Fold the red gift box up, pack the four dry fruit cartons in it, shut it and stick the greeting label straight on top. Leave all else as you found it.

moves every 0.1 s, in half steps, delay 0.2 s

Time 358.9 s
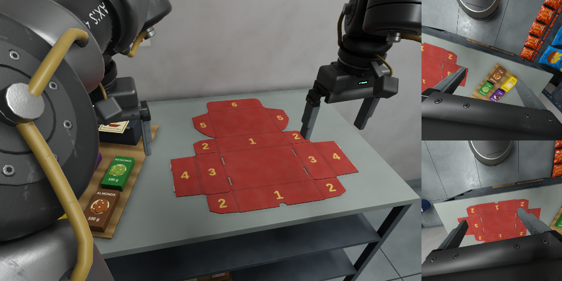C540 R562586364500600500405500470110e610521319 L463586340500600500405500470110e472524277

hold
B505500498
B517500494
B533500487
B547499481
B555499478
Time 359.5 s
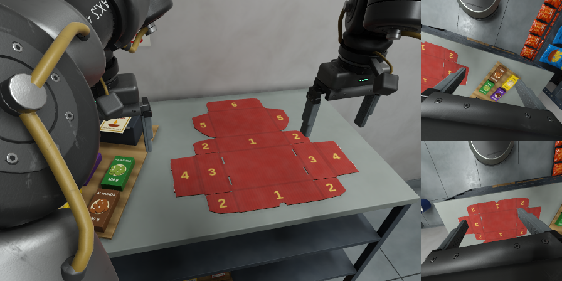C540 R563586371500600501404500472110e610521325 L463585349500600501404500472110e471524285

L501504508 B559499477
R502500500 B555499479
B547499481
B534499487
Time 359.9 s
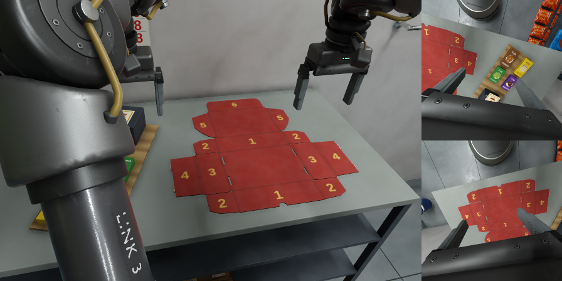C540 R565587394500600500402500478110e610521344 L464587378500600500403500478110e469524314

B519500494
hold
hold
hold
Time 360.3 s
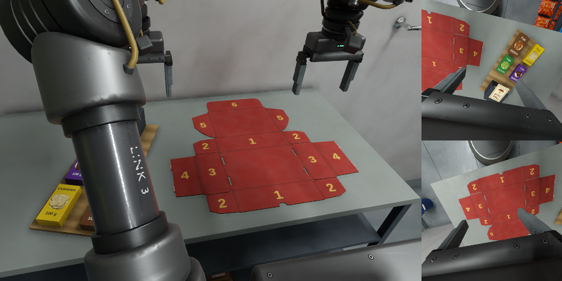C540 R567587403500600499402500480110e610521353 L466587390500600499402500480110e468524326

hold
hold
hold
hold
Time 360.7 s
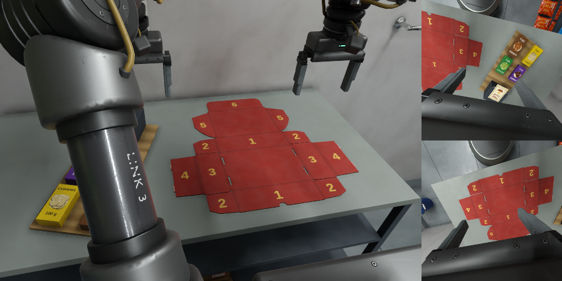C540 R567587402500600500402500480110e610521352 L465586388500600500402500480110e468524325

hold
E504498
E523491
E551480
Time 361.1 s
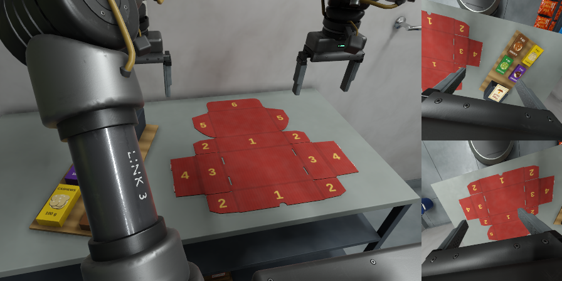C540 R567586402500600500402500480110e610521352 L465586388500600500402500480110e468524325

E576471
E581469
E562476
hold
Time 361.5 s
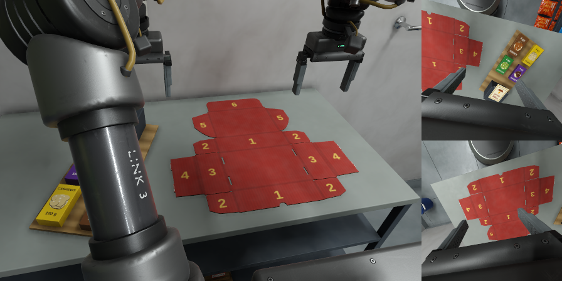C540 R567586402500600500402500480110e610521352 L465586388500600500402500480110e468524325

hold
hold
hold
hold
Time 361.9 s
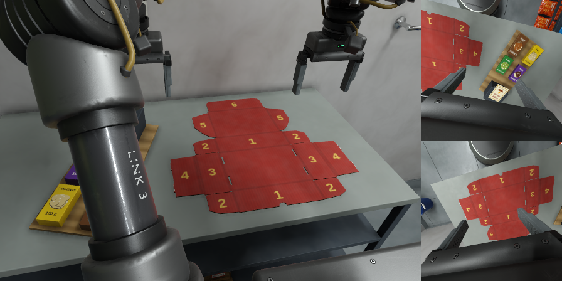C540 R567586402500600500402500480110e610521352 L465586388500600500402500480110e468524325

hold
R510518498500478500460 L509518495500522500460e488496488
R523540498500452500460 L520540492500548500460e475496479
R540568495500418500460 L534568486500582500460e455504478
R550584494500396500460e579520535 L545586482500604500460e448516488
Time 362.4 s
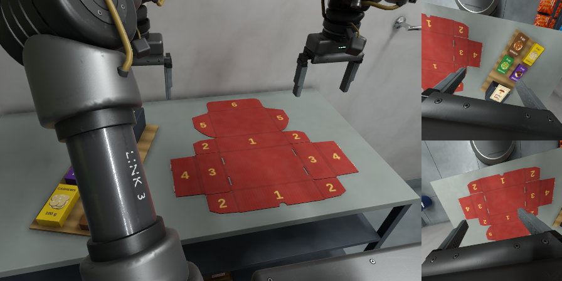C540 R568590402500600500406500467099e613521353 L467589388500600500400500493108e466524323

R555596492500382500460e582528538 L548598479500618500460e446526500
R555600494500378500460e575538542 L548600479500620500460e449540513
R555600492498376499460e569544541 L548600479500622500460e456546521
R555596492498376499460e564546538 L548596479501622498460e463550529
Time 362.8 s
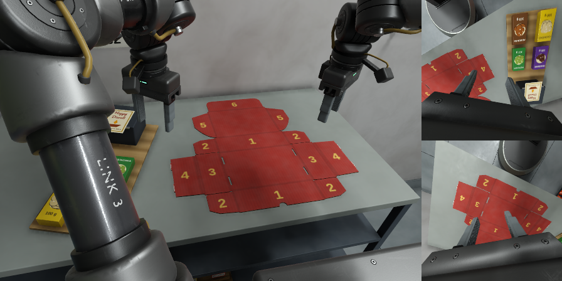C540 R578607401500600500451500413041e628526360 L475607384499600500421500561050e457528323

R553590493500378500500e562550537 L548592479501622498465e476544530
R553586493500376500500e557550533 L546588478498622499500e480548535
R551582492500376500500e555556534 L544584479500622500500
R552580494500376500500e554558531 L543580481500622500500
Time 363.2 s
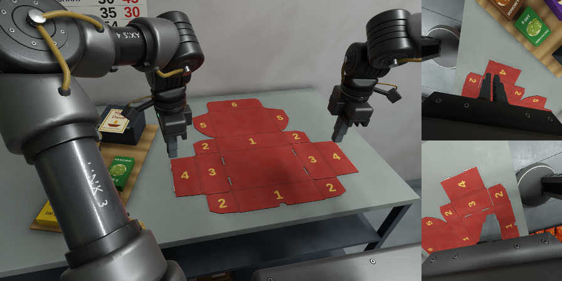C540 R588624399500600500529500404000e640535367 L484625380500600500488500599000e452537329

R549574495500376500500e551556528 L543574481500622500500
R547570494500378500500e547556523 L541568480500620500500
R544566493500380500500e543552517 L540566482500618500500e505542536
R542566492500384500500e539548515 L535566484500614500500e505546536
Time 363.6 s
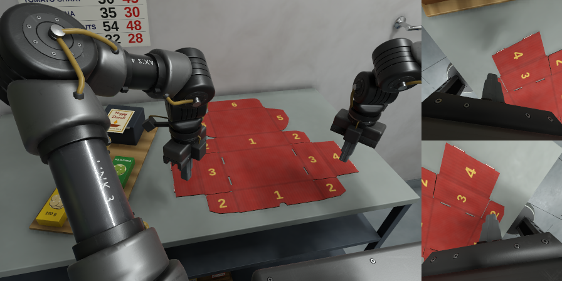C540 R597639398500600500589500454000e649546372 L492639377500600500562500578000e454542335

R533558496500408500500e533550514 L529560487500590500500e508540533
R524552496500434500500e526548515 L520552492500564500500e513526524
R514548498500464500500 L512546495500534500500e505528521
R505540498 L505540498e503524517
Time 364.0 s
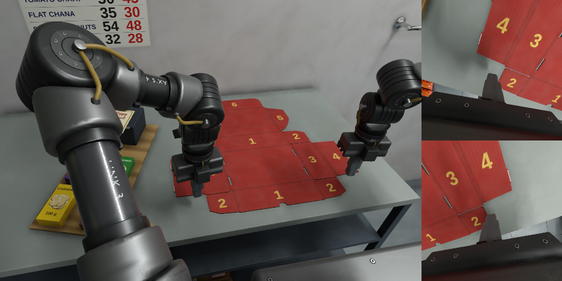C540 R604651397500600500599500515000e656556375 L498651374500600500596500527000e455550341

R498532499 L498532499e500520513
R497522501 L498524499e498514508
R500514500 L500512500e498508504
Le499506502
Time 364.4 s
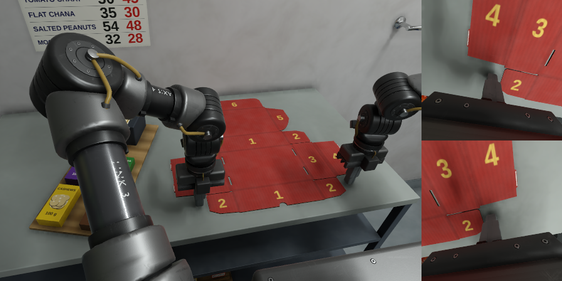C540 R605657397500600500598500522000e656560377 L499657374500600500598500521000e456554344

L500502500
hold
hold
R491500496 L511500501
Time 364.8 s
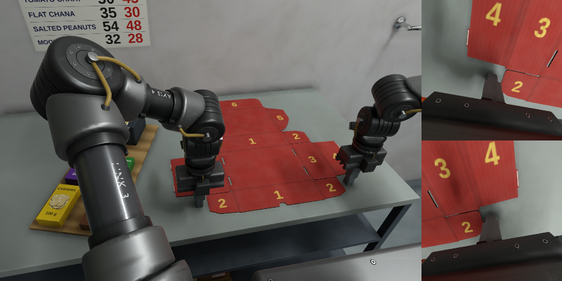C540 R605658397500600500598500522000e656560378 L499658374500600501598500522000e456554344

R482498491 L521498502
R476496490 L528498503
R482496496 L519496503
R488494496 L511494501
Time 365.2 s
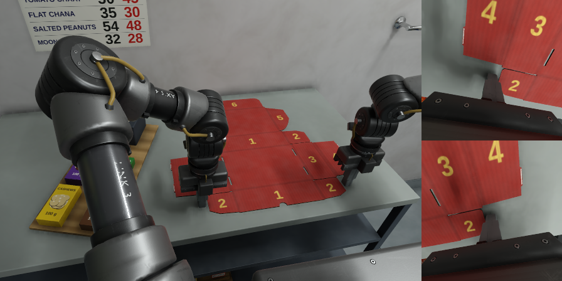C540 R602657396500600500598500521000e654560378 L502657374500600500598500522000e458554345

R491490496 L504490500501502498500
R486490484 L499490493
R478492469499502502500 L490492484499504497500
R469496454499504502500 L480494472499504497500e474488480
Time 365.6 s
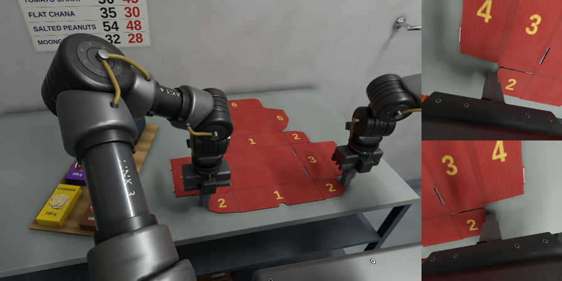C540 R601656395501600500598499521000e653559378 L502656374499600500598501521000e458553345

R464496446501506503500 L474496467499506497500
R461496443501506503500 L471496463502506496500
R462496441500506504500 L471498463502508496500e455506473
R464496446498504504500 L476496468e452516476
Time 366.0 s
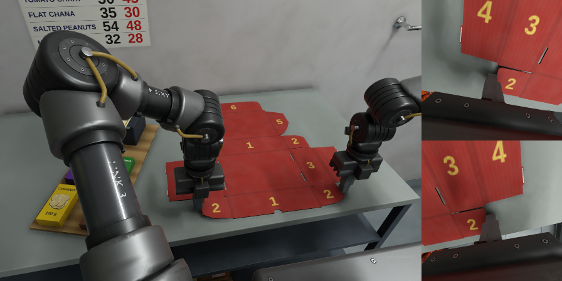C540 R596656386502600501598498518000e649558379 L496656368499600500598501518000e453552341

R469494455498504504500 L481494475499504497500e461514480
R476486472 L492486485499504497500
R482476487 L505476494
R481466493 L516464499
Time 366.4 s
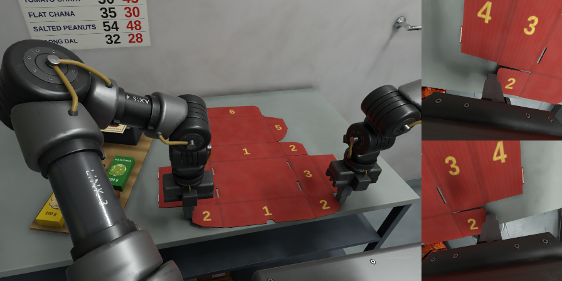C540 R592655378501600500599499515000e645556379 L492655363499600500599501515000e446553337

R478458496 L524458501501500498500
R470458497 L530458503
R470468497 L530468503
R491502500 L508502502
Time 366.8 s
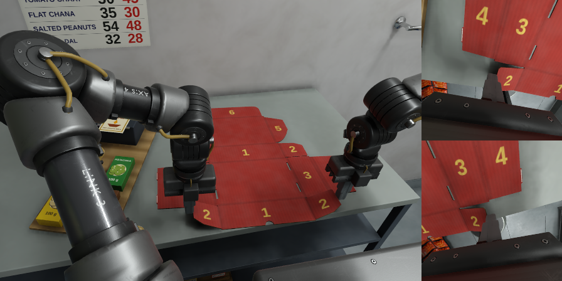C540 R589647377501600500599499515000e644551377 L494647363499600500599501515000e448548335

R516538504e512522508 L483538498
R530564506 L469564496
R529566505499500502500 L470568497
R511548501 L487548498
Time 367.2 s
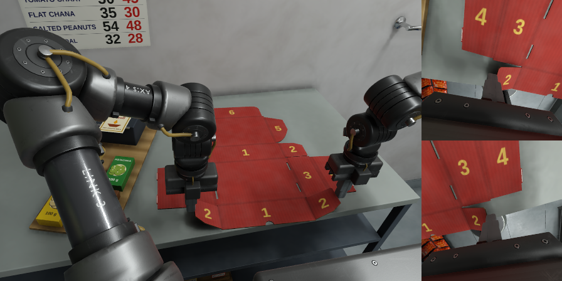C540 R591651378501600500599499515000e645553378 L492651363499600500599501515000e446551336

R492518498 L509518500
R482486496 L520486501
R482464496 L518464500e516470495
R478454496 L521454502
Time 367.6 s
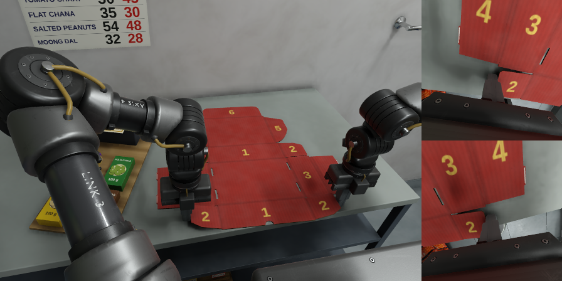C540 R591656378501600500599499515000e644557380 L492656363500600500599500515000e445555338

R473454496 L527454504
R469460496 L533460505
R462464495 L538464505
R452470494 L547470508
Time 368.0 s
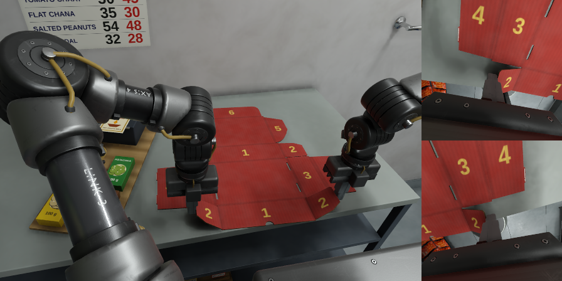C540 R587648377500600500599500515000e642551378 L496648363500600500599500515000e449549336

R439476492 L560476510
R428488489500500504500e442488500 L572488511500500496500
R425502489498500508500e442502505 L575502511502500492500
R426520488498500513500e458516513 L575520511502500487500
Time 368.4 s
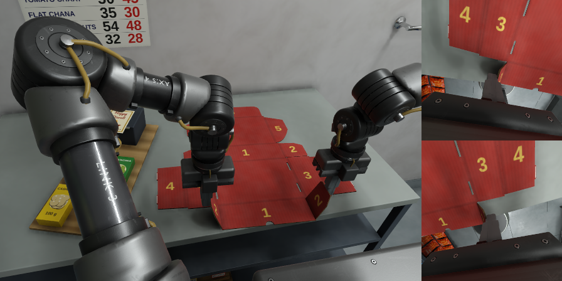C540 R577643376500600500599500515000e633548377 L506643365500600500599500515000e457546339

R431536490498500517500 L568534511502500483500
R444550492497500519500 L557548511503500481500
R458554495497500519500 L541554507503500481500e492550525
R475546496497500514500 L525548504503500486500e489540517
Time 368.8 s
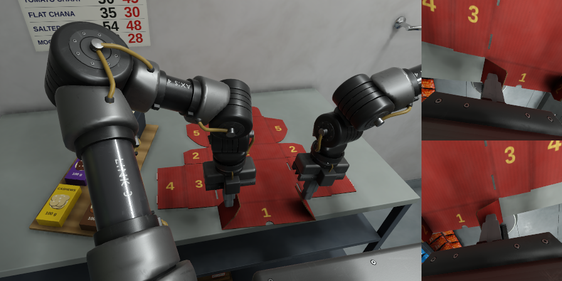C540 R564649373490600499598510515000e626553380 L519649367510599502598490515000e461552345

R488534496499500511500 L513534502501500489500
R496516498
R501498498500500500500 L498498499500500500500
R513474500500500491500 L487474498498500508500
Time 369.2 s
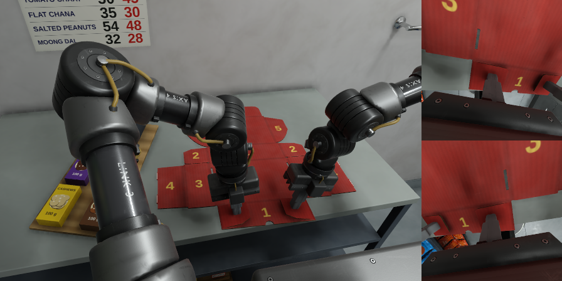C540 R560655373483599498597517515000e627560383 L523655367517598503597483515000e459558347

R530448503501500485500 L471448495499500515500
R554434509504500479500 L448432492499500520500
R573440514504500479500 L427440490498500521500
R590460531502500483500e553460475 L404462504496500518500e469462458
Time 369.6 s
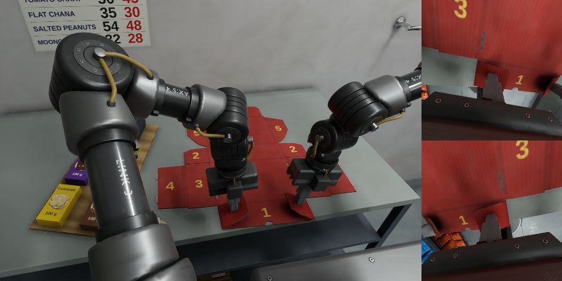C540 R565648374491600499598509515000e628553380 L518648367510600502598490515000e460551344

R594484549501500489500e569482483 L395486519496500512500e456484463
R584502573501500494500 L397502545
R564510592500500496500 L413510568500500504500
R538514613 L430514597
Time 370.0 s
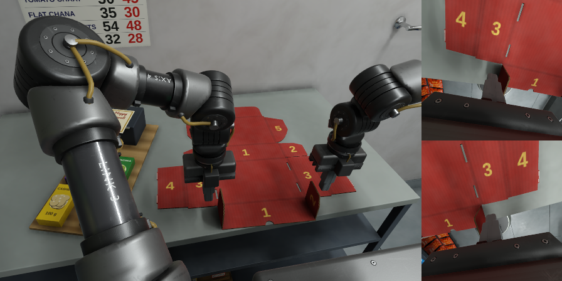C540 R582643382499600500599501515000e639549376 L500643370501600500599499515000e453547337

R519518628 L445518616
R506520637e463526520 L455520632
R501520641e447526521 L458522633e548550555
R500520636 L460520630e556560559
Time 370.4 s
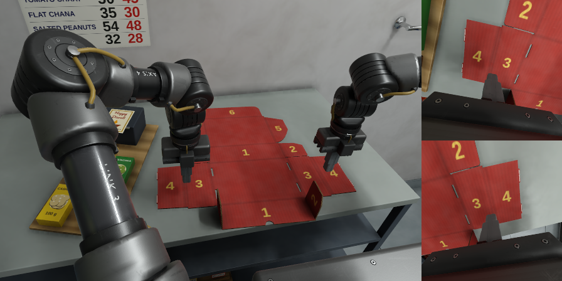C540 R587646405500600499599500515000e639554379 L488646390500600500599500515000e455552342

R499522624e437548527 L464522618e561566557
R498526595e448550523 L473526591
R498530564 L483530561
R498534530 L494534530
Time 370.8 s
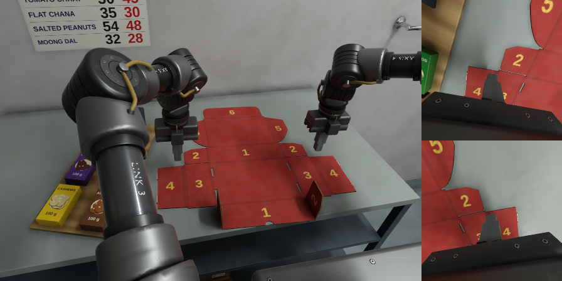C540 R587650428500600499599500515000e628561384 L481650412500600500599500515000e466563353

R497534510 L500534509
R497528501 L500528500
R498522499 L500522500
R500512500 L502512501
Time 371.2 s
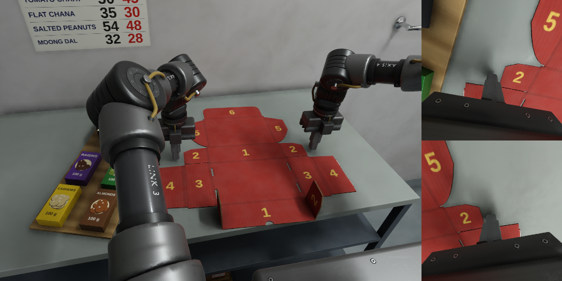C540 R587656432500600500599500515000e625567386 L480656415500600500599500515000e468569356

hold
hold
R490500497 L512500504
R480496495 L522498504
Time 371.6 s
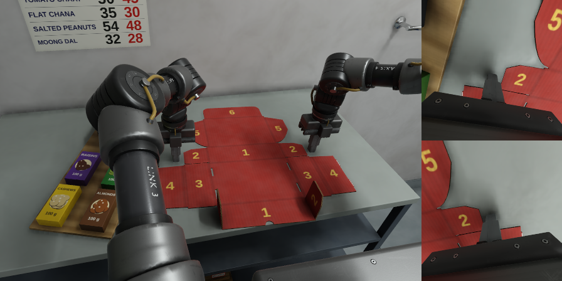C540 R587658432500600500599500515000e625567386 L480658416500600501599500515000e468569356

R474496494 L526496506
R479496496 L519496503
R487494498 L511492501
R492488498 L509488500
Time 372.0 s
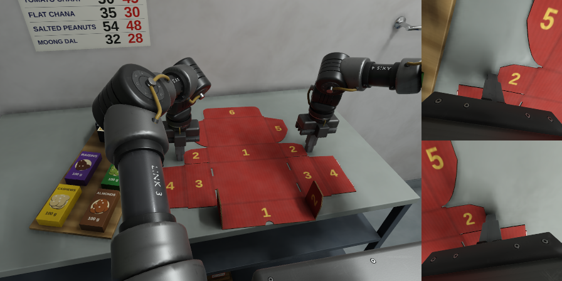C540 R584657431500600500599500515000e622567386 L483657416500600500599500515000e471570357

R490476497 L513476502
R487466498 L514466503
R479458496 L521458504
R475456497 L525456503
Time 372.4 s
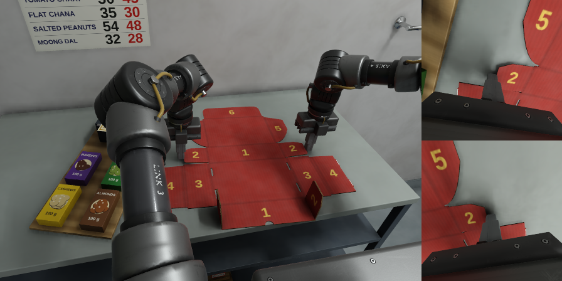C540 R583654431501600500599499514000e621565385 L484653417499600500599501515000e472567356

R469458496 L530460503
R469468496 L530468503
R490502497 L509504500499502497500
R516538504 L485538499
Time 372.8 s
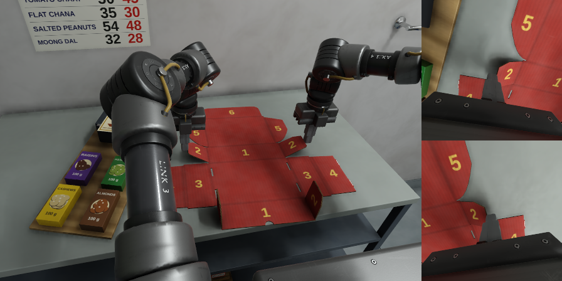C540 R580645430501600500599499514000e618561383 L487645417499600501599501515000e476563356

R533566505 L469566496
R530568506 L470568497
R510548503 L489550499
R492518498 L506518501
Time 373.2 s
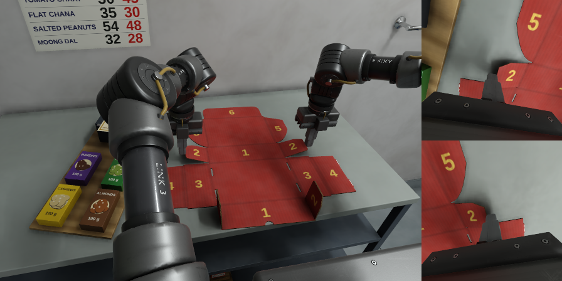C540 R584654431500600500599500515000e622566385 L483654416500600500599500514000e471568356

R480484495 L518484500
R483464494 L518464500
R478454496 L523454503
R473456496 L528454503
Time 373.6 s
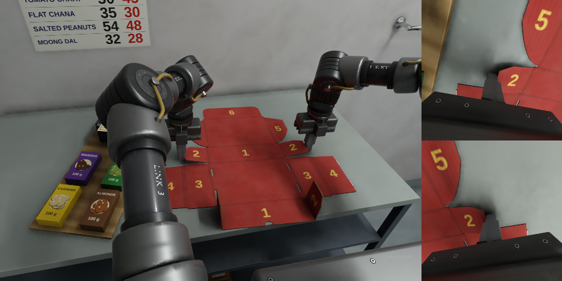C540 R582654431500600500599500514000e621566385 L484654417500600500599500515000e472568357

R469460496502500501500 L531460504503500499500
R462464495508500502500 L538464505506500501500
R452466494521500504500 L548470506519500503500
R440472490531500504500 L561474508530502503500
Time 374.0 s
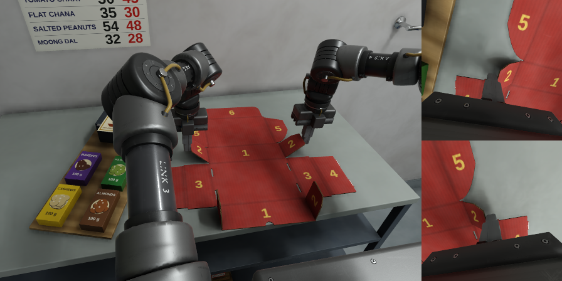C540 R577646430500600502599500515000e618562384 L490646417500600502599500515000e475563356

R429484489525500508500 L572484509529502501500
R424498487513498509500 L575496511516502495500
R425520490502498514500e474514503 L574518512506502487500
R430538492498498517500 L570538512503502481500
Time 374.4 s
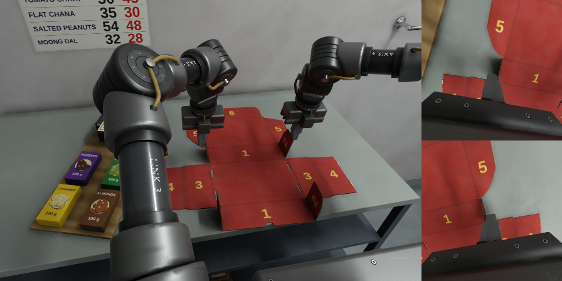C540 R565643428496599517599502515000e617559383 L502643419499598517599499514000e474560354

R445550495497498519500 L557552511503502481500
R458554495497496519500 L541554507503502481500
R475546497497496514500 L523546503503502486500
R488534496499498511500 L513534500503502490500
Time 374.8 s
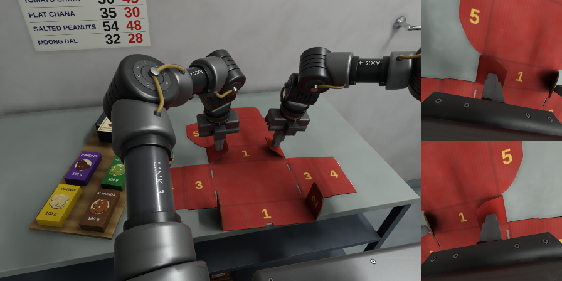C540 R554651427485598515598513516000e615565385 L513651421510598519598487512000e474567357

R496516498500500504500 L504516500
R503498499500500500500 L498498499500500500500
R513474502500502491500 L487472498498500508500
R529448505501502485500 L470446497496498516500
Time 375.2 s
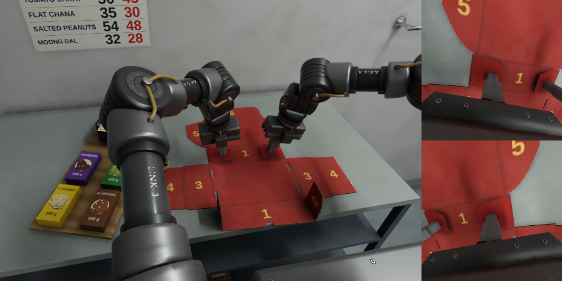C540 R552655426481597515597517517000e617569386 L515655421515597520598483512000e471571357

R553432506504504479500 L447432489496496521500
R576438504502504479500 L427440481495496520500
R597462497495502482500 L408464470488498514500
R613486489487502487500 L393486458484498510500
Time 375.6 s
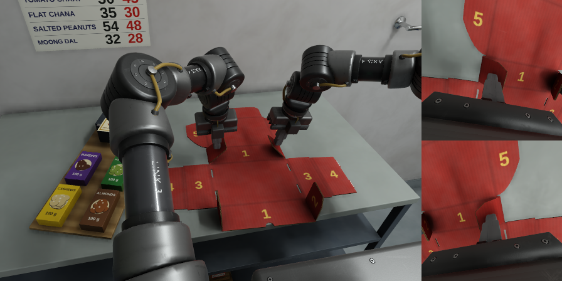C540 R561644427492598516599506515000e616560383 L506644419503598518599494513000e473562355

R621506477484500492500 L390506443482498505500
R622514462485500495500e595492493 L395516428484500501500
R622520447487500496500 L398520414487500500500
R619522436488500496500 L403524403489500499500
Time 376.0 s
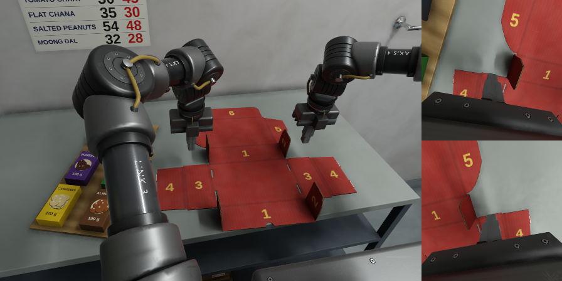C540 R583644424498600508599501515000e631557382 L487644410500600508599499515000e461560349

R612526433492500498500 L409526404491500500500
R602528439494500499500 L421530412492500498500e416502440
R578532451494500499500 L442530433e439508456
R551534469 L463532457496500500500
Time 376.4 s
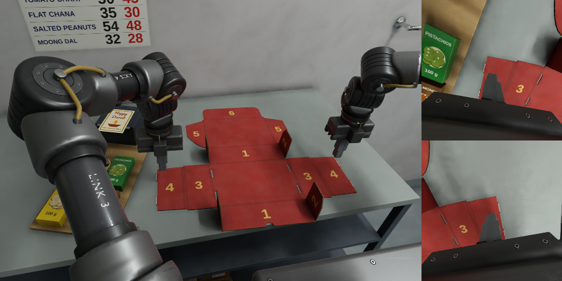C540 R604648412500600502599500515000e653558378 L469649392500600502599500514000e442561338

R522536487 L483534480
R508536497 L492538494
R502530501 L500530500
R500522500 L500522500
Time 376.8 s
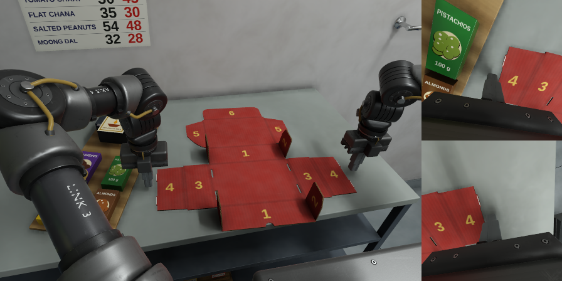C540 R610655408500600500599500515000e659562377 L464655386500600500599500514000e437564335

L500510500
hold
hold
R487498494 L509500495
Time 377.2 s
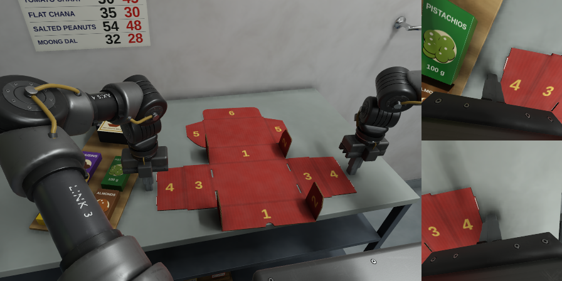C540 R611658408500600500599500515000e659564378 L464658386500600500599500514000e437565336

R478496489 L520498492
R474496489 L526496493
R481496493 L521496499
R488494496 L513492502
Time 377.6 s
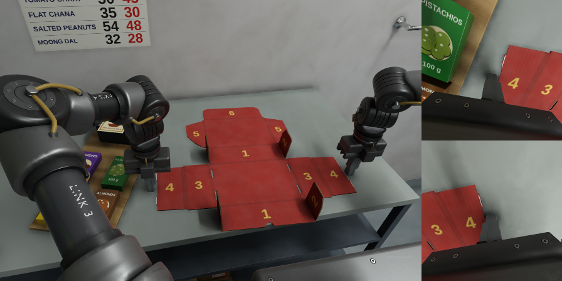C540 R608657406500600500599500515000e657564379 L467657385500600500599500514000e437565336

R489488499 L510488503501500498500
R489476499 L511478501
R486466497e493474492 L514468503
R481462497 L519460503
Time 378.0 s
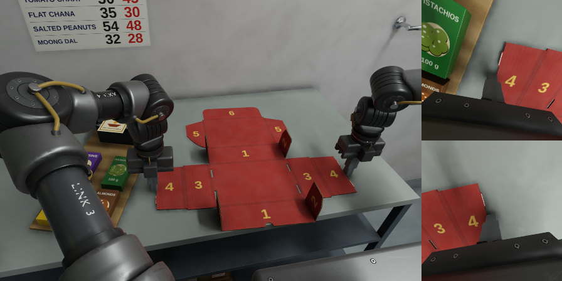C540 R607655406501600500599499514000e656562378 L467656385499600500599501515000e438564336

R478462496 L522458504
R473462496 L527462504
R469464496 L529466505
R466468497 L533470505
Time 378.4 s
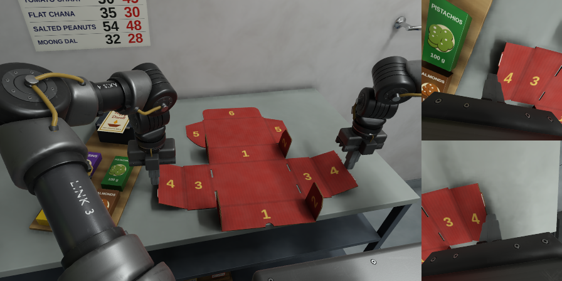C540 R605648406501600500599499514000e654557377 L470648386499600500599501515000e440560336

R464472496 L537472507
R462478495 L538478508
R460482496 L541482507
R458486495 L541486507e524486510
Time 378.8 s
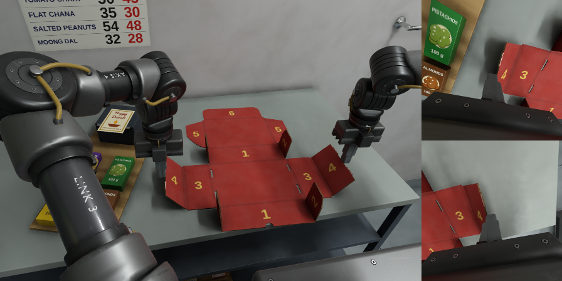C540 R599642405501600500599499514000e650554377 L475642386499600500599501515000e443556337

R458490495 L541492507
R456496494 L541496507
R458498495499500502540 L541498507501500498540
R469494496500500500540 L531492504500496500540
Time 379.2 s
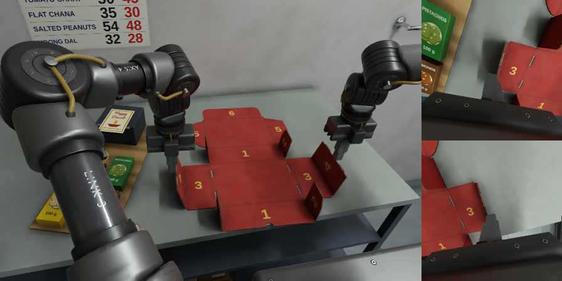C540 R592639404500600501599500514000e645552377 L483639387500600500599500515000e448554339

R481486497500506500540 L523482503500488500540e522476500
R479476492500526500540 L536472500499462497540e529470501
R471470481499550502540e479480492 L562468497498434495540e534478508
R461474467500572500540e470470489 L592478499494412490540e539500524
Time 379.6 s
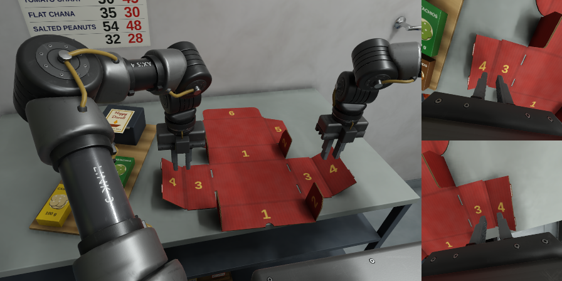C540 R587637403500600500600500509038e641551377 L488637388500600500597500524035e453551340

R456484458500584500538e469476491 L613490507491404487531e550506529
R458494446500590500500e479490498 L633500515488400479500e551520537
R465500436499594502500e487502503 L648506522486400473500e544538542
R474504427500594500500 L657508525485402468500e538556546
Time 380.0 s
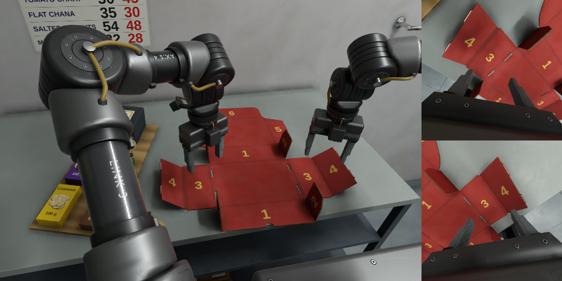C540 R579634396500600500591500459090e636547376 L508634389509600498567496574080e461551345

R477506426500594500500 L655510525485406468500
R476506423500592500500 L643520526488412470500
R477506424499590502500 L624534524491422473500
R482506437499574502500 L585548518494446481500
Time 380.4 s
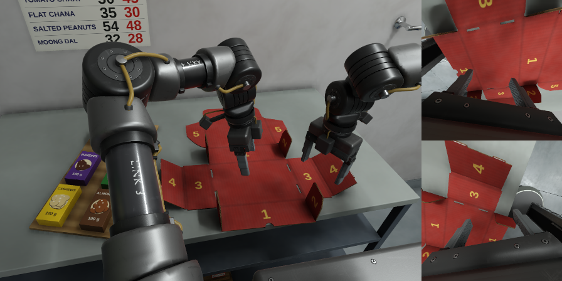C540 R574634382500600501552501415090e633548377 L537636394529596500511496599080e469562353

R486504455499554502500 L545554509496472489500
R492502476498530499500 L515538505500490496500
hold
L500502500
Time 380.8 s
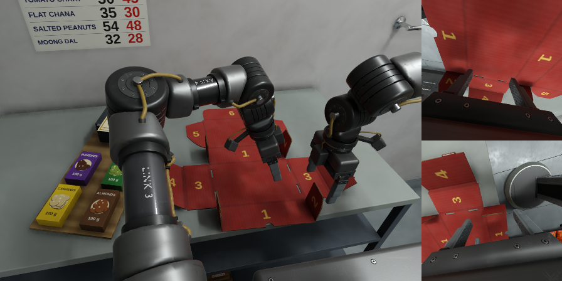C540 R572635372500600501516501401090e631549377 L548645396537593505486500599080e472573358

hold
L500500500500500500500
R499514502e496504503 L498508499
R499540502500502500500e492520512 L497520501
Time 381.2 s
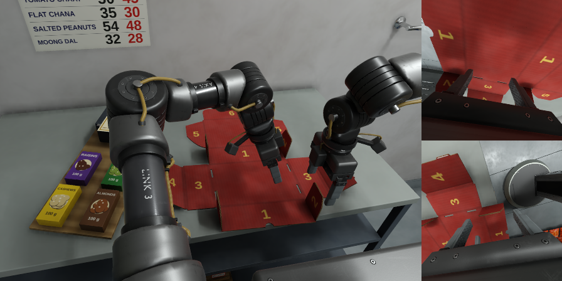C540 R571635372500600500515500401090e630549378 L549645396537593506485500599080e472573358

R498562504 L498536499
R498570504 L499548502
R500556504 L500554500
L500548500e502526505
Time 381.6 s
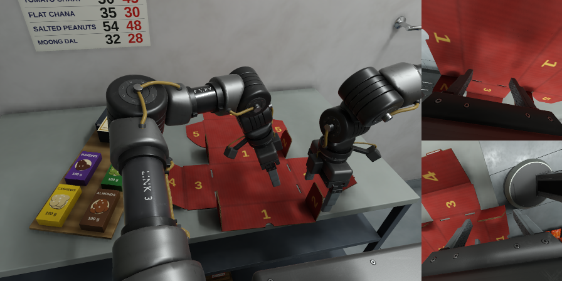C540 R571645373501600500514500401090e628554381 L548651396537593506485500599080e471577358

R500508504 L499536497
R497498510 L501522498
R497492519 L501524498
R496480525
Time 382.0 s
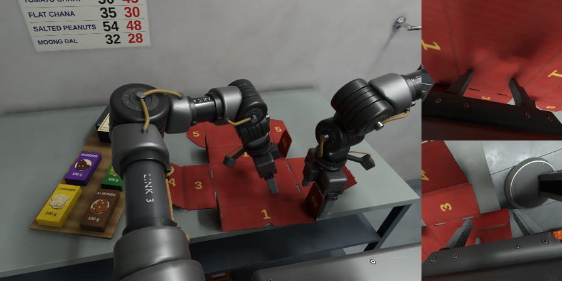C540 R571648373500600500514500401090e627557382 L548656396538592506485500599080e471580359

R497468530 L501526498
R496460536
R495462547e504468484
R493468555e496462480
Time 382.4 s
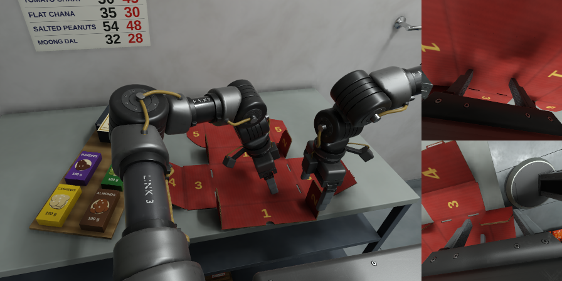C540 R570643378500600500514500401091e628555381 L548656396538592506485500599080e471580359

R491476563502500501500e491466482
R490482569e487480489
R491492572e486494497
R492502570
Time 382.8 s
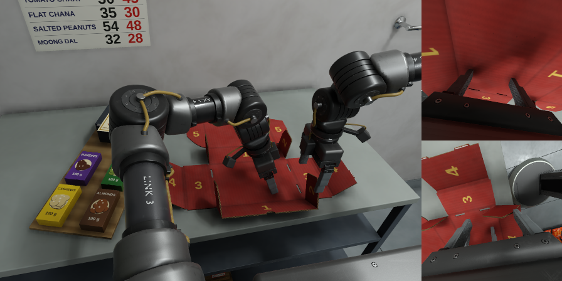C540 R569637387500600499514499401091e627549378 L548656396538592506485500599080e471580359

R492512565
R491518558
R492522547
R496522536
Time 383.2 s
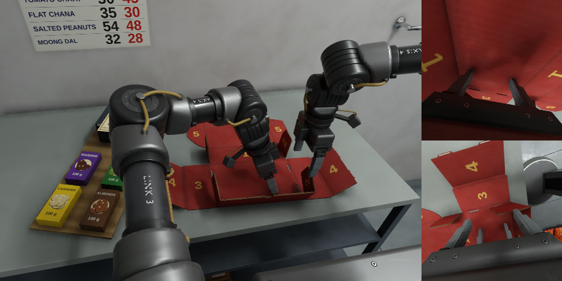C540 R568638398500600499514499401090e623550379 L548656396538592506485500599080e471580359

R497518523 L501514498
R499516515 L500494496
L502460492
L503418490
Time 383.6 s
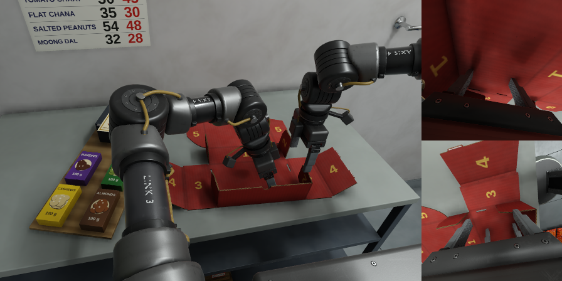C540 R567640403500600499514499401090e621552380 L548656396537593506485500599080e471580359

L504392484
L503390477e497424479
L503414462
L507446445
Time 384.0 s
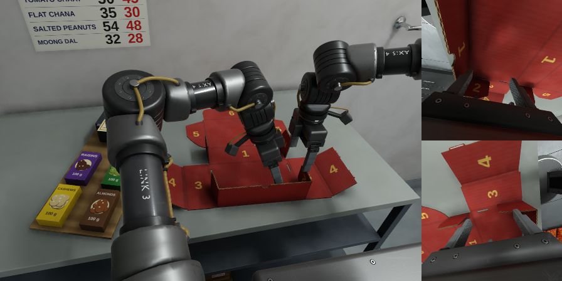C540 R567640403500600499514499401090e621553380 L549639393537593506485499599080e471569356

L508494439
L508538453
L504576482
L499598511
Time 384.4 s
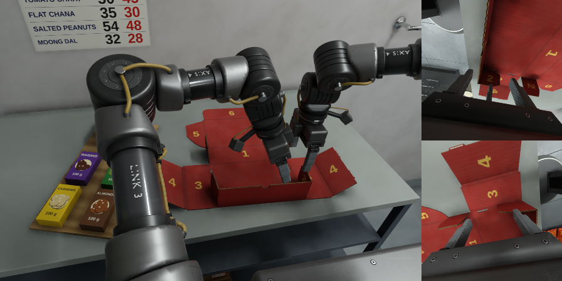C540 R567640403500600499514499401090e621553380 L550635383537593506485499599080e468566354

L496598527
L496586527e505554513
R500500500 L497566519e506540510
R500486500 L499544511e504528506
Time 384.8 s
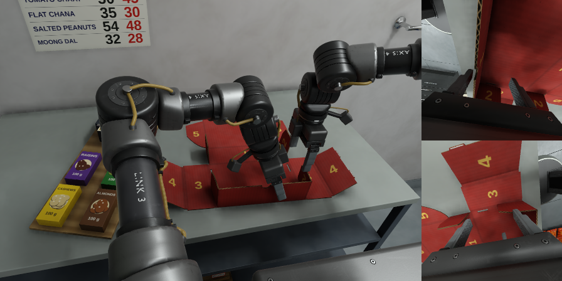C540 R567640403500600499514499401090e621553380 L549652386537593506485500599080e468578358

R496472516506500501500 L499526506e503518504
R493466546511500501500 Le499512502
R488474583517500502500 L499520502
R482488616522500504500
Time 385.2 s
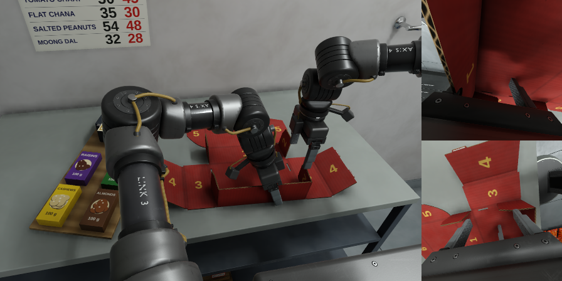C540 R566636406500600503514503401090e620550378 L550656387537593508485498599081e468581358

R483506615522500504500
R489522590517500502500
R494526553511500501500
R496518525
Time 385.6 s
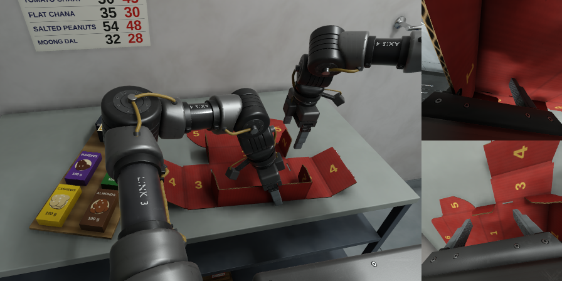C540 R564635425498599515514515402090e614553379 L550656387537593508485497599080e468580358

hold
hold
hold
hold
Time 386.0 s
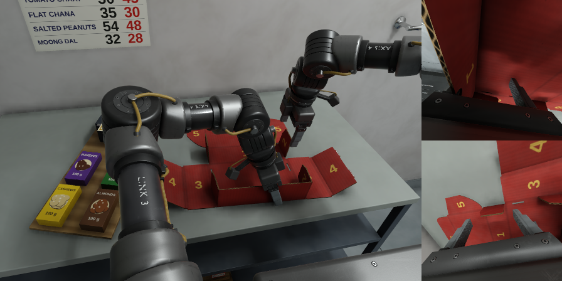C540 R563637427497598518514518403090e614555380 L550656387537593508485497599080e468580358

hold
R498504508
R498506508
hold
R500504504
hold
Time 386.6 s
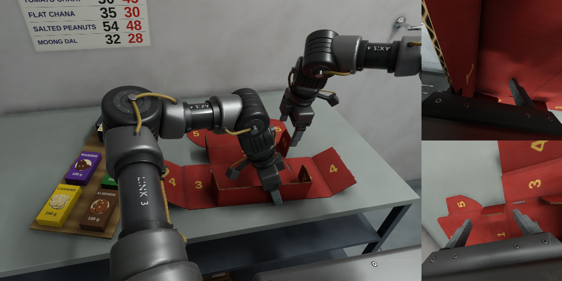C540 R563637428497598518514518403090e613555380 L550656387537593508485497599080e468580358

hold
R500524504
R500546504
R500572504
R502574505500498500500
R502554496
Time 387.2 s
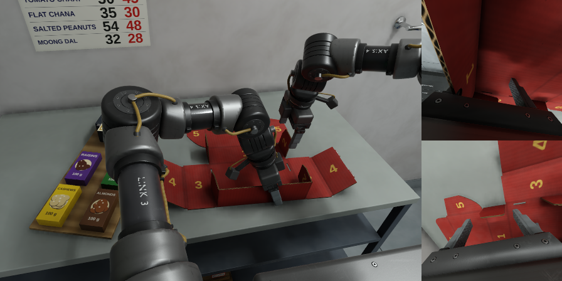C540 R563642428498598518514518403090e613559382 L550656387537593508485497599080e468580358

R504524488
R502492483496500500500
R503476481494500499500
R503466477490500497500
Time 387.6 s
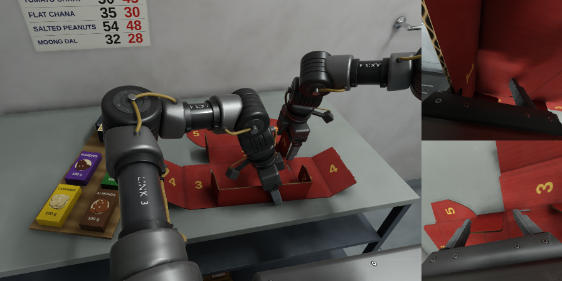C540 R564650426497598517515517403091e615562384 L550656387537593508485497599080e468580358

R503464470490500497500
R505466462487500498500
R506470456487500498500
R510476449486500497500
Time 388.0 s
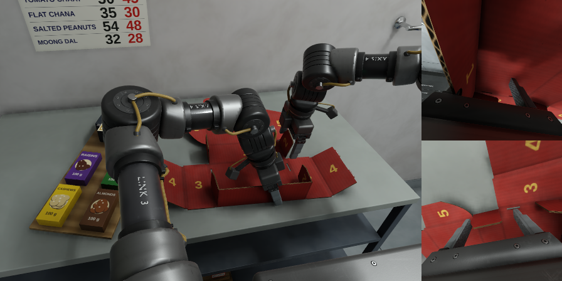C540 R564643422498599513515513402092e616557382 L550656387537593508485497599080e468580358

R509482446486500497500e514476489
R510492445486500497500
R510498445486500497500
R510506445486500497500
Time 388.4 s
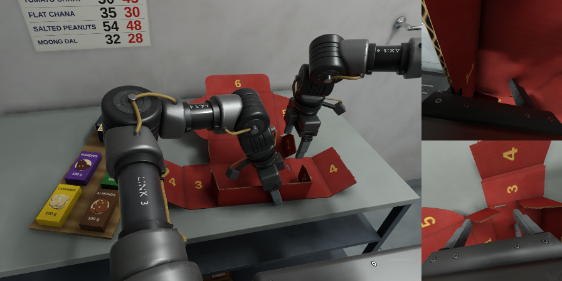C540 R565638413499600507515507401091e619553380 L550656387537593508485497599080e468580358

R510514449
R507520454
R507522463
R503522475
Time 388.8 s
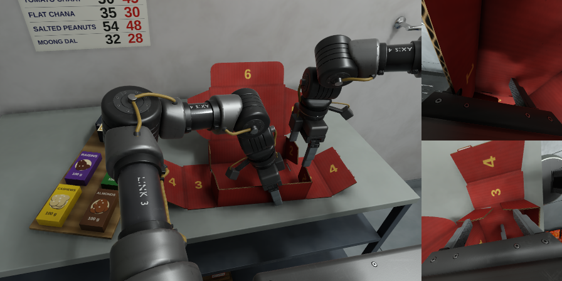C540 R567638403500600502515502401091e623552380 L550656387537593508485497599080e468580358

R503520486496500500485
R500514500
R498514508
R496516513 L499518502494502499500
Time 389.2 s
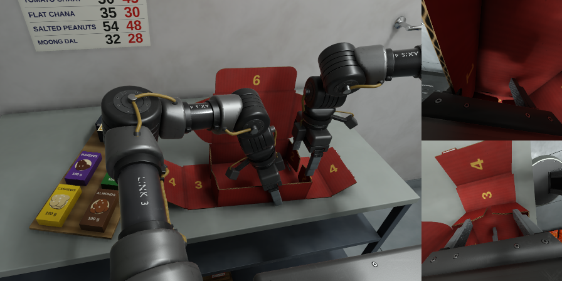C540 R568639399500600502515502401089e624553380 L550656387537593508485497599081e469580358

R495518511498500499490 L499514502
R492520507 L499496502
R490518506 L499468502
L498422504
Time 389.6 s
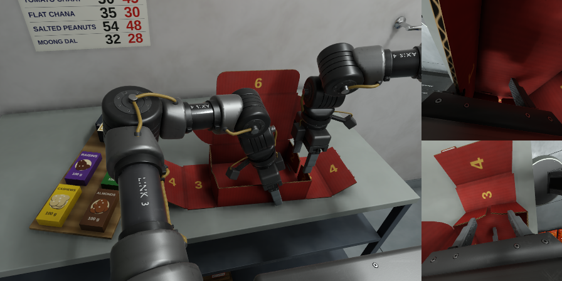C540 R567640399500600501515501401065e623554380 L550656387537593508485497599080e469580358

L494388504498502499500
L473390500504512502500e485418472
L447414498511522505460
L411448498519538507460
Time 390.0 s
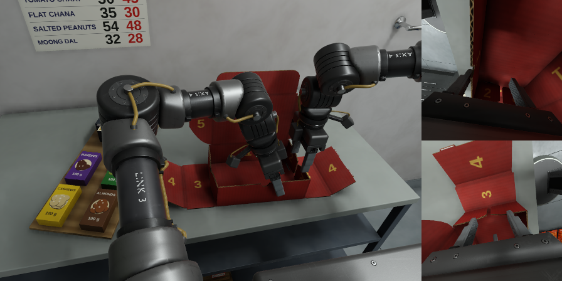C540 R566640400500600501515501401065e622554380 L549641387537593506487499599080e467569355

L385474499525550508460
L365490498529556510460
L360494498530558512460
L360498498529562514460e409486431
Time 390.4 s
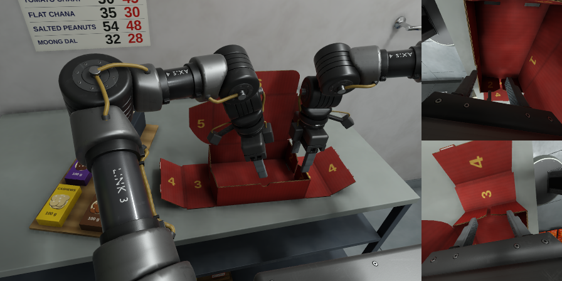C540 R566640400500600501515501401065e622554380 L532632386535593509513485598048e453562346

L363500497528564516500e419484429
L363506497523570521500
L363512497521574526500
L360520498517582533500
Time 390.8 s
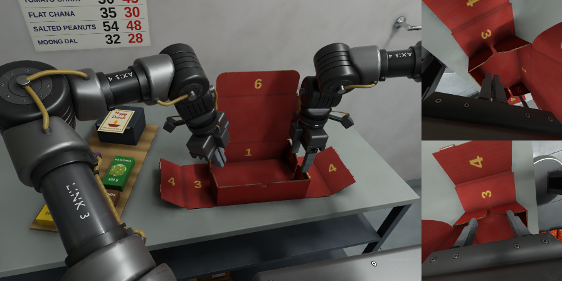C540 R566640400500600501515501401065e622554380 L505631385531594514551471581000e437560333

L362526499516584539500
L373538500514580540500
L392550502511568537500e487498485
L428558502506546523500
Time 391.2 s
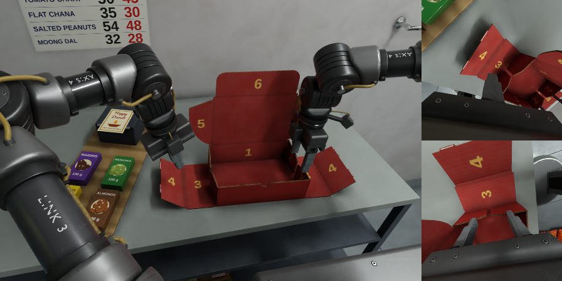C540 R566640400500600501515501401065e622554380 L480634384517598513589479540000e431558326

L463554502503522513500
L488538501500508504500
L498516504
hold
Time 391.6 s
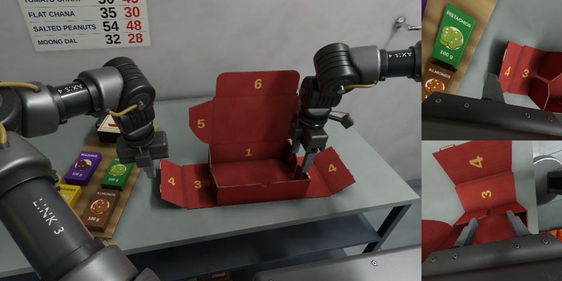C540 R566640400500600501515501401065e622554380 L467645384507599513599491514000e429561326

hold
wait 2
L500502504
L499504506
hold
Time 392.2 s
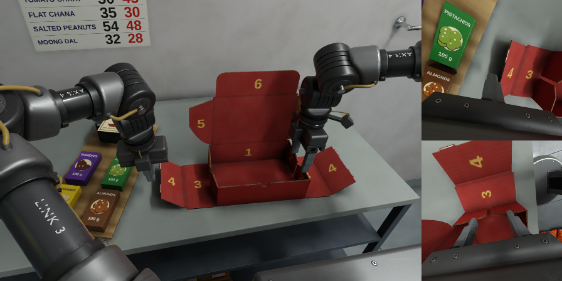C540 R566640400500600501515501401065e622554380 L467645384507599513599491514000e429561326

hold
L500502504
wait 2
L501530507501500498500
L504554511502500496500
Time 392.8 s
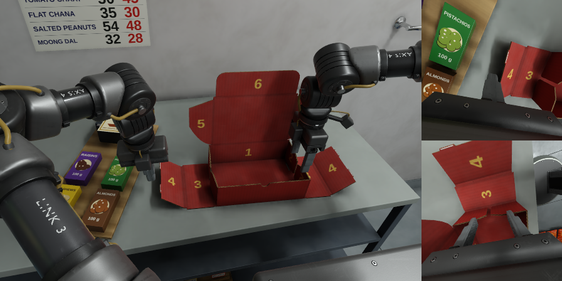C540 R566640400500600501515501401065e622554380 L467645385507599513599491514000e429561326

L517546511
L534512512
L547484510503502499500
L549476509506500501500
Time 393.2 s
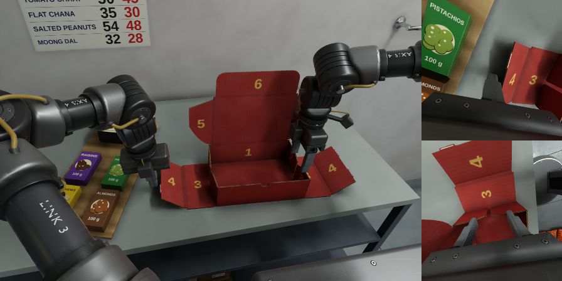C540 R566640400501600501515501401065e622554380 L470652386509599514599490514000e430565329

L551488510509500504500
L553504511513498511500e534484526
L547512510513498515500
L541516507511498519500
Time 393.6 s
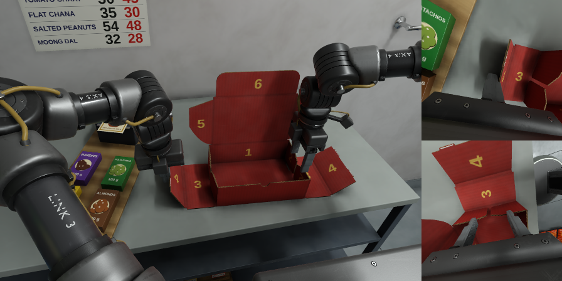C540 R566640400500600501515501401065e622554380 L480648388504598522599493514000e434562332

L530502508508498515500
L523476507
L523462507
L530458508
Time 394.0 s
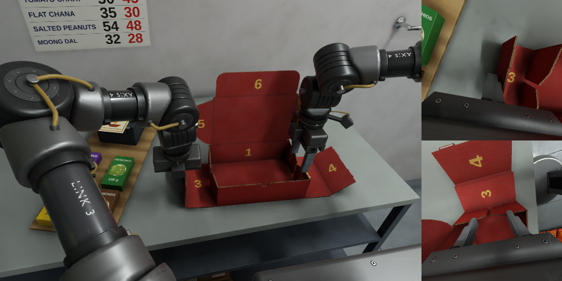C540 R566640400500600501515501401065e622554380 L485648388496597526599500515000e442559337

L538458508
L547460510
L555466511
L556474512
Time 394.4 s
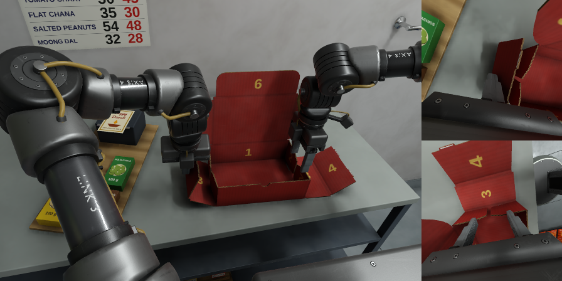C540 R566640400500600500515500401065e622554380 L491640389496597526599500515000e447554338

L556482512
L555492511500500500540
L547498510500500500540e539490517
L539506511501500498540e533494514
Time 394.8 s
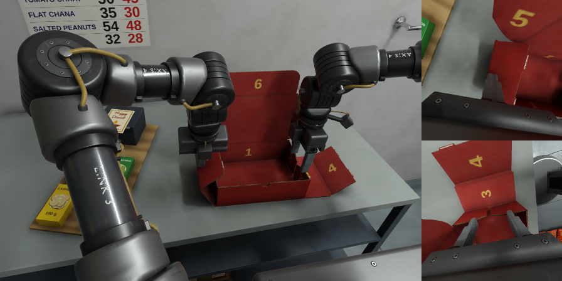C540 R566640400500600501515500401065e622554380 L501635390496597526599500515000e455551342

L523518512503500499540e518504513
L507530517506500501540
L497542523511500501532
L495550529514500503514
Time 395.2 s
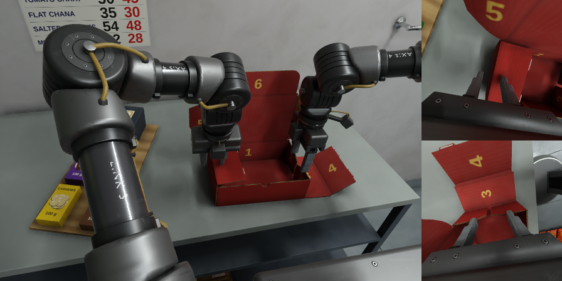C540 R566640400500600501515501401065e622554380 L506637392496596528599500515052e460551344

L496552536517500502500
L499550542521500504474
L503548548521500504500
R501518503 L503544548520500505471
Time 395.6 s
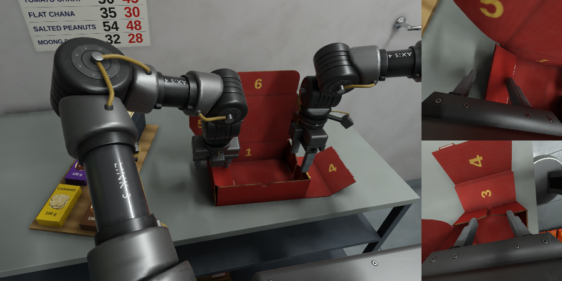C540 R566640400500600501515501401065e622554380 L507645398495592538599499514053e460557348

L500534536514500503500
L491526518507498504483
L489522508
L493522505499498502491
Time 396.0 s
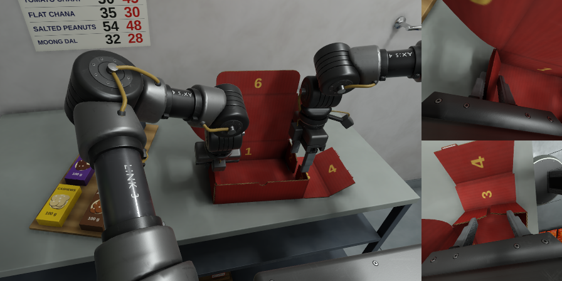C540 R566640400500600501515501401065e622554381 L506651403494588547599499514017e461562350

L494518504499500502492
L498516504499498502494
L500516504499498502495
hold
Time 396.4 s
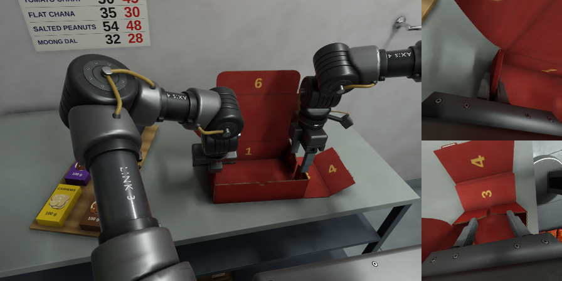C540 R566640400500600501515501401065e622554381 L506651403494588547599499513009e460563350

hold
hold
L500516504500496500509
L500518504
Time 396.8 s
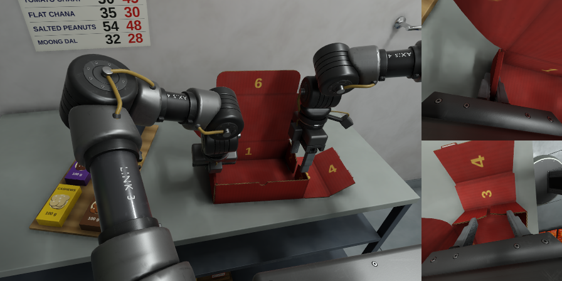C540 R566640400500600501515501401065e622554380 L506651403494588547599500513008e460563350

L500524504
L500530504499496502509
L500532504497498501509
L499536506
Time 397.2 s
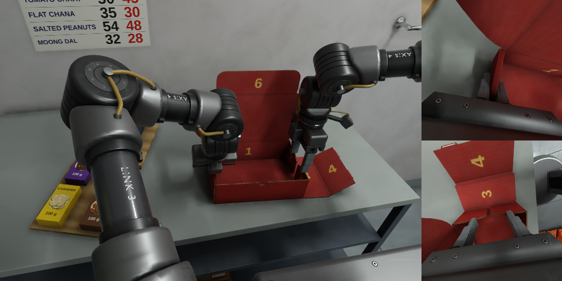C540 R566640400500600501515501401065e622554380 L506653403494588547599499514010e460564351

L498536508
L498536508505500503509
hold
L499532511
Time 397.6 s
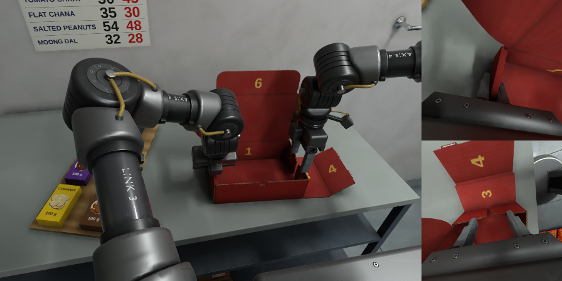C540 R566640400500600501515501401065e622554381 L506654403494590543599499515011e460565351

hold
hold
hold
hold
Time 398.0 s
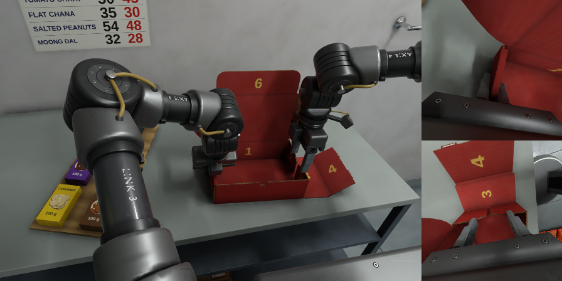C540 R566640400500600501515501401065e622554381 L506655403494590542599499515010e460565351

hold
hold
hold
R497516505498502499500 L499520511512500504507
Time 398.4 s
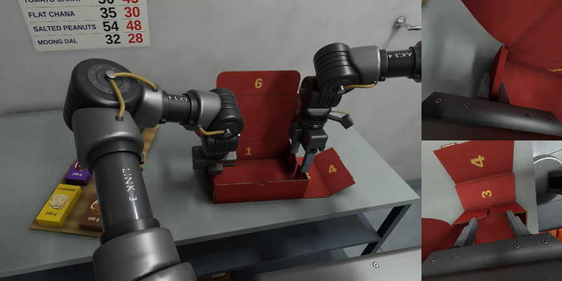C540 R566640400500600501515501401065e622554381 L506655403494590542599499515010e460565351

R493516505498504499500 L499512511
R489514508500506500500 L499510511
R488510507500506500500
R493496510 L499512511510502503506
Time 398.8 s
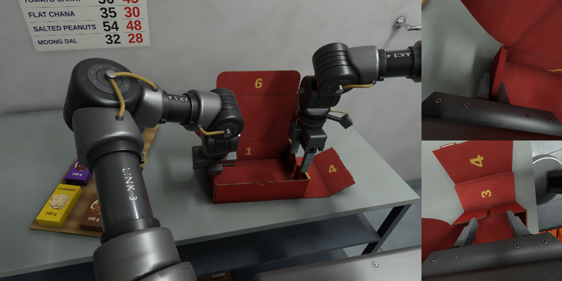C540 R565640400500600500513500401065e621554380 L506654403494590543599499515010e460565351

R502478510501496503460 Le505502503
R526464511505474507460
R552460508512448512460e586464480
R578474510516422517460e625474477
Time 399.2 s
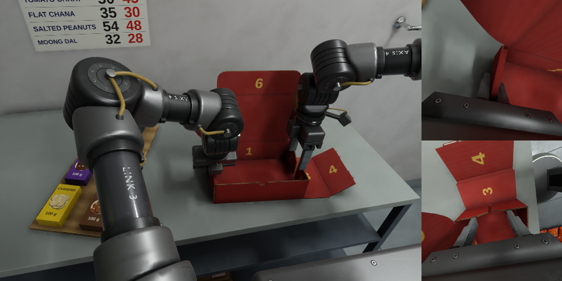C540 R565636401499600501517502401054e623552379 L506654403494590543599500514010e461564351

R590488511520408519460e647490473
R597500512520400514500
R598504513520396505500
R597512512517396493500
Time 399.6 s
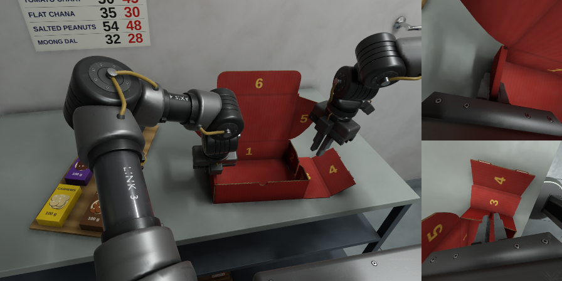C540 R582633402485598509565517426000e648549374 L506654403494590543599500514010e461564351

R595518511517396484500e564500474
R589530510515404478500e543500481
R577542511514416480500
R554554509510442485500
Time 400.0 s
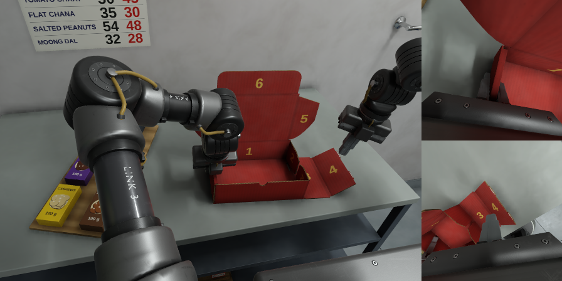C540 R600635404486598510597516484000e662550370 L506654403494590543599500514010e461564351

R529562505504468491500e516546517
R507568504501488498500
R494570504
R477544502501500503500
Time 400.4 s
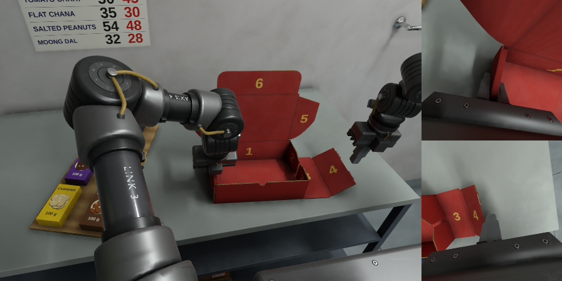C540 R607646405489599511599509512000e666557372 L506654403494590543599500514010e461564351

R461510498
R451482496504500502500
R453478497506500501500
R446490496512500499500
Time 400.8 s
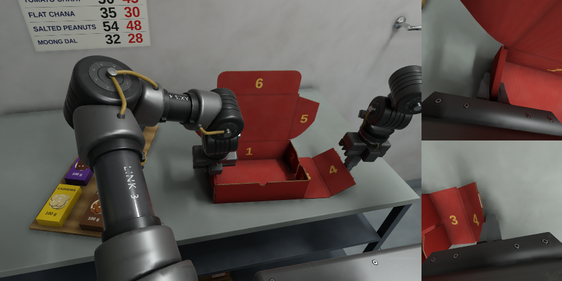C540 R602650404489599512599510512000e662559374 L506654403494590543599500514010e460564351

R450504498514502494500
R453512497517502488500
R460518496515502483500
R467498499511502487500
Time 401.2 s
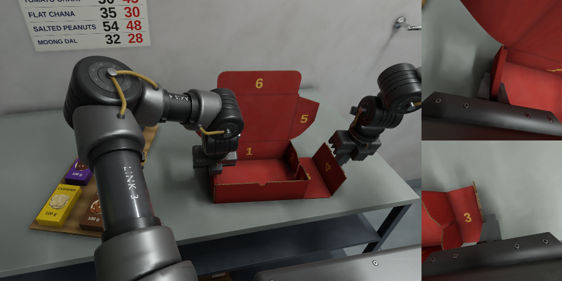C540 R593649403491598520599506512000e653557377 L506654403494590543599500514010e460564351

R475476501505502494500e460470496
R476462499
R470458498
R459458497
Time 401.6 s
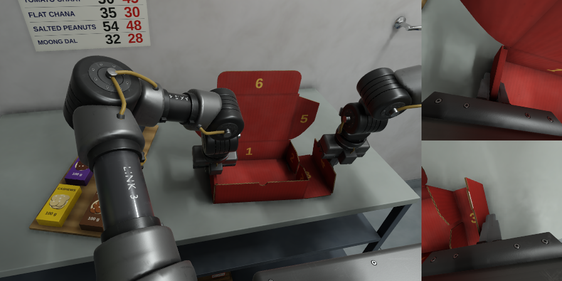C540 R588646403497597526599500511000e643552378 L506654403494590543599500514010e460564351

R450460497
R445466497
R442474496
R442484496
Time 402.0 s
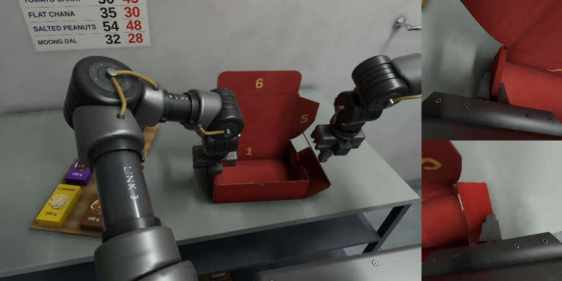C540 R580638402498597526599500511000e637547376 L506654403494590543599500514010e460564351

R446492496500500500540
R453498497500500500540
R461504498500500500540
R475516505502500501540e476504504
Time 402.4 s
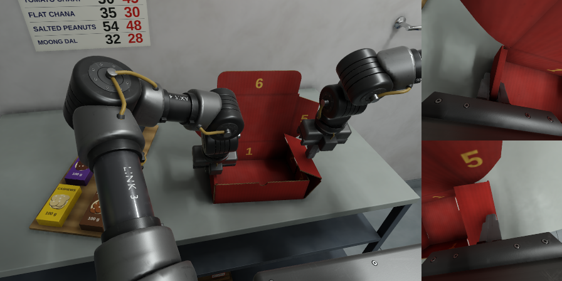C540 R570635401498597526599499511009e628545376 L506654403494590543599500514010e461564351

R489530513505500503540
R496542522510500503532 L496512507508498502500
R497550530514500503514
R493552537520500501500
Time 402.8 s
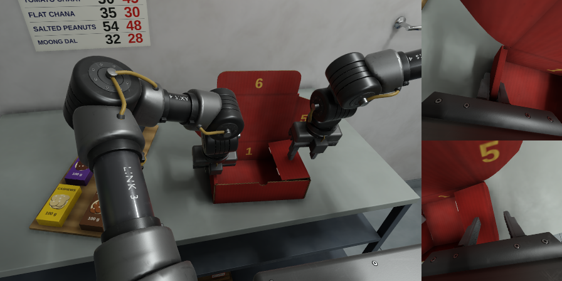C540 R567639402497596529599500511066e624547377 L506654403494590543599500514010e461564351

R490550542521500502475
R485548544521500502500
R485544544520500501472
R490534533515500501500
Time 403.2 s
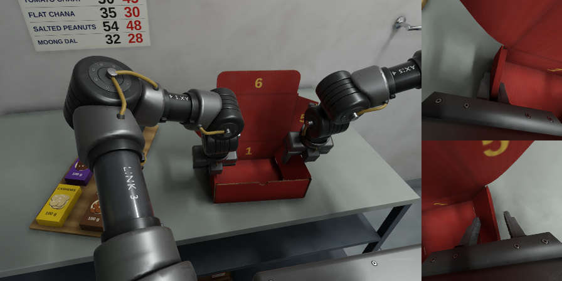C540 R565648409495591541599501511044e620554380 L506654403494590543599500515010e461564351

R504526520507502499483
R510522512
R505518507500500500491
R505516507501500498492
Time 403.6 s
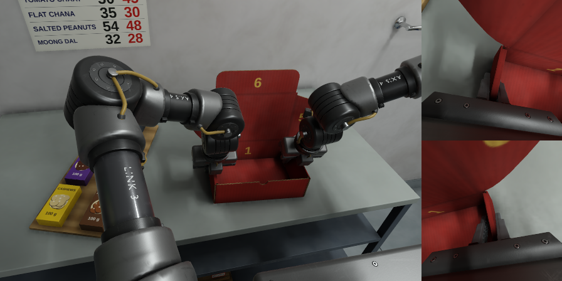C540 R564651412494588547599501511015e619557382 L506654403493590543599500515010e461564351

R502514505501500498494
R500514504499502497495
hold
hold
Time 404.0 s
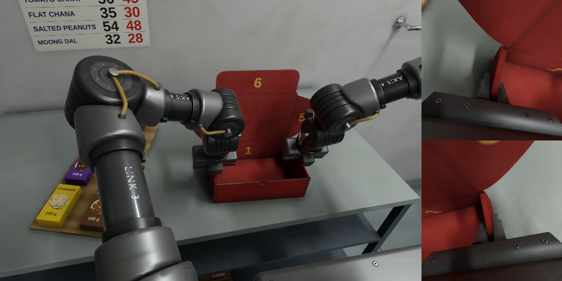C540 R565652412494588547599500512008e619558382 L506654403493590543599500515010e461564351

hold
R500514504498502499509
R502516505
R502522505
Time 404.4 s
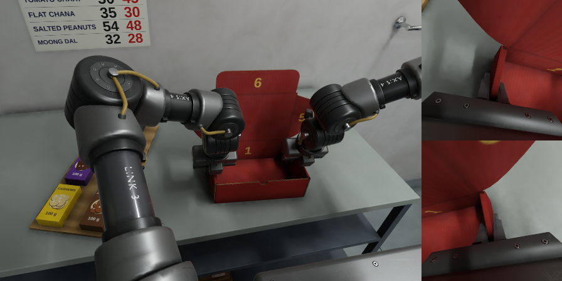C540 R565652412494588547599500512008e619558382 L506654403493590543599500515010e461564351

R502526505500502500509
R502532505500502500500
R502534505e488516505
R501536507
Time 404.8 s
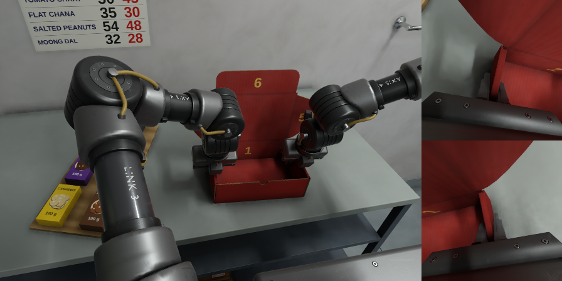C540 R565653412495589545599500511010e620559383 L505654403493590543599500515010e461564351

R500536509507500499509
R502534510
hold
hold
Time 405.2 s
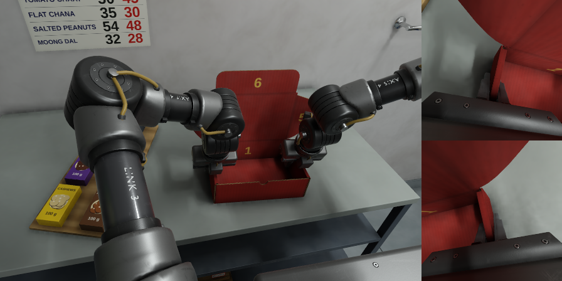C540 R565655411495590542599501511010e619559383 L505654403493590543599500515010e461564351

hold
hold
hold
R501512512513500500510 L499504506508502502510
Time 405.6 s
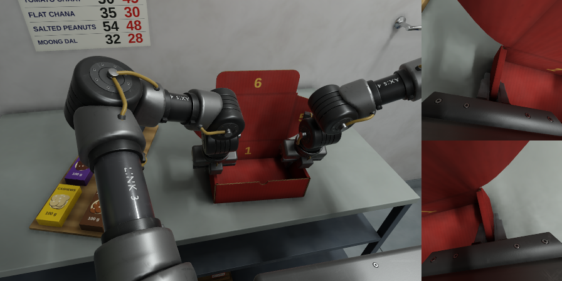C540 R565655411495591542599500511010e619559383 L505654403493590543599500515010e461564351

R501494512513500500508 L499496506508502502508
R501492512 L499494506
R502496510511500501500
R500500504
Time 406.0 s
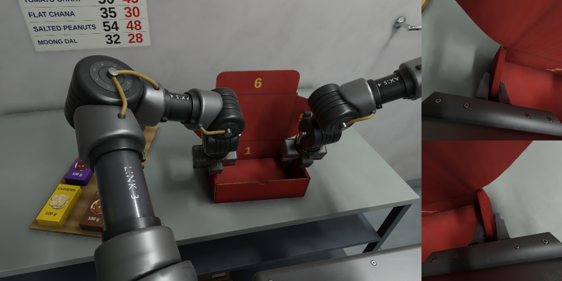C540 R565653412495590544599500511019e619558382 L505653403493589544599500515018e461563351

R501498503504500500512 L499498502504500500512
R501482503 L499482502
R502460501 L500460500
R503428499502502501500 L497428496
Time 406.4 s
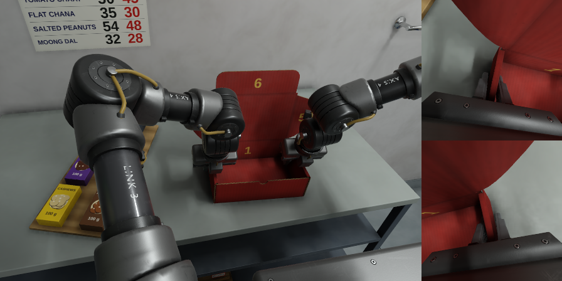C540 R565652413495589546599500511030e619557382 L505652404493588546599500515029e461563350

R511406496500506504470e527438469 L491406491500500500538
R529404490500522513500 L471410477496502500500
R552418481500538522500 L447430458491504500500
R578440474500558531500 L417460443487506500500e420470431
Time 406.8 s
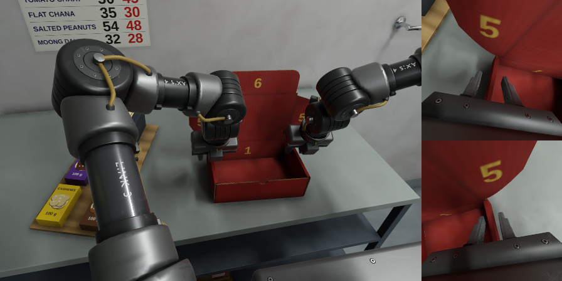C540 R567637412495588547600503506017e624547377 L503637402494588546599500514058e458553345

R591456474500572540500 L395478441485508499500e404488423
R588464485501580547500 L378492453483510498500e397504420
R572468502502582550500 L372496470485514499500
R547470532504580551500 L365500493487516500500
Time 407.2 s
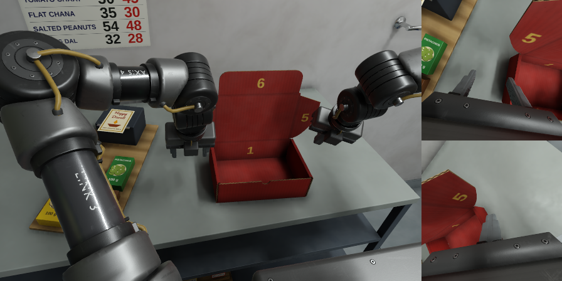C540 R582627408493586550590527465000e642542372 L486631392496592538600500509068e441550331

R526472555507580553500e537506494 L361506509487518500500
R507472575509578554500e514508503 L360506517487518500500
R500472580512574553500e501510507 L364506517488518501500
R498476568510560543500 L389502512493516501500
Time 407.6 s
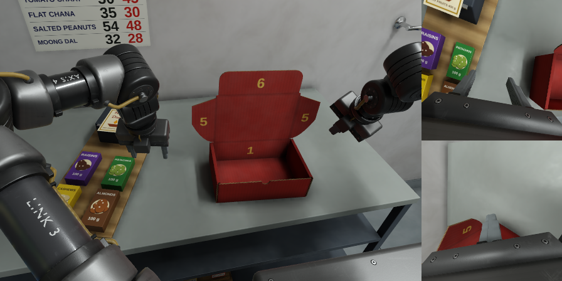C540 R589621417492582557546554430000e650543370 L460632392501595530600500498068e428555320

R498482548509544531500 L420502509496512500500
R500490527505524518500 L457500505
L483500503499502502500
R501500503
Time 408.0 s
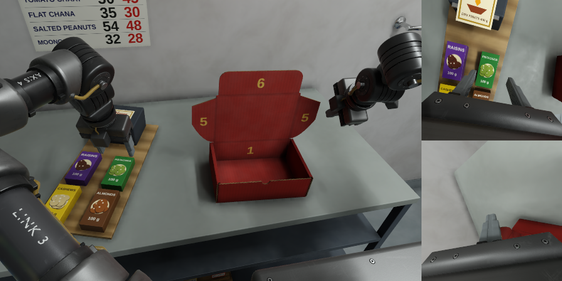C540 R588617427493577564509564424000e649545372 L443632394504596526599499490068e425558317

hold
hold
hold
hold
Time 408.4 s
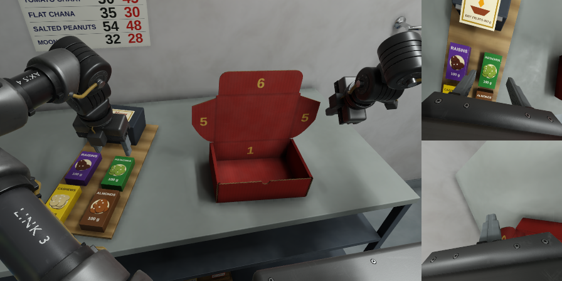C540 R588617427493577564508564424000e649545372 L442632395503597526599500490068e425558317

R500498496 L501500498
hold
R500498496
L501500498
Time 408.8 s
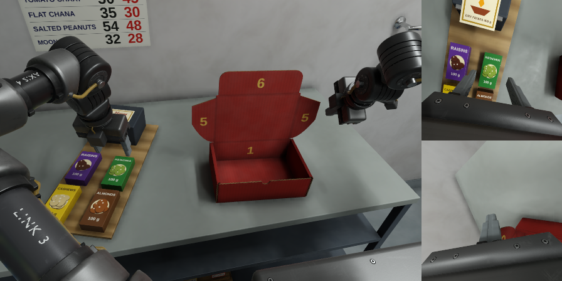C540 R588617427493577564508564424000e649545372 L442632394503597526599500490068e425558317

hold
hold
L499518497
L498540495
L495568493
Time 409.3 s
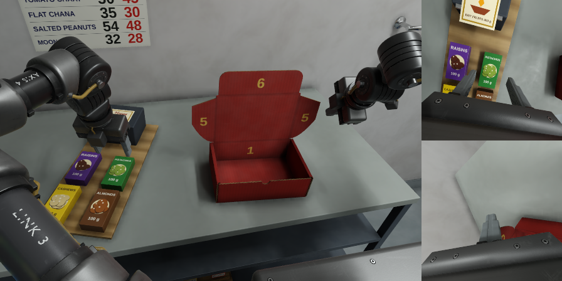C540 R588617427493577564508564424000e649545372 L443633394503596526599500490068e424558317

L494582495e488538507
L496580500
L499566506
L502548510
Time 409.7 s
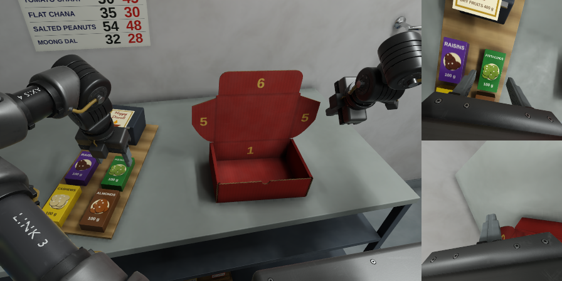C540 R588617427493577564508564424000e649545372 L442645393503597526599500490068e422565318

L503534508500500500486
hold
L500506500
hold
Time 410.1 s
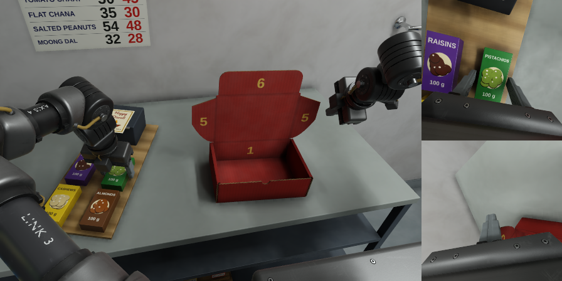C540 R588617427493577564508564424000e649545372 L442654395503597526599500490067e422569321

L501496498500500500497
L500476500
L500450500
L507420499
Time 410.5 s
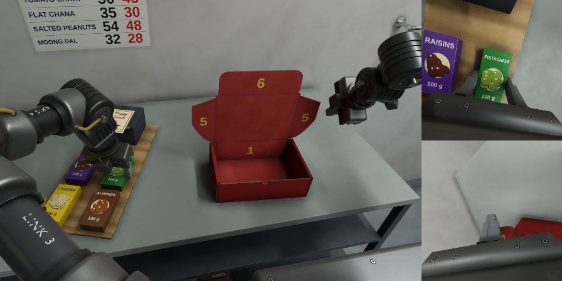C540 R588617427493577564508564424000e649545372 L442654395503597526599500490055e422568320

L521402497500498500500
L552408494500494500500e525444499
L584432488500488500500e531450509
L616462482500484500500e541460525
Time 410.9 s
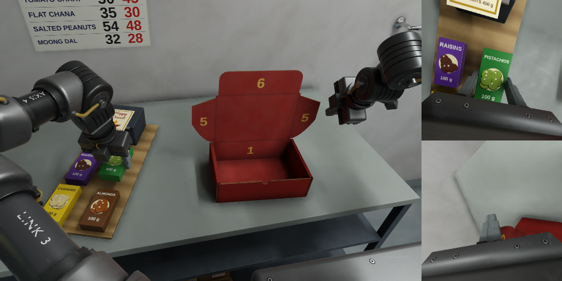C540 R588617427493577564508564424000e649545372 L444639394503597526600500490055e425560319

L637480481500482500500e551468541
L650490481500482500500e565470554
L656494483498482499500e578470563
L654496491498484499500e591472568
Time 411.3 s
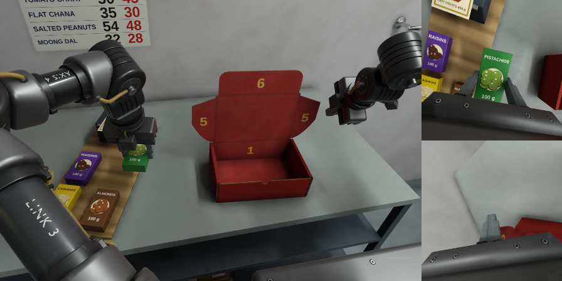C540 R588617427493577564508564424000e649545371 L466632391500596526600500501055e434553325

L651498501500488500500e604476569
L651500515e615484570
L652504522e623492568
L651506528e627498563
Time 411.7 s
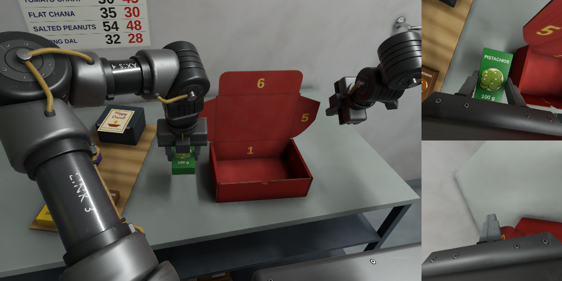C540 R588617427493577564508564424000e649545372 L495631390497597526599501510055e453548339

L655506530e635502556
L653504529e640506547
L649504527e639510535
L623504523e616512522
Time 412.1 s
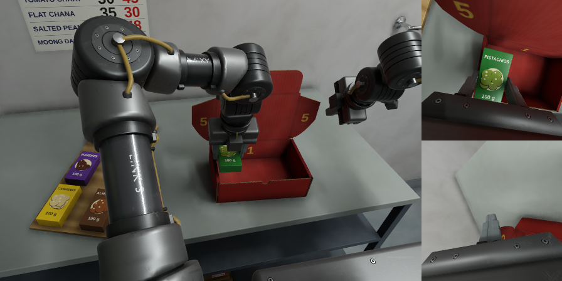C540 R588617427493577564508564424000e649545372 L523632396497597526599501511055e479548349

L594504518501500498500e590510511
L549500509
L518498504
hold
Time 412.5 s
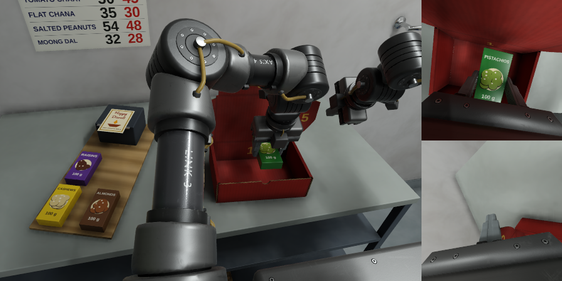C540 R589617427493577564508564424000e649545371 L546633400497597525599500511055e497550353

hold
hold
L506526505500498500500
L511554510500496500500
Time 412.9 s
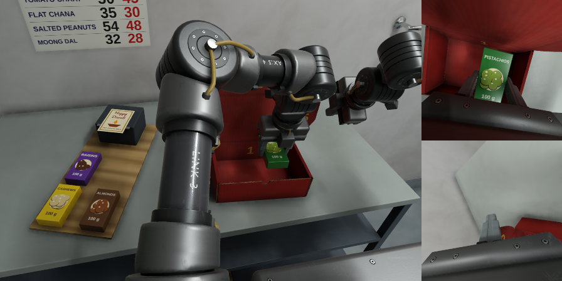C540 R588617427493577564508564424000e649545371 L546633400497597526599500511055e497550353

L509580509
L504586504
L500580500
L499562497
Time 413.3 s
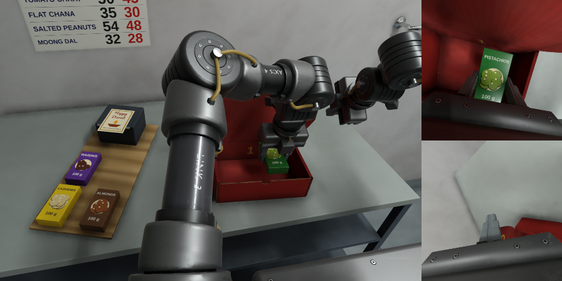C540 R588617427493577564508564424000e649545371 L548644402497597526599500513055e499559357

L499538497
L501522498500500500511
hold
L500502500
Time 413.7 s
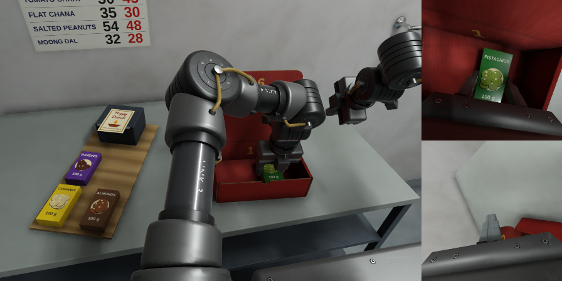C540 R588617427493577564508564424000e649545371 L548655401497597526599500512055e499565359

hold
hold
hold
L500476500
L498448499
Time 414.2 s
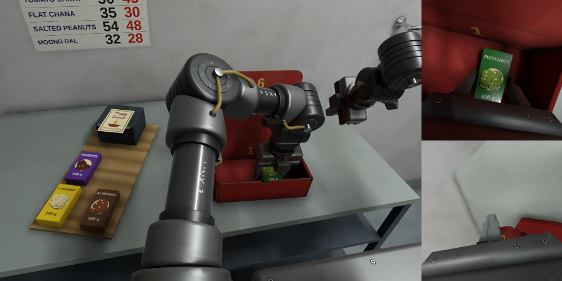C540 R588617427493577564508564424000e649545372 L548655401497597526599500512066e499565359

L494412499
L484394496500500500503
L455404491e458430468
L421432483
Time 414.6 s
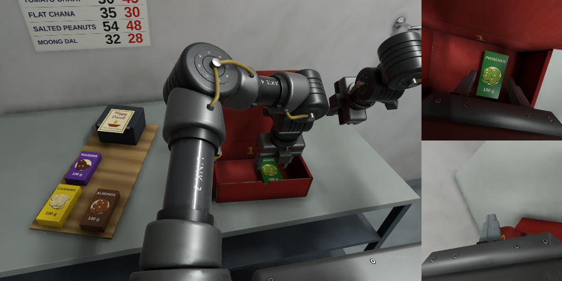C540 R588617427493577564508564424000e649545372 L547642401497597526599500512066e498556356

L385464476
L363482470
L351492468
L351496468
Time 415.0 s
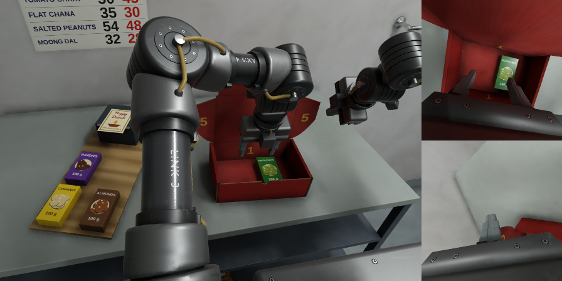C540 R588617427493577564508564424000e649545372 L528632397497597526599500512069e479549350

L351496466e371498440
L352496465e374500431
L358496458500504500500e380504423
L359498450500508500500
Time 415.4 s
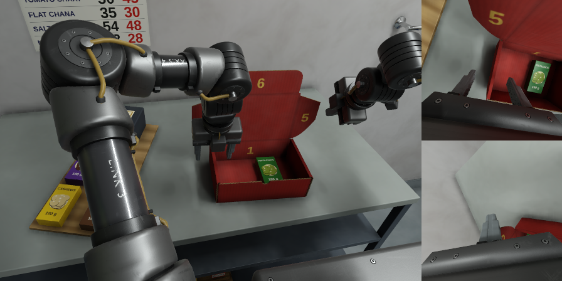C540 R588617427493577564508564424000e649545371 L500631391497597526599500512069e454548339

L362500441499512502500
L366500433499514502500
L367502430499516502500
L367502427500516500500e404534379
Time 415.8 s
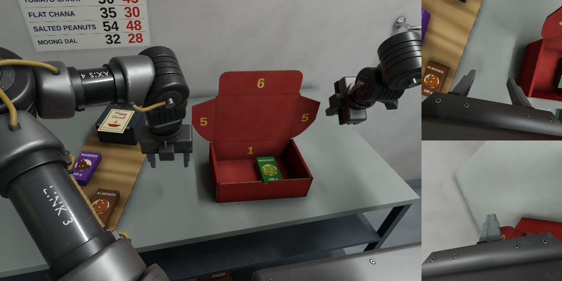C540 R588617427493577564508564424000e649545371 L474631380499597526600500505069e431552322

L367502427500518500500
L370502429500516500500
L393502440499514502500
L421502456499510502500
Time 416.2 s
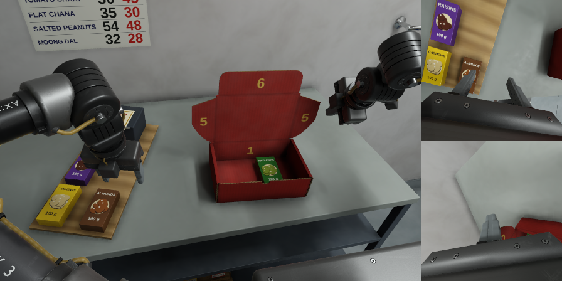C540 R588617427493577564508564424000e649545372 L449632367502596526600499494069e414560298

L460500478
L484500492
hold
hold
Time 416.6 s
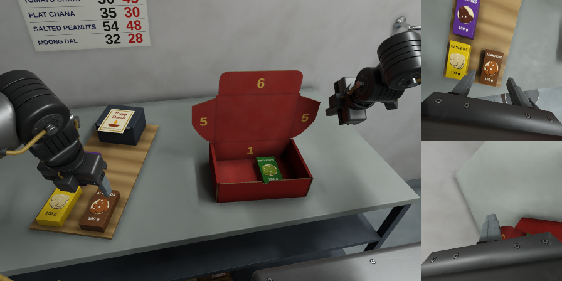C540 R588617427493577564508564424000e649545372 L438632361503596526599500489069e409565289

hold
L500518500
L497540501
L496568503e495526506
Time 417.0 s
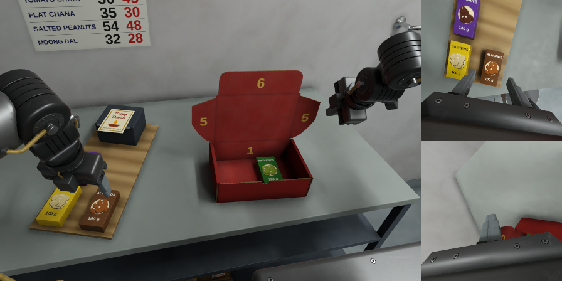C540 R588617427493577564508564424000e649545372 L438633361503597526599500490069e409565289

L497582505e495530511
L498580508e496528513
L499566511
L502548510
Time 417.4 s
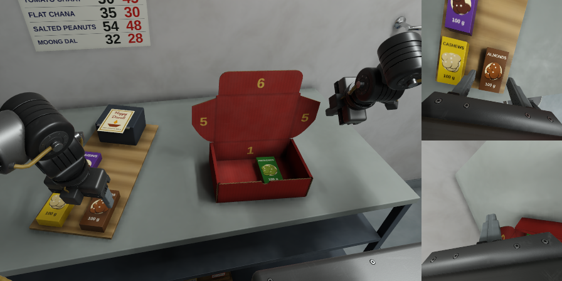C540 R588617427493577564508564424000e649545371 L438647362502597526599500490069e408571291

L501534507500500500484
hold
L499504502
L500500500
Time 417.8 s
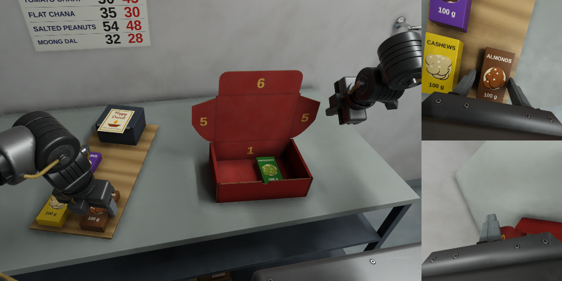C540 R588617427493577564508564424000e649545371 L438654364503597526599500490056e408573293

L500496500
L500476500
L502448501
L509416504
L524400510500498500500
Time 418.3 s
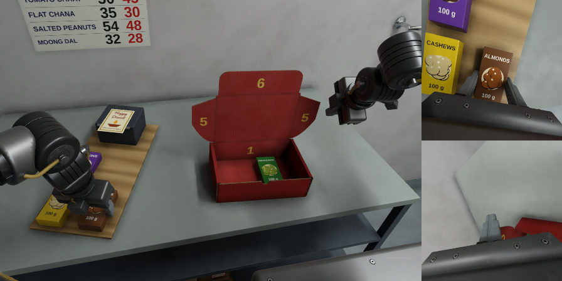C540 R588617427493577564508564424000e649545371 L437652364503597526599500490055e408572293

L552412526500494500500e531436536
L584436542500488500500e548432566
L615466557500484500500e562438596
L634484567500484500500e578450617
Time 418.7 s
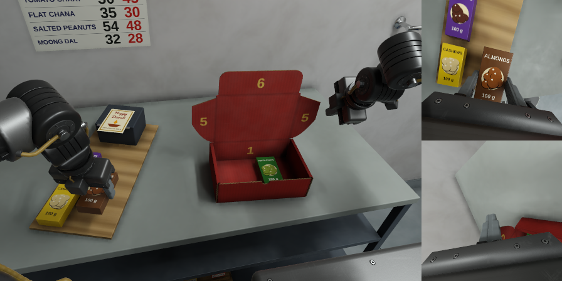C540 R588617426493577564508564424000e649545372 L443635366502597526600500492055e414561298

L643490571500482500500e596452626
L646492570500482500500e609458623
L645494568500484500500e616466613
L650496563501486498500e622476605
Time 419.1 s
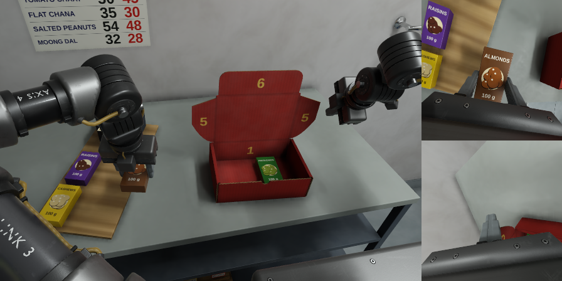C540 R588617427493577564508564424000e649545372 L468632379499597526600500504055e430552321

L650500557501490498500e626484596
L652504549e628492584
L655506543
L649508538
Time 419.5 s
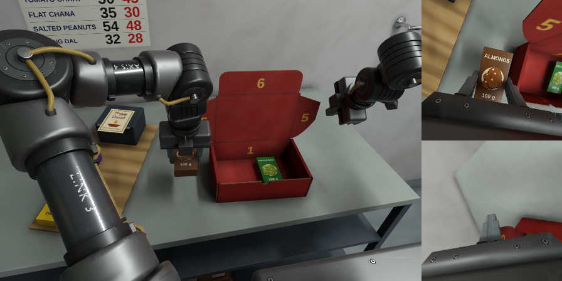C540 R588617427493577564508564424000e649545372 L496631391497597525599500512055e455548340

L627506532
L595504525
L552502512
hold
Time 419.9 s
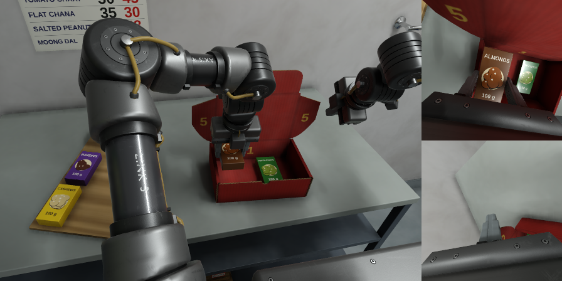C540 R589617427493577564508564424000e649545371 L523633398497597525599500512055e477550350

L500500500
hold
hold
L500516500
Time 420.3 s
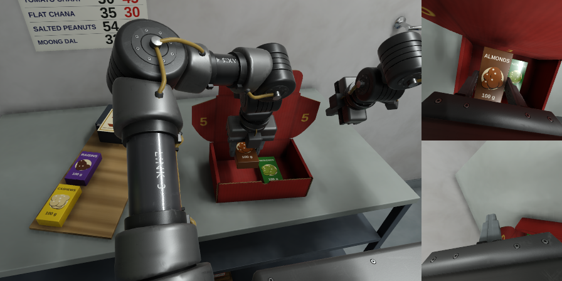C540 R588617427493577564508564424000e649545371 L527633399497597526599500512055e479550350

L500538500
L498568499500498500500
L498586499e504548524
L499586497
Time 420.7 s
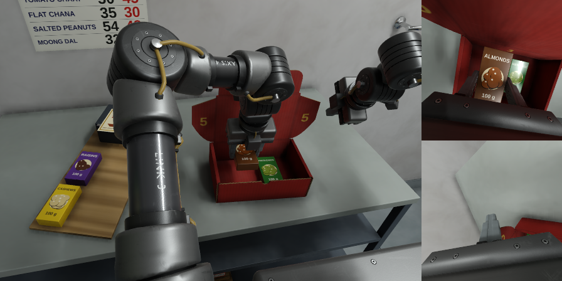C540 R588617427493577564508564424000e649545371 L527638399497597526599500512055e479554352

L501572498
L501546498
L499528497500500500511
L498510499
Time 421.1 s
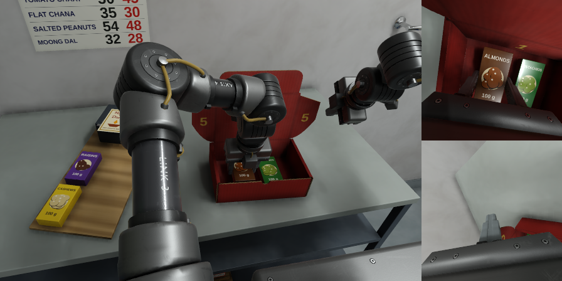C540 R588617427493577564508564424000e649545372 L527653399497597525599500513055e479562356

hold
hold
L500500500
hold
hold
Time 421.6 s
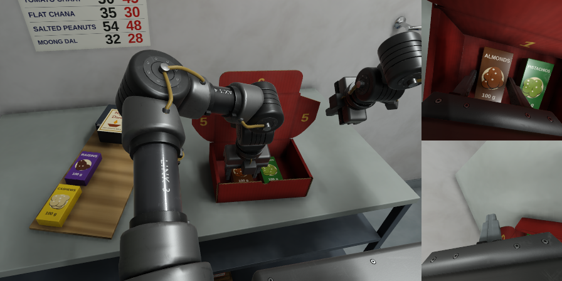C540 R588617427493577564508564424000e649545372 L527655399497597526599500513066e479563357

L500476500
L500450500
L496416498
L489400495500500500503
L461404489
L431426481e440448455
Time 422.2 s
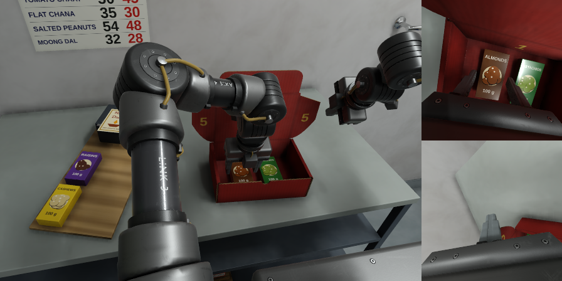C540 R588617427493577564508564424000e649545372 L527645398497597526599500513066e478555353

L395458473e409466450
L374478466
L360492466
L358494472500502500500
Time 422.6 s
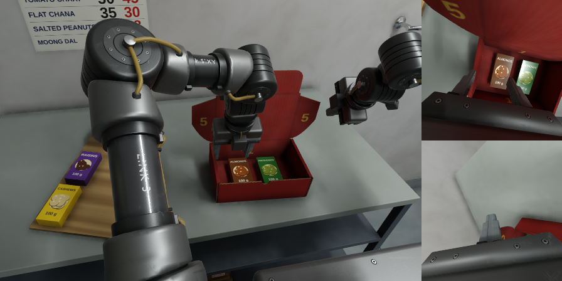C540 R589617427493577564508564424000e649545372 L513632395497597526599500513069e462548344

L356496480500504500500
L356496489499508502500e401514429
L354500501499510502500e415518433
L356500511500512500500e428520438
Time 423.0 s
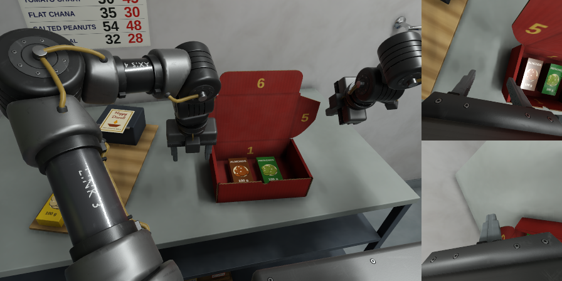C540 R588617427493577564508564424000e649545372 L483631390498597526599500510069e441551331

L356502516500512500500
L356502516500512500500
L356500516499514502500
L356502516501514503500
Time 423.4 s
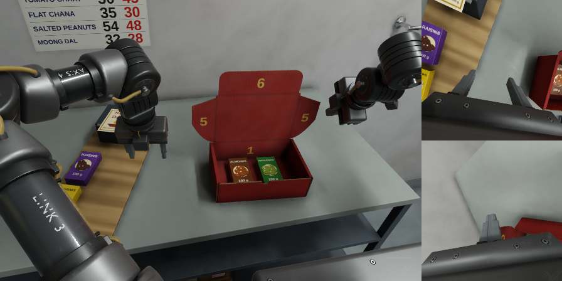C540 R588617427493577564508564424000e649545371 L459631392500597526600499503069e428555320

L355502517501514503500
L361502516502512501500e488510492
L386500513500510500500
L415500509502508501500
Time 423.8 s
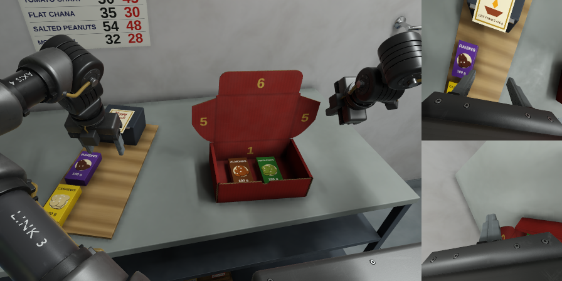C540 R588617427493577564508564424000e649545371 L431632395502597526600500494069e423559316

L456500507
L483500503501502503500
L499498502
hold
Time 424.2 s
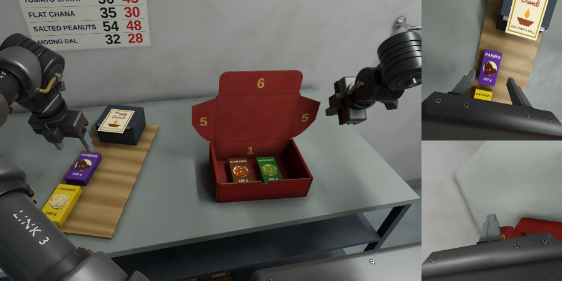C540 R588617427493577564508564424000e649545371 L416632396503596526599500490069e423560317

hold
hold
L502520501
L502542501e488530505
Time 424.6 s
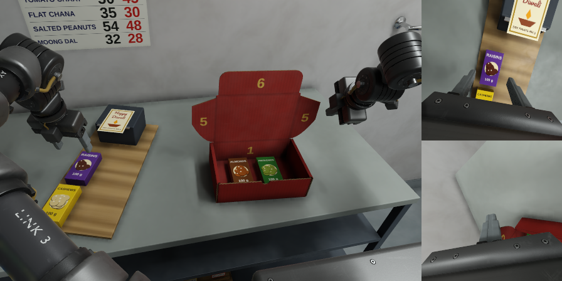C540 R588617427493577564508564424000e649545371 L416632396502597526599500490069e423559317

L499570502e481552506
L498582504e481562511
L499582506e488554512
L502568510
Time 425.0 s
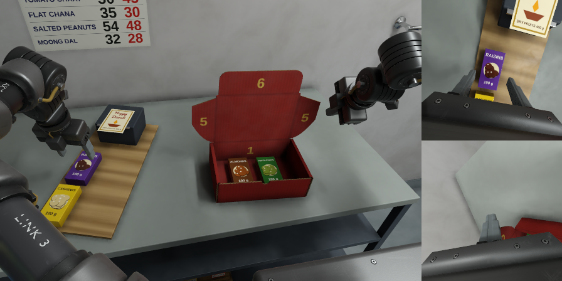C540 R588617427493577564508564424000e649545372 L416642397502597526599500490069e421567318

L502548510
L501530507500500500484
L500516504
hold
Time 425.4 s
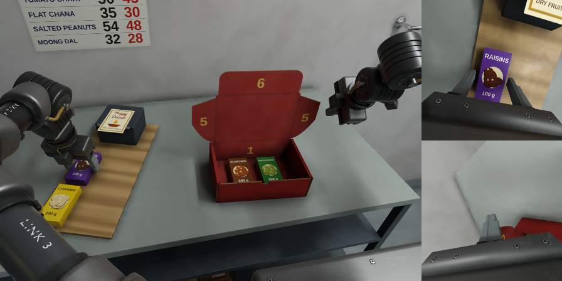C540 R588617427493577564508564424000e649545371 L417653399502597526599500490069e420573320

hold
hold
hold
hold
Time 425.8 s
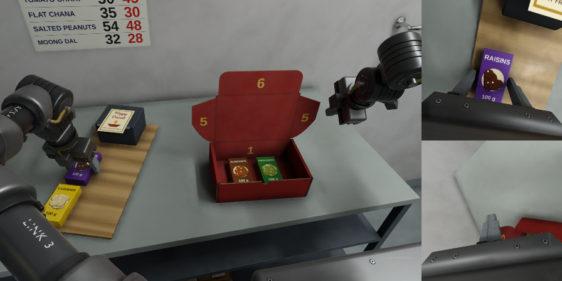C540 R588617427493577564508564424000e649545371 L417654399503597526599500490064e420574321

hold
L500496500
L500478500
L503452499
L509420500
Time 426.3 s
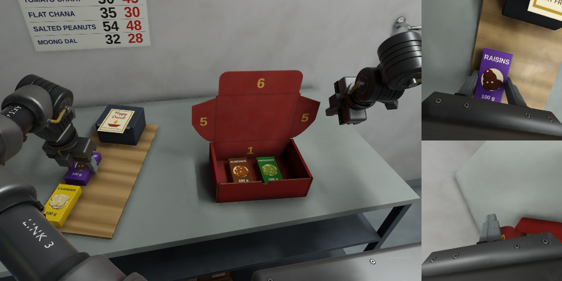C540 R588617427493577564508564424000e649545371 L417653399503597526599500490055e421573320

L520402496500498500500
L548410493500494500500
L580434488500492500500
L614464483500490500500
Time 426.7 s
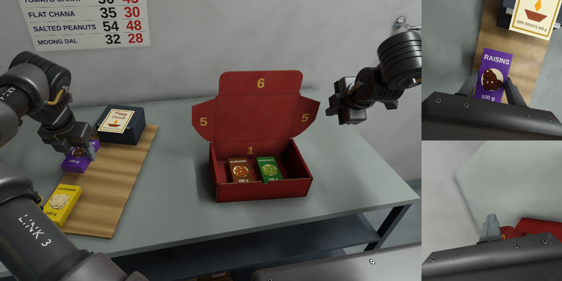C540 R588617427493577564508564424000e649545371 L420637398502597526600500491055e422565319

L635482480500488500500e513476504
L649490478500486500500e524474519
L654492478498486499500e539460528
L652494477498486499500e549460536
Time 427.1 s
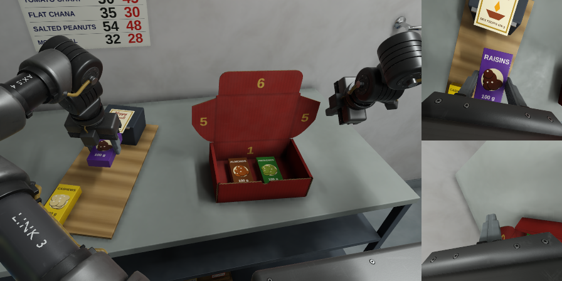C540 R588617427493577564508564424000e649545371 L444632395500596526600501499055e425560319

L654496478499486497500e560462545
L653496480501488498500e567470553
L650496485501488498500e585460558
L650498494498490499500e602456560
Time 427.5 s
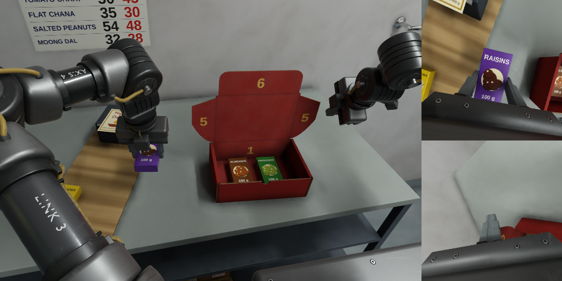C540 R588617427493577564508564424000e649545371 L473631391498596526600500508055e435553327

L652500504e616464564
L652502517e619482566
L650504526500498500500e624494566
L648506531e629500560
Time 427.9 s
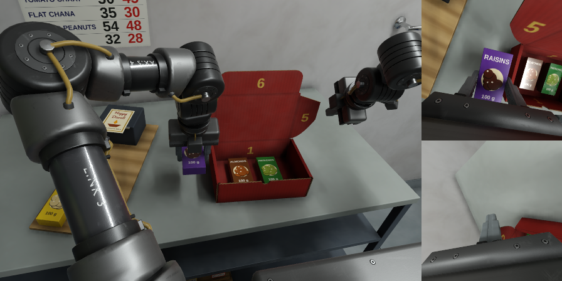C540 R588617427493577564508564424000e649545371 L501631391496597525599500513055e456547339

L649506532e633504551
L649506532e636510541
L645504532e636516532
L621504526e615514519
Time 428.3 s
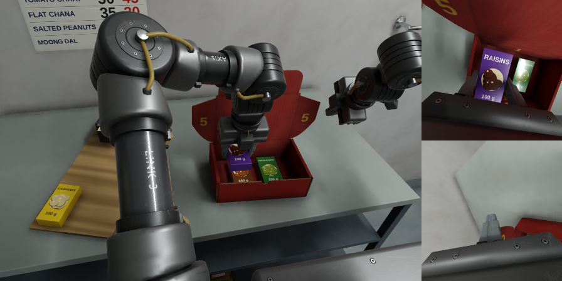C540 R588617427493577564508564424000e649545372 L529633397496597525599501513055e482547350

L589502519e587512510
L547502510e547506503
L516500504
hold
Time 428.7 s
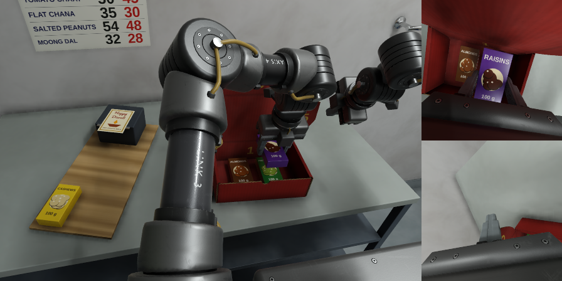C540 R589617427493577564508564424000e649545372 L548633401496597525599501513055e500550352

L498498499
hold
hold
hold
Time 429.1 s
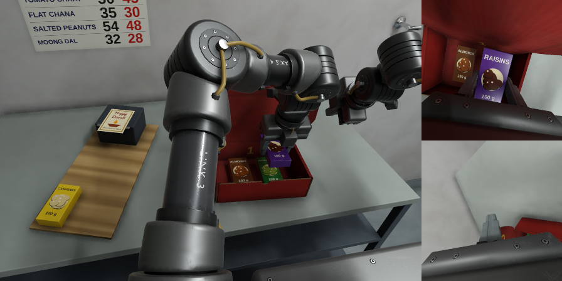C540 R588617427493577564508564424000e649545372 L548633401496597525599500513055e500550352

hold
hold
L500510500
L500526500
L500552500500502500500
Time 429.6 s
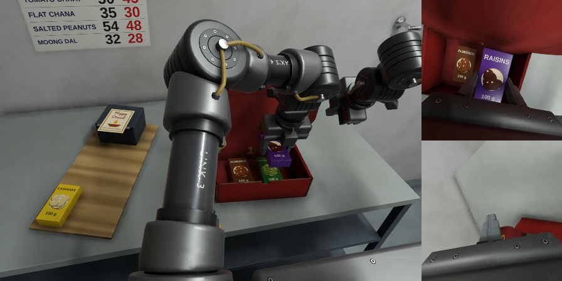C540 R588617427493577564508564424000e649545372 L548634401496597525599500513055e500550352

L500566500
L500566500
L500550500
L500530500
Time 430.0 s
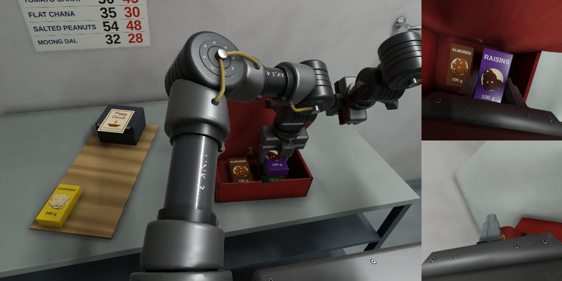C540 R588617427493577564508564424000e649545372 L548645401496597525599500513055e500557356

L501518498501500498511
hold
L498502499
hold
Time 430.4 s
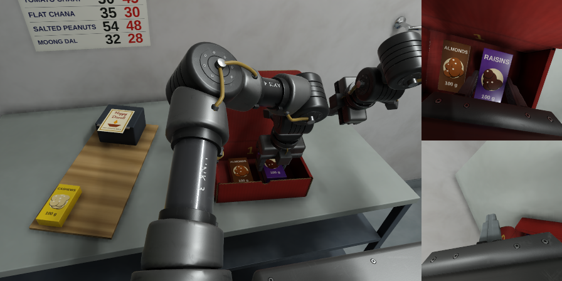C540 R588617427493577564508564424000e649545372 L548649401497597526599500513062e500560357

hold
hold
L500474500
L496448498
L482422496
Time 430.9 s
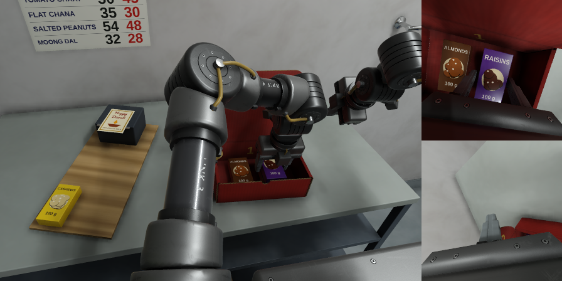C540 R588617427493577564508564424000e649545372 L548648401497597526599500512066e499559357

L461418489
L419434482e427446468
L386462477
L358482472
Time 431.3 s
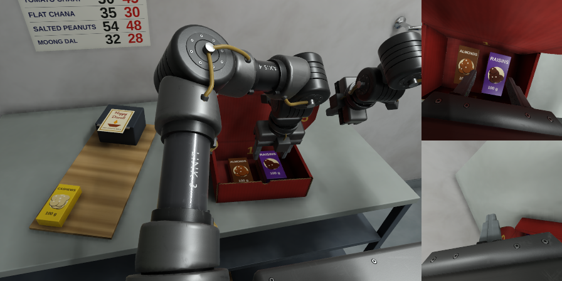C540 R589617427493577564508564424000e649545372 L541634400497597526599500512066e492550352

L350492470
L349494467499500502500
L351494466
L351494466499502502500e375500433
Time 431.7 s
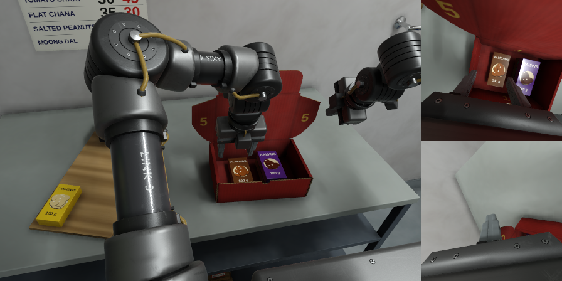C540 R588617427493577564508564424000e649545371 L514632394497597526599499512066e467547345

L352496465500504500500e379504424
L351498462500506500500e383510417
L351500458500508500500e388518411
L353500454499510502500
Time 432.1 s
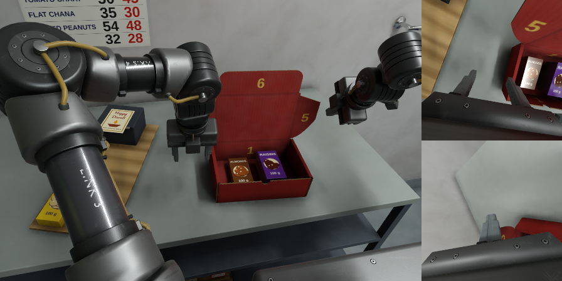C540 R588617427493577564508564424000e649545371 L486631388498596526599500510066e443548331

L356500453499512502500
L356500453499512502500
L354502452500512500500e422536396
L356502453500512500500
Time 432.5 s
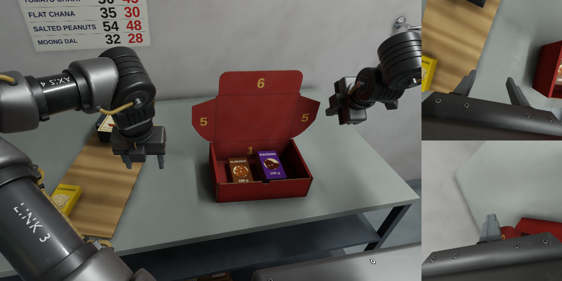C540 R588617427493577564508564424000e649545372 L458631379499597526600500503066e424554312

L356502453500512500500
L356502453499512502500
L361502456499512502500
R500500500 L383502462499510502500e477524446
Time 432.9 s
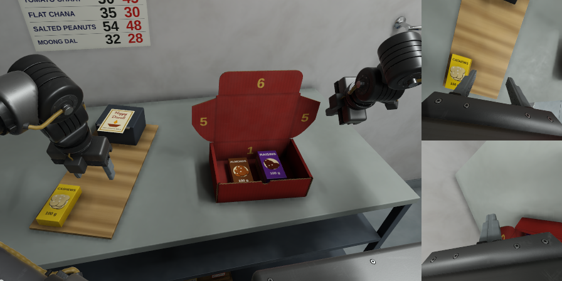C540 R588617427493577564508564424000e649545372 L431631370502596526600499495066e412561294

L411500472499508502500
L452498485
hold
hold
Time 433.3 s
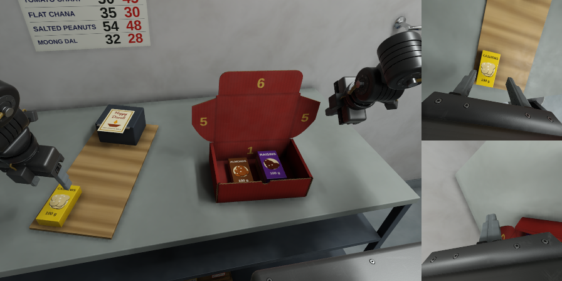C540 R588617426493577564508564424000e649545372 L413632364503597526599500489066e409565286

hold
hold
L498520499
L497542501
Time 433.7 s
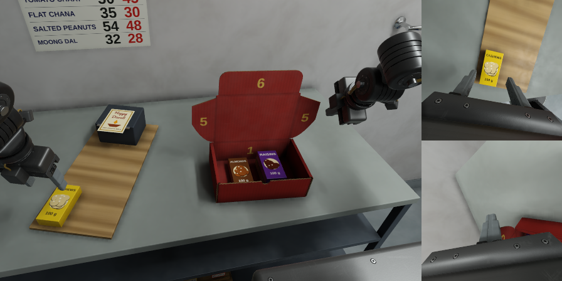C540 R588617427493577564508564424000e649545372 L413632364503597526599500489066e409565286

L496570500
L494582504
L496580504
L498568508
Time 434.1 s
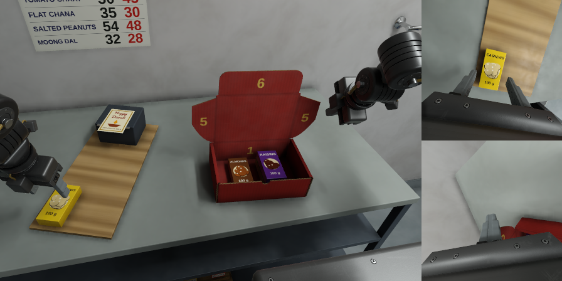C540 R588617427493577564508564424000e649545372 L412642365502597525599500489066e407570286

L500546509e496528509
L501532507501500498487e496530509
L502516505e496518503
hold
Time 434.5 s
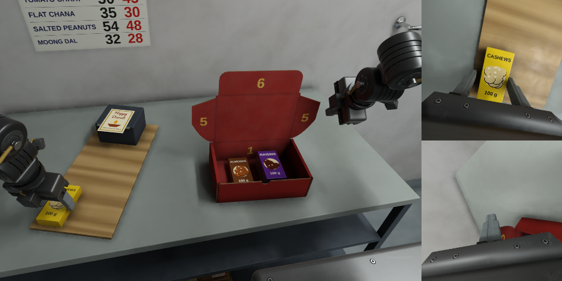C540 R588617427493577564508564424000e649545372 L412653366503597525599500489064e406576288

hold
L500498500
L500478500
L500452500
L507420504
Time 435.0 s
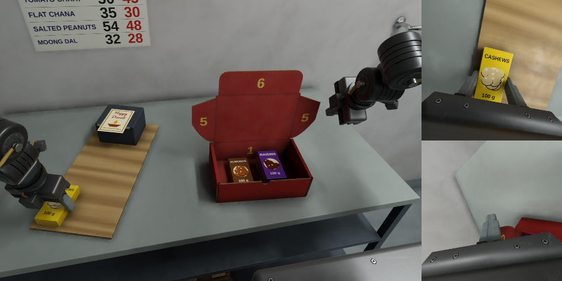C540 R588617427493577564508564424000e649545372 L412654366503597526599499489055e406576288

L520402505499498502500
L549412513499494502500
L580434524500492500500
L613464534500490500500e527458549
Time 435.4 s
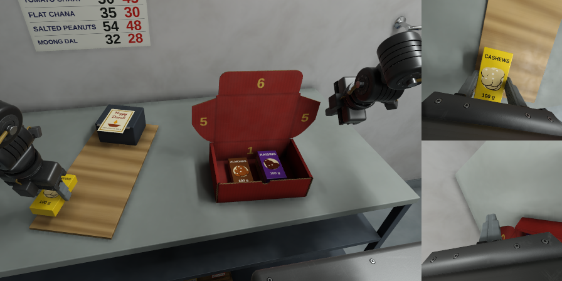C540 R588617426493577564508564424000e649545372 L415637367502597526600500491055e408570289

L634482540500490500500e536456567
L644492542500488500500e545456580
L649494542500488500500e557450588
L649494542500488500500e570444593
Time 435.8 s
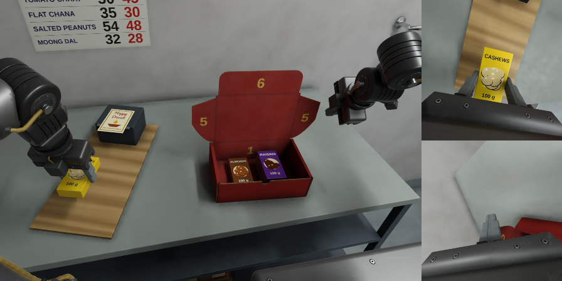C540 R588617427493577564508564424000e649545372 L435632373501597526600500497055e414562301

L647496542500488500500e581446594
L647494542501488498500e587458595
L650494543501488498500e599466598
L649496542501490498500e605474594
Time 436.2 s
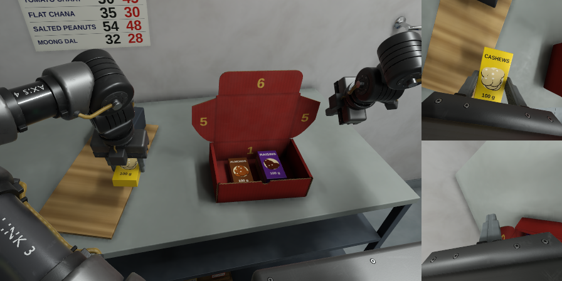C540 R588617427493577564508564424000e649545372 L463632381498597526600501505055e429552319

L649500542500492500500e613480592
L646502539500494500500e617488583
L649504538e623494577
L649508538e627498568
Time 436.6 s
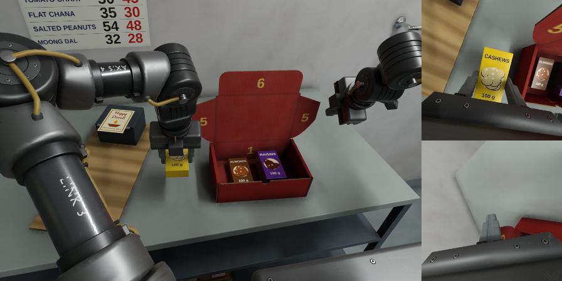C540 R588617427493577564508564424000e649545372 L491631390496597526599501511055e450548337

L644508538501500498500e625502558
L621508531
L590504522
L548500511
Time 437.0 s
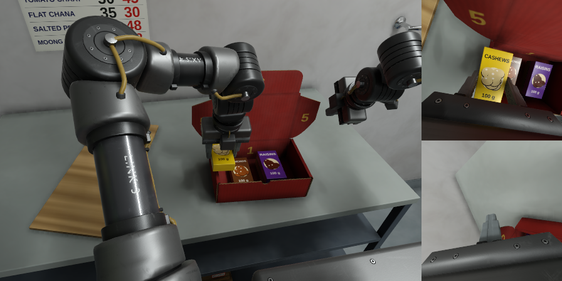C540 R588617427493577564508564424000e649545372 L519633397496597525599500512055e474548348

L518500504
hold
hold
L498498499
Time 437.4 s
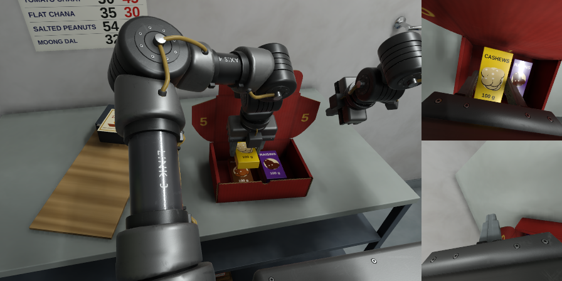C540 R588617427493577564508564424000e649545372 L528633399497597526599500512055e480549350

hold
L498500499
L498512499
L498528499
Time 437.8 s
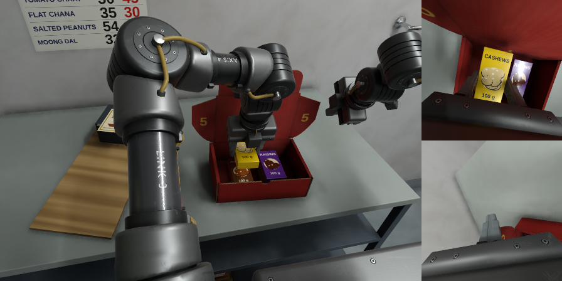C540 R588617427493577564508564424000e649545372 L527633399497597526599500512055e480549350

L501550498
L501564498
L501564498500498500500
L499550497
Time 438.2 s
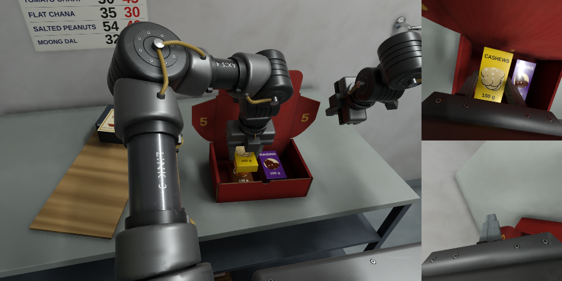C540 R588617427493577564508564424000e649545372 L527640399497597526599500512055e479554353

L499530497
L499518497500500500511
hold
hold
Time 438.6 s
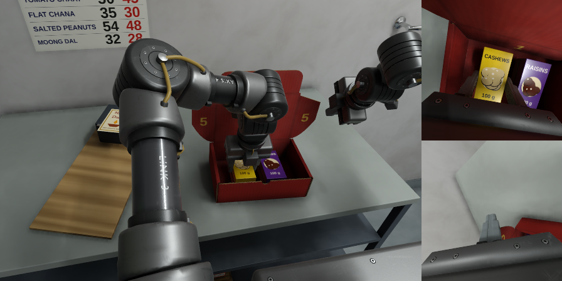C540 R588617427493577564508564424000e649545372 L527649398497597526599500513055e479559355

hold
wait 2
L500474500
L497448501
L483420498504492497500e481446471
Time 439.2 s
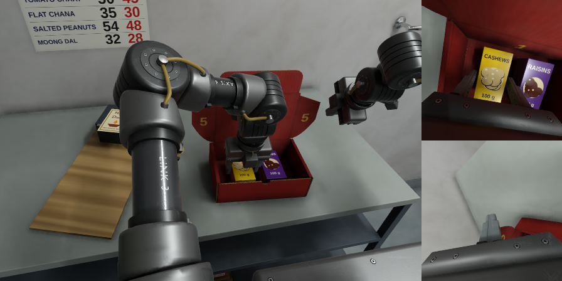C540 R588617427493577564508564424000e649545372 L527649398497597526599500513066e479559355

L462412492507482495460e458442459
L426424488515466487460
L394448485520452483460
L368466482524442478460
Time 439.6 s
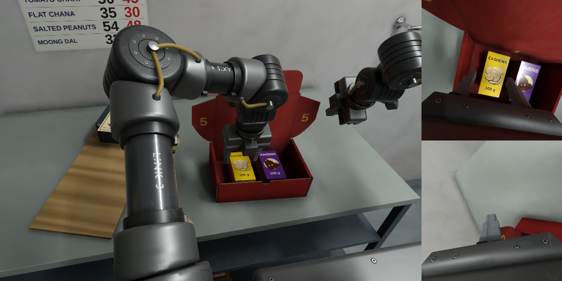C540 R589617427493577564508564424000e649545372 L523635398497596529598497520055e472549348

L364472482525438477467
L371472490527434473500e384506429
L389472503526432470500e407508436
L414472529525426463500e435512455
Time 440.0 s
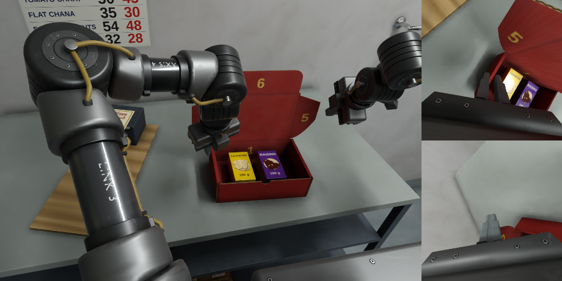C540 R588617427493577564508564424000e649545372 L499628395497591542582478553000e447549336

L440470553525424459500
L463468575526420453500
L477468582527422451500
L486472573522432455500
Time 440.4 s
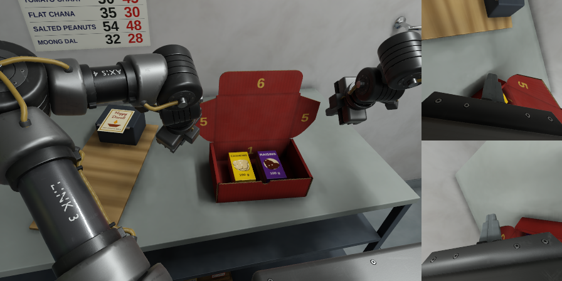C540 R588617426493577564508564424000e649545372 L483622401495583555541452577000e438552330

L489480555517448466500
L494488530510470480500
hold
hold
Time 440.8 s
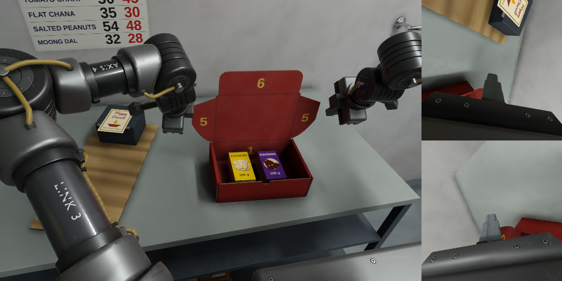C540 R588617427493577564508564424000e649545372 L480617414492577563493437577000e439555333

hold
hold
L500500500
R496500500 L506500501
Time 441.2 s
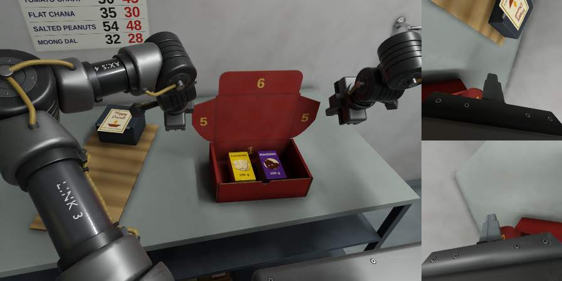C540 R588617427493577564508564424000e649545372 L480617414492577564490436576000e439555333

R486500502 L519500503
R474500503500498500500 L531500504
R464500505500496500500 L541500507
R463500502 L541500507e533488519
R469500500 L533500505
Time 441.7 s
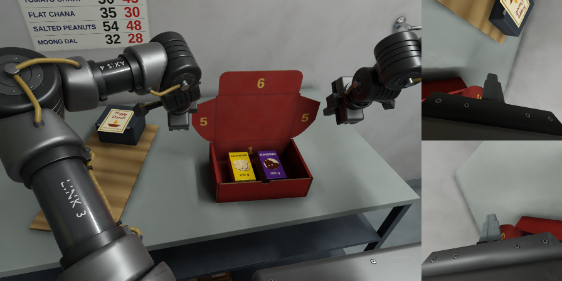C540 R585617427493577564509564424000e646545373 L484617415492577564490436576000e443554335

R482498496 L521500499
R491498491 L510500494
R492498485 L512500488
R493498479 L513500482
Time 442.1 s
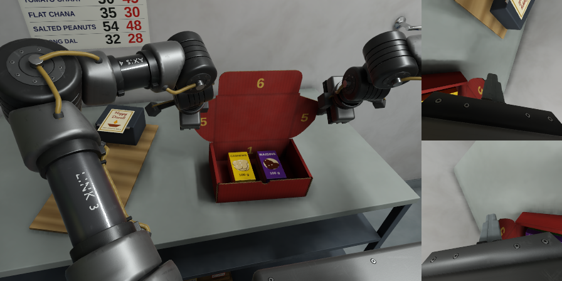C540 R581617427493577564509564424000e642544373 L489617415491577563490436576000e447553337

R490498471 L518500473500504500500
R486498462 L523500467e506482492
R479498456e478474487 L530500461e516468490
R474500454e466462479 L537500462e526462493
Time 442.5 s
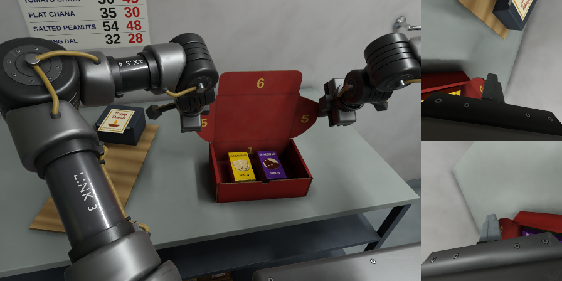C540 R581617423493577564509564424000e642543372 L490617412491577564490436576000e446551336

R470502456e457460479 L539502466
R466502461e456470485 L541502471
R461502465 L547502477
R458502472 L551502483e545478513
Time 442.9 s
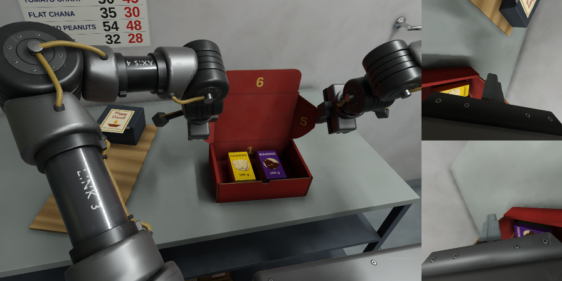C540 R577617415492576564510564424000e635536369 L496617405492576564490436576000e451546335

R454500480 L552500490e554470509
R457500488 L546500498500500500500e552472508
R475500496497500501500 L525500504498500499500e530484503
R505500507492500498500 L493500505492500498500
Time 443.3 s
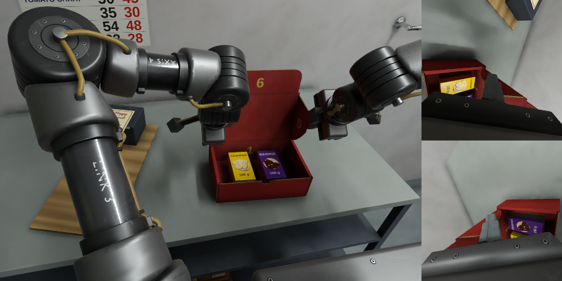C540 R569617410492577564510564424000e626535368 L505617402492577564490436576000e460541337

R539500517484498501500 L459502506484502496500
R562502528474498503500 L435502510475502492500
R565502536464496509540 L429502518466504483540
R553500542453492519540 L439500528460508469540
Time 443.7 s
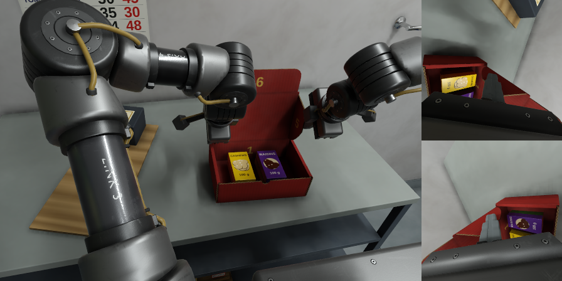C540 R571617411492581558510559420000e634537369 L502617403493581559490441580000e455542335

R531496545445488531540 L457498537455512455540
R512494548439486541540e569560519 L474494543452514445540
R500492549438484548534e532558525 L489490546452514440538
R497490546442486545500 L494490544455514442500
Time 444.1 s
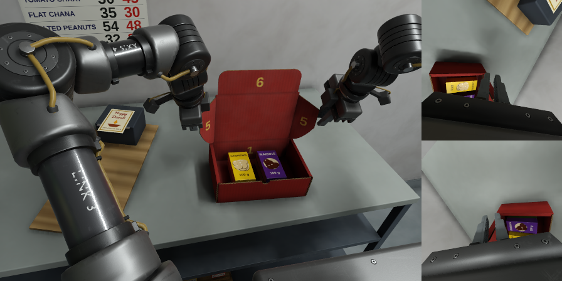C540 R580617419477593530509532406029e651547372 L492617408515593535485467593025e446550335

R488490532454488544500 L507490535466512447500
R466494510472492542500 L531492522484508452500
R451500491487498540500 L549498504497502456500
R444500477494500539500 L557500493505500458500
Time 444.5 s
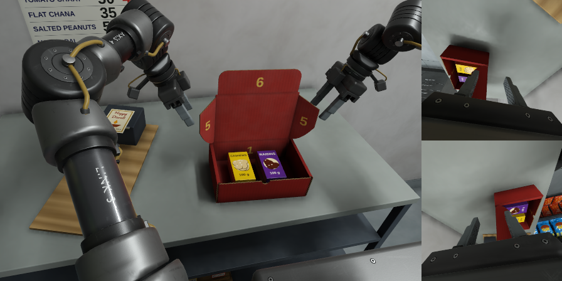C540 R578616427450586495512501401056e652557377 L492616416550586507488499599056e454558345

R444500474496502540500 L557500488506498461500
R444500477497500538500 L555500492505498462500
R448502483496500536500 L555500496504498464500
R453502492497500528500 L551500505504500473500
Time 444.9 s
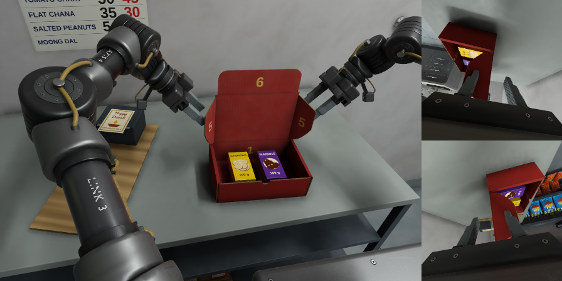C540 R567616423427568491513500401056e661570379 L503616415573568509488500599056e443571343

R458500499497500519500 L541500512504500482500
R463498506 L534498517502500492500
R473500509499502502460 L524500514500498496460
R481500502500502500460 L517500506500500500460
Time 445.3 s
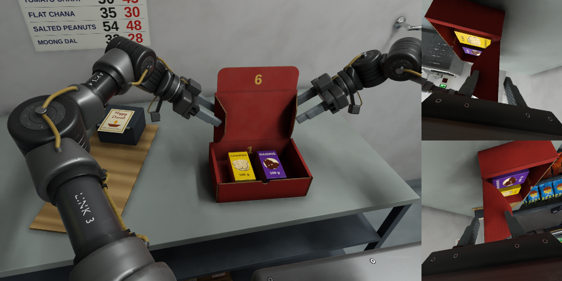C540 R560616422419558489513500401056e661577381 L511616416581558510488500599056e441579344

R489502495500502500460 L510502498500500500460
R493500492500500500490 L507498495
R497500492500500500490 L504500496500498500460
R497500496500500500468 L503500495500500500490
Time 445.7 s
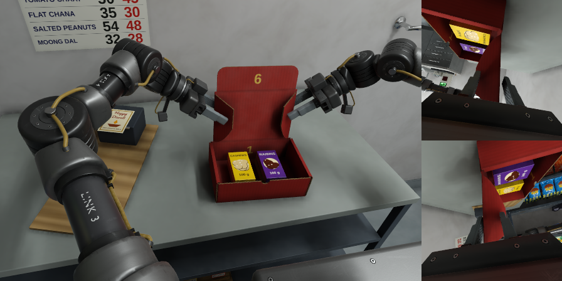C540 R556616422419557490512500401032e659578382 L514616417581557510488500599035e443579345

L502500496500500500492
L501500498500500500494
L502500501500498500489
hold
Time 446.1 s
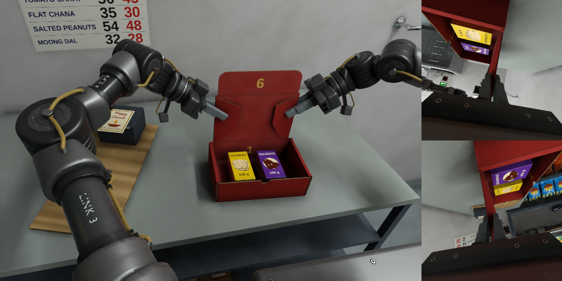C540 R556616422419557489513500401006e659578382 L514616416581557510488500599013e442579345

R497500501500502500510 L502500501500498500509
hold
hold
hold
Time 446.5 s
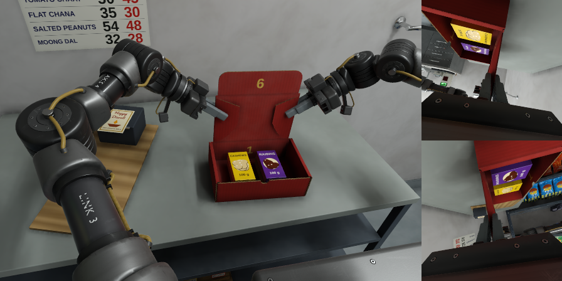C540 R556616421419557489514500401010e659578382 L514616416581557509488500599006e442579345

hold
hold
hold
hold
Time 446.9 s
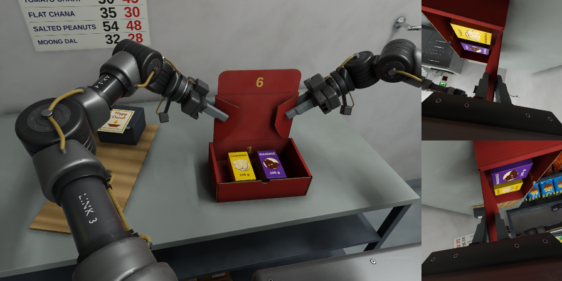C540 R556616422419557489513500401016e659578382 L514616416581557510487500599016e442580345

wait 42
R509500500501500498529 L496500500499500502529
R525500499501500494500 L482500496500500504500
R547494501502502487500 L464496491500500509500e491472487
R568480502504502479500 L442490487499500515500e492452480
R566458506506500470540e494412477 L434472485497500525494
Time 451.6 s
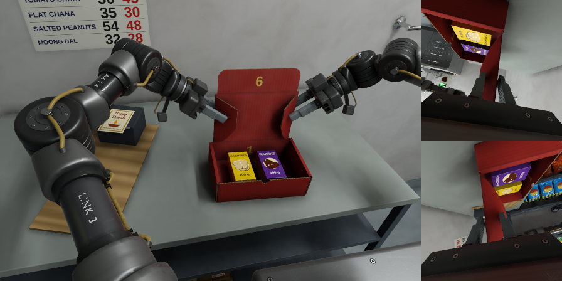C540 R560616422421560490513500401045e661576381 L511616416580560510487500599042e441578344

R552430512508500457540 L436446489496500536500
R513416518511500452540 L452430494495500538500
R467422526515502452536 L465434498497500534500
R425442530517502457500 L478454500496500525500
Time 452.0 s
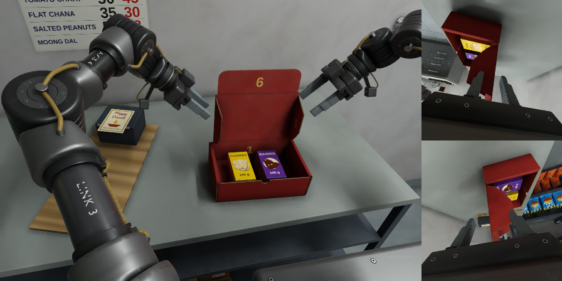C540 R570605424437577493512501401088e654556377 L500608414567574509488500599036e446561341

R397464527516502463500 L490476502
R388482518513502469500
R389498503510502471500 L500500500
R402506494504502478500
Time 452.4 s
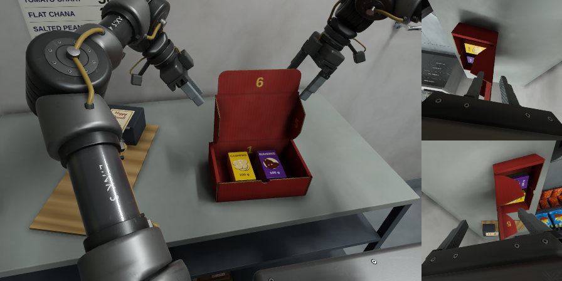C540 R554597429458591502512508401110e621542374 L497601414558581507488500599036e454552342

R422508490504500484500
R450506493503500490500
R477504497
R494502499
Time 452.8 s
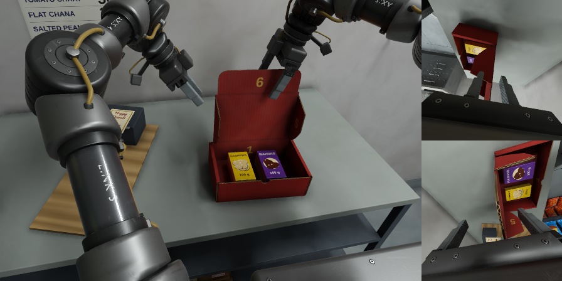C540 R538598427469595504513509401110e596543369 L497602414558581507488500599036e454552342

hold
hold
hold
hold
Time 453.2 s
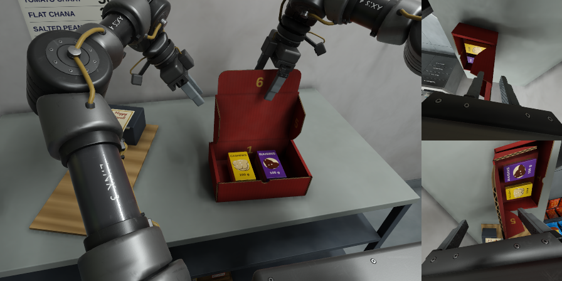C540 R538598427470595505513509401110e595543369 L497602414558581507488500599036e454552342

R499504502
R500508504
R498514508
R498518508
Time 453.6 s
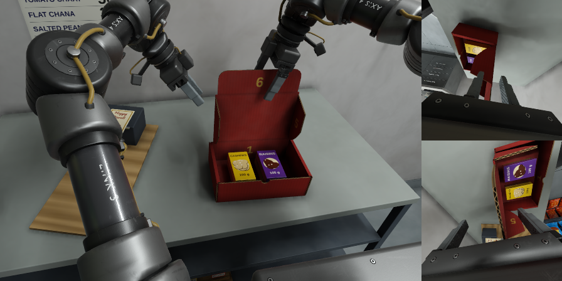C540 R537599428470595505513509401110e595543369 L497602414558581507488500599036e454552342

R497520505
R500518500
R502512492
R503510481503500499500
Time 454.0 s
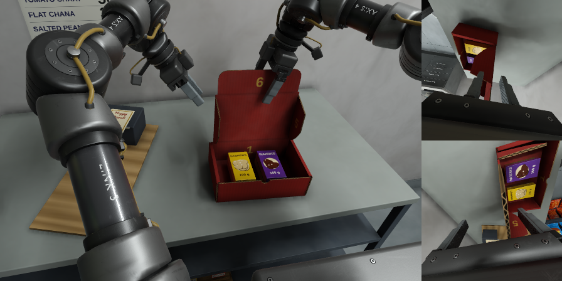C540 R537602429470595505513509401110e595545370 L497602414558581507488500599036e454552342

R504510475506500501500
R503514470508500502500
R503520470507498504500
R503526472507498504500
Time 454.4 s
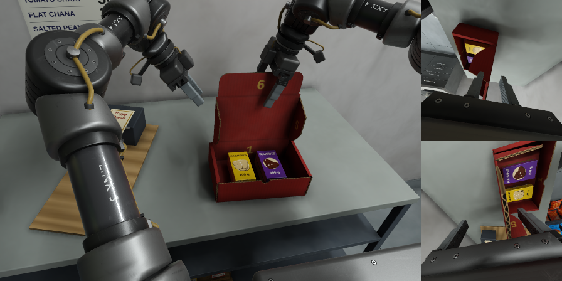C540 R538602424471595508513512402110e602543371 L497601413558581507488500599036e454552342

R502534474507498504500
R503544477509500504500e556510517
R501552480509500504500
R500560487509498504500
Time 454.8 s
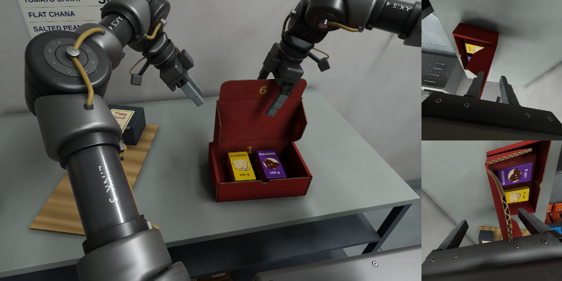C540 R539604418471595512513516402110e610542372 L497601413558581508488500599036e454552342

R498560495508498506500
R497554496511498505500
R499550497509498504500
R499544502507498504500
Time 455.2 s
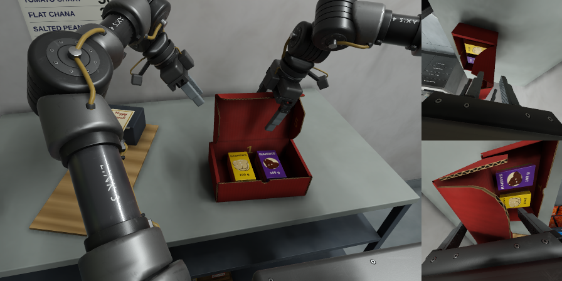C540 R539615416469593518513523404110e617546376 L497602414558581507488500599036e455552342

R500534504
R500514504502500501500
R501482503
R502448501502500501475
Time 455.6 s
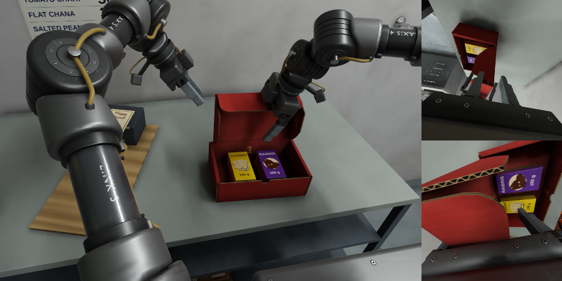C540 R539620416468593520513525404110e618549378 L497602414558581507488500599036e454552342

R504408500502502496500e486444464
R506378501502502492500e470426447
R508360502502502487500e451418433
R509362504502502487500e435426428
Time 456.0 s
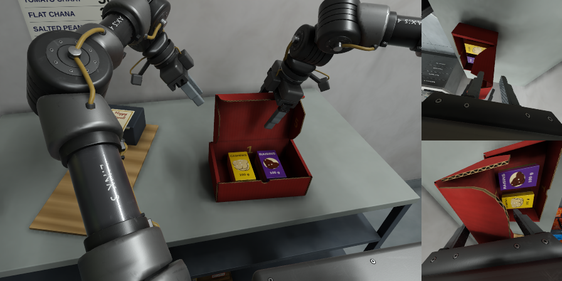C540 R540605416471593521513526404085e616540372 L497602414558581507488500599036e454552342

R505390516502504487500
R502422532501504489473
R498464544501502494500
R496492545
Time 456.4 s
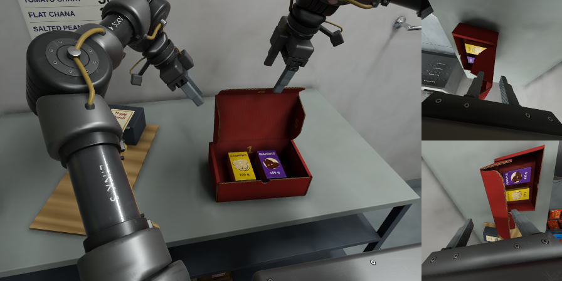C540 R541583419478595522513526404085e602530360 L497601413558581507488500599036e455552342

R497504530
hold
R502500501
hold
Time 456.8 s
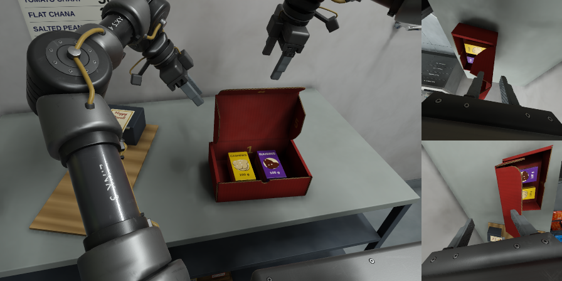C540 R540582425479595523513526404066e594532359 L497602414558581507488500599036e454552342

hold
hold
hold
hold
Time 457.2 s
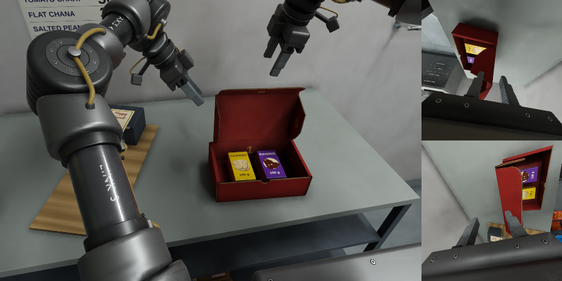C540 R540582425479595523513526404058e594533359 L497602414558581507488500599036e454552342

hold
hold
hold
R502500501
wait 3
R502520487
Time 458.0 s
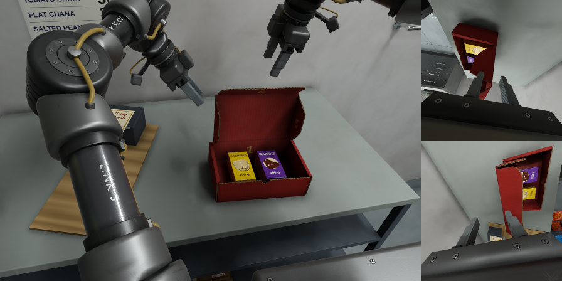C540 R541582425479595523513526404058e594533359 L497602414558581507488500599036e454552342

R503538477
R506546470
R506544470
R504544473
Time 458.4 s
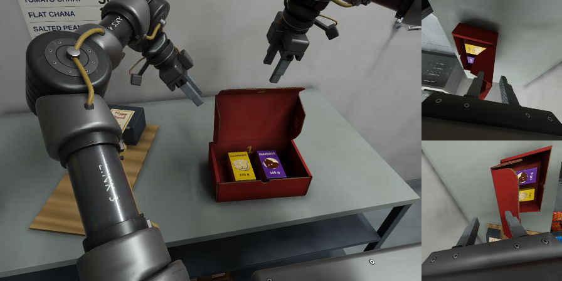C540 R541588422479595523513526404058e601533362 L497602414558581507488500599036e454552342

R502550474500500500494
R504556460
R507560441
R508560430
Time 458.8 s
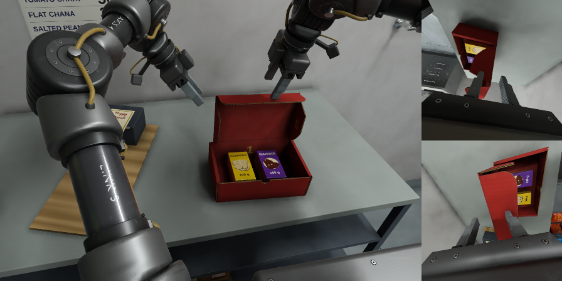C540 R542597416479595523513526404052e609535367 L497601414558581507488500599036e454552342

R508558430500500500490e538512514
R508560439496500498500e524516514
R505564449494500499497e516520517
R506562456504500500500
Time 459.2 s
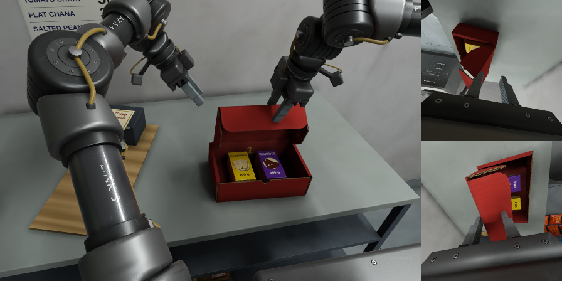C540 R544607403479595523513526404042e617537370 L497601413558581507488500599036e455552342

R505556458517500502497
R506552461530500503500
R505550467536500504496
R504550473538500505500
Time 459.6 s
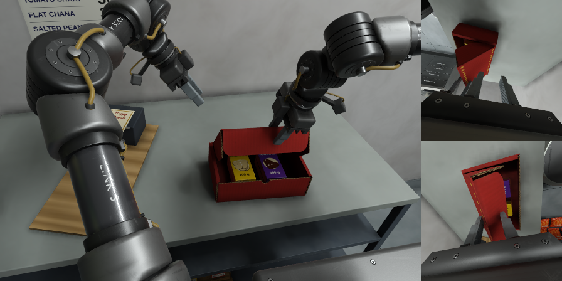C540 R545617394478593531512534407037e619540372 L497602414558581507488500599036e454552342

R504548478536500504500
R503546481534500503500
R502540487528500503500e436496486
R501524494
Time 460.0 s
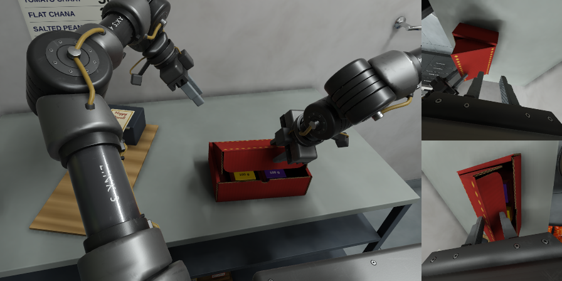C540 R545626389475582552511556418035e612540371 L497601414558581507488500599036e454552342

hold
hold
R502500501500500500500
R501504498496500500504
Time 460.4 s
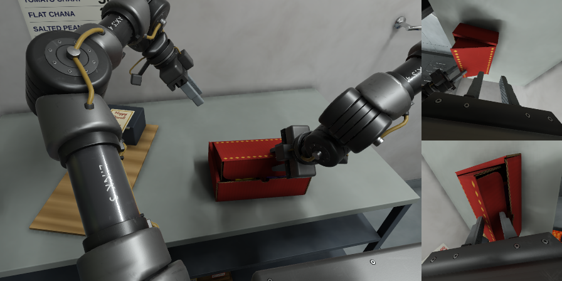C540 R545629388475578558510561422035e607539370 L497601414558581507488500599036e454552342

R502518492481500497500
R503532486462500495506
R504538484445500493500
R504536484433500491503
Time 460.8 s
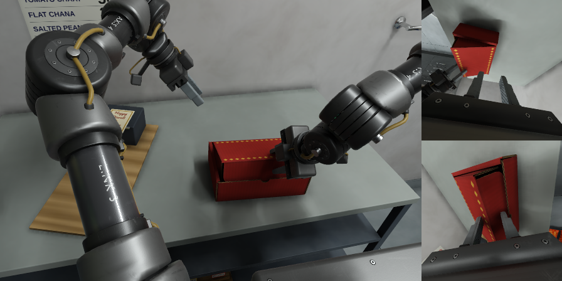C540 R546631387476584549511553416042e610542372 L497601413558581507488500599036e454552342

R502528487428500491500
R501522489430500492500e522548529
R499520493443500494500
R499518497458498495500
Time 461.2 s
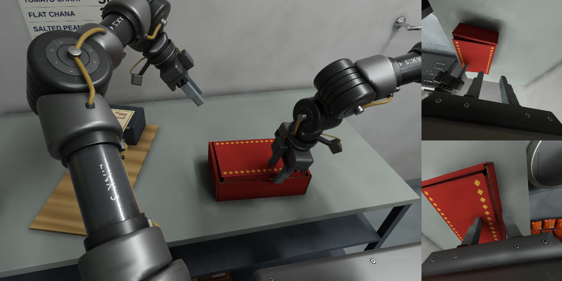C540 R546637384481598508513511401045e618551379 L497602414558581507488500599036e454552342

R500514500477498497500
R500506500492500498483
R500496500
R504482504501500498473
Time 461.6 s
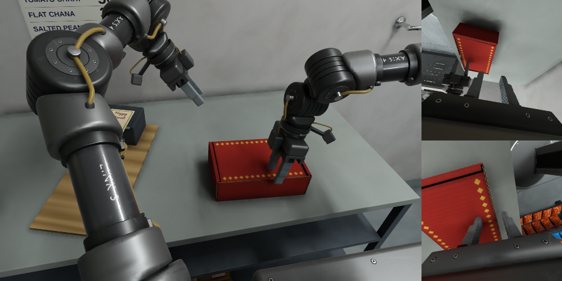C540 R546639384483598489513492401043e618555381 L497601413558581507488500599036e454552342

R513464522504500500500
R530454544508500502500
R546460570513500502500
R555470583514500503500
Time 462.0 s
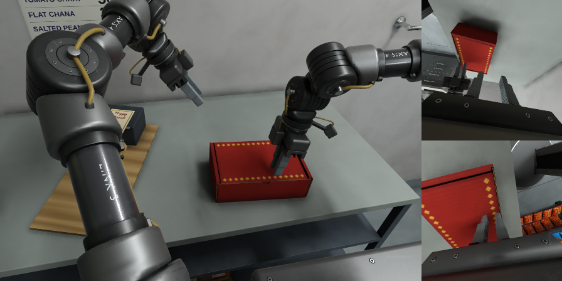C540 R548633388484598492513494401016e620552380 L497602414558581507488500599036e454552342

R548482575513500502500
R535488555509500500500e523488494
R516494526e510490494
R506496510503500499500
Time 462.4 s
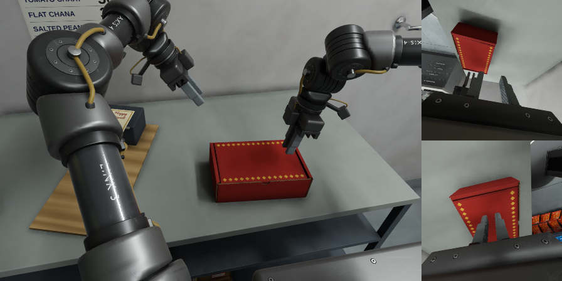C540 R557629401482598499513501401016e627550378 L497602414558581507488500599036e454552342

hold
hold
hold
B504500506
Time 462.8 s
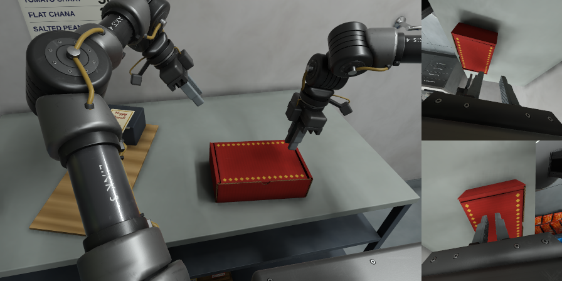C540 R558629403483598500513502401016e627549378 L497602414558581507488500599036e454552342

B513500521
R496502500 L496500500 B524501540
R491504504500500500500 B531501551
L488506505 B533501551
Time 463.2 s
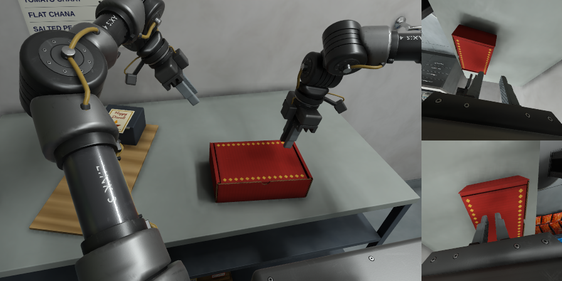C540 R550628406482598499519503402016e619549386 L489601413557581511482500598036e449552340

B526501540
B514500523
L512492494
R512494494
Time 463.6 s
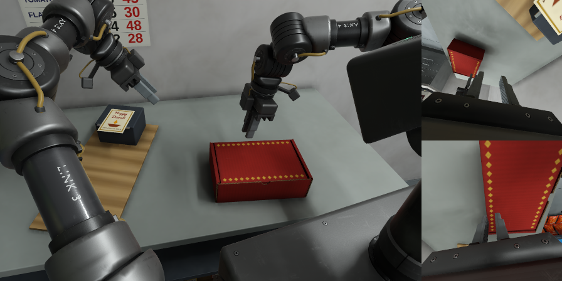C540 R528630415483599497531502405016e601549402 L466603415557581517470501596036e438552336

hold
hold
hold
hold
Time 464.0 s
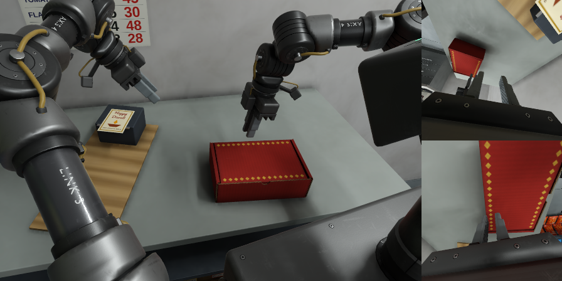C540 R530629414482598497530503405016e602549402 L468601414556581517471500596036e439552336

L504498498
R502498497
hold
hold
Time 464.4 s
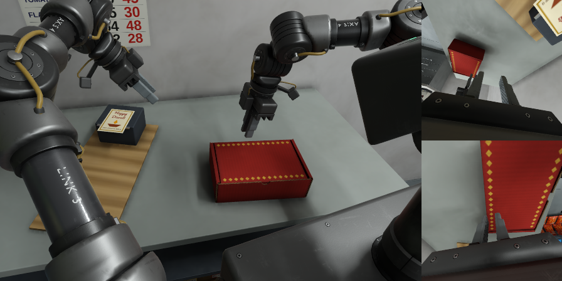C540 R530629414483598497530503405016e602549402 L468601414556581517470500596036e438552336

hold
R473496503508490509520 L503510475500502507480
R441494506518480516500 L509520447498504513500
R393490510530466527500 L513536408496508522500
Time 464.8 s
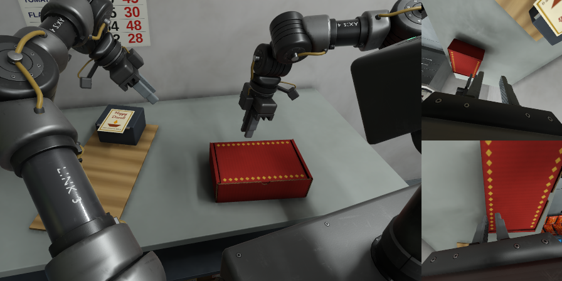C540 R527629415480598499534506406023e602549402 L469603412554582517471499596032e438552335

R362486512539456534500 L512548382494510528500
R343484514545450540500e451518499 L514556366495512534500e444496431
R342482512545446543500e450524500 L518556364494514535500e459492438
R343480514545446543500e450532503 L520554365494514535500e472488447
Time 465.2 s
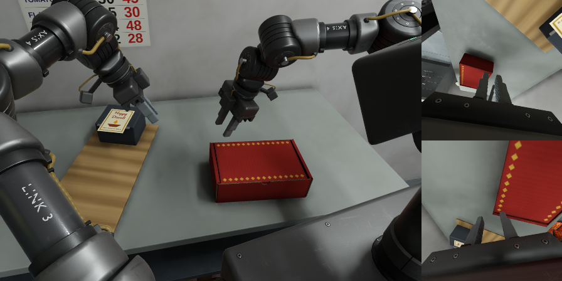C540 R501626417457589514553537424036e593551401 L471612390539591512477497597016e426552323

R344480512545448543500e449544505 L519552370492512534500
R342480512547448544500e444554506 L514544391494510528500
R346482510545448543500e442564504 L509534417495508521500e499484482
R357490509542452541500e439572502 L504518454e503486490
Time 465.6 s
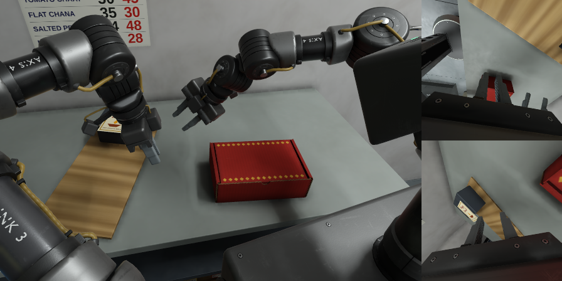C540 R476623419433572517560566455036e583558401 L474620370522597507485496599016e422550315

R374502506538458536500
R408528504529470529500
R433552503520478520500
R466562502
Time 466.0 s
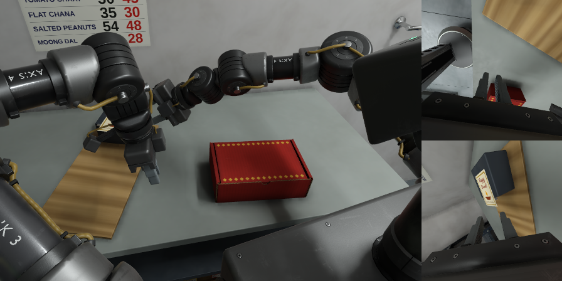C540 R451623420415551511550586490036e571572401 L475623364517598505487497599016e422548313

R484554501 L503500500
R497532500
R500516500
hold
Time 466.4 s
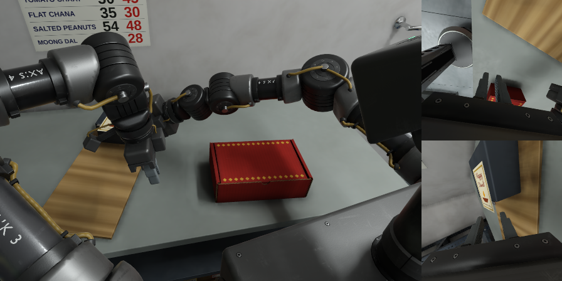C540 R447633420412547509547588495036e567582401 L475623364517598505487497599016e422548314

hold
hold
R491504506500498500500
R480508513
R468514516
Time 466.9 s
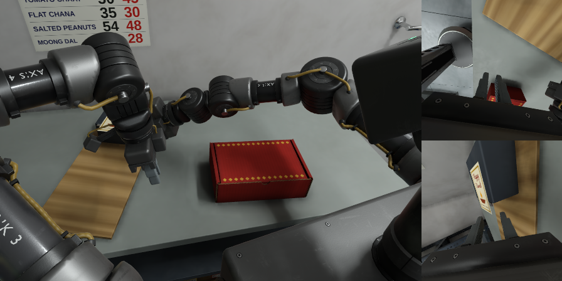C540 R446634420412547509547588495036e567583401 L475623364517598505487497599016e422548314

R462514514500498500500
R466510509
R475506504500500500464
hold
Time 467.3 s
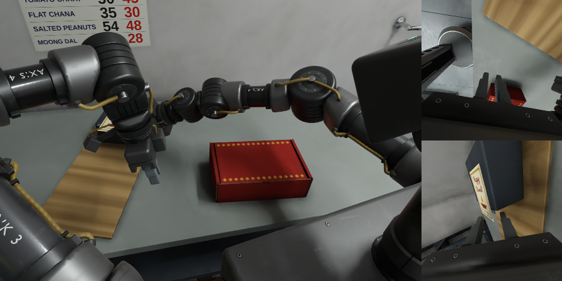C540 R440636423412547507547588496036e559588397 L475623364517598505487497599016e422548314

R496500502
hold
L500500500
hold
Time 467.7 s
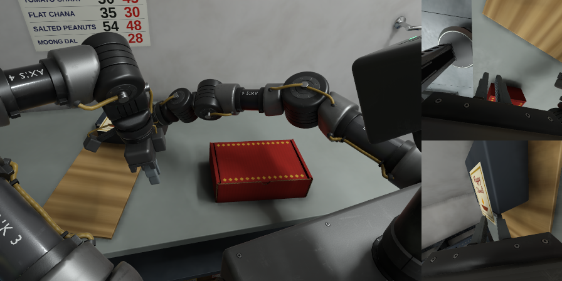C540 R438637423412547508547588496006e557589395 L475623364517598505487497599016e422548314

hold
R501510498498500499500
hold
R502504501
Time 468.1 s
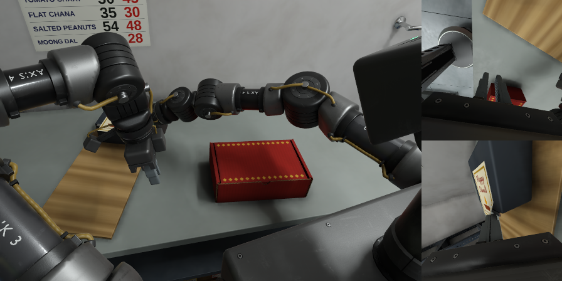C540 R438635423411546508546589497000e558589396 L475623364517598505487497599016e422548314

R503494502
R502478504
R504456505
R506430502
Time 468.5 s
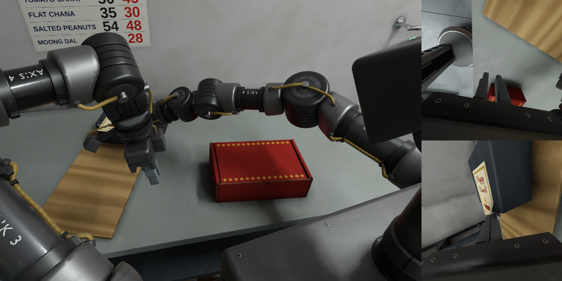C540 R438634424412547508546588496000e558588396 L475623364517598505487497599016e422549314

R514418495e517432500
R533422485500498497500e539424511
R559438477499496494500
R591464468500494493500
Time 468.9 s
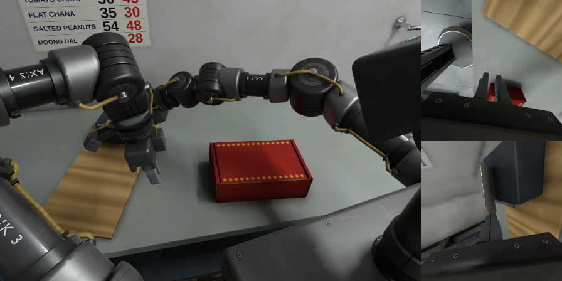C540 R441621423412547508547588496000e561577396 L475623364517598505487497599016e422549314

R617482462499494492500
R635496458500494490500
R638502455500492490500e624448527
R639504453500492490500e621452517
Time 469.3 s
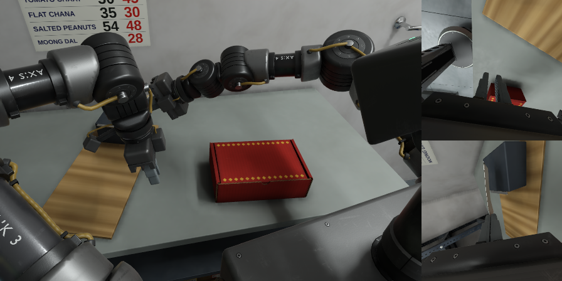C540 R460616417414552505551586497000e581565403 L475623364517598505487497599016e422549314

R639504453498492489500e619458511
R640504455498492489500e624468507
R641504457499492492500e623474501 L503500502
R641506457499492494500e627484497 L516502512
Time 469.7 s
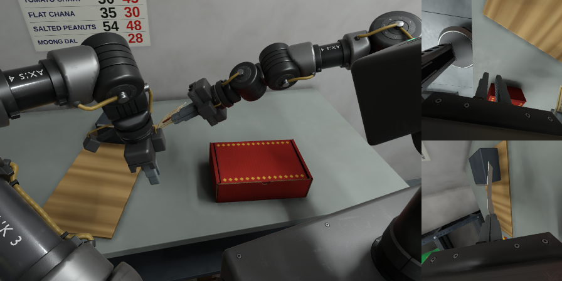C540 R486616408418557501557582500000e604557406 L475623364517598505487497599016e422549313

R639506456498492496500e632490490 L535504526
R639504456500492497500e633498484 L561508545
R639504456500492497500e635504475 L578512560500502500500
R639506456500492497500e638512468 L587512567
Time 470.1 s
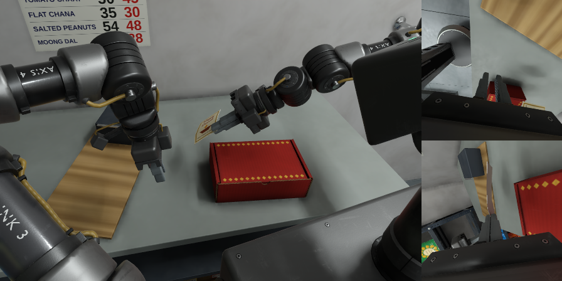C540 R513617400419559498559581502000e628555404 L480624368517598505487497599016e426548320

R635506455500492497500e639520461 L591512569
R617508459498492499500e620522459 L591512569
R592512463e593524464 L589512568
R549518471500494497500 L591514569500502500500
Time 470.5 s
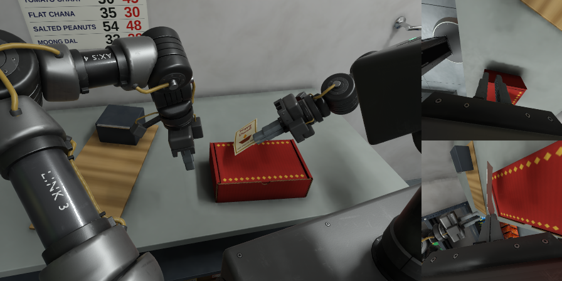C540 R537618392420560494559580505000e653558398 L497626381517598504488498599016e440548335

R508522479 L587512567
R478522489 L573512556
R469518495500500500500 L551508542
R476510495 L528504523
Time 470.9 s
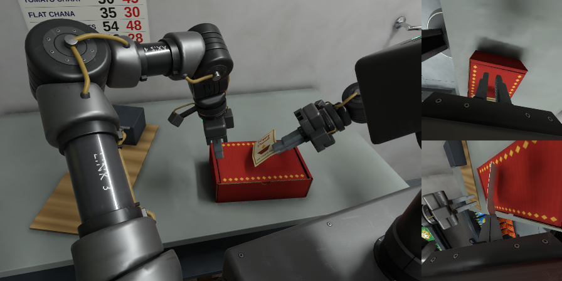C540 R542621387421560492560580506000e657560397 L514628393517598504489498599016e457550347

hold
hold
R500500500
hold
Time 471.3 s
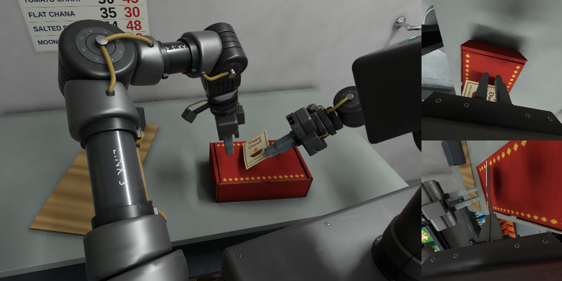C540 R539623387421560492560580506000e654560399 L517629396517598504489498599016e462551349

R499506502
R500516500
R502528501
R504540501
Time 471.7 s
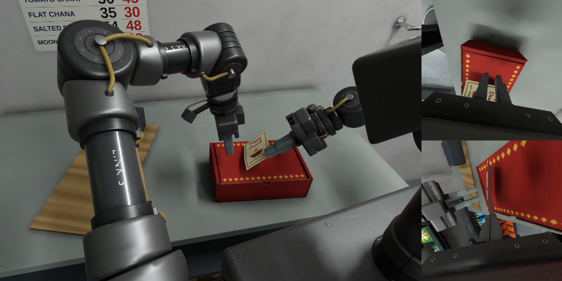C540 R539624387421560492560580506000e654561399 L517629396517598504489498599016e461551349

R508546503 L507502500500500503500
R512546501 L520508503500500507500
R512538501 L538514506499500514500
R513528500e506518502 L557522507497500520500
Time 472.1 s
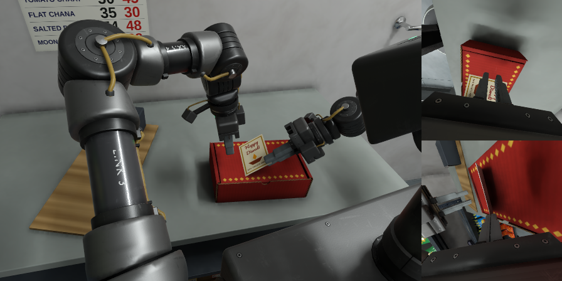C540 R540632387421560492560580506000e654567401 L518629397516599504489498599016e463550350

R509518502 L562526506498500523500
R504508501 L556530504499500519500
L539530504500500513500
L520532503e537512510
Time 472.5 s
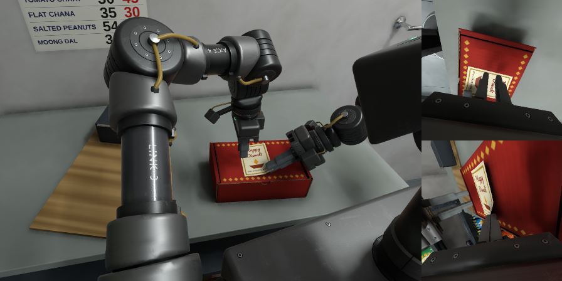C540 R542636388420560492560580506000e655570402 L529634398503600503489498599016e482551355

L507530500
L503524500500500500500
R500500500500500500513 L503516500
hold
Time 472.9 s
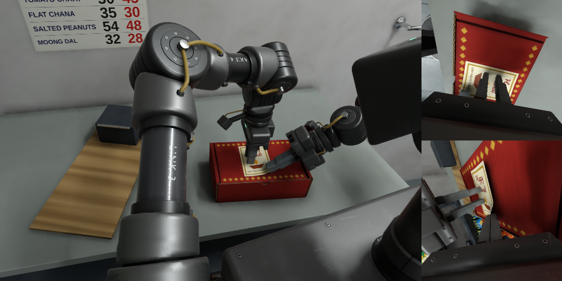C540 R542636387421560492560580506000e655570402 L532639398500600503489497599016e486553356

hold
hold
hold
hold
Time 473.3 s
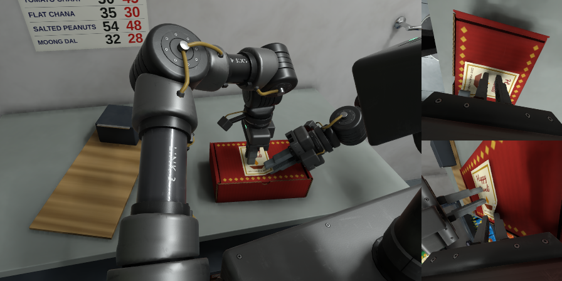C540 R542636387421560492560580506013e655570402 L532639398500600503489497599016e486553357

R503500502
R510498503
R528492503
R552486506e569522467
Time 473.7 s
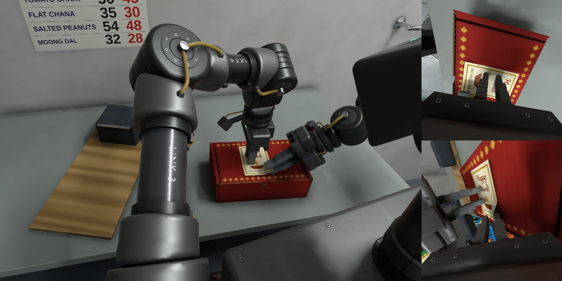C540 R543636387421560492560580506013e656570401 L532639398500600503489497599016e486553357

R577472510500500500540e598522445 L500504500
R596452511500500500540 L500494500
R605430513500500500540 L507486500499500502540
R607418510500500500540 L517480500500500500540
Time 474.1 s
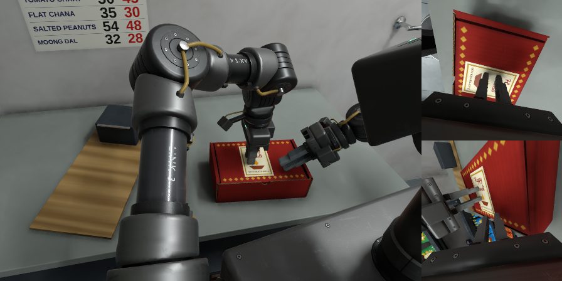C540 R556631389420560492560580506024e672573392 L532639398500600503489497599016e487553357

R597420507500500500531 L530484500500500500540
R580434507 L539492504500500500540
R551460505498498499500 L541500505500500500540
R524480505 L537508507500500500528
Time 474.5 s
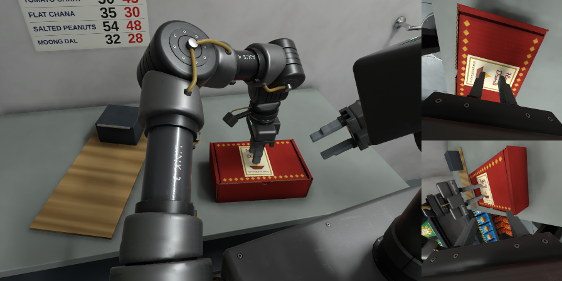C540 R574617390420560493559580506070e690578375 L537636398500600503489497599044e491552356

R504494501 L525512503
L512516501
L503516500
L500516500
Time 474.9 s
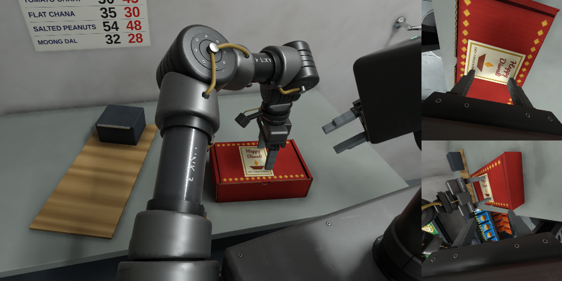C540 R577614391420560492560580506070e692579372 L542638399500600502489498599072e497554357

L498512499
hold
L498504499
L498494499
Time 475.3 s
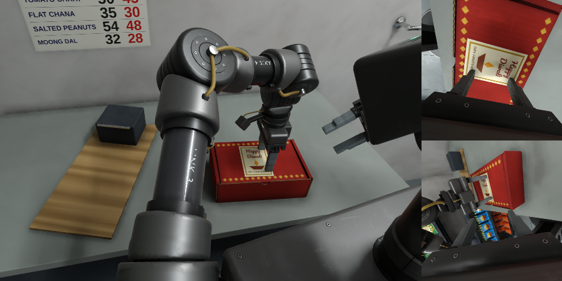C540 R577614391420560492560580506070e691579372 L542639399500600503489497599072e497555358

L487486498
L471482496
L455488494
L450500493
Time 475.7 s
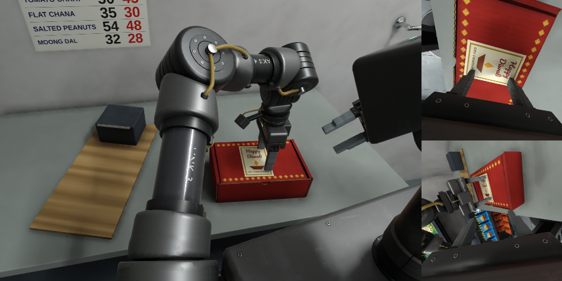C540 R577614391420560492560580506070e691579372 L540637399500600503489497599072e495553357

L456512495
L474518498
L491518498
L500512500
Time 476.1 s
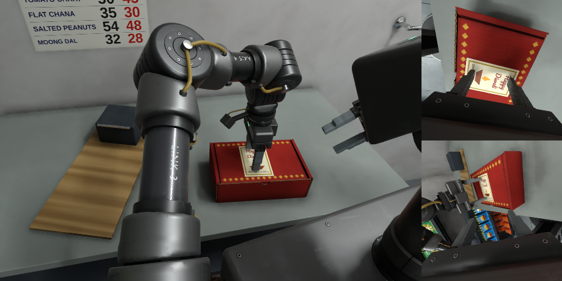C540 R577614391420560492560580506070e692579372 L532639398500600503489497599072e487553357

L501510498
hold
hold
hold
L501494498
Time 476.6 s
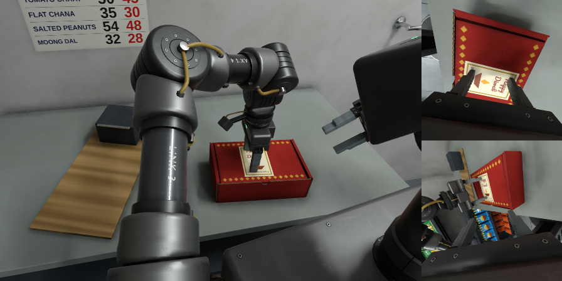C540 R577614391420560492560580506070e691579372 L532639398500600503489497599072e487554357

L497476498
L482450491504504495500e468462476
L457432484510510490497e426450463
L424428469517520483500e366452443
L395432457521526478500e324466425
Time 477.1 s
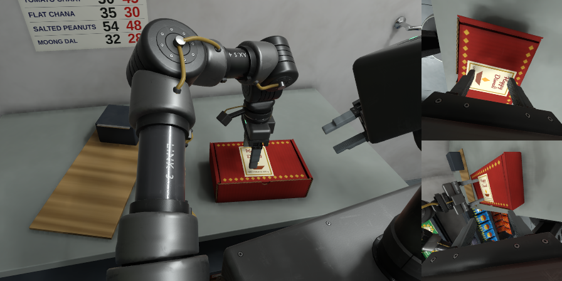C540 R577614391420560492560580506070e692579372 L529632397502600505492495600070e481548353

L380436451525530473500e304482405
L380438451525530473500
L402446458521526478500
L428460467515518483500
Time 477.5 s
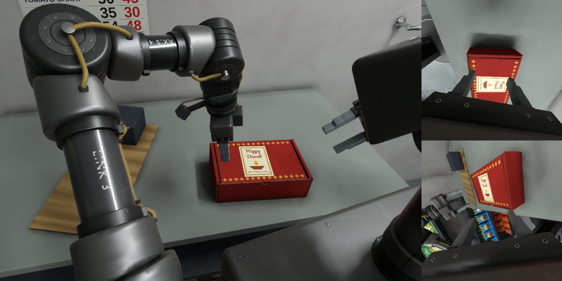C540 R577614391420560492560580506070e692579372 L509619389520596519508480598069e447544337

L461478481507510490500
hold
hold
hold
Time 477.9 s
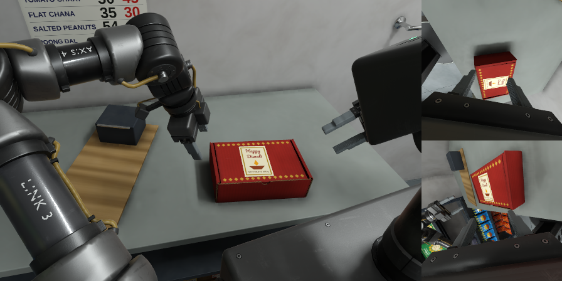C540 R577614391420560492560580506070e692579372 L499614384529593523514472595069e432546326

hold
hold
hold
hold
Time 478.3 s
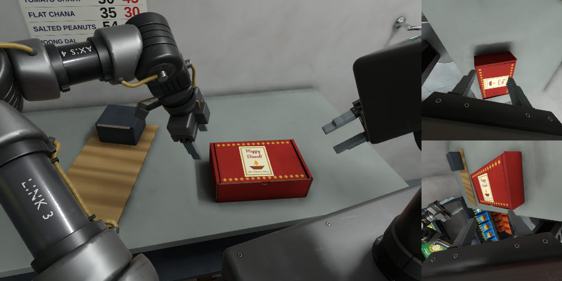C540 R577614391420560492560580506070e692579372 L499614384529593523514472595069e433546326

hold
hold
hold
hold
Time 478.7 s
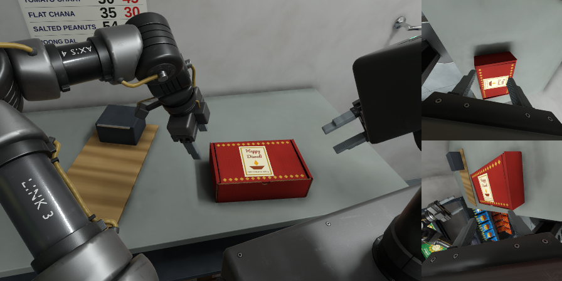C540 R577614391420560492560580506070e691579372 L499614384529593523514472595069e433546326

hold
hold
hold
hold
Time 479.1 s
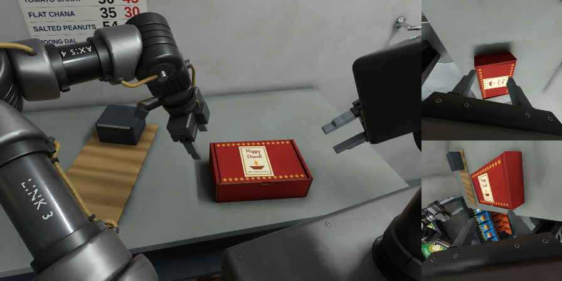C540 R577614391420560492560580506070e691579372 L499614384529593523514472595069e433546326

done
